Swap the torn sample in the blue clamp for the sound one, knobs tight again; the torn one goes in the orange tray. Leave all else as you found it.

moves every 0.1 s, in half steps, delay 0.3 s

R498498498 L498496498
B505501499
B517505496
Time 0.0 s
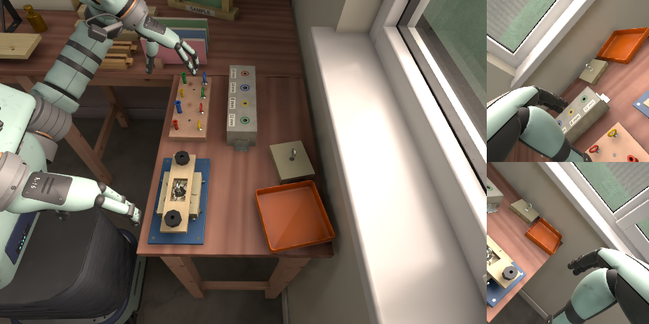C557 R456594287500600500600500502081t513490603i518589604m503590605e427581219 L467601376500600500400500498081t513510603i518411604m503410605e414602426

B530509493
B538512491
R508500504 B539512491
B532510492
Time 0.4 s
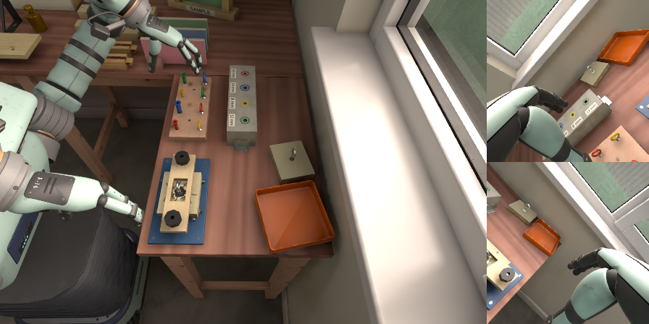C557 R459593287501600500600499502081t513490603i518589604m503590605e430581219 L471600376501600500400501498081t513510603i518411604m503410605e418602427

B518505496
hold
L482488493
hold
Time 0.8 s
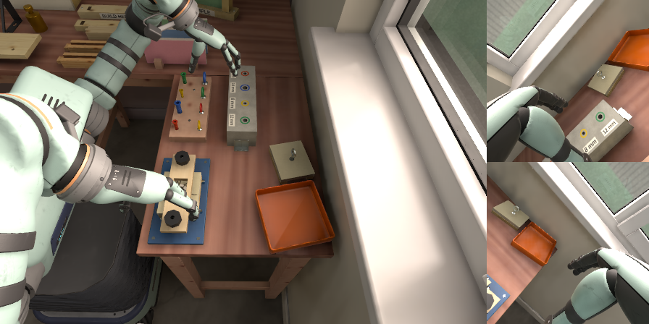C557 R477595290499600500600501499081t513490603i518589604m503590605e443581222 L491603378499600500400499501081t513510603i518411604m503410605e437603430

hold
hold
hold
hold
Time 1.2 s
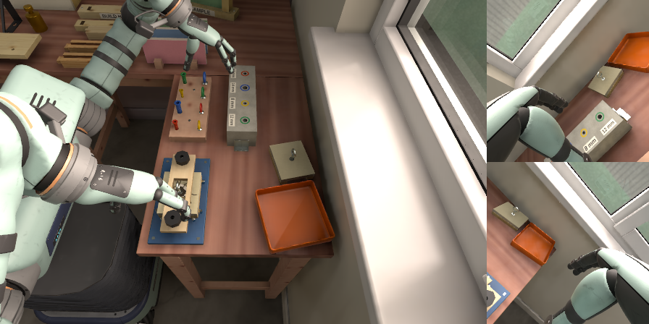C557 R474593289500600500600500499081t513490603i518589604m503590605e444581222 L488601378500600500400500501081t513510603i518411604m503410605e437602430

hold
hold
hold
Le498494498
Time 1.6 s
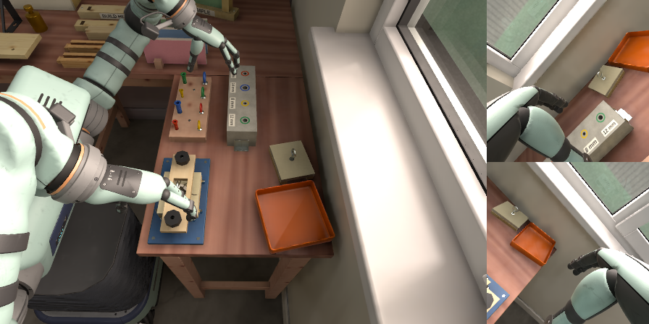C557 R475594289500600500600500499081t513490603i518589604m503590605e444581222 L489601378500600500400500501081t513510603i518411604m503410605e438602430

Le486486501
Le480484503
Le478482501
Le480482501
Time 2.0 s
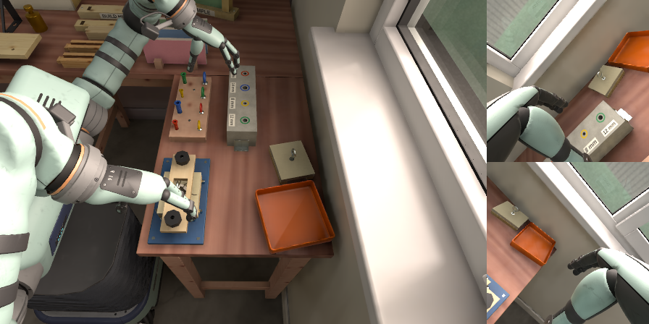C557 R475594289500600500600500499081t513490603i518589604m503590605e444581222 L489601378500600500400500501081t513510603i518411604m503410605e437602430

Le480480499
hold
hold
hold
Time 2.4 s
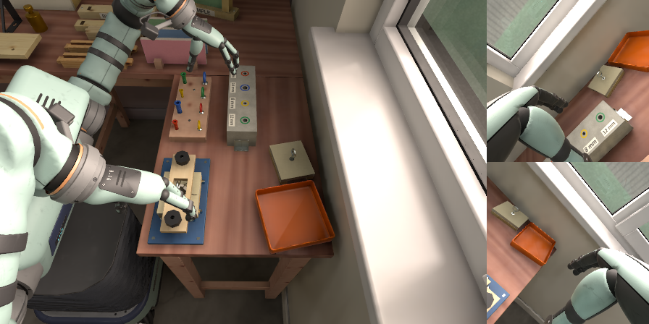C557 R475594289500600500600500499081t513490603i518589604m503590605e444581222 L489601378500600500400500501081t513510603i518411604m503410605e432598431

hold
L496498492500504500500
L491504470502512500500
L483512439506526500500e531502485
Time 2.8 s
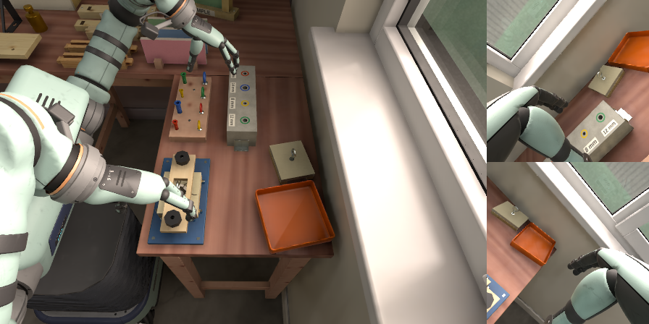C557 R475594289500600500600500499081t513490603i518589604m503590605e444581222 L489601378500600500400500501081t513510603i518411604m503410605e430596431

L474522415508540500500e547510480
L462532400506550502500e559522477
L450536400502556502500e565534477
L444536411498558502500e563544479
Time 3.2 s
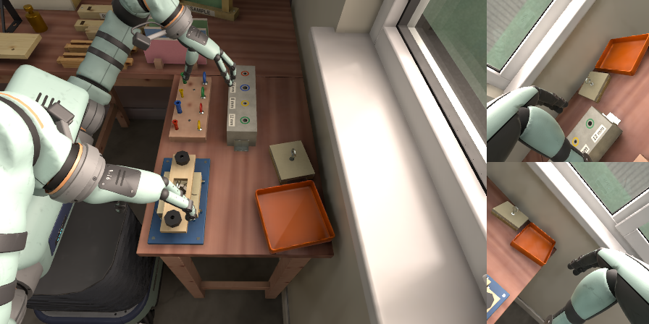C557 R475594290500600500600500499081t513490603i518589604m503590605e444581222 L487604369500600503401499515081t513510603i518411604m503410605e433596429

L443532431494552502500e557550480
L452524452492540504500e544550490
L465514470492526504500e528536493
L481506487496514502500e516524497
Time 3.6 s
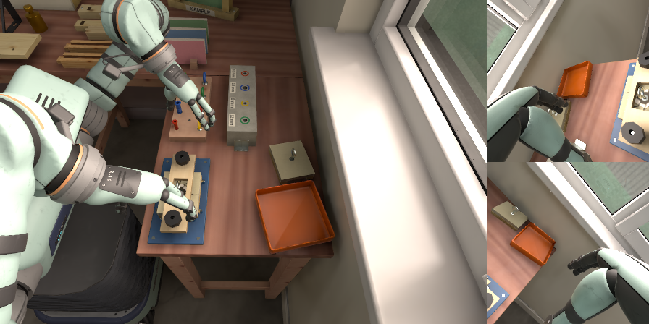C557 R475594289500600500600500499081t513490603i518589604m503590605e444581222 L476612349501600505416498553081t513510603i518411604m503410605e445602424

hold
L498496498
hold
hold
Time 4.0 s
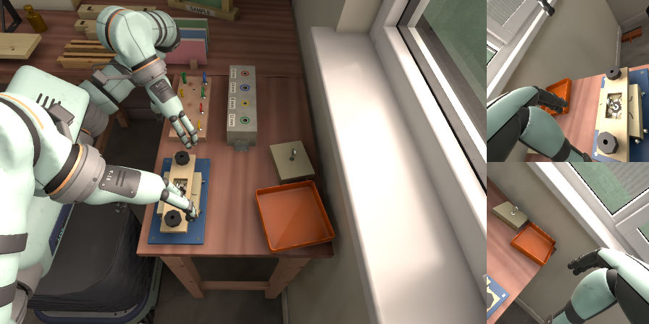C557 R475594289500600500600500499081t513490603i518589604m503590605e444581222 L470616344500600500426500567081t513510603i518411604m503410605e452609423

hold
hold
L496496500
L496494500
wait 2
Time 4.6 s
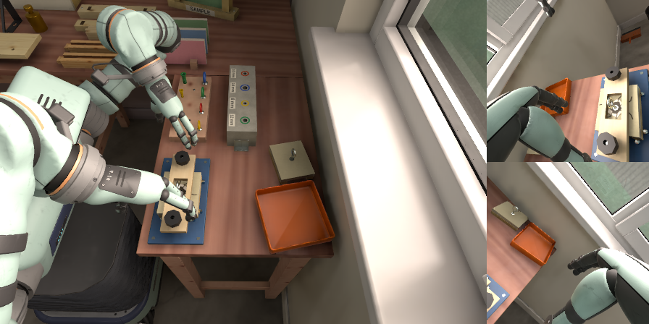C557 R475594289500600500600500499081t513490603i518589604m503590605e444581222 L470615343500600500426500567081t513510603i518411604m503410605e452609423

L498498498
hold
R494496500 L494496500 B502500500
R490496500 L490496500 B503500500
R492498500 B503500500
L496498500
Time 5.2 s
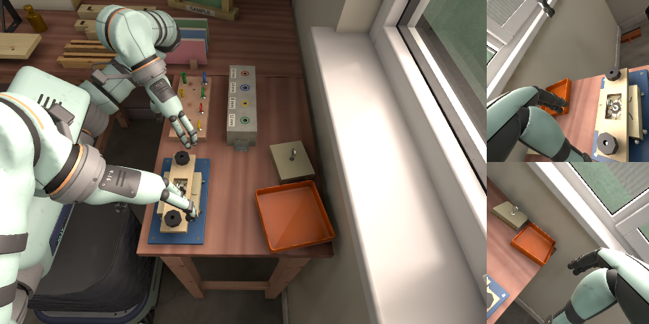C557 R475594289500600500600500499081t513490603i518589604m503590605e444581222 L470615343500600500426500567081t513510603i518411604m503410605e452609422

hold
hold
hold
hold
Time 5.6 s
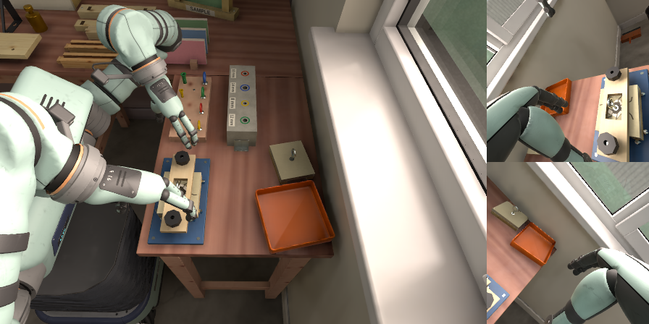C557 R475594289500600500600500499081t513490603i518589604m503590605e445581222 L471615343500600500426499567081t513510603i518411604m503410605e452608423

hold
Le494496504
Le478480509
Le463470516
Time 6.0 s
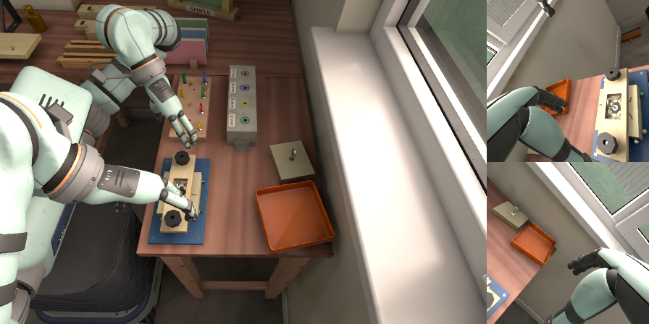C557 R475594289500600500600500499081t513490603i518589604m503590605e445581222 L470615343500600500426500567081t513510603i518411604m503410605e452608423

Le461470516
Le466472511
Le476480507
hold
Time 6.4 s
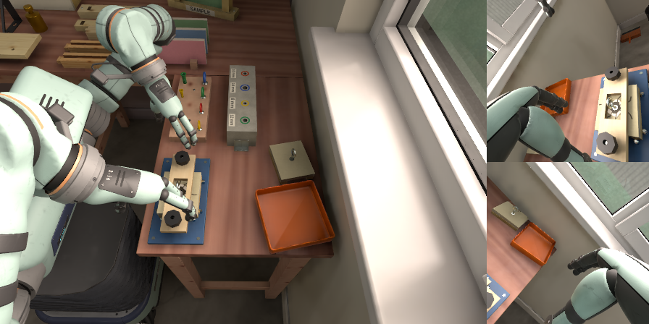C557 R475594289500600500600500499081t513490603i518589604m503590605e445581222 L470615343499600501426499567081t513510603i518411604m503410605e447604425

hold
hold
R498498500 L498498500
hold
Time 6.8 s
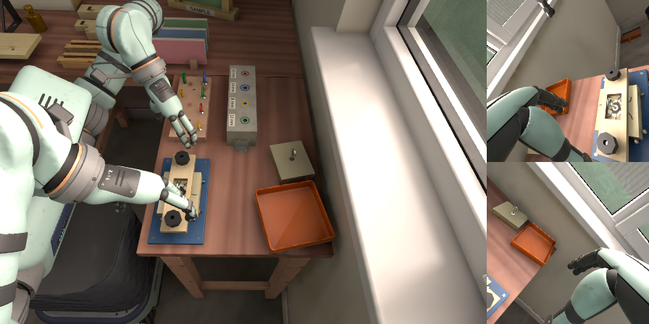C557 R475594289500600500600500499081t513490603i518589604m503590605e445581222 L470615343500600500426500567081t513510603i518411604m503410605e442599427

R498498498e504498496 L498498500e496492502
R498500498e504492494 L498500498e492484504
Re502488492 Le490482506
Re504488492 Le490482506
R500500500e502486492 Le490478506
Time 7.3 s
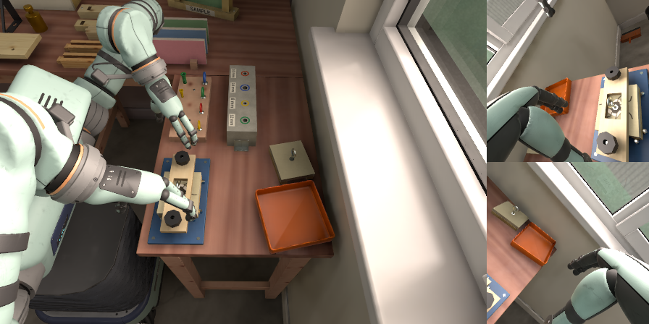C557 R475594290500600500600500499081t513490603i518589604m503590605e445581222 L470615344500600500426499567081t513510603i518411604m503410605e441599427

Re500482492 L500500500e488474505
Re500480492 Le488472505
Re500478492 Le486468505
Re498478492 Le488466503
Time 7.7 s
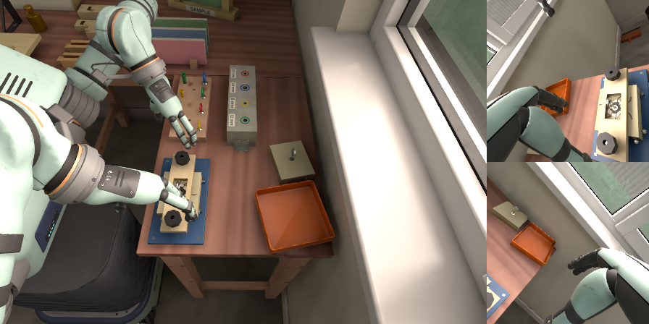C557 R475594289500600500600500499081t513490603i518589604m503590605e444577220 L470615343500600500426500567081t513510603i518411604m503410605e438594428

Re496478492 Le490468502
Re496478494 Le490470502
Re496478494 Le492470502
Re496476494 Le492470500
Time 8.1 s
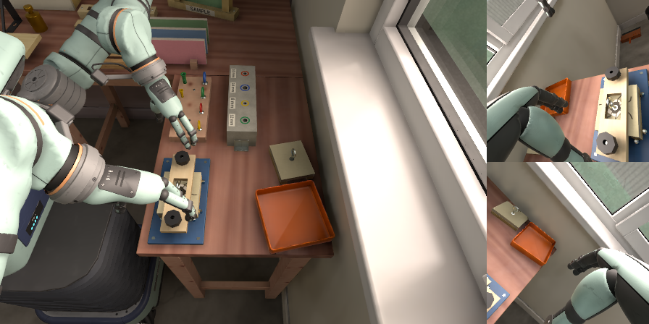C557 R475594290500600500600500499081t513490603i518589604m503590605e443571218 L470615344500600500426499567081t513510603i518411604m503410605e434586429

Re494476496 L498496500e492468500
Re494478496 Le494472498
Re496482496 L498498500e496478498
R498496498e496482498 Le496478498
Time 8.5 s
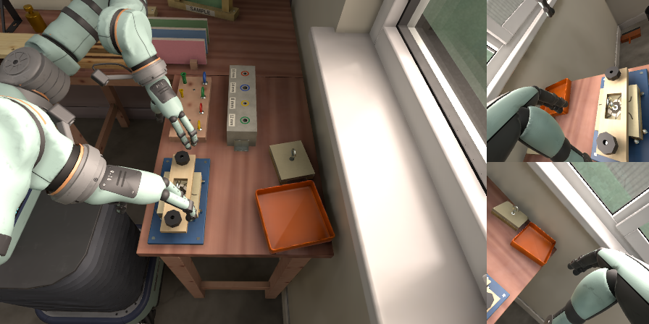C557 R475594290500600500600500499081t513490603i518589604m503590605e442565217 L470615343500600500426499567081t513510603i518411604m503410605e432579430

Re496482498 Le498478498
Re496480500 L496496500e498478498
R496496500e496484500 L496494500e498482498
Re498490500 Le500488496
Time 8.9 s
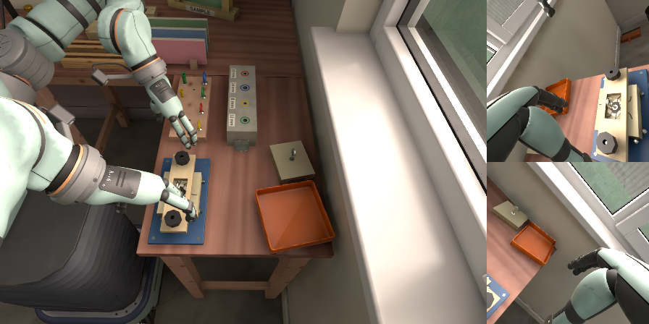C557 R475594289500600500600500499081t513490603i518589604m503590605e440560216 L470615344499600500426499567081t513510603i518411604m503410605e430573430

hold
R500492500e498492500 Le500494498
Re500496502
R496494500
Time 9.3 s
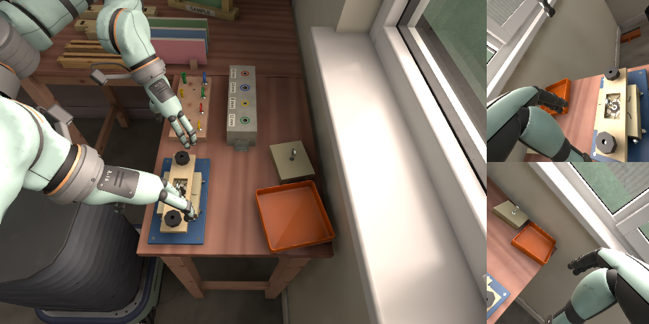C557 R475594289500600500600500499081t513490603i518589604m503590605e439557216 L470615344500600500426499567081t513510603i518411604m503410605e429569430

hold
hold
hold
hold
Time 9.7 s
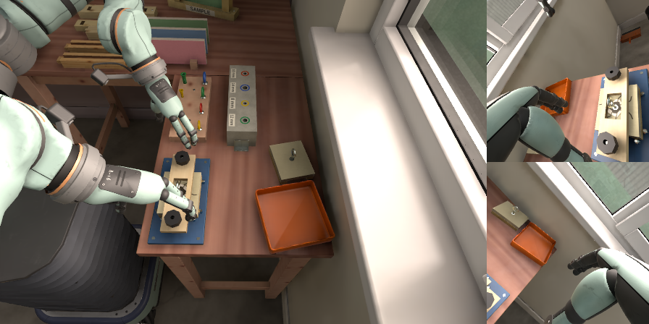C557 R475594290500600500600500499081t513490603i518589604m503590605e439556216 L470615344500600500426500567081t513510603i518411604m503410605e429568430

Re492484500
Re480462501
Re474450505
Re472448509
Re470446511
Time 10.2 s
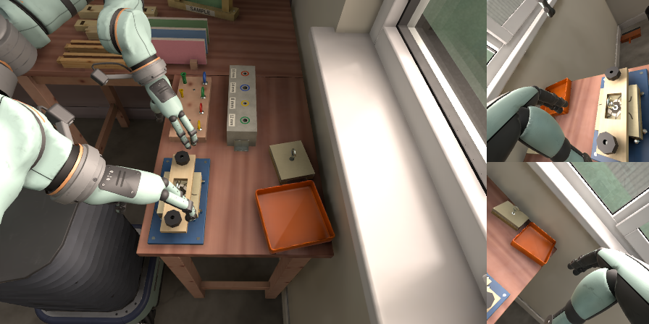C557 R475594290500600500600500499081t513490603i518589604m503590605e438554216 L470615344500600500426500567081t513510603i518411604m503410605e429568430

Re469450515
hold
Re494490504
hold
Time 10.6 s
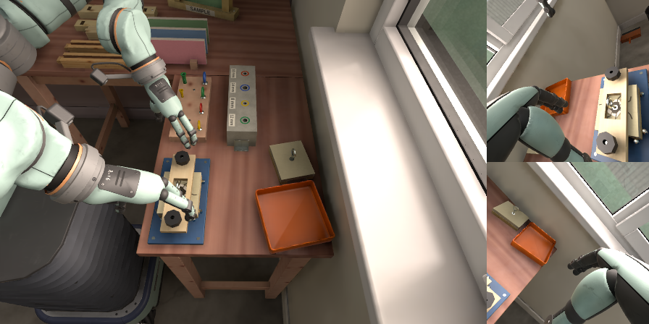C557 R475594290500600500600500499081t513490603i518589604m503590605e432543217 L470615344500600500426500567081t513510603i518411604m503410605e429568430

hold
R496512506500502500500t500501500i500499500m500499500 L496512498t500499500i500501500m500501500
R493532514t500506501i500494501m500493500 L498528498t500494501i500506501m500507500
R491554524500504500500t500511501i500493501m500488500 L500544500t500489501i500507501m500512500
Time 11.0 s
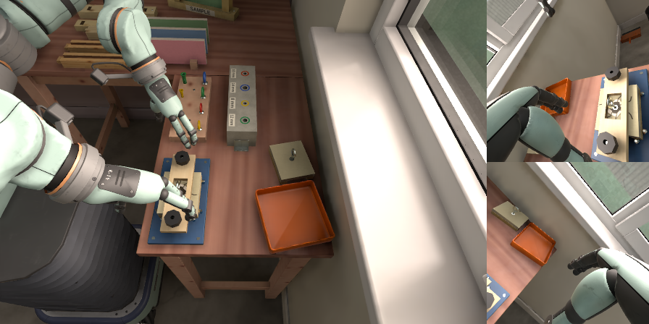C557 R475594290500600500600500499081t513490603i518589604m503590605e429538218 L470615344500600500426500567081t513510603i518411604m503410605e429568430

R489572532500506500500t500508501i500493501 L498556500t500492501i500507501
R486582535500506500500t500506500i500495500m500495500 L498548500t500494500i500505500m500505500
R484586535500508500500t500504500i500497500 L498532500t500496500i500503500
R484584535502508498500t501519500i500489501m500494500 L496514498t500481500i500512501m500506500
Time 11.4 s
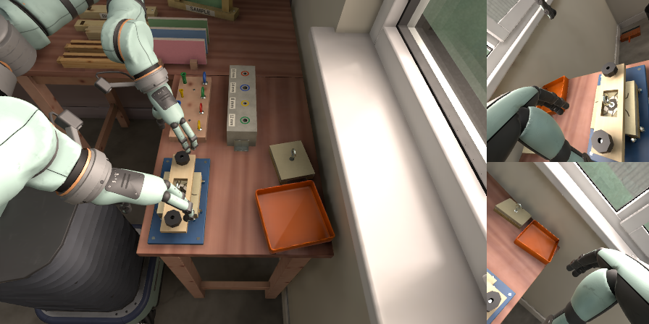C557 R474601292500600500600500497076t513495604i518584605m503584605e433540222 L470621343500600500426499567076t513505604i518416605m503417605e430571430

R487576531502506498500t500503500i500499500m500499500 Lt500497500i500502500m500501500
R489556522t500497500 Lt500503500
R491536514500502500500 Li500496499
R494516506
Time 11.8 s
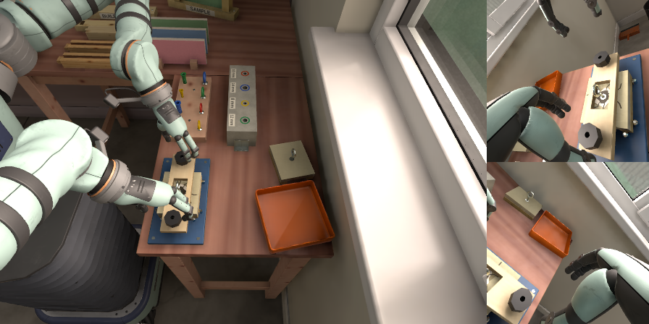C557 R472618300500600500600500492064t513502605i518579605m503578605e444546234 L470630343499600500426499567064t513498605i518421605m503422605e432576430

Li500499500
hold
hold
hold
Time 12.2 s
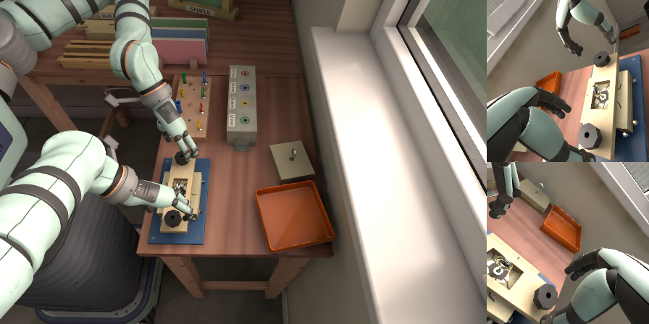C557 R470630304500600500599500490063t513502605i518578605m503577605e448551241 L470630343500600500426500567062t513498605i518423605m503423605e432576430

hold
R498494498
hold
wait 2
R500508498t500504500i500495500m500494500 L500510498t500496500i500505500m500506500
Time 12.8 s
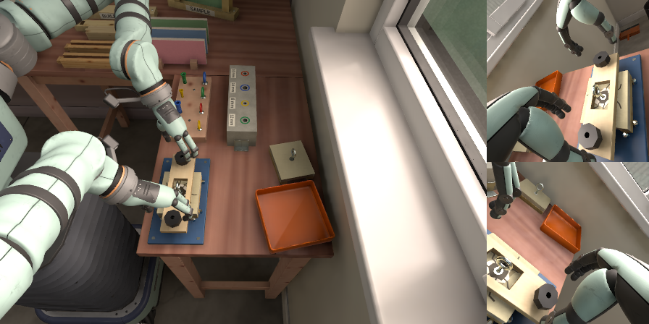C557 R470630304500600500599500490063t513502605i518578605m503577605e448551240 L470630343500600500426500567063t513499605i518423605m503423605e432576430

R502522498t500510500i500489500m500489500 L502522498t500490500i500511500m500511500
R502530498t500511500i500489500m500488500 L500530500t500489500i500511500m500512500
R500532500t500510500i500489500m500488500 L500532500t500490500i500511500m500512500
R498530500t500509500i500488500m500488500 L498530498t500491500i500512500m500512500
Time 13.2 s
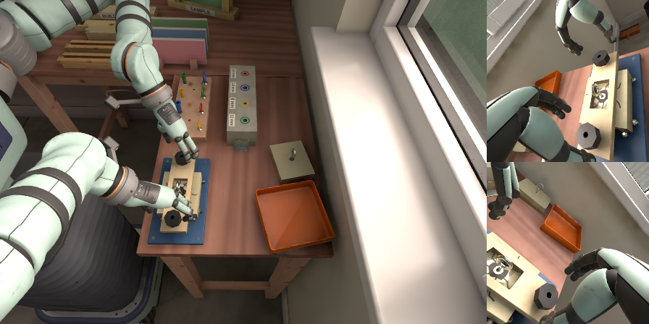C557 R470631304500600500599500490059t513503605i518575605m503574605e448552240 L470631343500600500426500567059t513497605i518425606m504426605e432576429

R498524498t500510500i500488500m500488500 L496524498t500490500i500513500m500512500
R496512498t500510500i500487500m500488500 L496512498t500490500i500513500m500512500
Rt500500499i500497499m500499499 Lt500500499i500503499m500501499
Rt501516495i499488496m500495497 Lt501483495i499512496m500505497
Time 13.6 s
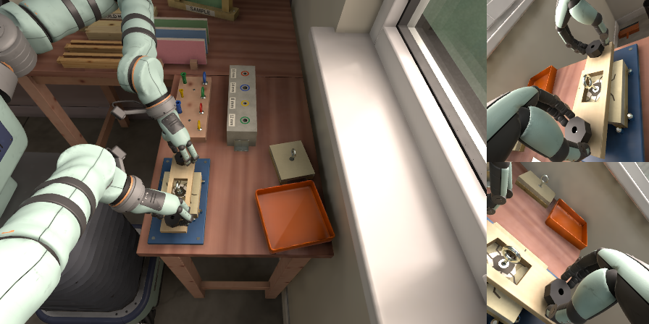C557 R471638304500600500599500490033t513515605i518561606m503560606e451556242 L471639343500600500426500567033t513485605i518439606m504441605e433581429

Rt503532487i499478491m501489494 L496502502500500500500t503467487i499521491m501510494
Rt504542480i498470487m501485493 Lt505457480i499529487m501515494
R496500498500496500500t504540481i498471487 L496498500500494500500t504459481m501515494
R498500498500470500500t504540480i497470486m500483493 L498498500500468500500t504459480i498530487m500517494
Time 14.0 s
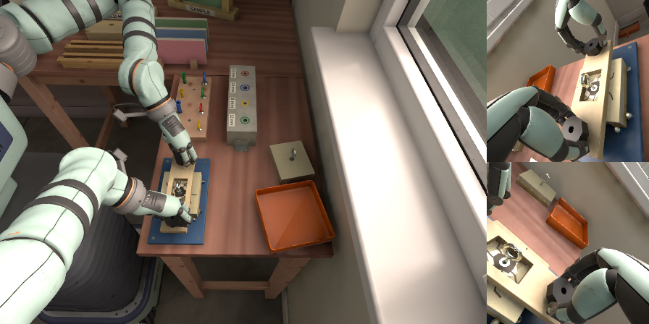C557 R471639304500600500599500490029t513517605i518560606m503558606e451557243 L471640343500600500426500567029t513484605i518442606m503443605e433582429

R498498498500442502500t503540480 L498498502500442500500i499530486
R496498498500428502500 L500498502502428500500m501517493
R496500500500424500500 L500498502502424500500
R496500500500424500500 L498498504500424498500
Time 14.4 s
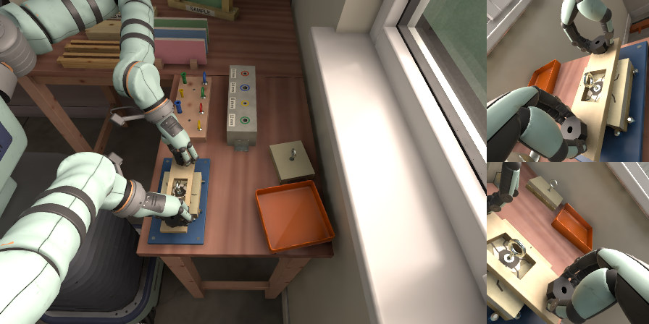C557 R471640304500600500600500505025t517519604i519559605m503556605e451557240 L470640343500600500416500555026t510481604i519443605m503442605e434583428

R496498500502430500500t497540480i499469486m502486494 L498498504500430498500t511459479i496527487m500519492
R496498500502456500500 L498498504502458500500
L498498502502486500500
Rt498540480m502485493
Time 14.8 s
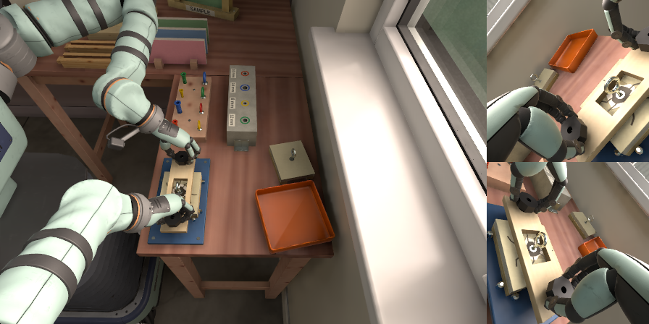C557 R471640304500600500583500556025t519520604i518559605m502555605e447559227 L471640343500600499400500502026t509481604i520444605m504442606e442582419

hold
R496498498500498500500t499531488i499476491m502488495 L496498502500500500500t505467487i497522491m501513495
Rt500511497i499492498m500495498 L496498500500498500500t501488498i499508498m500504499
R498498498500498500500t502499500i499500500m499499500 L496496500t499501500i501500500m500499500
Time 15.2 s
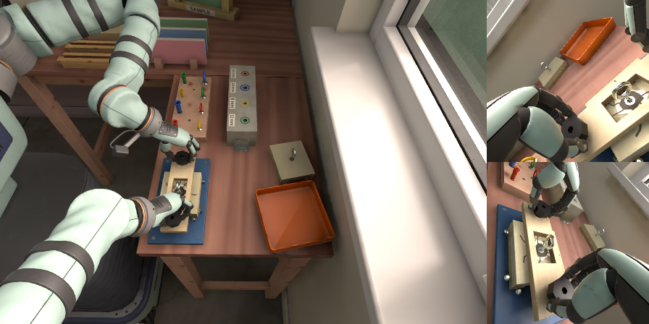C557 R471639304500600501575500566025t516519604i518558605m502556605e446559224 L471640343500600500401500490026t513482604i520444605m503443605e446581414

Rt502499500i500501500m499500500 Lt498501500i501500500m500498500
R496496502t502499500i500501500m500501500 L498496504500500500500t498501500i501499500m500498500
R489496524t501499500i500502500m500502500 L507496524t499502500i500499500m500498500
R490494540500502500500t501495500i500505500m500505500 L514494535500502500500t499504500i500496500m500495500
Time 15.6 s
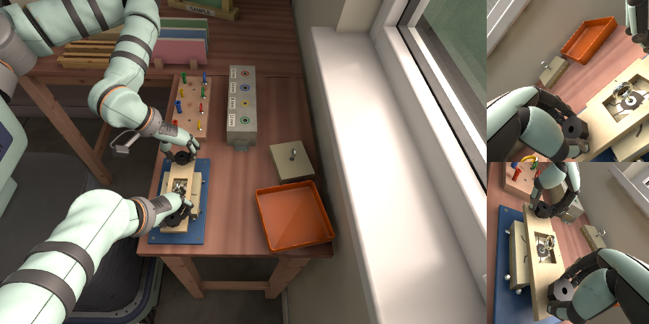C557 R471639305500600501574500568029t514517604i518560606m502558605e446559224 L471640343500600500401500489029t514483605i519441606m502442606e446580414

R520494503t499494500i500506500m501508500 L517496489t499504499i499493499m501493499
R546496452t498496500i500503500m501506500 L509496434i499495499
R523498433t495500500m501503500 L483496433t502499500i499497500m501497500
R482498449t493506500m501500500 L459496470t503495500i499499500
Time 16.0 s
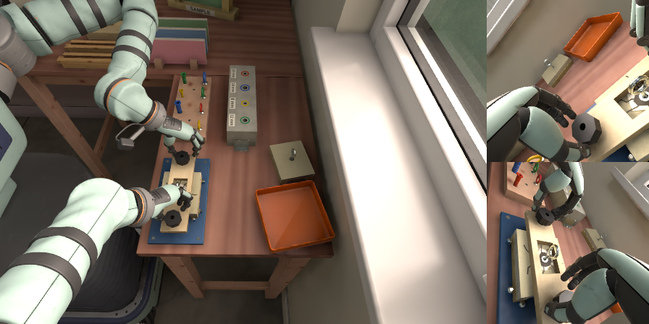C557 R470639309500600501574500567033t516515604i518562606m502560605e447559228 L473639347500600500401500489035t513487605i520440606m502439606e443580418

R446498508t497503500 L460496536
R435494561t499502500 L478496583
R467496573 L509498572
R508496548i501493499e520500547 L533498529t500499500i499504500
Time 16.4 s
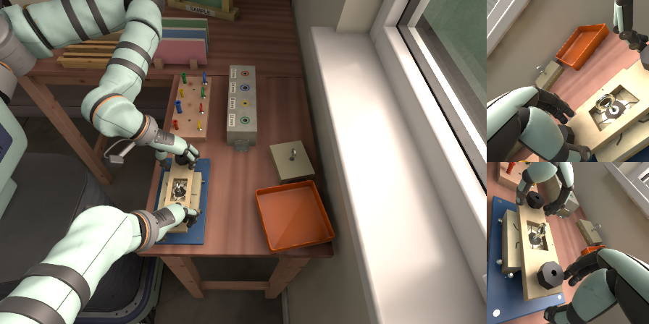C557 R472639298500600501574499567042t513512604i518566606m503566605e443559219 L469639338500600500401500490043t512489604i518434605m504433605e449580409

R547496488i500498499 L534496459
R561498437 L518498413
R527500427t499501500 L485498427
R482500455t496505500i500501501 L461498474t503496501
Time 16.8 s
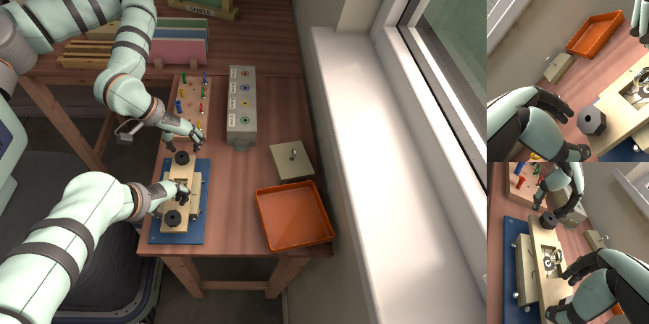C557 R469638310500600500574500567040t512513604i518565605m503566606e448559228 L472639349500600499401500489041t513488604i518434605m504434605e442580420

R445496516t499502500 L460496542
R435494563 L478494587t500499500
R467496571i501495500 L509498572m499504499
R510496546i500494499m501495499 L533498525
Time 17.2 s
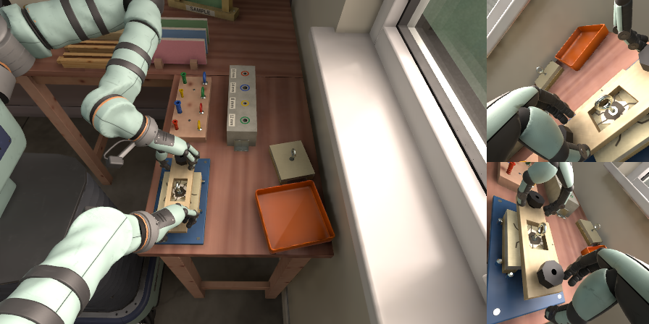C557 R472639298500600501574499567041t512513604i518566605m503566606e443559219 L469639338500600501401500490041t513487604i518435605m504434605e449580409

R549496488i500498500 L536496458i500501500
R561500439 L518496413
R525500429t498501500 L485496429
R480498453t496506500 L461498476t504495500
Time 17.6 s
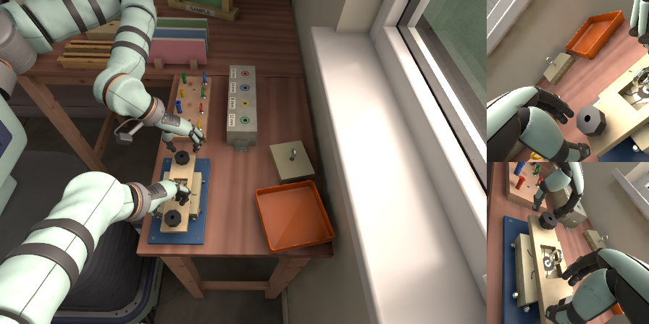C557 R469638310500600500574500567040t512513604i518565605m503566605e448559228 L472639349500600499401500489040t513487604i518435605m503434605e442580420

R443496514t499502500 L460496542t501499500
R435494563 L476496585
R467496573e529496559 L509498572
R510496546e520498545 L533496527e487500517
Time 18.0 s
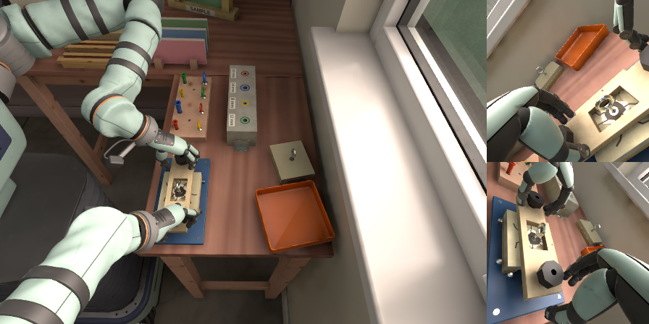C557 R472639298500600501574499567040t513513605i517566606m503566605e443559219 L469639338500600501401500490040t513487604i518435605m503434605e449579409

R549498486 L536496460
R561498437 L518496413
R525500429 L483498427
R480500455t496505499 L461498474t504495500
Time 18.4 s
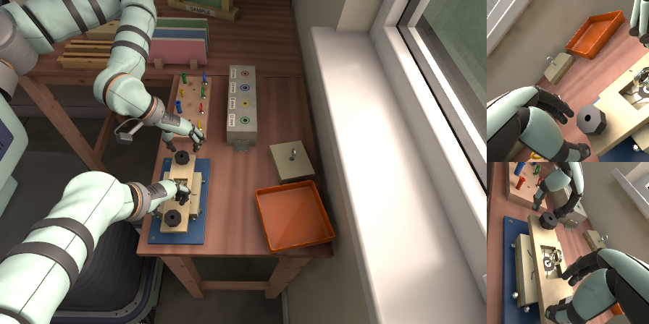C557 R468638311500600500574500567040t513513605i518566606m503566605e448559228 L471639350500600499401500490040t513487604i518434605m503434605e442579420

R445498514t499502500 L462496542t501498500
R435494563 L476496587
R467496573 L509498572
R508496546i501494499 L533496525
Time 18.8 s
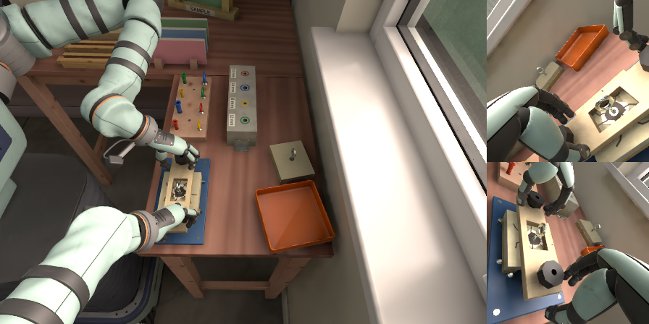C557 R472639298500600501574499567040t513513604i517566606m503566605e443559219 L469639338500600500401500490041t513487604i518435605m503434605e449578408

R547496486500500500500i500499500 L534496457
R561498437 L518498413
R527500429i500501500 L485498429
R482500455t496505499 L461498476t503495500
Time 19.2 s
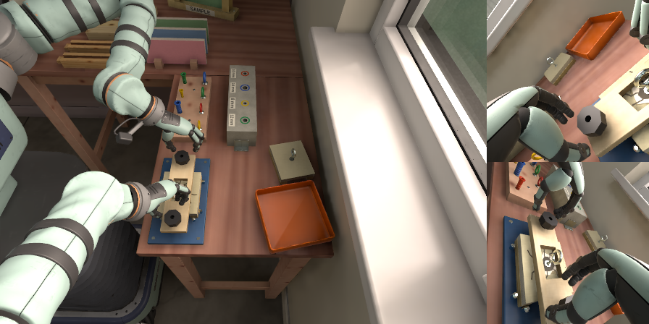C557 R469638310500600500574500567039t513513605i518565605m503566605e448559228 L472638349500600499401500490040t513487604i518434605m503434605e442578419

R443496516t499501499 L460496542t501499500
R433494563 L476496587
R467496573 L509498572
R508496548i501494500 L533496529
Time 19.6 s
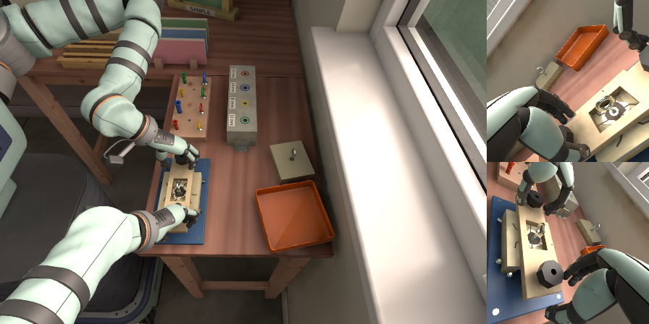C557 R472639298500600501575500567040t512513605i518566605m503566605e443559219 L469639338500600500401500490040t512487604i518435605m503434605e449578408

R532496503i500498500 L533494481
R535498470 L518498453
R523500471t500500501 L506498462
hold
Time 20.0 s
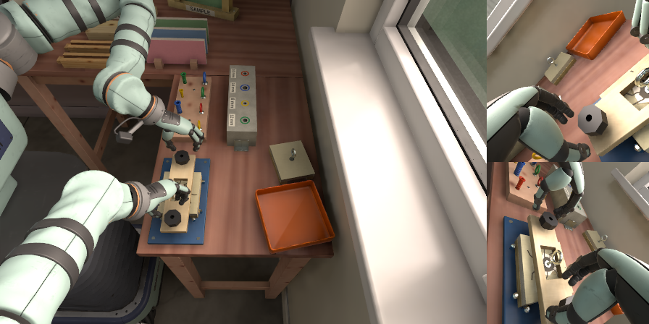C557 R469638311500600500574500567040t512513604i518566605m503566605e448560228 L472638350500600499401500490040t512487604i518434605m503434605e441578420

Rt497505500 Lt505493500
Rt497506500 Lt505492500
R502498500t497507500 L502498496t505491500
R515498483t498508499e494496494 L503498476t504490500
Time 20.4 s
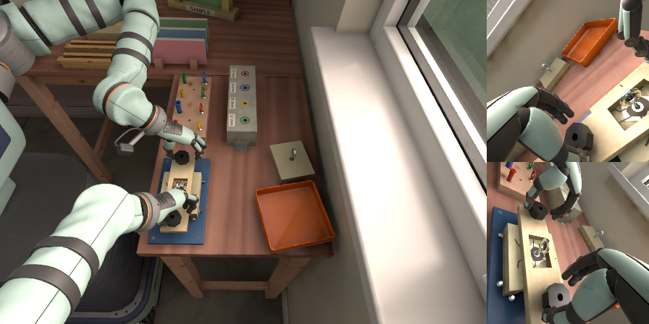C557 R473638306500600500575500567044t514509605i518565605m503566605e447560225 L473638343500600500401500490046t510493604i518434605m503434605e445579415

R525498467t498510499 L502498458t504489500
R504498460 L482498465t502489500
R467498467t500504500 L456496490t500495500
R441496511t501498500 L456494542t498502500
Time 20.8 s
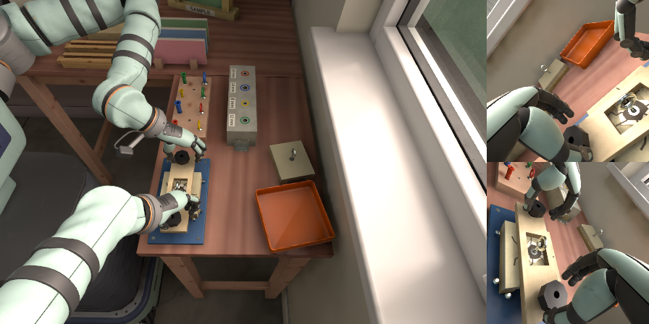C557 R474638305500600500575500567044t513509605i518565605m503566605e446559224 L474639342500600500401500490045t513491605i518434605m503434605e447579412

R435494557t501496500 L476496581t498505500
R467496569 L511498569t498505500
R510496548i501493500 L535498528
R548498490i500499500 L534496461
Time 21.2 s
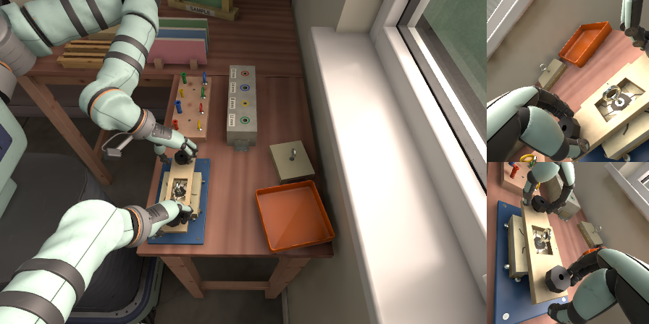C557 R469638302500600501575499566042t512516604i517573605m503568605e444559220 L468638343501600500401501490040t514483605i519431605m504430606e447578412

R561500439 L518498415
R525498429 L485496427
R480498453t496506500 L459496474t503495500
R445496514t499502500 L460496542t501498500
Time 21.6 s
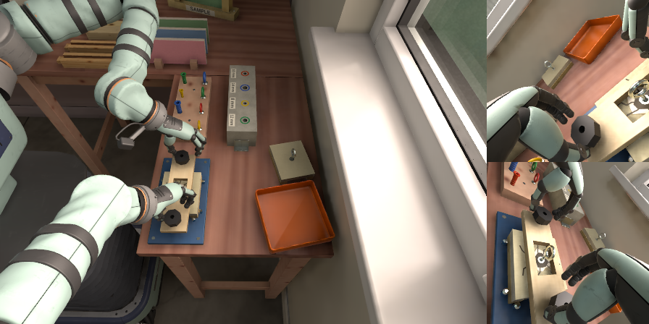C557 R471638309500600499574501567041t514512604i518565605m503566605e447560226 L473638347500600499401500490041t512488605i518434605m503434605e444579416

R435494563 L478496585
R467496573 L509498572
R510496546i501494500 L533498527
R547498488i500498500e498498500 L534496457
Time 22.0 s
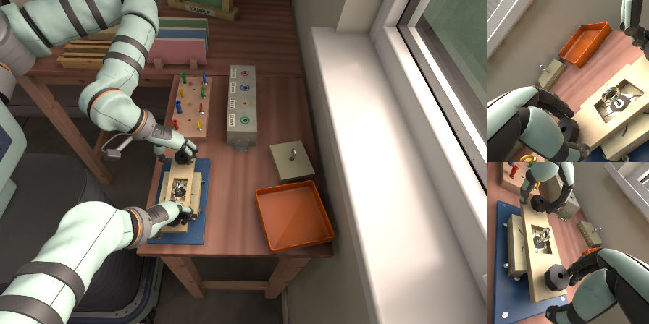C557 R469638301500600501575499566045t512513604i516573605m503567605e443560219 L468638342500600500401500490043t513487605i518432605m504430606e447577412

R559500439 L518498413
R527498429t499501500 L485496427
R482498455t497505500 L461496476
R443496514 L460496544
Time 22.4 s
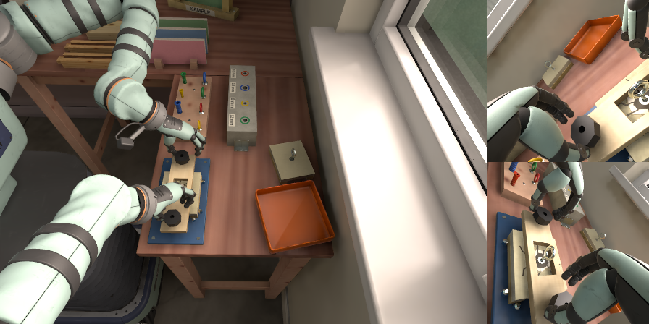C557 R471638309500600499574501567041t514512604i518565605m503566605e447559226 L473638346500600499401500490041t512488605i518434605m503434605e444579416

R433494563 L476496587
R467496573 L509498572
R510496546i501493499 L533498525
R549498486i501499500 L534496457
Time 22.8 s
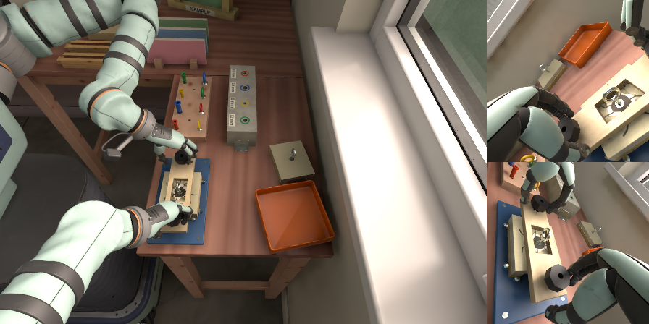C557 R471638300500600501575499566043t513513604i516570606m503566605e443559220 L469638340500600500401500490042t513487605i518435605m504430606e447577412

R561500437 L518498411
R527498429t498501500i500501500 L485496427
R480498455t496505500 L461496476
R443496516 L460496544
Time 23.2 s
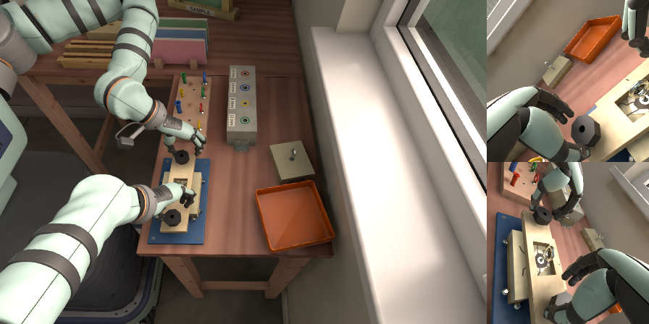C557 R473638307500600500574501567044t517509605i518565605m503566605e447560226 L473638344500600500401500490044t509490604i518434605m503434605e444578416

R433494563 L476496587
R467496571 L509498572
R510496546i501494500 L533498525
R549498488i500498500 L534496457
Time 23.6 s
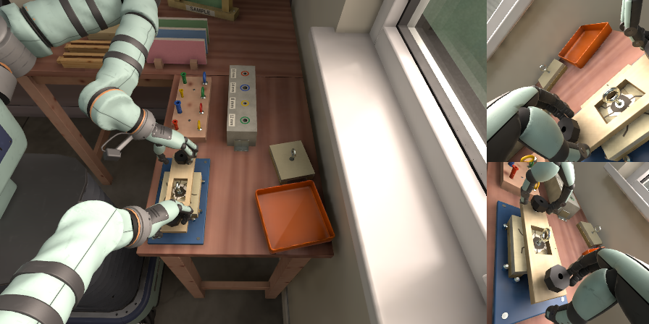C557 R471638300500600501575499566043t512513605i516570605m503566605e443560219 L469638340500600500401500490042t513487605i518435605m504430606e447577412

R561500439 L518498413
R525498429 L485496427
R480500455i500501500e478494463 L461498476
R443498514e502492508 L460498544
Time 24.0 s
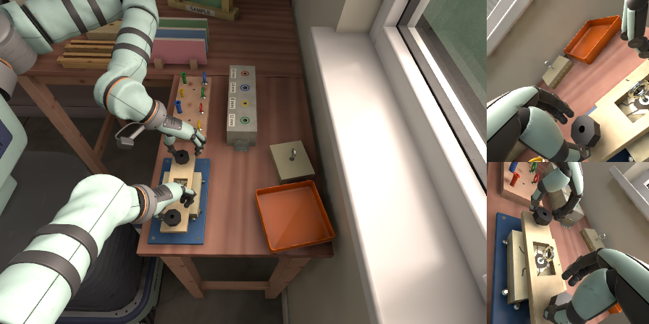C557 R473638307500600500574500567044t517508605i518565605m503566605e447560226 L473638344500600500401500490044t509491604i518434605m503434605e444578416

R435494563e526502545 L478496587
R467494573i501494500e532506555 L509496572
R510496544t501500500i501494500e520506541 L533496525
R549496486i500498500 L534496457
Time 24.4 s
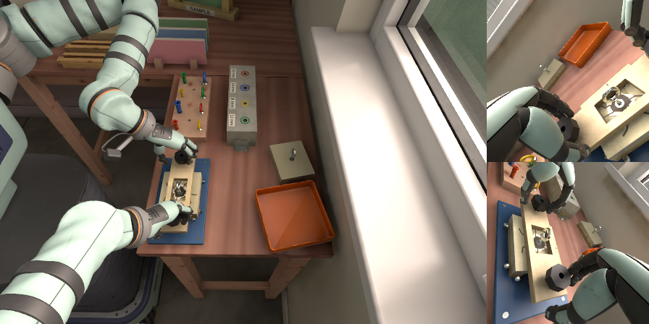C557 R469638302500600501575499566045t512513605i516573605m503567605e443559220 L468638343500600500401500490043t513487605i518432605m504431606e447577412

R561500439 L518498411
R525500431 L485496427
R480500455t498505499 L459498476
R443496514t499502500 L460498544
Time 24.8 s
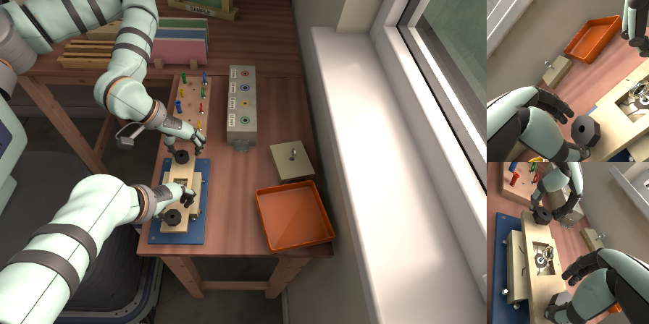C557 R471637309500600499575500567041t514512605i518565605m503566605e447560226 L473638347500600499401500490041t512487605i518434605m503434605e444578416

R435494559 L476496583
R474500545 L500500546
R516504505i501494500 L515502489
R527502483i500499500m500496500 L515500469
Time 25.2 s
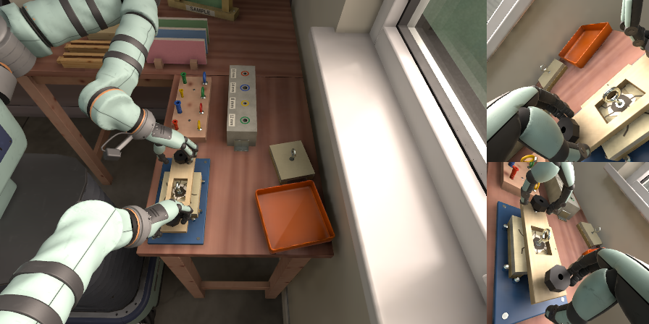C557 R469638302500600501575499566044t513513604i517573605m503567605e443560219 L468638343501600500401501490043t513487605i518432605m503430605e447577412

Rm500499500 L509498480
hold
hold
hold
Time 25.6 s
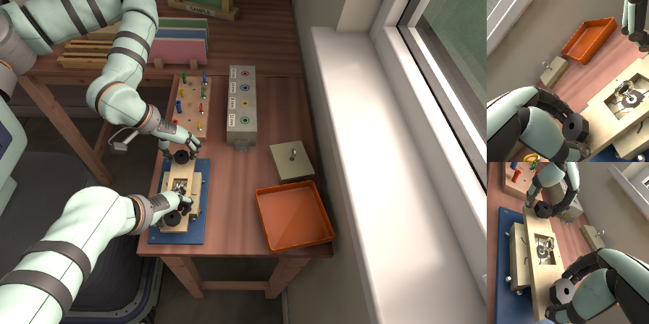C557 R471638304500600500574500567039t513513605i518565605m503565605e445560222 L470639343500600500401500489040t513487605i518434605m503434605e446578414

hold
R498498502
R498498502 L498498500
hold
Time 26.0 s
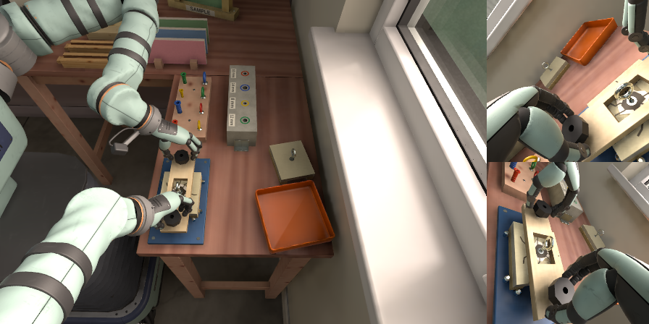C557 R471638305500600500574500567040t513513605i517565605m503565605e445560222 L471639344500600500401500490040t513487605i518434605m503434605e446578414

hold
L496496500
hold
R496498500t500506500i500495500m500494500 Lt500494500i500506500m500505500
R496498502500498500500t500511500i500489500m500489500 L498498498500498500500t500489500i500511500m500511500
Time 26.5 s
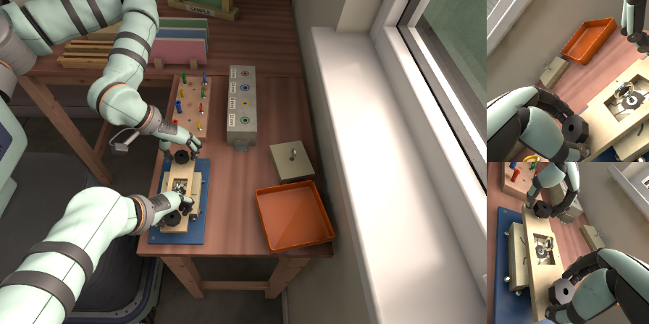C557 R471638305500600500574500567040t513513605i517565605m503565605e446560223 L471639344500600500401500490040t513487605i518434605m503434605e445578414

Rt500512500i500488500m500488500 Lt500488500i500512500m500512500
Rt500502499i500498500m500500499 L498496498t500496499i500502499m500501500
Rt501512496i500496498m500499498 Lt502487496i499508497m500500498
Rt502522493i500491497m501495497 Lt503477492i499514495m501503497
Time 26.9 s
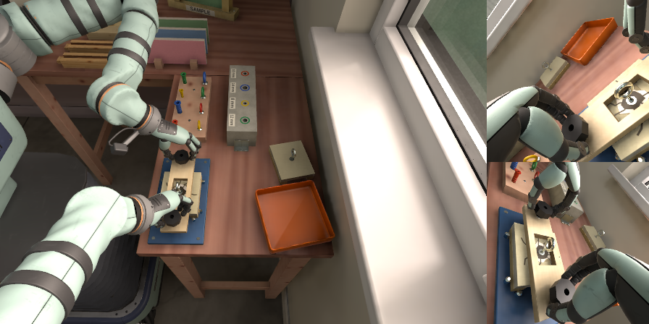C557 R470638305500600500574500567031t513517605i517561605m503561605e446561223 L471639343500600500401500489032t513483605i518439605m503439605e446578414

Rt502526491i499486495m501492497 Lt503474491i499517495m501506497
R498494500m501491497 L498494500t503474492i499519495m500509498
R498490500t502525492i499483495m500489497 L498492500t503475492m500509498
R498488500 L498490500
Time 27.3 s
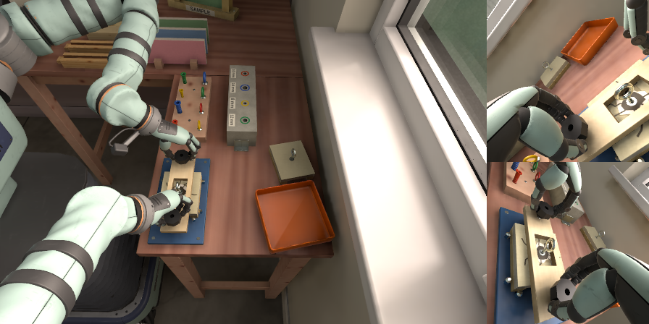C557 R470639305500600500574500567027t513520604i518559605m503560605e446561223 L471639343500600500401500489029t512481604i518439605m503440605e446578414

R498486500 L498486500
R498482500t502525491 L498480498
R508482500500502500500 L502476498500504500500
R528488501500506500500t501525491i500486496 L512476501500512500500
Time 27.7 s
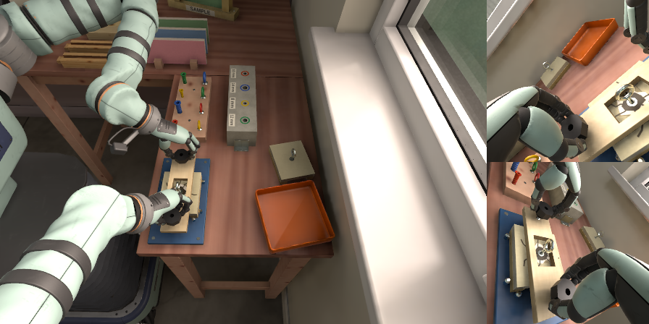C557 R470637305500600500574500567026t513521604i518558605m503560605e445560223 L471638343500600500401500489027t512480604i518440605m503441605e446577414

R552502502500510500500 L528488501500520500500
R574520503500514498500 L544504502500526500500
R582536504500516498500 L552518502500530498500
R580544504500518500500 L552526502500532498500
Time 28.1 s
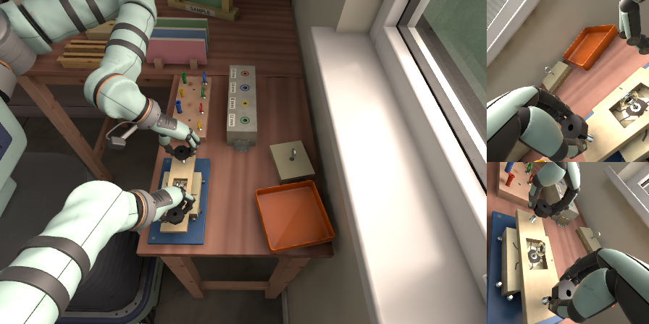C557 R472635305500600500575500566025t513521604i518557605m502560605e445558223 L471634343500600500400500491027t512480604i518440605m503441605e444575415

R568546503500516500500 L550528500500532500500
R546546502500512498500 L546530500500532500500
R524538499500510496500 L544532500498532498500
R510528498 L544534500498532498500
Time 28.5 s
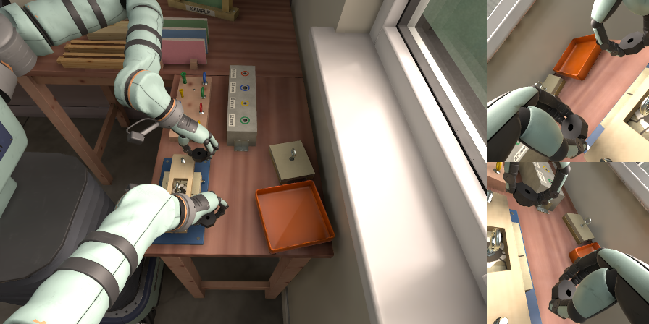C557 R491642306499600500582501557025t513521604i519557605m503560605e450565229 L483637344500600500401500515027t512480604i518440605m503441605e442582419

R500516500i498487496m501488496 L538534500500528498500
L528530499500524498500
L516524501500516500500
L504520500
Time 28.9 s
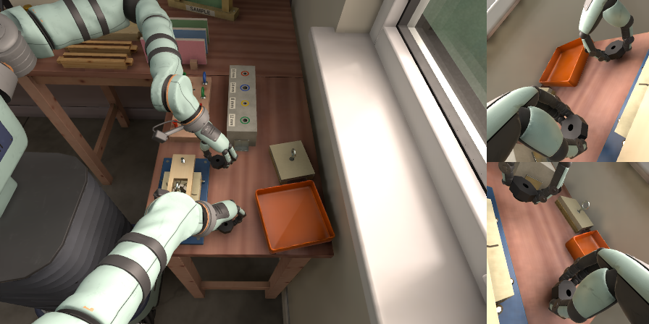C557 R498651306500600500586500551025t513521604i519557605m503560605e453572233 L493645344500600500408500538027t512480604i518440605m503441605e442588420

L498514498500502500500e502506498
Re502496506 Le502500498
hold
hold
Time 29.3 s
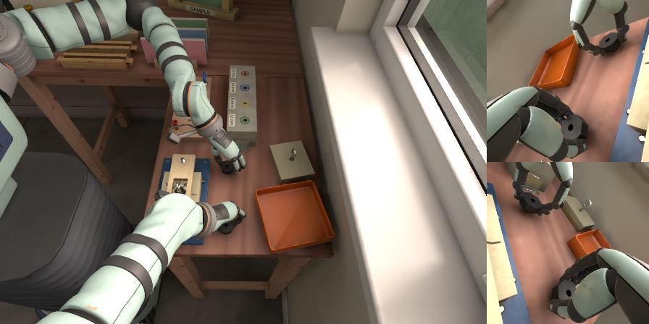C557 R498652306500600500586500551025t513521604i518557605m503560605e453572233 L498650344500600501413500549027t512480604i518440605m503441605e442592419

R498498498
hold
R498498498
R498498496 L498496498
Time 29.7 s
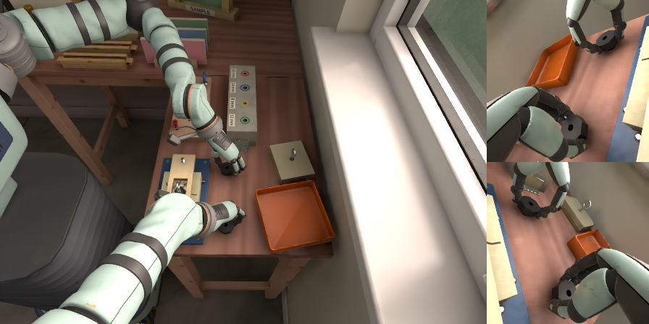C557 R498652307500600500586499551025t513521604i518557605m503560605e453572234 L498652344500600500413500550027t512480604i518440605m503441605e442592419

R498498496 L498496496
hold
R498498498
hold
Rt501521493i499488496m501490496 Lt504478493i500516495m500506498
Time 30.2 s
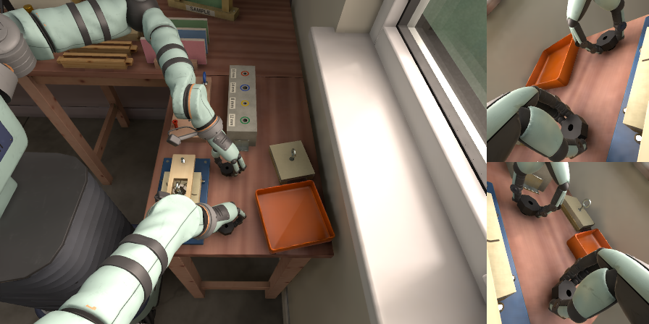C557 R498652306500600500586500551025t513521604i518557605m503560605e453572233 L498652343500600500413499549027t512480604i518440605m503441605e443592419

Rt500509498i500495499m501496499 L498498500t501491498i500507499m500503499
R498500500500498500500t500499500i500501500m500501500 L498500500500498498500t500501500i500499500m500499500
Rt500499500i500501500 Lt500501500i499499500
Rt500499500i500502500m500502500 Lt500501500i499498500m500498500
Rt500499500i500502500m500502500 Lt500502500i500498500m500497500
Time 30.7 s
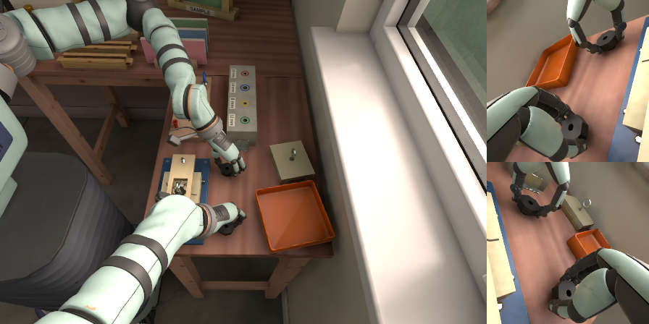C557 R498652306500600500586500551025t513521604i517557605m503560605e453572233 L498652343500600500413500549028t512480604i519440605m503441605e443592419

Rt500496500i500505500m500505500 Lt500505500i500496500m500495500
Rt500489500i500510500m500509500 Lt500510500i500491500m500490500
Rt500485500i500515500m500514500 Lt501509500i500493500m500492500
R496484498t500485500i500515500m501514500 L498486498t501506500
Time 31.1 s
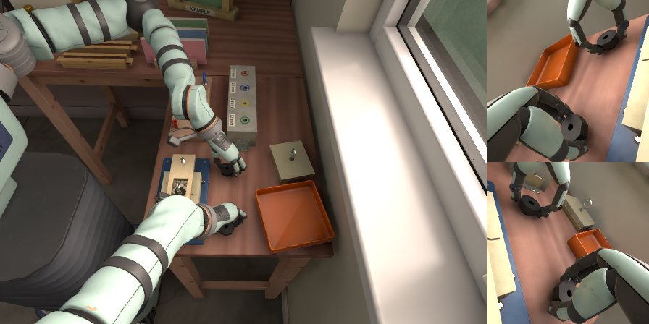C557 R498652306500600500586500551030t513518604i518559605m503562605e453572233 L498652343500600500413500549032t512483604i518437606m503439605e442593419

R496468500500502500500m501508500 L498472498t501502500m501498500
R482454509500510500500i500505500 L498456500
R461446522500522500500 L496446500
R446442534500530500500 L496450500500502502500
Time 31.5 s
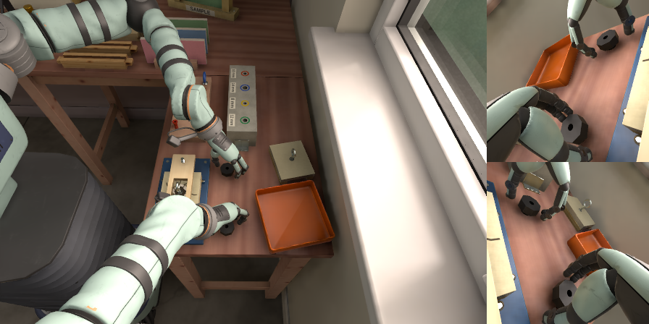C557 R498651306500600500586500551057t513505605i518574605m503576606e453571233 L498651343500600500413500549050t512492604i518430606m503430605e443592419

R438444539500532500500 L498462500
R432452543500532502500 L498478500
R428460545500532502500
R430486543498532500500
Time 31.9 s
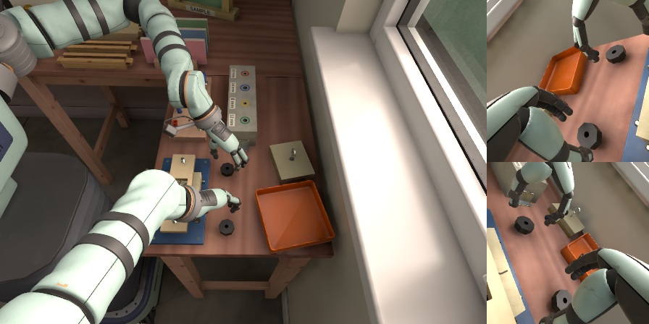C557 R491641310500600500592499538066t513500604i518579605m504579606e452563236 L498642343500600500413500549050t513492604i518430606m504429605e442587420

R436514539498530500500
R457532526500524500500
R481538511500516500500
R494534500500508500500
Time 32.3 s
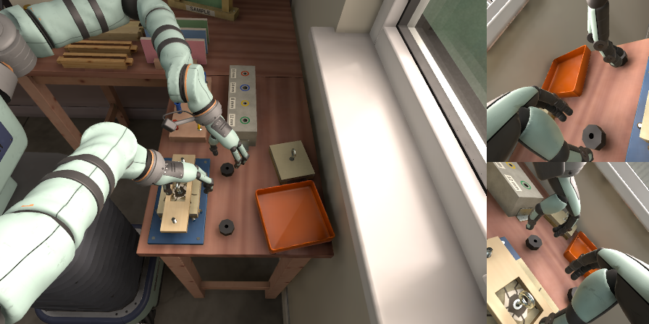C557 R476634320500600500599500514066t513500604i518579605m504579606e452555250 L498639343500600500413499549050t513492604i518430606m504429605e442585420

R498528496
R498516498
hold
R496498498500500500500
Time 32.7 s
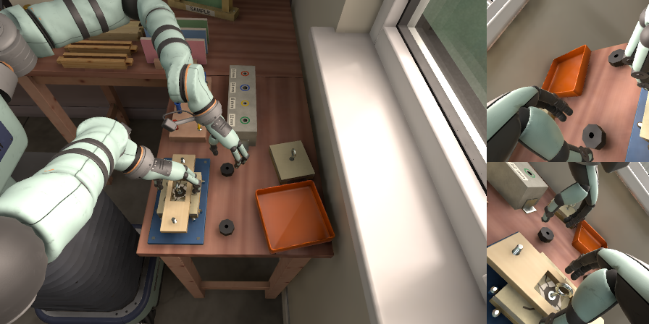C557 R471642324500600500600500501066t513500604i518579605m504579606e453559260 L498640344500600500413499549050t513492604i518430606m504429605e442585420

hold
L498496498
R500496498 Lt500503500i500495499m500499500
Lt500514499i500483496m500489499
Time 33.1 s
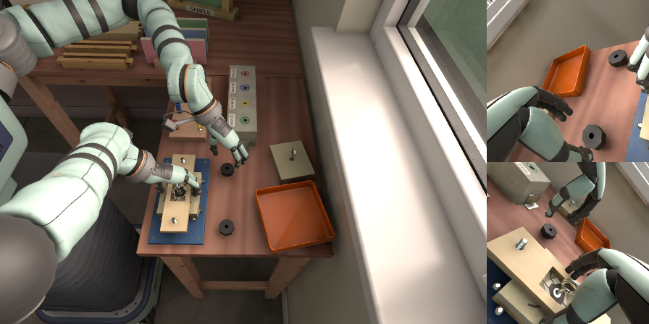C557 R470644324500600500600500501066t513500604i518579605m504579606e454560260 L498639343500600500413500549050t513492604i518430606m504429605e442585420

Lt498528494i500470490m500479496
Lt500533488i500468487m500466489
Lt500527486i500476488m500470487
Lt500514490i500487492
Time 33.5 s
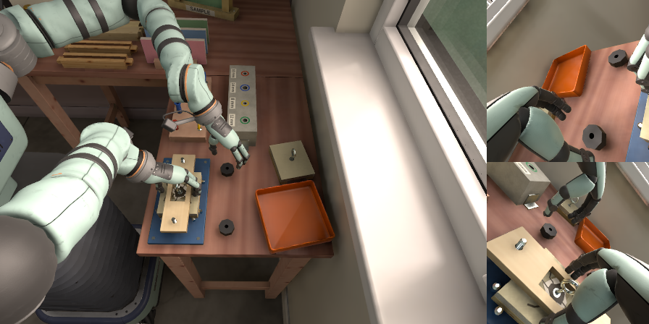C557 R471644324500600500600500501066t513500604i518579605m504579606e454560260 L498639343500600500413499549065t513499604i518420604m504424605e442585420

Lt501506494m500491494
Lt501502497
Rt500502500i500497500m500499500 Lt501500500i500503502m500502502
R498498500t500507500i500492500m500493500 Lt500494505i500509507m500508507
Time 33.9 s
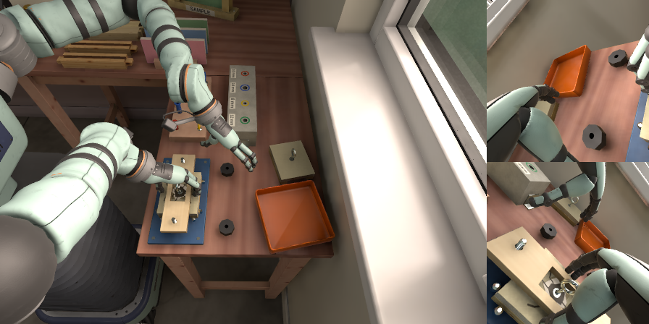C557 R471644324500600500600500501066t513500604i518579605m504579606e454560260 L498639343500600500413500549081t512530591i518391591m504391592e442585420

R498498500500498500500t500512500i500487500m500488500 Lt500489508i500513509m500512509
Rt500512500i500487500m500488500 Lt500489508i500511508m500511508
Rt500506500i500501500m500491500 Li500505504m500506504
R496496500t500510500i500494500m500498499 Li500501501m500501501
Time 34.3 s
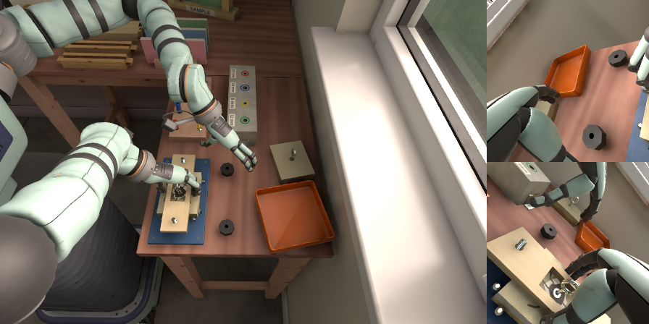C557 R471644324500600500600500501062t513502604i518576605m504577606e454560260 L498639343500600500413499549081t513530591i518393592m504392594e442585420

Rt501523497i499485498m500494498 Lt500501499i500504502m500503501
Rt503535492i499476496m500489497 Lt500506496i500501501m500501501
Lt500501499
R498496498t503534491i500475495m500486497 Lt500494502i500503501m500502500
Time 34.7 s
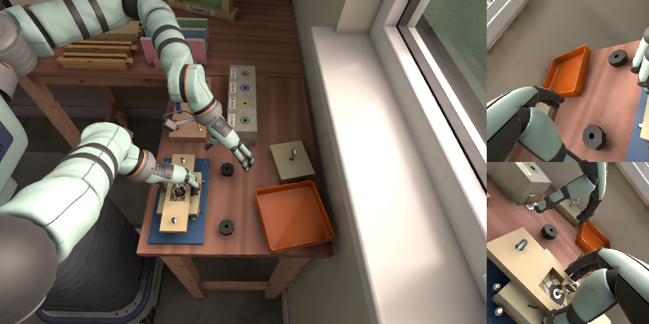C557 R471644324500600500600500502052t513507605i518571605m503571606e454560260 L498639343500600500413499549081t513518599i518402600m504402601e442585420

R498494498 Lt500483506i500511503m500507501
R498490498 Lt500498501i500500499m500500499
R498488498
R498484498
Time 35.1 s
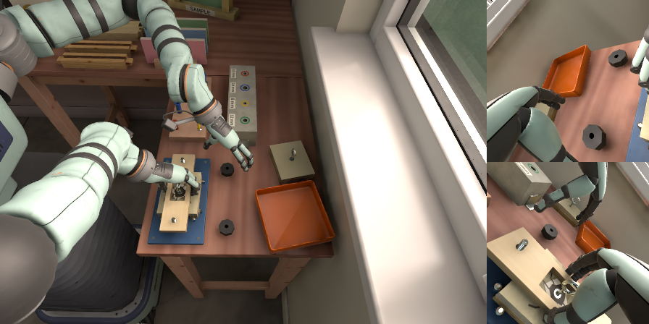C557 R471644324500600500600500502050t513509605i517571605m503571605e454560260 L498639343500600500413500549081t513520598i518404601m504403602e442585420

R498478498 Li500497499m500498500
R498468498
R496458498
R496452490
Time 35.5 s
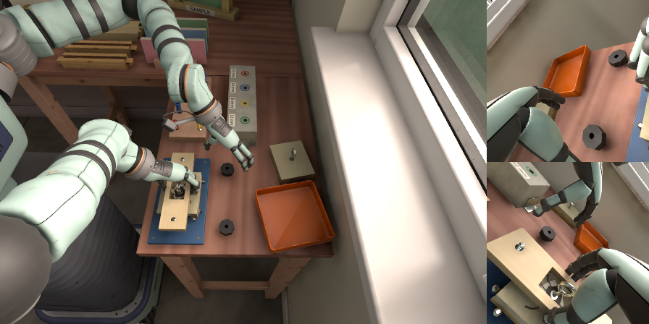C557 R471642324500600500600500502050t513508604i518570605m503571605e453559260 L498639343500600500413499549081t513517600i518405600m504404601e442585420

R499452480
R500458454 L492490494500496498500
R499464426 L487480487500490498500
R498468410 L469480475500482500500
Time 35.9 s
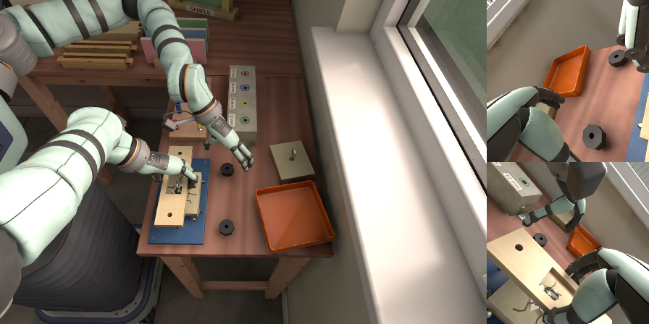C557 R471633323500600500600500502050t513508604i518570605m503571605e451554257 L498639343500600500413500549081t513518599i518404600m504403601e442585420

R498472406500502500500 L450486462500474500500
R498474404 L438496455500470500500
R500476404 L434504453500468500500
R500478410 L436510451500466500500
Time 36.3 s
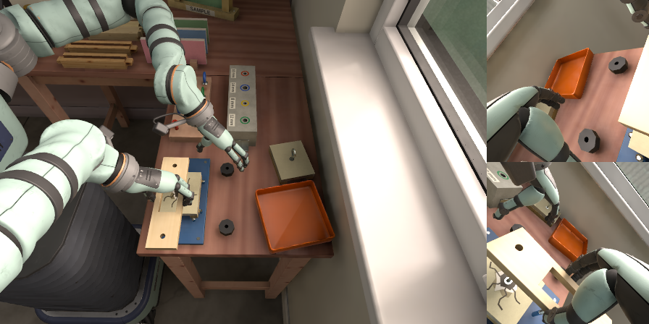C557 R471626307500600500600500502050t513508604i518570605m503571605e447548242 L493637340500600500408500540081t513518599i518404600m504403601e443583419

R498478416 L436514453500466500500
R499482434 L442518459500470500500
R498488456 L451520466500474500500
R499492480 L469524479500482500500
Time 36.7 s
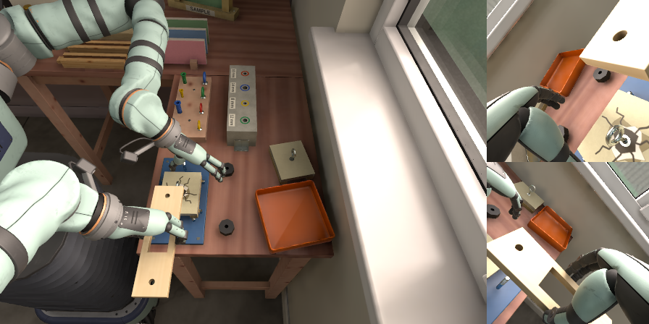C557 R471621287500600500600500501050t513508604i518570605m503571605e437546221 L479639330501600500401501517081t513518599i518404600m504403601e449582409

R498496496 L486528491500490500500
L494528500
L496524502
R498496502 L498514502
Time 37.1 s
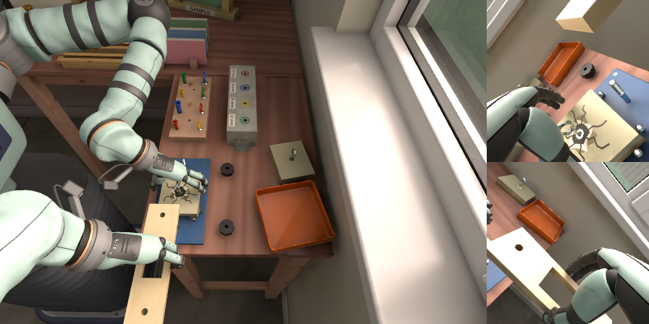C557 R471619278500600500600500501050t513508604i518570605m503571605e430547211 L471643323501600500400501501081t513518599i518404600m504403601e455582396

hold
hold
hold
hold
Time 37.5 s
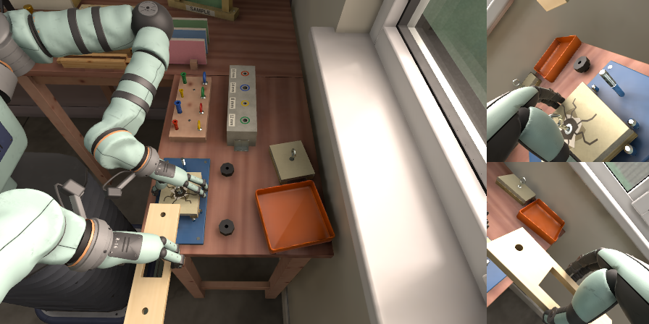C557 R471619278500600500600500501050t513508604i518570605m503571605e430547211 L471649323501600500400501499081t513518599i518404600m504403601e455586395

hold
R498496504 L498498504
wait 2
Rt502535491
hold
Lt500496502i500504502m500504502
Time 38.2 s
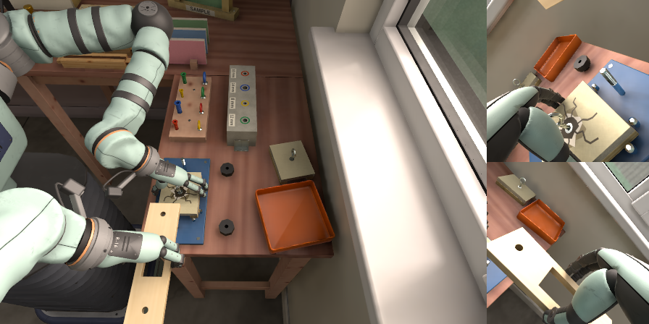C557 R471619279500600500600500501050t513508604i518570605m503571605e430546211 L471649324501600500400501499081t513518599i518404600m504403601e455586396

L498496498t500491505i500509505m500510504
L498496498500498500500t499489505i500511505m500512504
Lt500491503i500511503m500511502
Lt500498501i500502501m500498500
Lt501487503i500505502m500499500
Lt501477504i499511503m500503500
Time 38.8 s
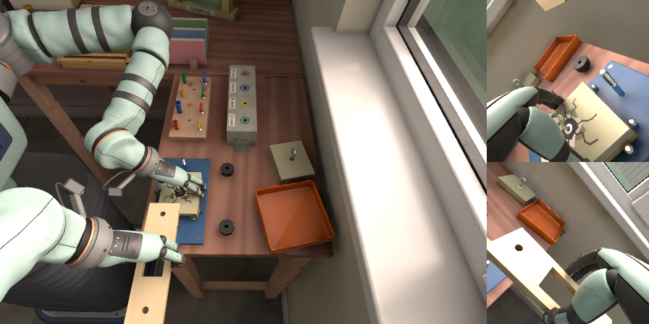C557 R471619279500600500600500501050t513508604i518570605m503571605e430546211 L471649323501600500400501499081t513513602i518409603m504411604e455586395

Lt501472504i499517504m500508501
Li499518504
Lt501472504i499522505m500512502
hold
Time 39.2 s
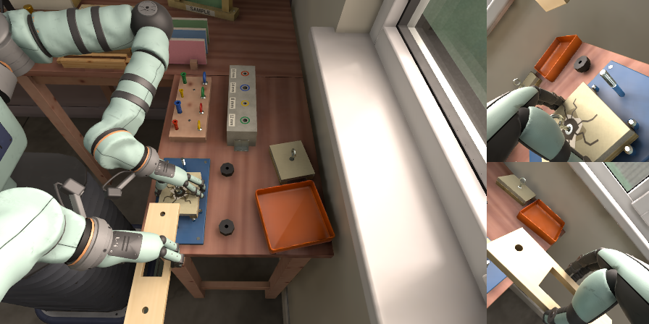C557 R471619279500600500600500501050t513508604i518570605m503571605e430546211 L470648323501600500400501498081t513511603i518409603m504410605e455586395

hold
hold
hold
L498496500
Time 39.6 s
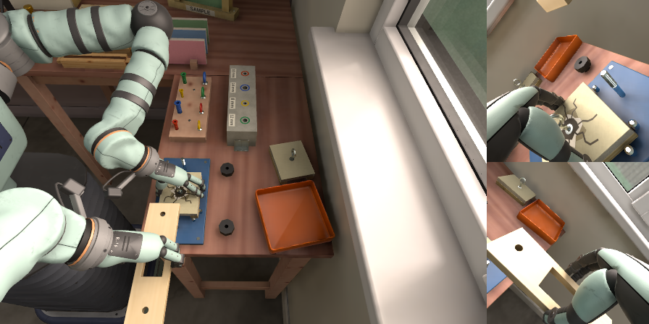C557 R471619279500600500600500501050t513508604i518570605m503571605e430546211 L471648323501600500400501498081t513511603i518410604m504411605e455586395

L496494500
L498492502
L498486502
L498482500
L498480500
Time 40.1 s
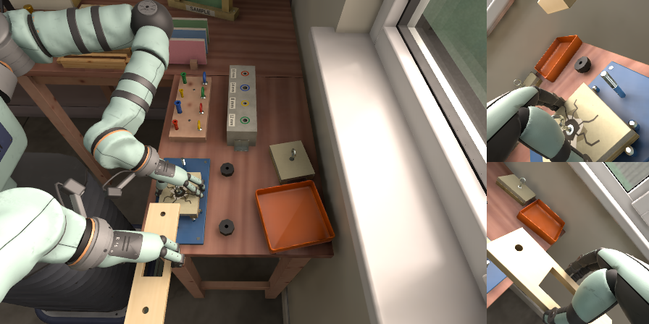C557 R471619279500600500600500501050t513508604i518570605m503571605e430547211 L471648323501600500400501498081t513512603i518410604m504412606e455586395

L500474500
L506458498500498500500
L522448497500496500500
L552448492500494500500
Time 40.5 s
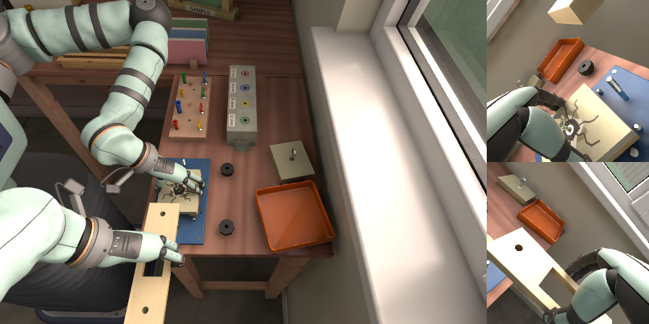C557 R471619279500600500600500501050t513508604i518570605m503571605e430546211 L471645323501600500400501498081t513512603i518411604m503412606e455583395

L579454487500492500500
Rm501487497 L593468486498490498500
L599482484498490498500
L601490484500492498500
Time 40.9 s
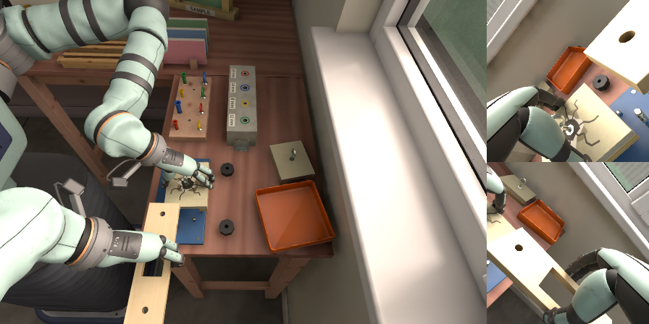C557 R471619279500600500600500501050t513508604i518570605m503571605e430546211 L477636322501600501400501496081t513512603i518411604m503412606e455577395

L601496484500492498500
L601500484500492498500
L601506484500492498500
L601510484498492496500
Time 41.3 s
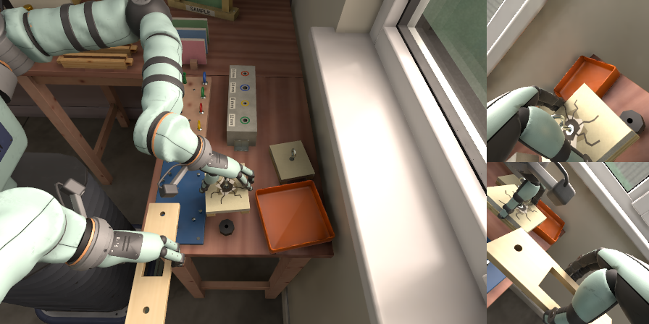C557 R471619279500600500600500501050t512508604i518570605m504571605e430546211 L502632318500600500401500488081t513512603i518411604m503412606e457579389

L599514486498492496500
L591520486500492496500
L571524489500494496500
L538526496500496496500
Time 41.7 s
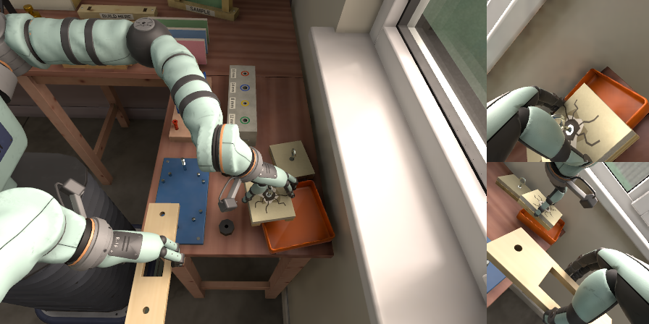C557 R471619279500600500600500501050t512508604i518570605m504571605e430546211 L524633314500600500402500482081t513512603i518411604m503412606e459584375

L512524501
L500512504
L496502504
hold
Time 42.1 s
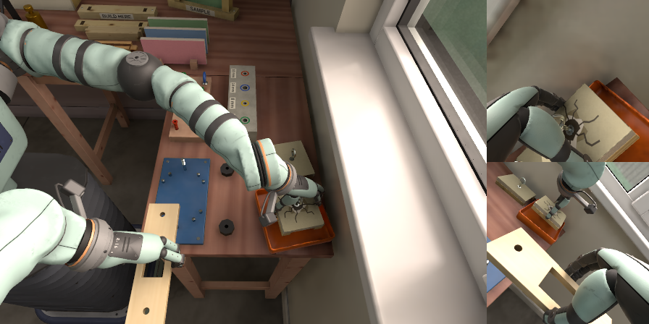C557 R471619278500600500600500501050t512508604i518570605m504571605e430546211 L538639312500600500403500477081t513512603i518411604m503412606e457589357

Lt500469504i500519504m500509500
hold
Rt504535491i498476495m500487498
L494496504
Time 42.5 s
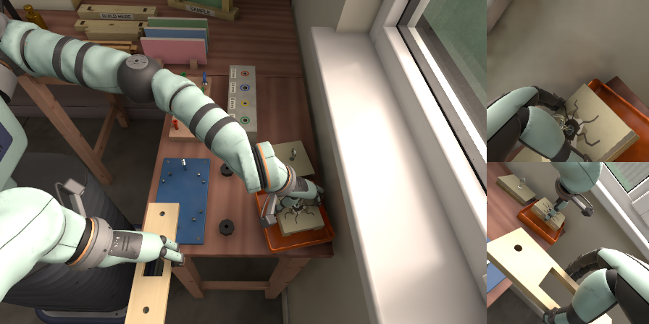C557 R471619279500600500600500501050t512508604i518570605m504571605e430546211 L538641312501600500403501478081t513512603i518411604m503412606e457591356

hold
L494496502
hold
hold
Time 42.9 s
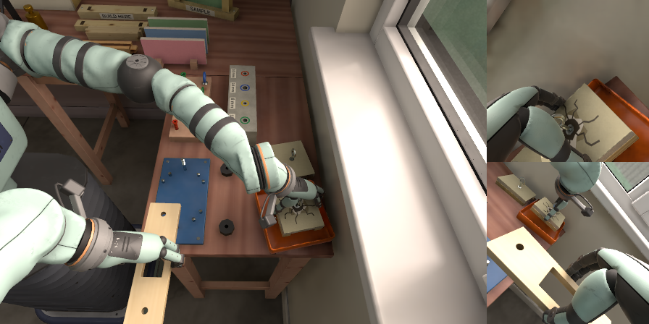C557 R471619279500600500600500501050t514508605i517570605m504571605e430546211 L538641312501600500403501478081t512511603i518410604m503412605e457591356

L496502504494500500500
L494510506490498500500
L496520506
L498524506t502469504i499520504m500510501
Rt501535491 L496524504
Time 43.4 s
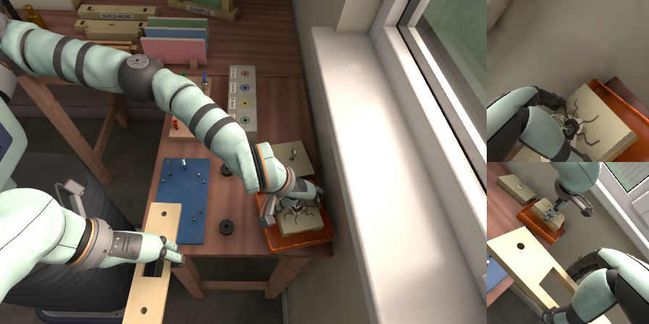C557 R471619279500600500600500501050t514508605i517570605m504570605e430546211 L538641312501600499403501478081t512511603i518410604m503412605e457591357

L494522502
L494512502
L496500502
hold
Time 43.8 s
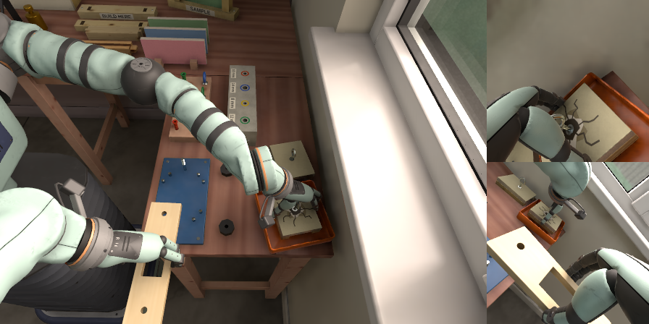C557 R471619279500600500600500501050t514508605i517570605m504570605e430546211 L538647313501600496403500477081t513511603i518410604m503412605e457594358

hold
L496498502t501477504i499515504m500508501
L496498502500498500500t500493502i500505501m500503500
Lt500501500i500500499m500499500
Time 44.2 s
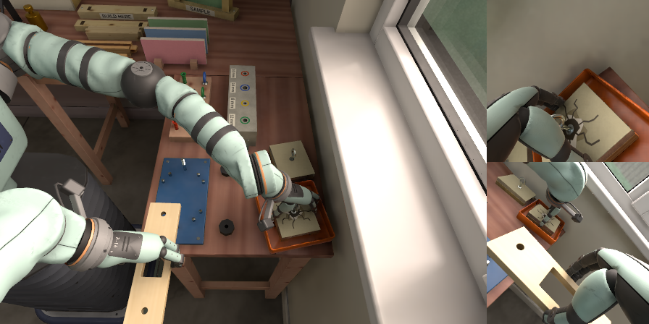C557 R471619279500600500600500501050t513508604i517570605m504571606e430546211 L537649313501600496403500477081t513511603i518410604m503412605e456595357

L496496504t500501499i500500499
Lt500500499i500498499m500497500
L496494504t500501499i500496498m500497499
L496480504t500504497i500493495m500493496
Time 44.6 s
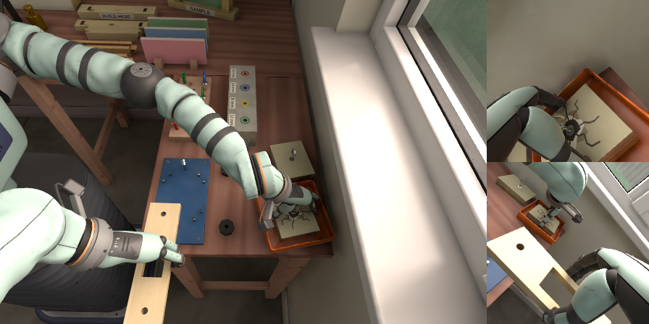C557 R471619279500600500600500501050t513508604i517570605m504571606e430546211 L538649312501600496403500476081t513514602i518410604m503411605e456596356

L496460504i500491494
L494438502i500495496e504466506
L496426508t500501500i500499499e506458510
L497424532502500500500t500500501i500501501e507462530
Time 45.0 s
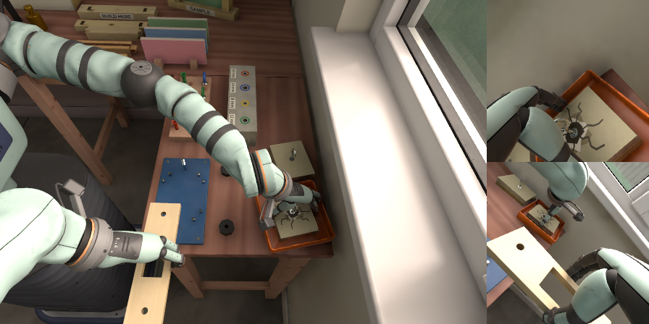C557 R471619279500600500600500501050t513508604i517570605m504571606e430546211 L538647313501600496403500476081t513517600i518406602m503406603e456595357

Rt501535491i501476495 L499434558t500499501e506470552
L500464582502502500500e507484570
L500496596
L502516600502500502500
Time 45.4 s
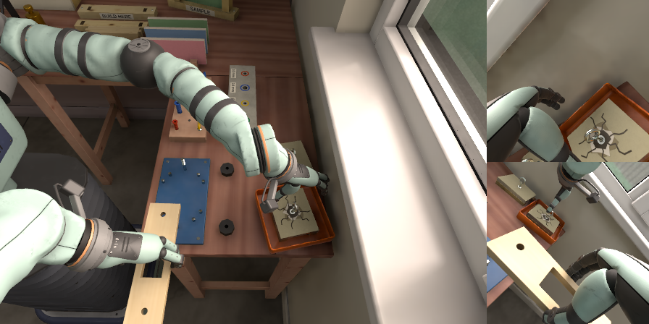C557 R471619278500600500600500501050t513508604i517570605m504571606e430547211 L538632317502600497403501476081t513519599i518404600m503404601e458587362

L504522596
L502532586502500500500
L501540574504500500500
L498538548
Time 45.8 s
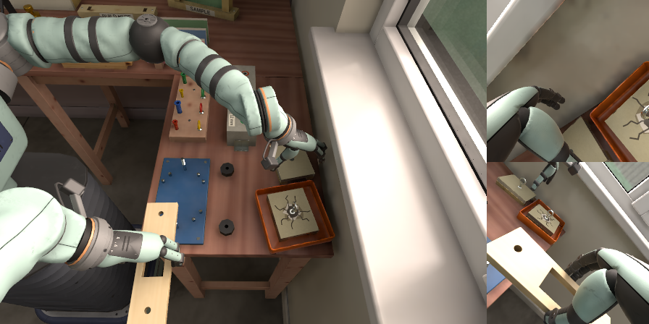C557 R471619279500600500600500501050t511508604i519570605m504571606e430546211 L539632337501600498403501476081t513518600i518404600m503404601e458585380

L497532520
Rt504535491 L498518504
hold
hold
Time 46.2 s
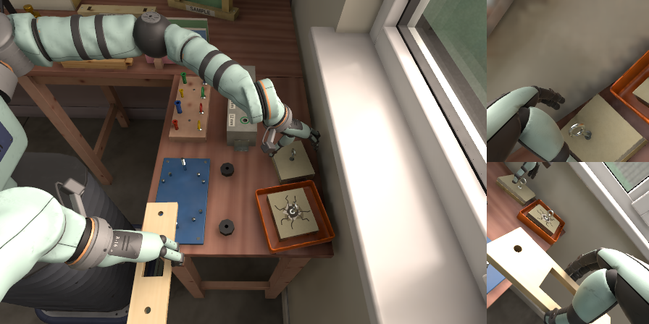C557 R471619279500600500600500501050t511508604i519570605m504571606e430546211 L539640350501600500403501477081t513518600i518404600m503404601e456590391

hold
Rt505535491m499487497
hold
L498496500
L498496498
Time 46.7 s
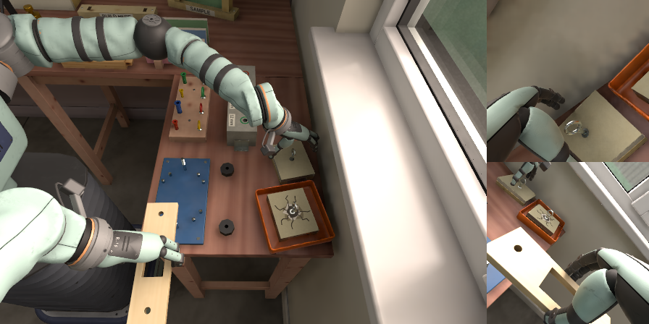C557 R471619279500600500600500501050t511508604i519570605m504571606e430546211 L539643351501600500403501476081t513518600i518404600m503404601e456591391

hold
hold
hold
L498506500
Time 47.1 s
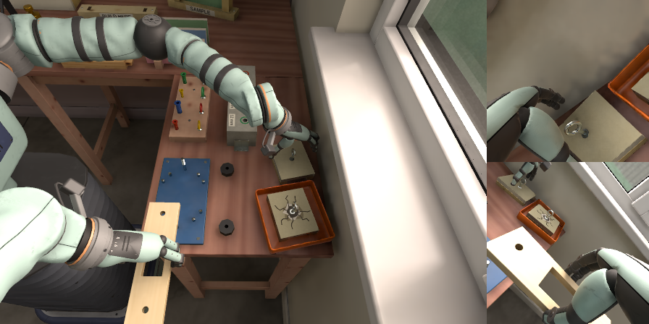C557 R471619279500600500600500501050t513508605i518570605m503570605e430546211 L540643350501600500403501476081t513518600i518404600m503404601e456591390

L498518500
L498524500
L498526502
L496524502
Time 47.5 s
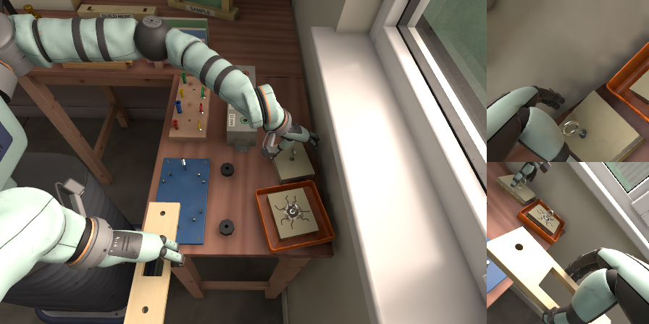C557 R471619279500600500600500501050t513508605i518570605m503570605e430546211 L540644350501600500403501477081t513518600i518404600m503404601e456592390

L496520500
L496510500
hold
hold
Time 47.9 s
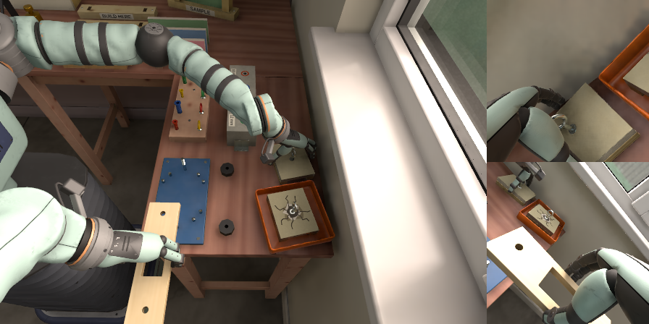C557 R471619279500600500600500501050t513508605i518570605m503570605e430546211 L540650350501600500403501476081t513518600i518404600m503404601e456595389

hold
L498496500t500495503i500505503m500505503
L498496498t500490505i500510505m500511504
L498496498500498500500t500488505i500512505m500512504
Lt500486503i500501500m500511502
Lt500493502i500502501m500498500
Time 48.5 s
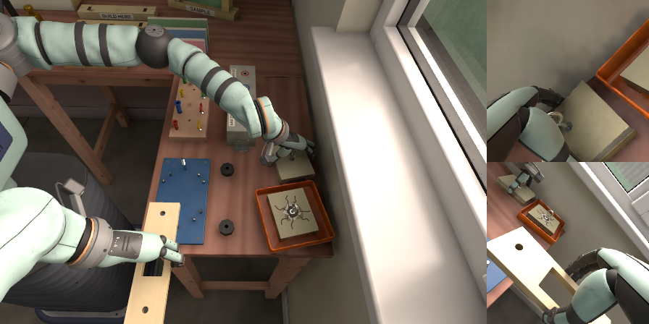C557 R471619279500600500600500501050t513508605i518570605m503570605e430546211 L540651350501600500403501476081t513517600i518404601m503404602e456596389

Lt500483504i500508502m500501500
Lt500476504i499517504m500506500
Lt500475504i499519504m500509501
Li499517504
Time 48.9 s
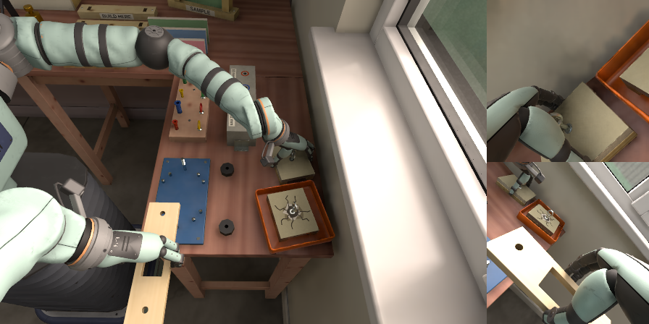C557 R471619279500600500600500501050t513508605i518570605m503570605e430546211 L540651350501600500403501476081t513511603i518408603m503409605e456596388

Lt500475503
L496496502
L496494502
L498492500e502492494
L498488500
L496486502
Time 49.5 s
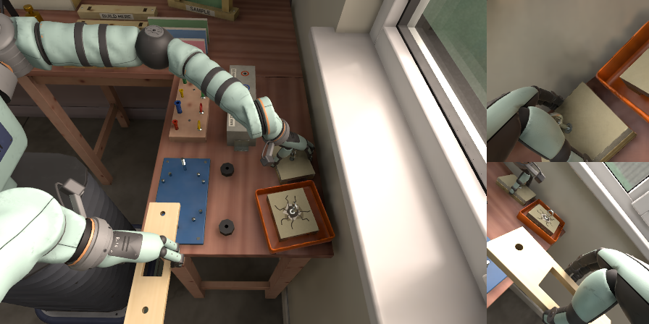C557 R471619279500600500600500501050t513508605i518570605m503570605e430546211 L540651350501600500403501476081t513509604i518409603m503410604e456596388

L496484502
L498482500
L498476500
L496462500500502500500
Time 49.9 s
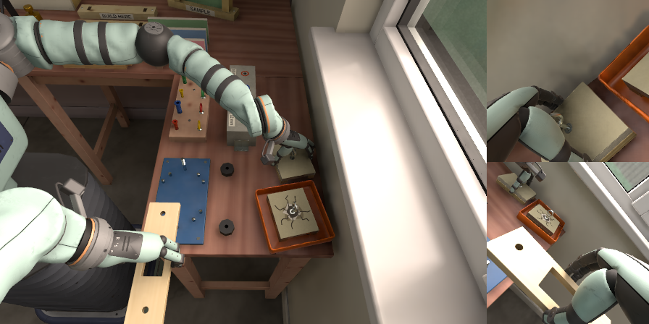C557 R471619279500600500600500501050t513508605i518570605m503570605e430547211 L540649350501600500403501476081t513509603i518409603m503410604e456594389

L492448498500504500500
L476434493500506500500
L459426486500506500500
L435440477500506500500
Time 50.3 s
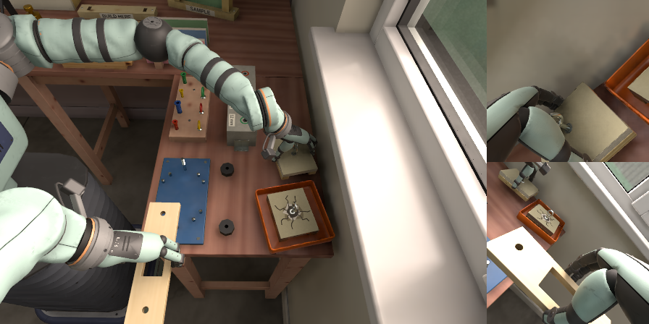C557 R471619279500600500600500501050t513508605i518570605m503570605e430547211 L540643350501600500403501477081t513509603i518409603m503410604e457592390

L415458468500506500500
L407476466500506502500e489474528
L405486466500508502500e489476524
L405492464500508502500
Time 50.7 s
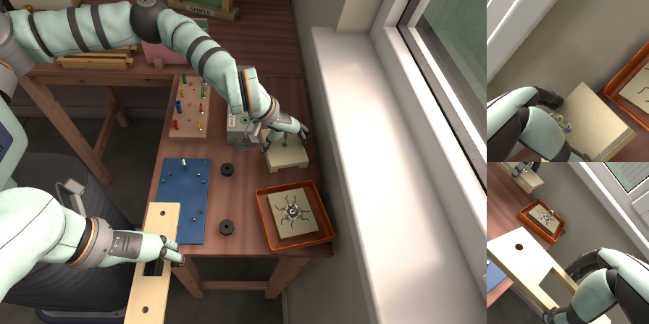C557 R471619279500600500600500501050t513508605i518570605m503570605e430547211 L529631346502600500402502481081t513509603i518409603m503410604e455585396

L405496464500506502500
L403498464500506502500
L403500464500508502500
L404504462500508502500
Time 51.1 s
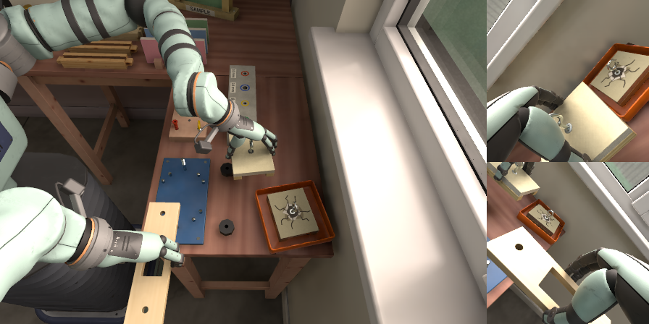C557 R471619279500600500600500501050t513508605i518570605m503570605e430546211 L509628338502600500401502487081t513509603i518409603m503410604e452579402

L404506462500506502500
L405512464500506502500
L411522466500508502500
L431542473500508502500
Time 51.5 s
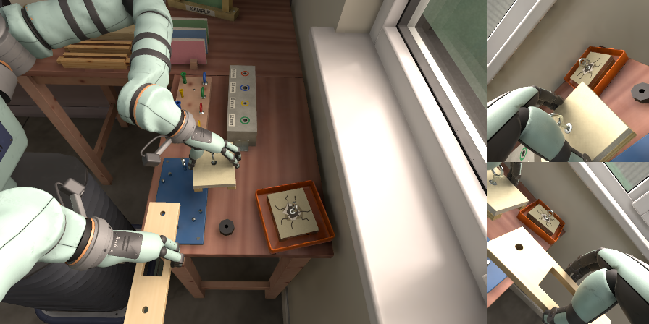C557 R471619279500600500600500501050t513508605i518570605m503570605e430546211 L488629330502600500400502492081t513509603i518409603m503410604e452576402

L455556484500506502500
L476550493
L490536498
L496518502
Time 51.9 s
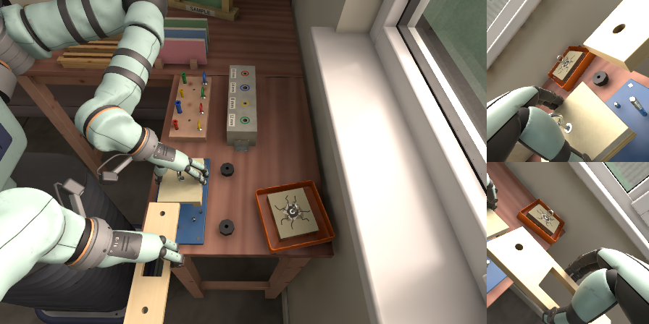C557 R471619279500600500600500501050t513508605i518570605m503570605e430546211 L472637324501600500400501497081t513509603i518409603m503410604e454576397

Lt501477503i500518504
Rt502535491i498476495m501488497 L498496500
hold
hold
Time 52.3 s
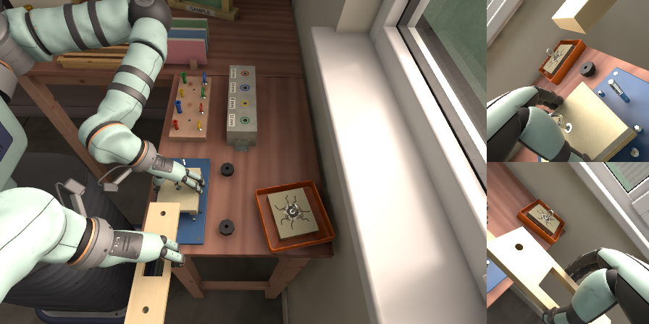C557 R471619279500600500600500501050t513508605i518570605m503570605e430547211 L470644323501600500400501498081t513509603i518409603m503410604e455582395

hold
L498498502498502500500
hold
L496500502
L496502500
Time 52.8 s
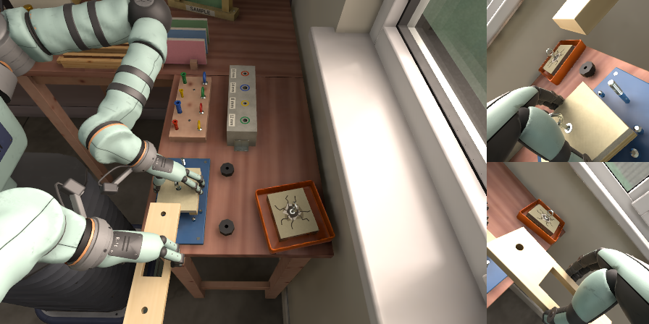C557 R471619279500600500600500501050t513508605i517570605m504570605e430546211 L470644323501600500400501498081t513509603i518409603m503410604e455582395

L498504500
L498508500
L498510502
L498510502
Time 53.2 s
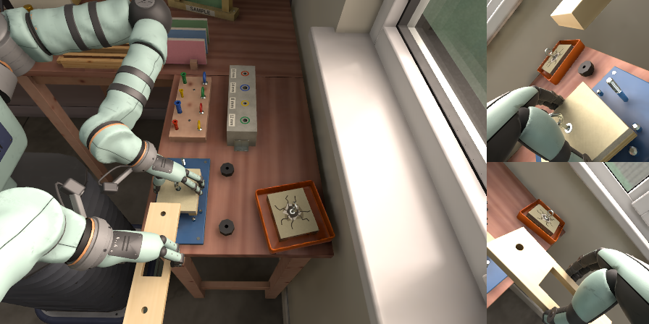C557 R471619279500600500600500501050t513508605i517570605m504570605e430546211 L470645323501600499400501499081t513509603i518409603m503410604e455583396

L498508500
L498508500
hold
hold
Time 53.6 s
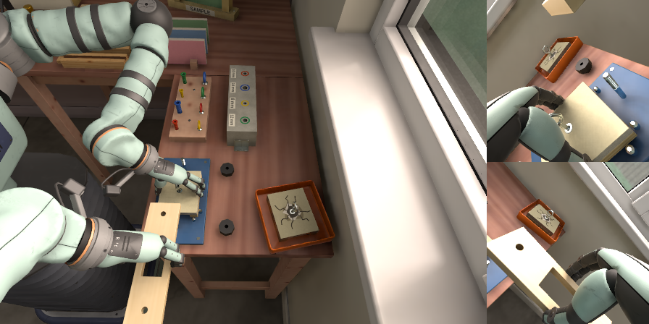C557 R471619279500600500600500501050t513508605i517570605m504570605e430546211 L470647323501600499400501499081t513509603i518409603m503410604e455585396

hold
L498500502t500489503i499509503m500504501
L498500502500498500500t500501500i500501500m500500501
Li500499499m500499499
L496500500t501500500i500498499m500498499
Lt501500500i500498499m500498498
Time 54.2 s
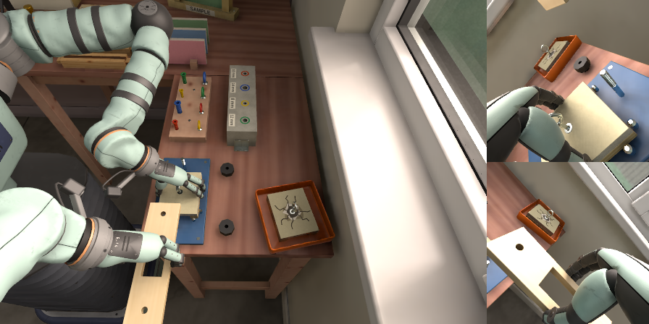C557 R471619279500600500600500501050t513508605i517570605m504570605e430546211 L470649323501600499400501499081t513510603i518409603m503410604e455586395

L498496502t500501500i500498499m500497498
L498480502t500508496i500493495m500493496
R498498504 L500464502500502500500t500507496m500495497
R497500520t501535491m500488498 L517458515500512500500t500504497i500496498m500498499
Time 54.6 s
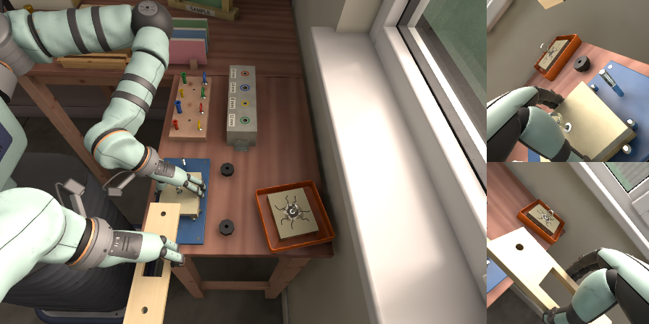C557 R471619279500600500600500501050t513508605i517570605m504570605e430547211 L470649323500600499400500498081t513513602i518406602m503408604e455586395

R498506540 L537460530500522500500i500501501m500501501
R499512566 L550468542500530500500t500499500i500504503
R498516588502498500500 L560474547500534500500t500499500
R498520600 L564480551500534500500
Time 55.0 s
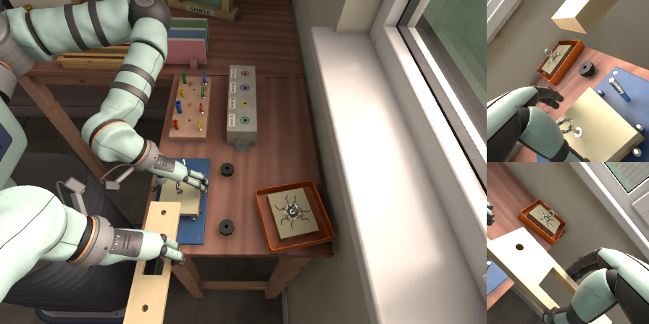C557 R471619280500600500600500501050t513508605i517570605m504570605e431546213 L472643324500600499400500502081t513519599i518400598m503402600e454582398

R496524600502498500500 L562484549500534500500
R496524600 L560490547500534498500
R496526596502498500500 L554498542500532498500
R496528584 L537508530502524498500
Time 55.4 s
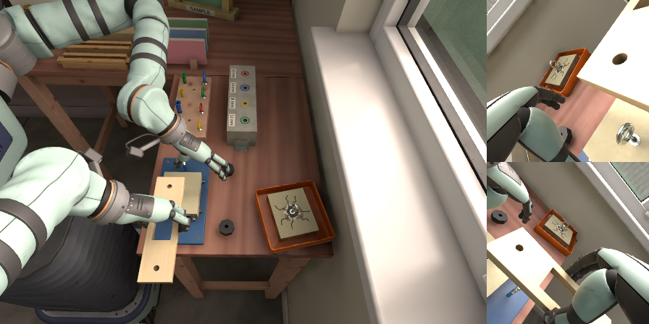C557 R471623295500600500600500502050t512508604i517570605m504571605e442547230 L483638333499600499403500522081t513518599i518404600m503403601e447583413

R499528568 L519514515502514498500
R498530538 L506510504500508498500
R498528510502498498500
R498514496
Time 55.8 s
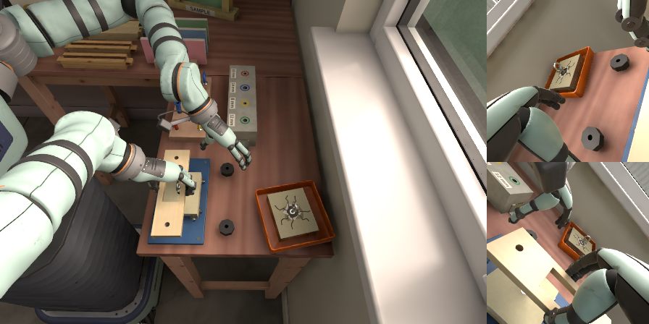C557 R471630319499600501600501503050t512508604i517570605m504571605e450551251 L497638343500600500411500547081t513518599i518404601m503403601e442584420

R498502496
R498498498
hold
hold
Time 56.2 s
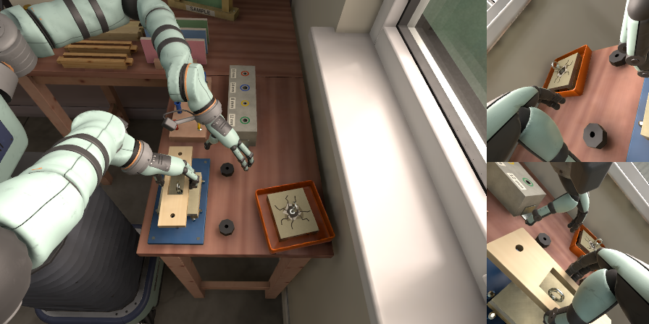C557 R471636324500600501600500503050t512508604i517570605m504571605e452556257 L498640344500600500413501550081t513518599i518404601m503404601e442586420

hold
R498496496 L498496496
L498496494
R498496496
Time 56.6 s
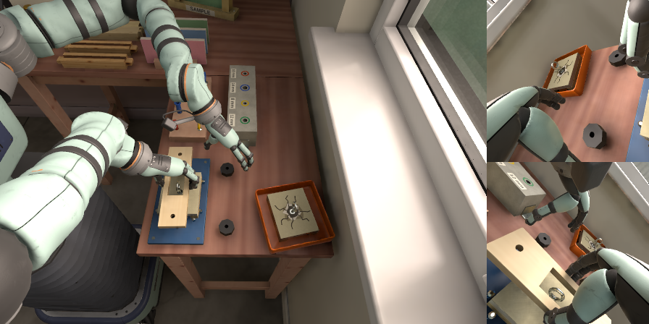C557 R471636324500600501600500504050t512508604i517570605m504571605e452556257 L498640344500600500413501550081t513518599i518404601m503404601e442586420

hold
R498496498
hold
R498496500500502500500
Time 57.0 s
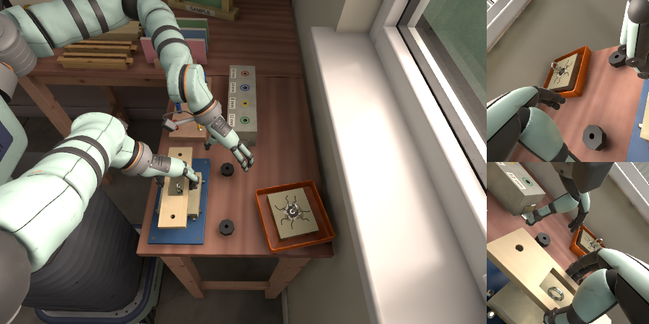C557 R471636324500600501600500504050t512508604i517570605m504571605e452556257 L498640343500600500413501550081t513518599i518404601m503404601e442586420

R498498500500504500500
R498500500500504500500
R496502500
R496502498
R498502498
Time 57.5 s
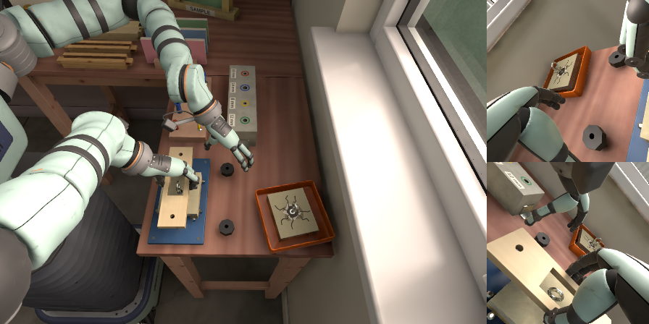C557 R471636324500600501600500502050t512508604i517570605m504571605e452556257 L498640343500600500413501550081t513518599i518404601m503404601e442586420

R498504498
R498504498
R498502498
R498500498
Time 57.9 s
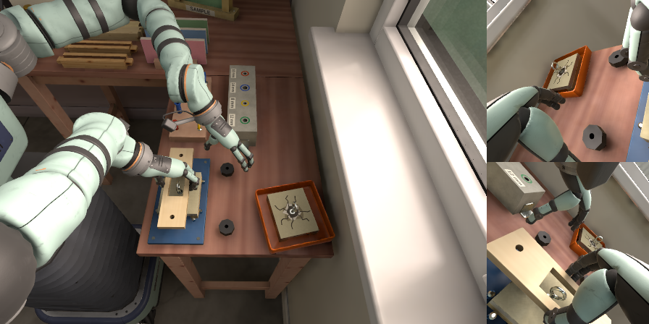C557 R471638324500600501600500501050t512508604i517570605m504571605e452556258 L498640343500600500413501550081t513518599i518404601m503404601e442586420

Rt504535492i500476496
hold
hold
R498508498
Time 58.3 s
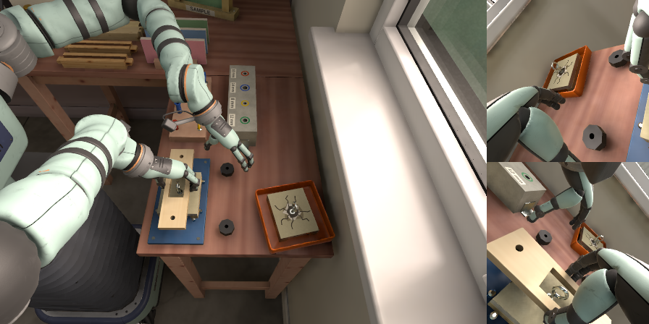C557 R471639324500600501600500501050t512508604i517570605m504571605e453557258 L498640343500600500413501550081t513518599i518404601m503404601e442586420

R498520498
R498522498 L498498498
R498518498
hold
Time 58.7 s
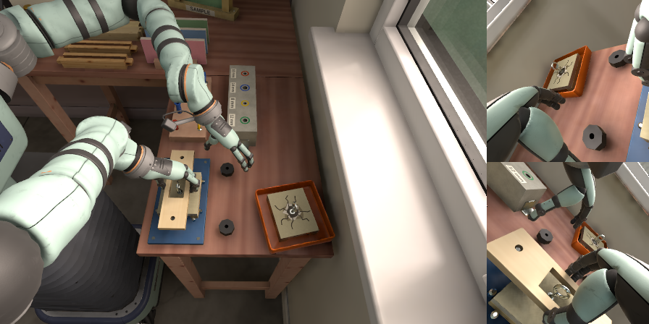C557 R471640324500600501600500501050t513508605i517570605m504571605e453558259 L498639343500600500413501550081t513518599i518404601m503404601e442586420

hold
hold
R498498498500498500500t501518498i500488499m500494499 L496506498t500496502i500506503m500506503
R498500500t500501500i500499500m500499500 L496518496t500491505i500511505m500511504
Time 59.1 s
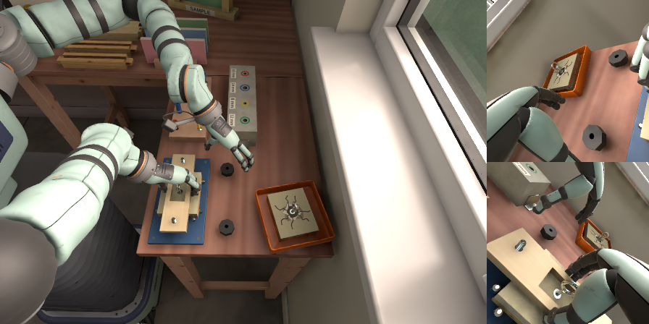C557 R471644324500600501600500501050t513508605i517570605m504570605e454561260 L498640343500600500413501550081t513518599i518404601m503404601e442586420

Rt500499500i500501500m500501500 L498520496t500490504i500512504m500512503
R498496498t500499500i500502500m500502500 L498516498t500491503i500511502m500511501
R498484498500498500500t500499500i500502500m500502500 L498510498t500489502i500507501m500506501
R500468496500496500500t500498500i500503500m500503500 Lt500493501i500505500m500506500
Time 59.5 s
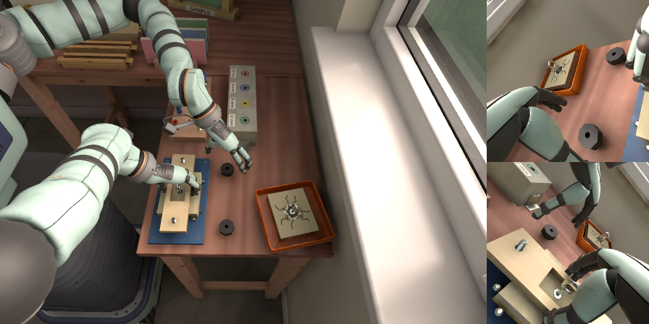C557 R471644324500600501600500502051t513507605i517570605m503571605e454561260 L498642343500600500413500550081t513515601i518409603m503408604e442587420

R511450488500486500500t500492499i500508500m500508500 Lt500496500
R525444479500476500500t500494500i500506500m500506500 Lt500497500m500503500
R548466464500472500500t500497500i500502500m500502500 Lt500494500i500504500
R566494451500470498500t500501500 L498496498t500499500i500501500m500501500
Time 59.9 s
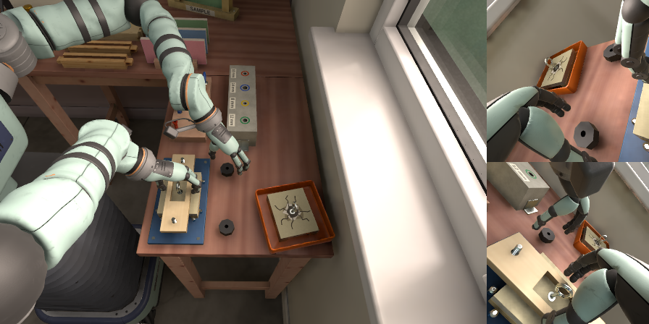C557 R472640324499600501600500505057t513504605i517574605m503574605e453559258 L498645343500600500413501550069t513502605i518421605m503420605e442589420

R570516449500468498500m500499500 Lt500494501i500505501m500503500
R568528451500468500500 Lt500501500i500498500m500501500
R560534455500470500500 Li500498500
R554534460500474498500 Lm500499500
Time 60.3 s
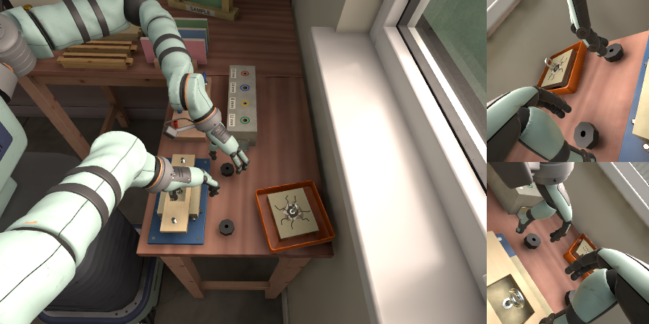C557 R483635315500600501596500527065t512500604i517578605m503578606e451557244 L498645343500600500413501550063t513498605i518424605m503422605e442589420

R539526472500480498500
R525516481500488498500
R510506490500494498500
hold
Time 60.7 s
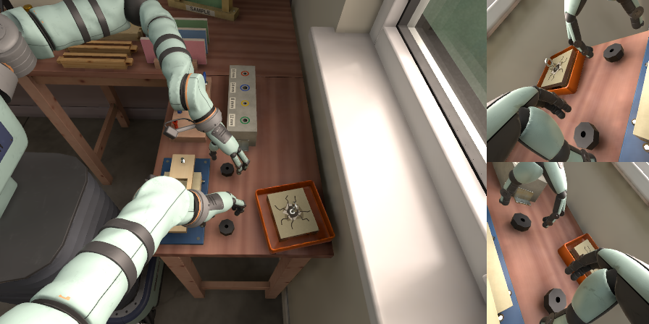C557 R497643306500600500588500547064t512501604i517578605m503578606e451564234 L498645343500600500413501550063t513498605i518422605m503423605e442589420

hold
hold
hold
hold
R496498500 L498498500
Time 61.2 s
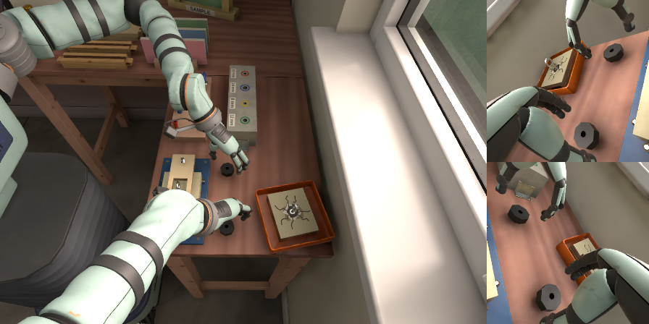C557 R499644305500600500586500551064t512501604i517578605m503578606e451567232 L498645343500600500413501550064t513499605i518422605m503423605e442589420

hold
R496498500 L498496500
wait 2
R498512500t500504500i500498500m500498500 L498512500t500498500i500502500m500503500
R498526498t500509500i500492500m500492500 L498526500t500493500i500508500m500508500
R498532498t500513500i500488500m500488500 L500532500t500489500i500511500m500512500
R498528500t500513500i500488500m500488500 L498528500t500489500i500511500m500512500
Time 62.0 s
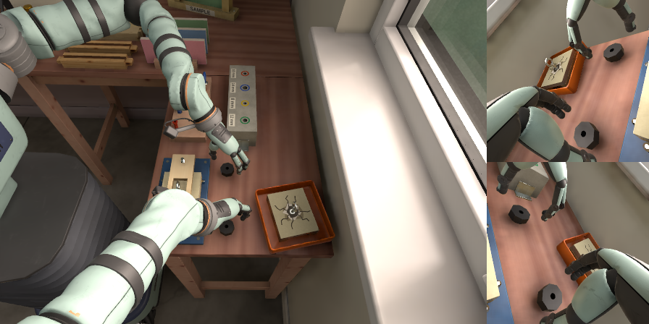C557 R499645305500600500586500551064t512501604i517578605m503578606e451567232 L498645343501600500413501550064t513499605i518422605m503423605e442589420

R498514500t500511500i500488500m500488500 L498514500t500490500i500512500m500512500
Rt500510500i500488500m500487500 Lt500490500i500512500m500512500
Rt500509500i500488500m500488500 Lt500491500i500513500m500512500
Rt500497500i500500499m500494500 Lt500493500i500506500m500505500
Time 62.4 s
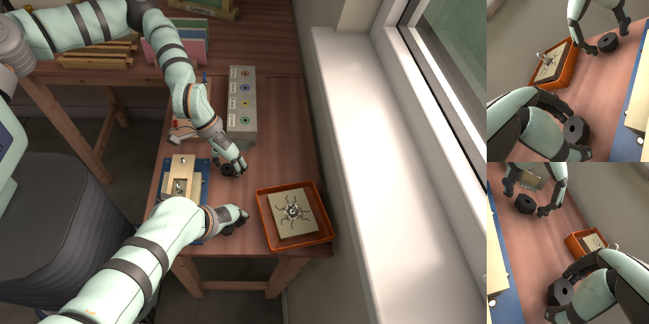C557 R499652305500600500586500551039t513514604i517565605m503566606e453571232 L498652343500600500413500550041t513488605i518434606m503435605e442593419

R498498498t501509498i500494498m500498498 Lt500494499i499504499m500501499
Rt502521494i500489496m500496497 L498498498t501483496i499509497m500502498
Rt502526493i500486496m500495497 Lt503474491i499516494m500506496
R498496500m500493497 L498496500t503472491i499518494m500508497
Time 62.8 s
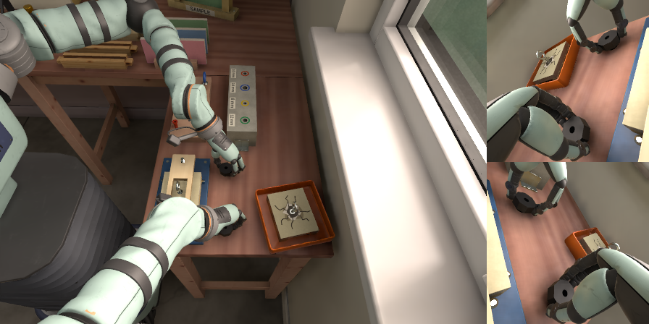C557 R499652305500600500586500551031t512515605i518558606m503557607e453572233 L498652343501600500413501550029t513484605i518442606m503444606e442593419

R494482500500498500500t502524493i499484496m501491497 L496484500500496500500t503472490i499521493m501511497
R488466499500494500500m501490497 L492470500500490500500
R470452499500486500500t502524492i499484495 L480462499502480500500
R446444498500478500500t502525492i499484495 L470458499502470500500
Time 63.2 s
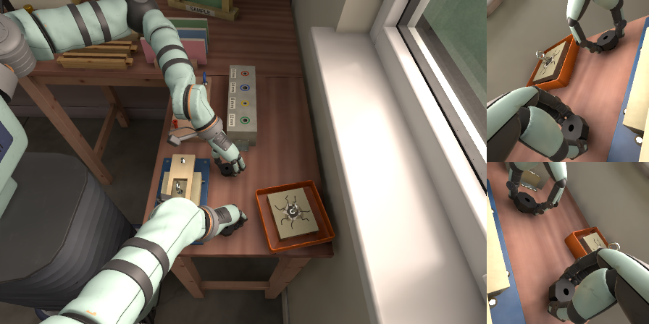C557 R499652305500600500586500551027t513518604i518558605m503558605e453572232 L498652343500600500413500549026t512481604i518442606m503444605e442593419

R428444497500474500500t502527491i499483494m500490496 L460458498500466500500
R416450498500474500500i498483494 L454462498500464500500
R414460498500474502500 L452468500500462500500e509470488
R420472498500474502500 L450470500500462500500
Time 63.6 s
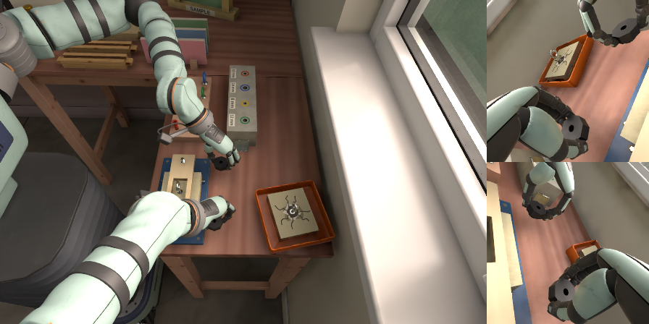C557 R491641305501600500579500561027t513518604i519557605m503558606e450565229 L493644343500600500406500533026t512482604i518442606m504444606e442589419

R442488499500482502500 L450472500500464500500
R466502499500490502500 L448476498500464502500
R482504499500494502500 L448480498500464502500
L450486498502466502500
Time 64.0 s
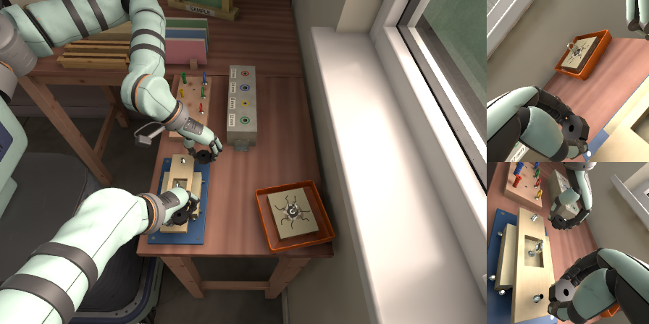C557 R474634304501600500566499575026t513518604i517557605m503557605e444558222 L483637343501600500400501506026t512482604i518442606m504444606e443583418

L462496500502474502500
L476504499502484500500
hold
L496500500t504472491m500510496
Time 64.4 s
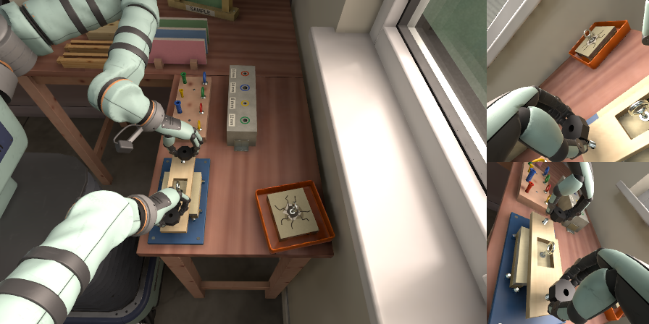C557 R471635304500600500564500577026t513518604i517557605m503557605e443558221 L473634343501600500402501480026t512482604i518442606m504444606e446575413

hold
hold
R496498504 L498498502
R496500506
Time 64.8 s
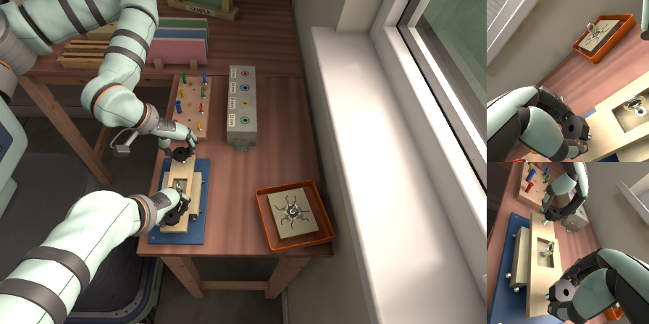C557 R471635304500600500564500577026t513518604i517557605m503557605e443558221 L471635343501600500403501475026t512482605i518442606m503445606e448574410

L498500502
R498502502 L498502502
R498506500 L498506500
R498510500 L498510498
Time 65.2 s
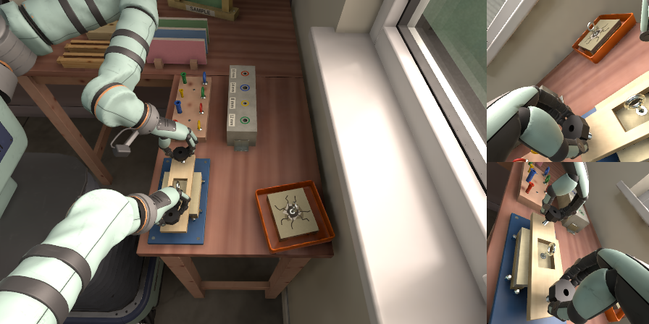C557 R471635305500600500564500577026t513518604i517557605m503557605e444558222 L471635344500600501403501475026t513482605i518442606m503445605e447574410

R498510500 L498510500
R496508500 L498510500
R496504500
hold
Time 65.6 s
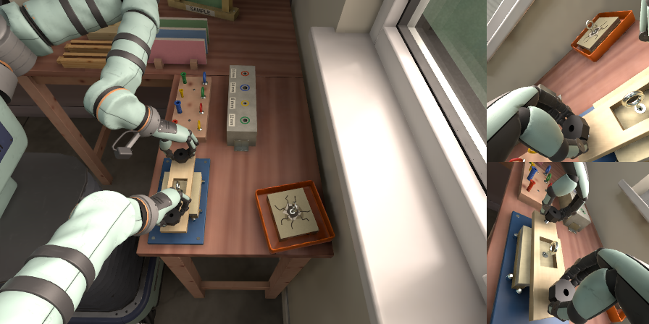C557 R471638305500600500564500577026t513518604i517557605m503557605e445559222 L471638344500600501403500476026t513482605i518442606m503445605e448576410

hold
R498496500t502521494i500487496m501492497 L496498500498498502500t503478494i499516495m501507497
R498496500500498498500t500507499i500496499m500497499 L496496500t501492499i500505499m500502499
Rt500499500i500501500m500501500 L496496500500498500500t500501500i500499500m500499500
R500496498t500499500m500502500 L498496496t500501500i500499500m500499500
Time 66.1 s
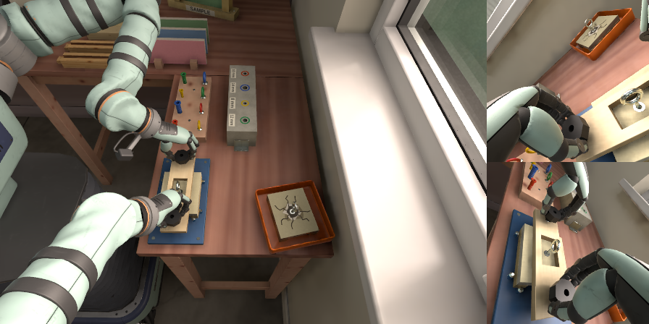C557 R471639305500600500564500577026t512518604i517557605m503557605e445560222 L471639344501600501403501475026t513482605i518443606m503445605e448577410

R524496493t500499500i500502500m500502500 L513494479t500502500i500498500m500499500
R538494492500502500500t500499500i500502500m500502500 L525494469500502500500t500502500i500498500m500498500
R501496518t497499499i500505500m500506500 L511494513t501503500i500495500m500494500
R450498544t499499499i500506500m500506500 L485496565t501503500i500494500m500492500
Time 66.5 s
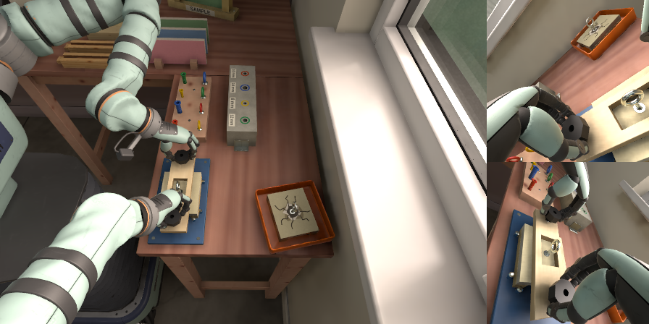C557 R471638305500600500563500578030t513516605i518559605m503559606e445560222 L471639344500600500403500474030t512484605i518440606m503443605e448576410

R435496525m501505500 L459496558t498501499
R455496486t503504500m501502500 L449496512t497496499
R508498448 L476498451t499497500
R557500436 L512498414
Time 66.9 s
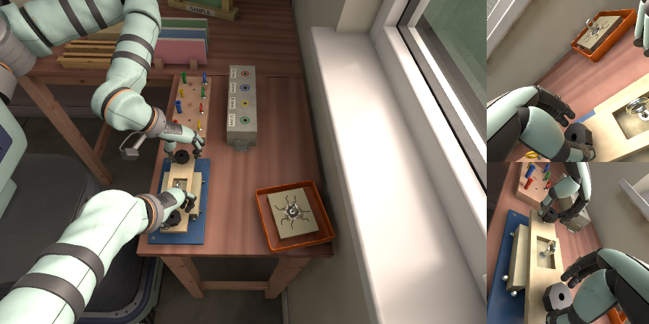C557 R471638307500600500564500577042t510509604i518563605m503564606e447560225 L473638346500600500403500475043t516492605i518436606m503437606e446577414

R563500469e498492504 L539498436i500505499
R539498516 L543498488i500505499m502505499
R484496555 L516496553
R437496565 L482496587
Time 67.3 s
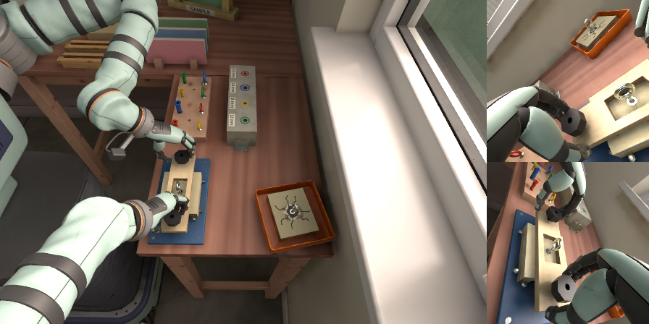C557 R469638303501600500563500577044t512512604i518568606m504570606e443560218 L468638343500600500403500475046t513488604i517428606m503433606e450575406

R433494529 L457496560
R459496480 L452498508t497495499
R513500442 L480498445
R559502435 L514498411
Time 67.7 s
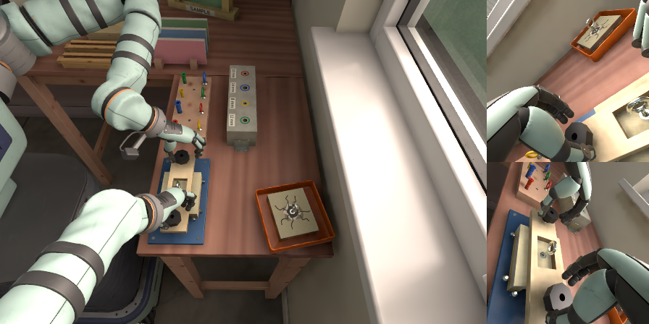C557 R470638308500600500564500577044t510509604i518566605m504566606e447560225 L472638346500600500403500475045t515492605i518435605m504434605e446576414

R563500471 L537498438
R535498518 L540496490e502522504
R484494555 L516496553m500502500
R439494565 L482496587
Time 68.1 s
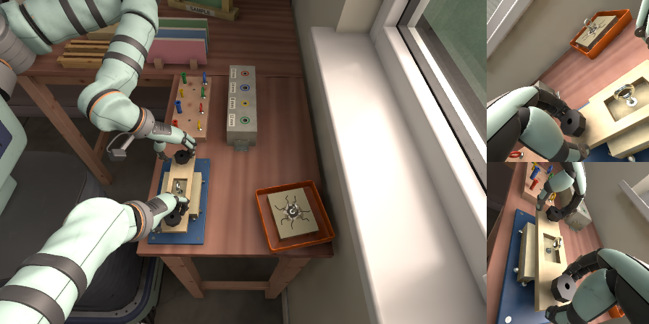C557 R471638301500600500563500577043t512513604i518569606m504568606e443560218 L469638340500600500403500474044t513487604i517431605m503429606e450575406

R435494527 L459496558t498499500
R459498480e487496477 L452498506t497495500
R512500444 L480498445
R557500436 L514498413t500499500
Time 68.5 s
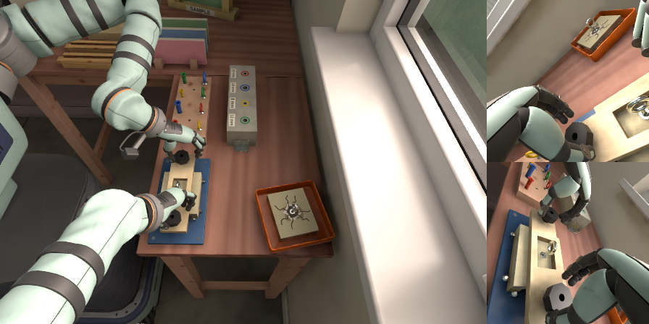C557 R470638308500600500564500577044t510509604i518566605m504566606e447560225 L472638346500600500403500475045t515491604i518435605m504434605e446577414

R563500471 L537498438
R537498518 L540498490
R482496555 L514496553
R437494563 L482496587t500501500
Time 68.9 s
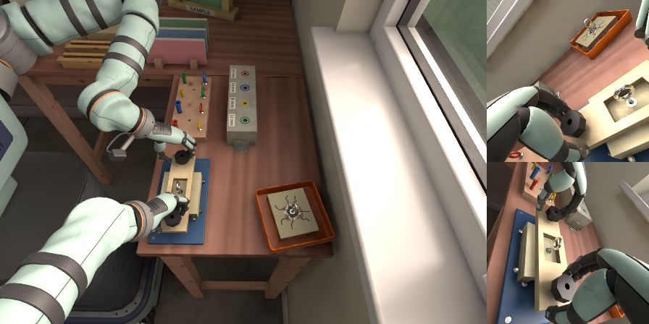C557 R471638301500600500563500577043t512513604i518569606m504568606e443559219 L469638340500600500403500474044t512487604i517431605m503429606e450576406

R433496527 L459498560
R459498480 L454498508t497495500
R514500445 L480498445t499498500
R559500435 L514498411
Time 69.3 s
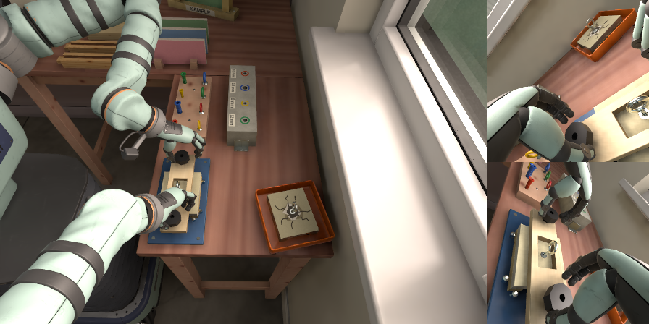C557 R470638308500600500564500577044t510509604i518566605m504566606e447559226 L472638346500600500403500475044t515491604i518435605m504434605e446577414

R563500471 L537498438
R537498518 L540496490
R482494555 L514496553e471520557
R437494565 L482496587
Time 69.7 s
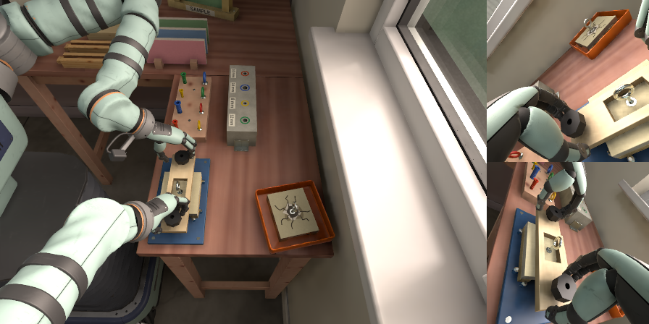C557 R471639301500600500563500577043t512513604i518569606m504568606e443559219 L469639340500600500403500474044t513487604i517431605m503430606e450576406

R433496527 L459498560
R459498480 L454498506
R515500443e476492461 L480498445
R559500435 L514498413
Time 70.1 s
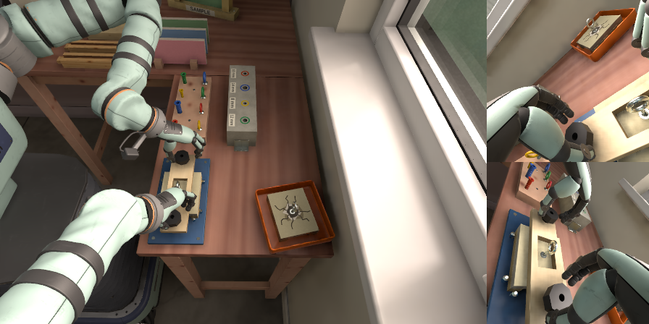C557 R470639308500600500564500577044t510509604i518566605m504566606e447559226 L472638347500600500403500475044t515491605i518435605m504434605e446578414

R563500471 L535498437
R539498516 L541498486
R500494542 L521496529
R472494543 L496496548
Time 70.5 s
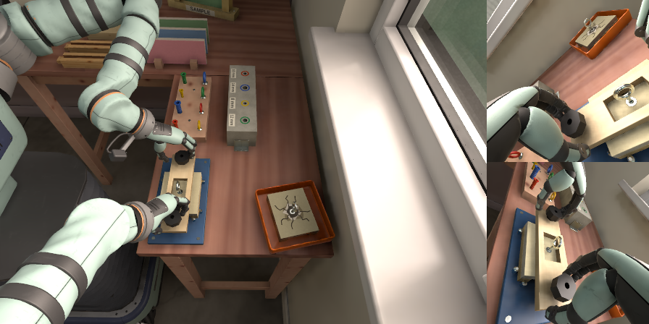C557 R471639301500600500563500577043t512513604i518569606m504568606e443558219 L469639341500600500403500474044t512487604i517431605m503430606e450577406

R473496525 L491496534
hold
Rt505507501 Lt496495500
Rt505508501 L502498502t496494500
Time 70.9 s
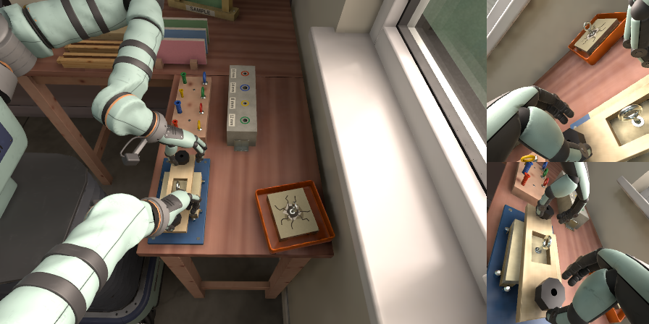C557 R474639306500600500564500577044t509509604i518566605m504566606e446558225 L474639342500600500403500475043t516490605i518435605m504434605e448579410

R496498506t505509500 Lt497493500
R481498519t504510500 Lt497491499
R465498526t504511500
R460498504t503510499 Lt497490499
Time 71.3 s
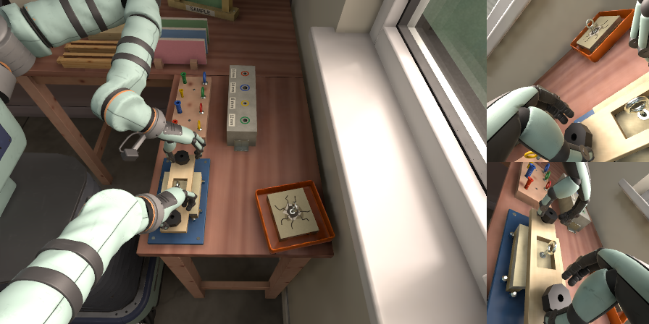C557 R473639307500600500564500577046t511508605i518566605m504566606e446558225 L473639343500600500403500475045t514492605i518435605m504434605e448579411

R469500471t500503500 Lt497489499
R512500444t498497500 Lt497488499
R557498440t497495500 Lt498487499
R563498477m499494499 Lt499487499
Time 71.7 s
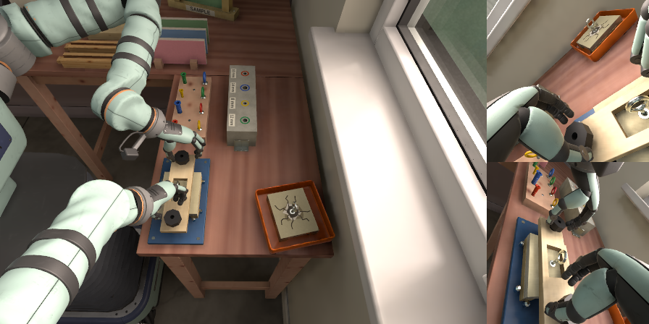C557 R467639309501600500564500577036t515517605i518566605m504566606e447559226 L473639344500600500403500475045t513492605i518435605m504434605e448579411

R539498520i499494500 Lt500487499
R488498554 Lt501486499
R441498559i500499500 Lt503485499
R437496523t503502500
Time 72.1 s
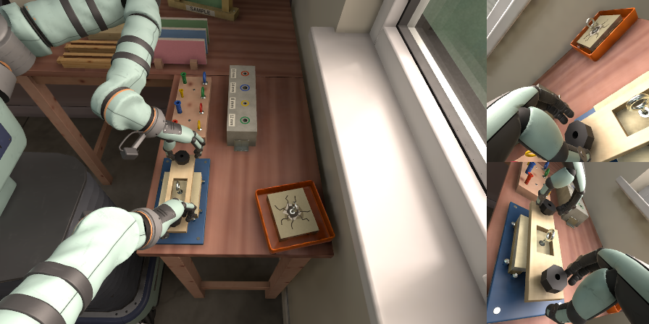C557 R474639300500600500563500577040t513514605i518567605m504567606e443558220 L473639344500600500403500475044t510491604i518435605m504434605e447579411

R461498478t503505500 Lt504484498
R512500446t501502500e476492459 Lt504484498
R557500440
R563500475 Lt503484498
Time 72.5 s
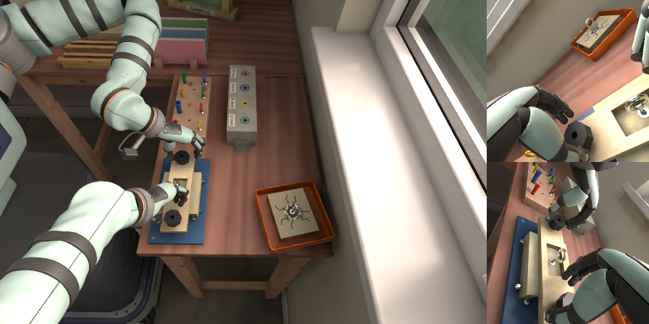C557 R467639309501600500564500577041t512512604i518565606m503566605e447559226 L473639344500600500403500475043t510490605i518435605m504434605e448579411

R541498520 L504498502t503483497
R488498552 L499498524
R441498559 L490498542t504483497
R437496525 L473496527500500498500t503483497
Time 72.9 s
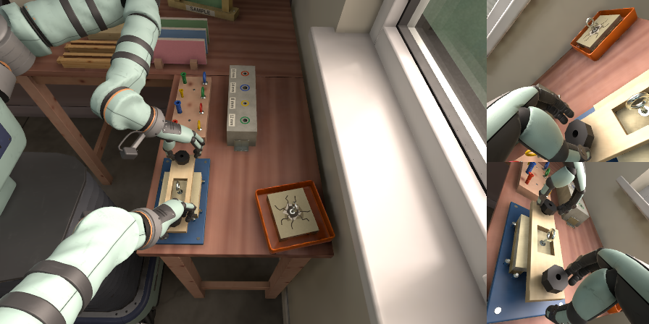C557 R474639300500600500563500577041t513513604i518567606m503566605e443558221 L473639344499600500403499475043t511489605i518435605m504434605e447579411

R461496480t503504500 L458496494
R510496444t501501500 L476496445t499505501
R553498436 L510498414t498512502
R559500471 L535498439t498513502
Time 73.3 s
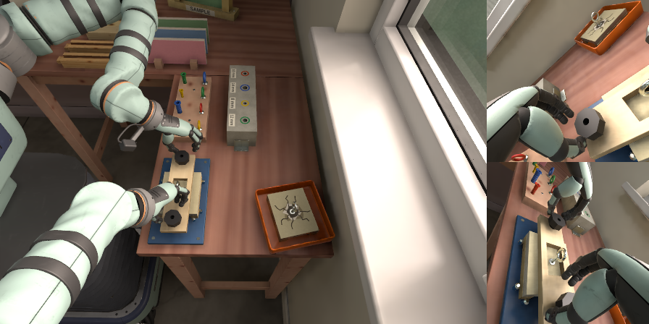C557 R468639309500600500564500577042t511511604i518565606m503566605e447559226 L471639349500600500403500475032t514478603i518435605m504434605e444578416

R537498518e516492535 L540498490
R486496555 L518496551t499505501
R439496563 L484496587
R435496527 L457498560
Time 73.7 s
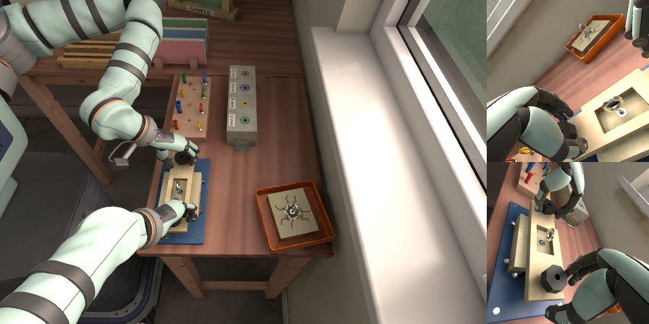C557 R473639300500600500564500577042t513513604i518568606m503567605e443558220 L470639339500600500403500475036t514480603i518433605m503431606e451578404

R459498480 L452498508t496494500
R512500444 L480498445t499498500
R557500434 L514498413e548508418
R563500471 L537498438e528518451
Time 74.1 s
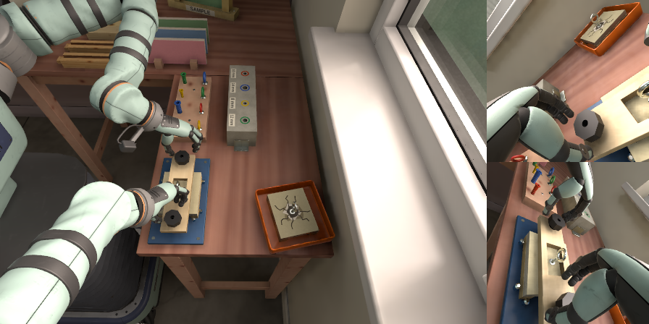C557 R467639309501600500564500577041t512512604i518565606m503566605e446558226 L470639349500600500403500475042t513489605i518435605m504434605e444578416

R537496518 L540498490
R484494555 L516496553
R439496563 L482496587
R433496527 L457498560
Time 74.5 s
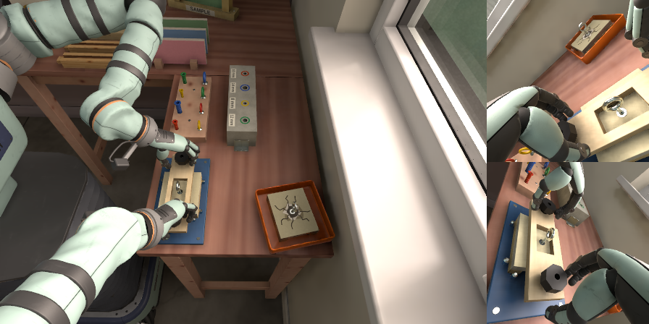C557 R475640300500600501563500577041t513513604i518567606m503566605e443557221 L471639337500600501403500475041t512487605i518434605m504433605e451579405

R459496480 L454498508t497495499
R512500444 L480498445t499498500
R557500434 L514498411
R563500471 L535498437i501504500
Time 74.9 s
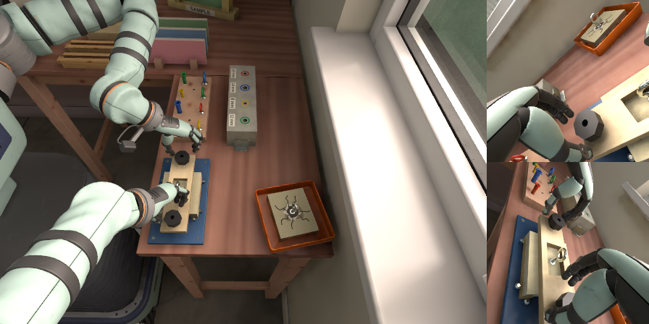C557 R467639309501600500564500577041t512512604i518565606m503566605e446558226 L470639349500600499403500475042t513489605i518435605m504434605e444579416

R537498518 L538496490i500504500
R484494555 L516496553i500501500
R439494563e520504541 L482498587
R435496527 L457498560
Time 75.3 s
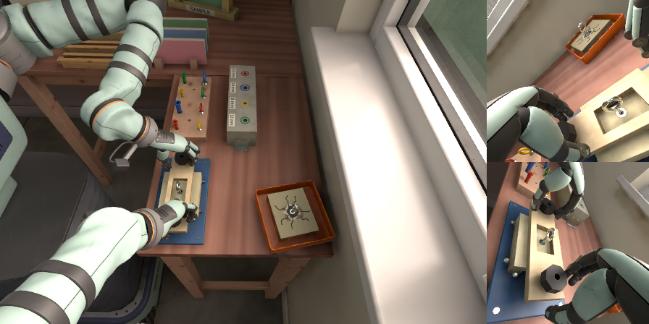C557 R473639300500600500564500577042t513513604i518568606m503567605e443557221 L470639338500600500403500475042t512487605i518433605m503432606e451579405

R457498482 L453498512t497495499
R494498458 L475496467t500499499
R522500457 L498496448
R523500473 L504498464
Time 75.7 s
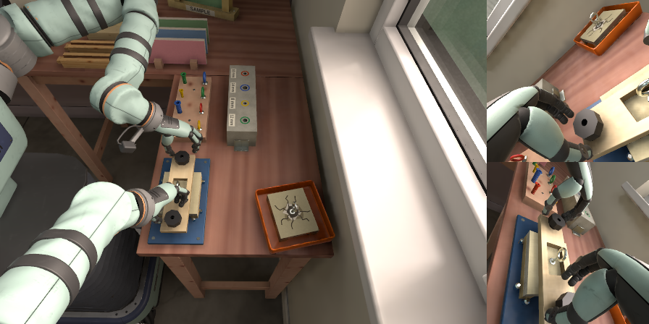C557 R467639309501600500564500577041t512512604i518565606m503566605e446558227 L470639349500600499403500475041t513488605i518435605m504434605e444580416

Rm499493499 Li501507500
Rm500494499 Li501508500
Ri499495499m500494499 Li500508500
R498498492 L494498490t500500501i500510500m500503500
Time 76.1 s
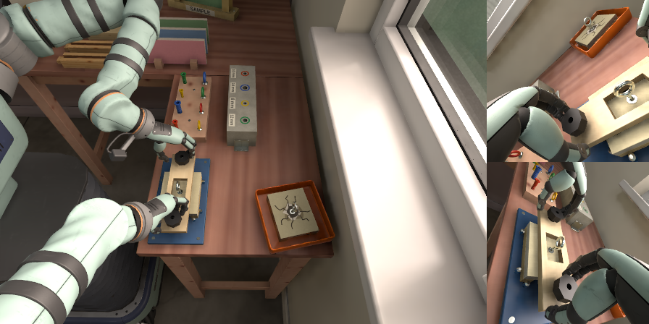C557 R469639303500600500563499577044t513513604i519569606m503570606e444557221 L468639343500600500403500475044t513487604i517429605m503433605e448578410

R513498481i499494499m501493499 L499498472i500511500
R529498471i499493500 L506496456i500511499m500505499
R534498491m500497499 L525496469i499510499
R527496525i499492500m500502500 L538498502i499501500m501508499
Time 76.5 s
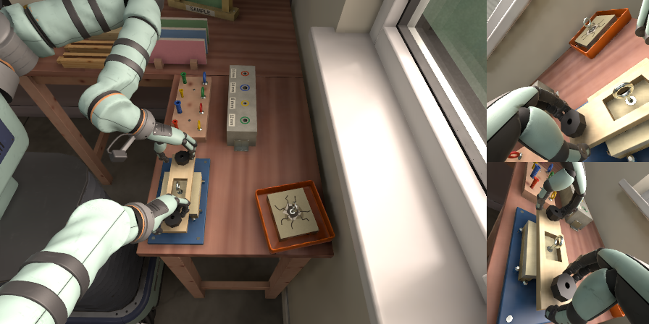C557 R469639303500600500563500577043t513513604i518569605m503568606e443557221 L468639343501600500403501475044t513487604i518429605m503432606e449578409

R486496555i499500500m500503501 L518498555i500496501m501502500e469520559
R443496564i500503500m500503501 L486498585i500494500m500499500
R435496527 L459498558i500496500m500498500
R457498482t505505500 L452498508t497494499
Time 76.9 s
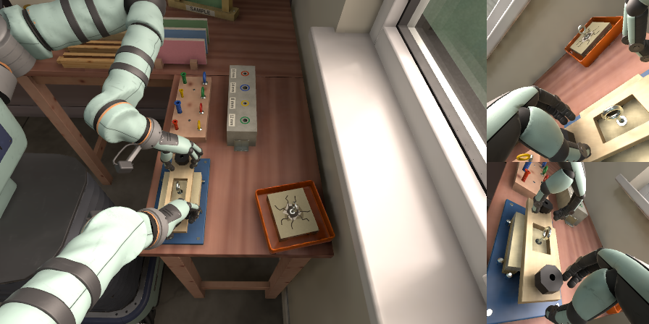C557 R476639302500600500564500577037t513513604i517562605m504563604e444557223 L473639338500600501403500475037t513487605i518440605m503436605e451580406

R510498444t501502500 L478498447t499498499i500499500m500499500
R557500434 L514498413
R563500469 L537498436
R539498514e516494539 L541498486i501505500
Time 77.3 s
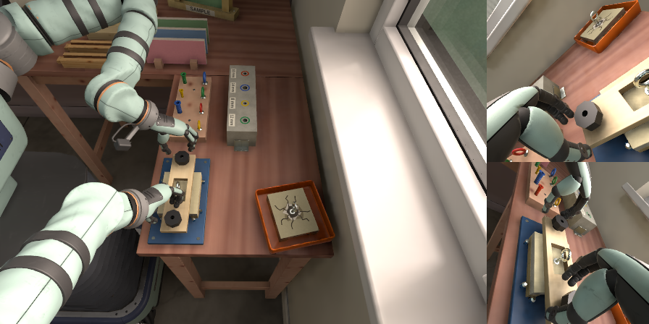C557 R465639308501600500564500577040t513512604i517565605m504565605e445558225 L467639349500600499403500475040t513488605i518435605m504435605e445580416

R486496553 L516496549i500501500
R443494564 L484496583
R459496522 L474498541
R495500480t507505500 L481502487t492494500
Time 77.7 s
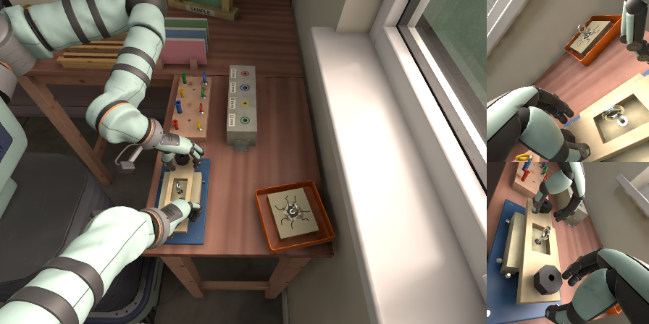C557 R476640301500600501564500577040t513513604i518566605m504566606e444556224 L473640337500600501403500475041t513487604i518434605m503433605e451581406

R509504468 L493502470t497497500
Rt501501500 L501500482t499499500
hold
hold
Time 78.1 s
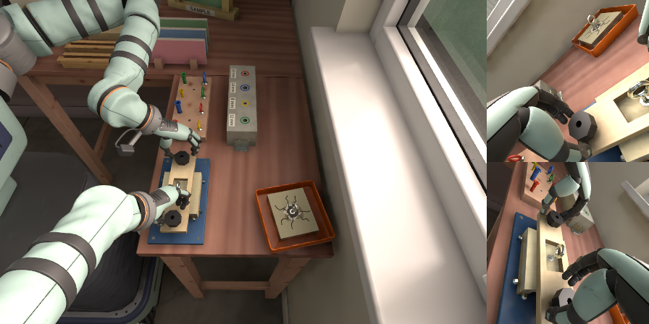C557 R470640307501600500564500577041t512513604i517566605m504566605e445557225 L470640345500600499403500475041t513488604i518434605m504434605e447581412

L494496502
R498496502
Rt499505500i500495500m500494500 Lt500495500i500506500m500505500
Rt499511500i500489500m500488500 Lt500489500i500511500m500511500
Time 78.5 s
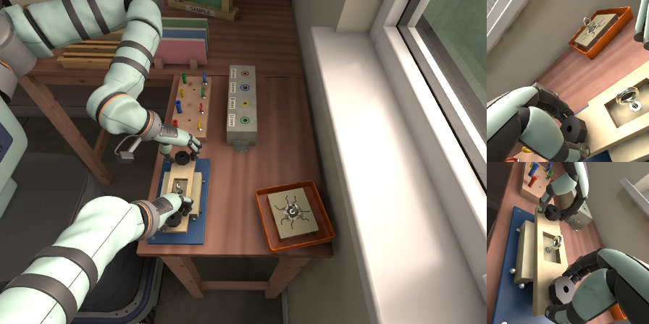C557 R471640304500600500564500577040t513513604i517566605m504566605e445557224 L471640343500600500403500475040t513487604i518434605m504434605e448581411

Rt499511500i500488500m500488500 Lt500489500i500512500m500512500
Rt500505500i500493500m500490500 Li500502500m500512500
Rt501516496i500491497m500495497 Lt501492498i500506498m500502499
Rt503532487i499481492m500490494 Lt503475492i499517494m500506496
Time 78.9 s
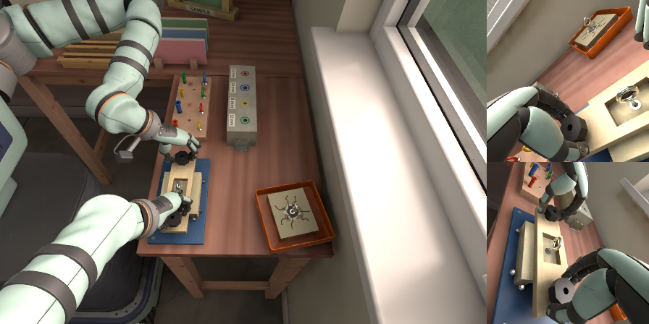C557 R471640305500600500564500577032t513517604i517562605m504561606e445557224 L470640343500600500403500475032t512483604i518439605m504439605e448581411

Rt506543477i499473488m501486492 Lt505461482i499527489m501512493
Rt505541478 Lt506459479i499529488m501514494
R496498500500516500500t505542478i499471488m501483493 L498496500500516500500t506459479i498531487m501516494
R496496502500546500500 L498496498500546500500
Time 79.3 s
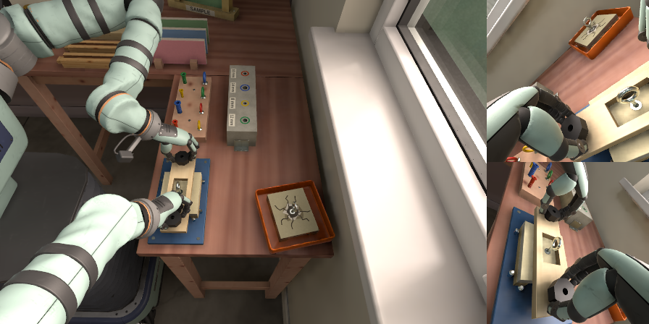C557 R471640305500600500564500577028t513518605i518559606m503558606e445557224 L471640343500600500403500475028t512482605i518440606m503442606e448581411

R496496502500566500500m500484494 L498496500500566500500
R498496502500572500500 L498496500500574500500t505459478i499531486
R498496498500574500500t512541478 L498496496500576500500
R498496496500574500500t517541478m501483493e517486567 L496496496500576500500
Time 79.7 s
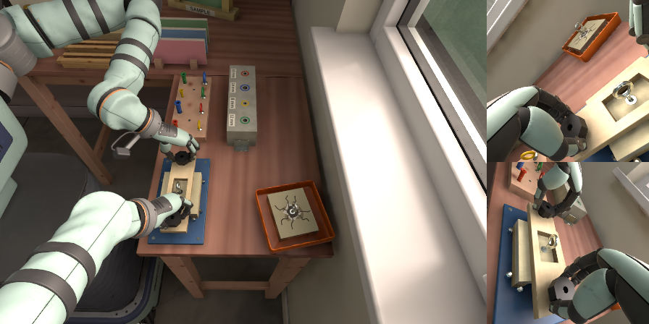C557 R471640304500600500575500566025t510520604i519559605m503558605e446558225 L470640343500600500400500491026t513479604i518441605m503442605e445583415

R498496494500574500500 L496498496500576500500
R498496494498574500500 L494498494498576500500t497460479i501533486
R496496494498560500500t521541478 L494496494498558500500
R494496496498530500500 L492496494498528500500t494461479m501512495
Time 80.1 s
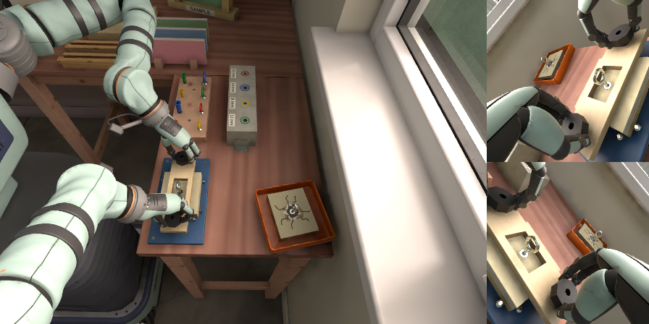C557 R471640305500600501599500517023t501522603i520556605m503558605e450558236 L471640344500600501410499544024t520479604i516440605m503444605e436587427

Rt525541477 Lt491461479i502533485m501510495
hold
Rt526541476i497475488 Lt489461479i502533485m502510495
R494494494t516523493i497486495m501491497 Lt494478493i502518495m501505498
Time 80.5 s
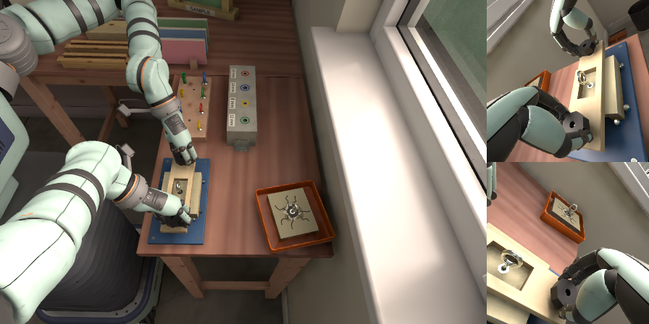C557 R471640305501600500597499477022t499522602i520555605m503558605e452557247 L471640344501600500434501575022t524478604i515440605m503447604e431586431

R494494494500500502500t499500500i500499500m500499500 L490494492t501500500i500501500m500501500
R494494496t499499500i501500500m500501500 Lt500501500i500499500m500499500
R494494496t499499500i500501500m499502500 L490494492500500500500t500501500i500499500m500498500
R494486496t500499500i500501500m500502500 L492488494t499501500i500498500m501498500
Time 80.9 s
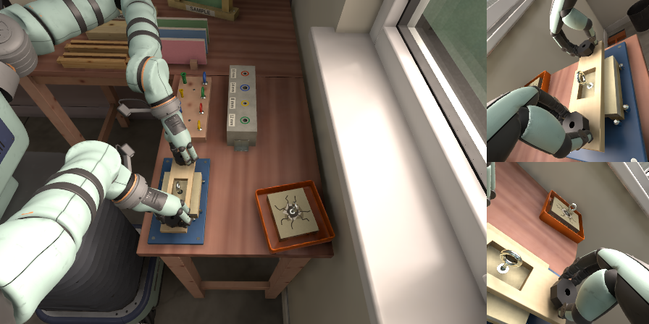C557 R471640305501600500597499477022t500522602i520556605m503558605e452557247 L471640344501600500434501575022t524478604i515440605m502447604e431586431

R494472496500496500500t500498500i500501500m500502500 L492474494t500502500i500498500m501498500
R494462494500488500500t505491501i499508500m500508500 L490460500500496502500t495509500i501492499m501491499
R490460490500478500500t509487501i499515499m500512499 L487448511502486502500t492514500i502488499m501485498
R489460485500468500500t510484502i497519500m500516500 L483442525502478500500t491517500i502485499m501481499
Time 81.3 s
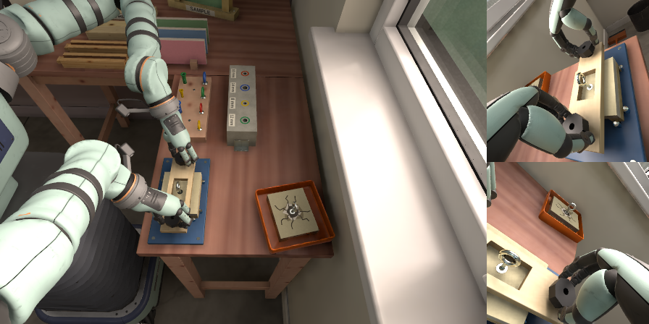C557 R471640305500600500597500477027t499520603i521558605m503561605e451556246 L471640344501600500434501575027t524480604i514437606m501444605e431586431

R489462479500464500500t508483501i498518500m501518500 L479438533500472500500t493517500i502483500m501482500
R487462477500464500500t505482500i498516499m501517500 L476436535500472500500t496517499i502483498m501483500
R485462475500462500500t504486499 L476440535500474500500t497513499m501487501
R485462475500462500500 L479452529500478500500i501496499
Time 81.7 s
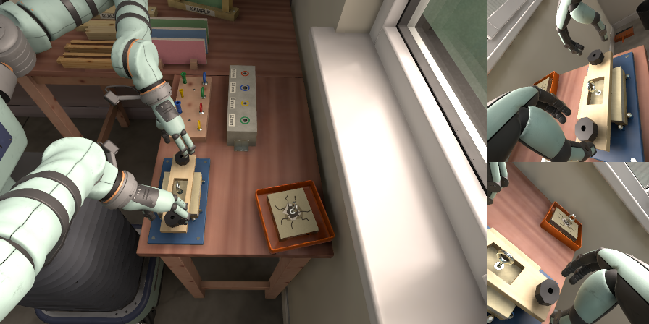C557 R470632303500600500599500489046t505511604i520569605m503570605e448551239 L469631345500600500429500570047t519490604i515428605m502432605e428579433

R485462475500464500500 L485464521502484500500i500500501m500497500
R485464475500464500500i500501500 L491478512502490500500
R485464475500464500500
R487470479500470502500
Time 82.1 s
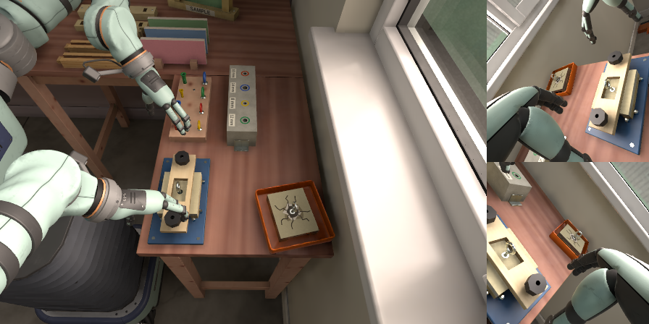C557 R467623298500600500598500521081t512490603i518588604m504589605e440548225 L464617354501600499415501553081t513510603i518409603m503411605e419570437

R491478486500478502500
R494486492502488500500
hold
R498496500500500500500
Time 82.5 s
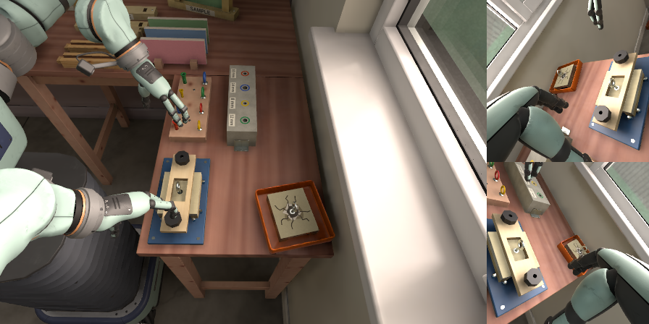C557 R464616293500600500589500546081t513489603i518589604m504589605e431547213 L463615356500600500413500549081t513510603i517413605m503410605e417568438

hold
hold
hold
hold
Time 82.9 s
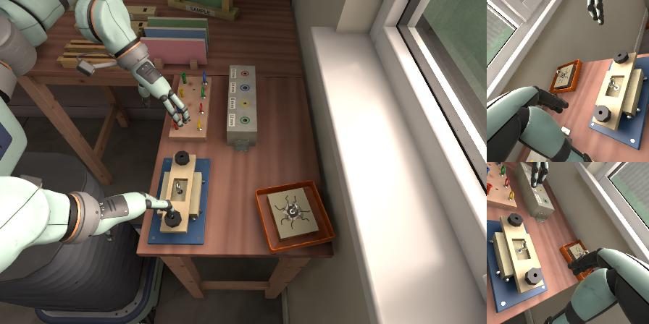C557 R463615292500600501586499550081t513489603i518589604m504589605e429547210 L463615356500600500413500549081t513510603i517413605m503410605e417568437

hold
hold
hold
hold
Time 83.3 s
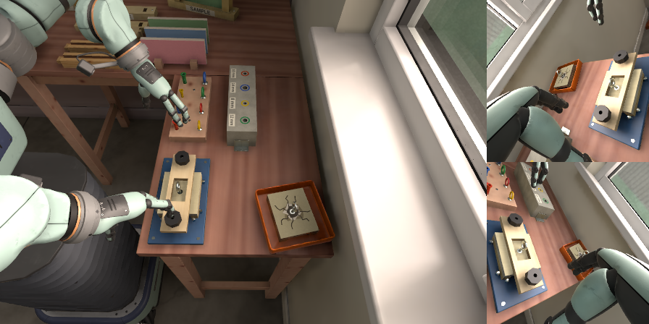C557 R463615292500600500586500550081t513489603i518589604m504589605e429547210 L463615356500600500413500549081t513510603i517413605m503410605e417568437

hold
hold
hold
hold
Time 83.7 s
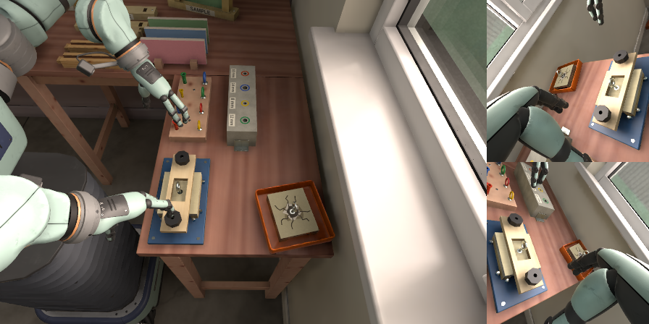C557 R463615292500600500586500550081t513489603i518589604m504589605e429547210 L463615356500600500413500549081t513510603i517413605m503410605e417568437

done
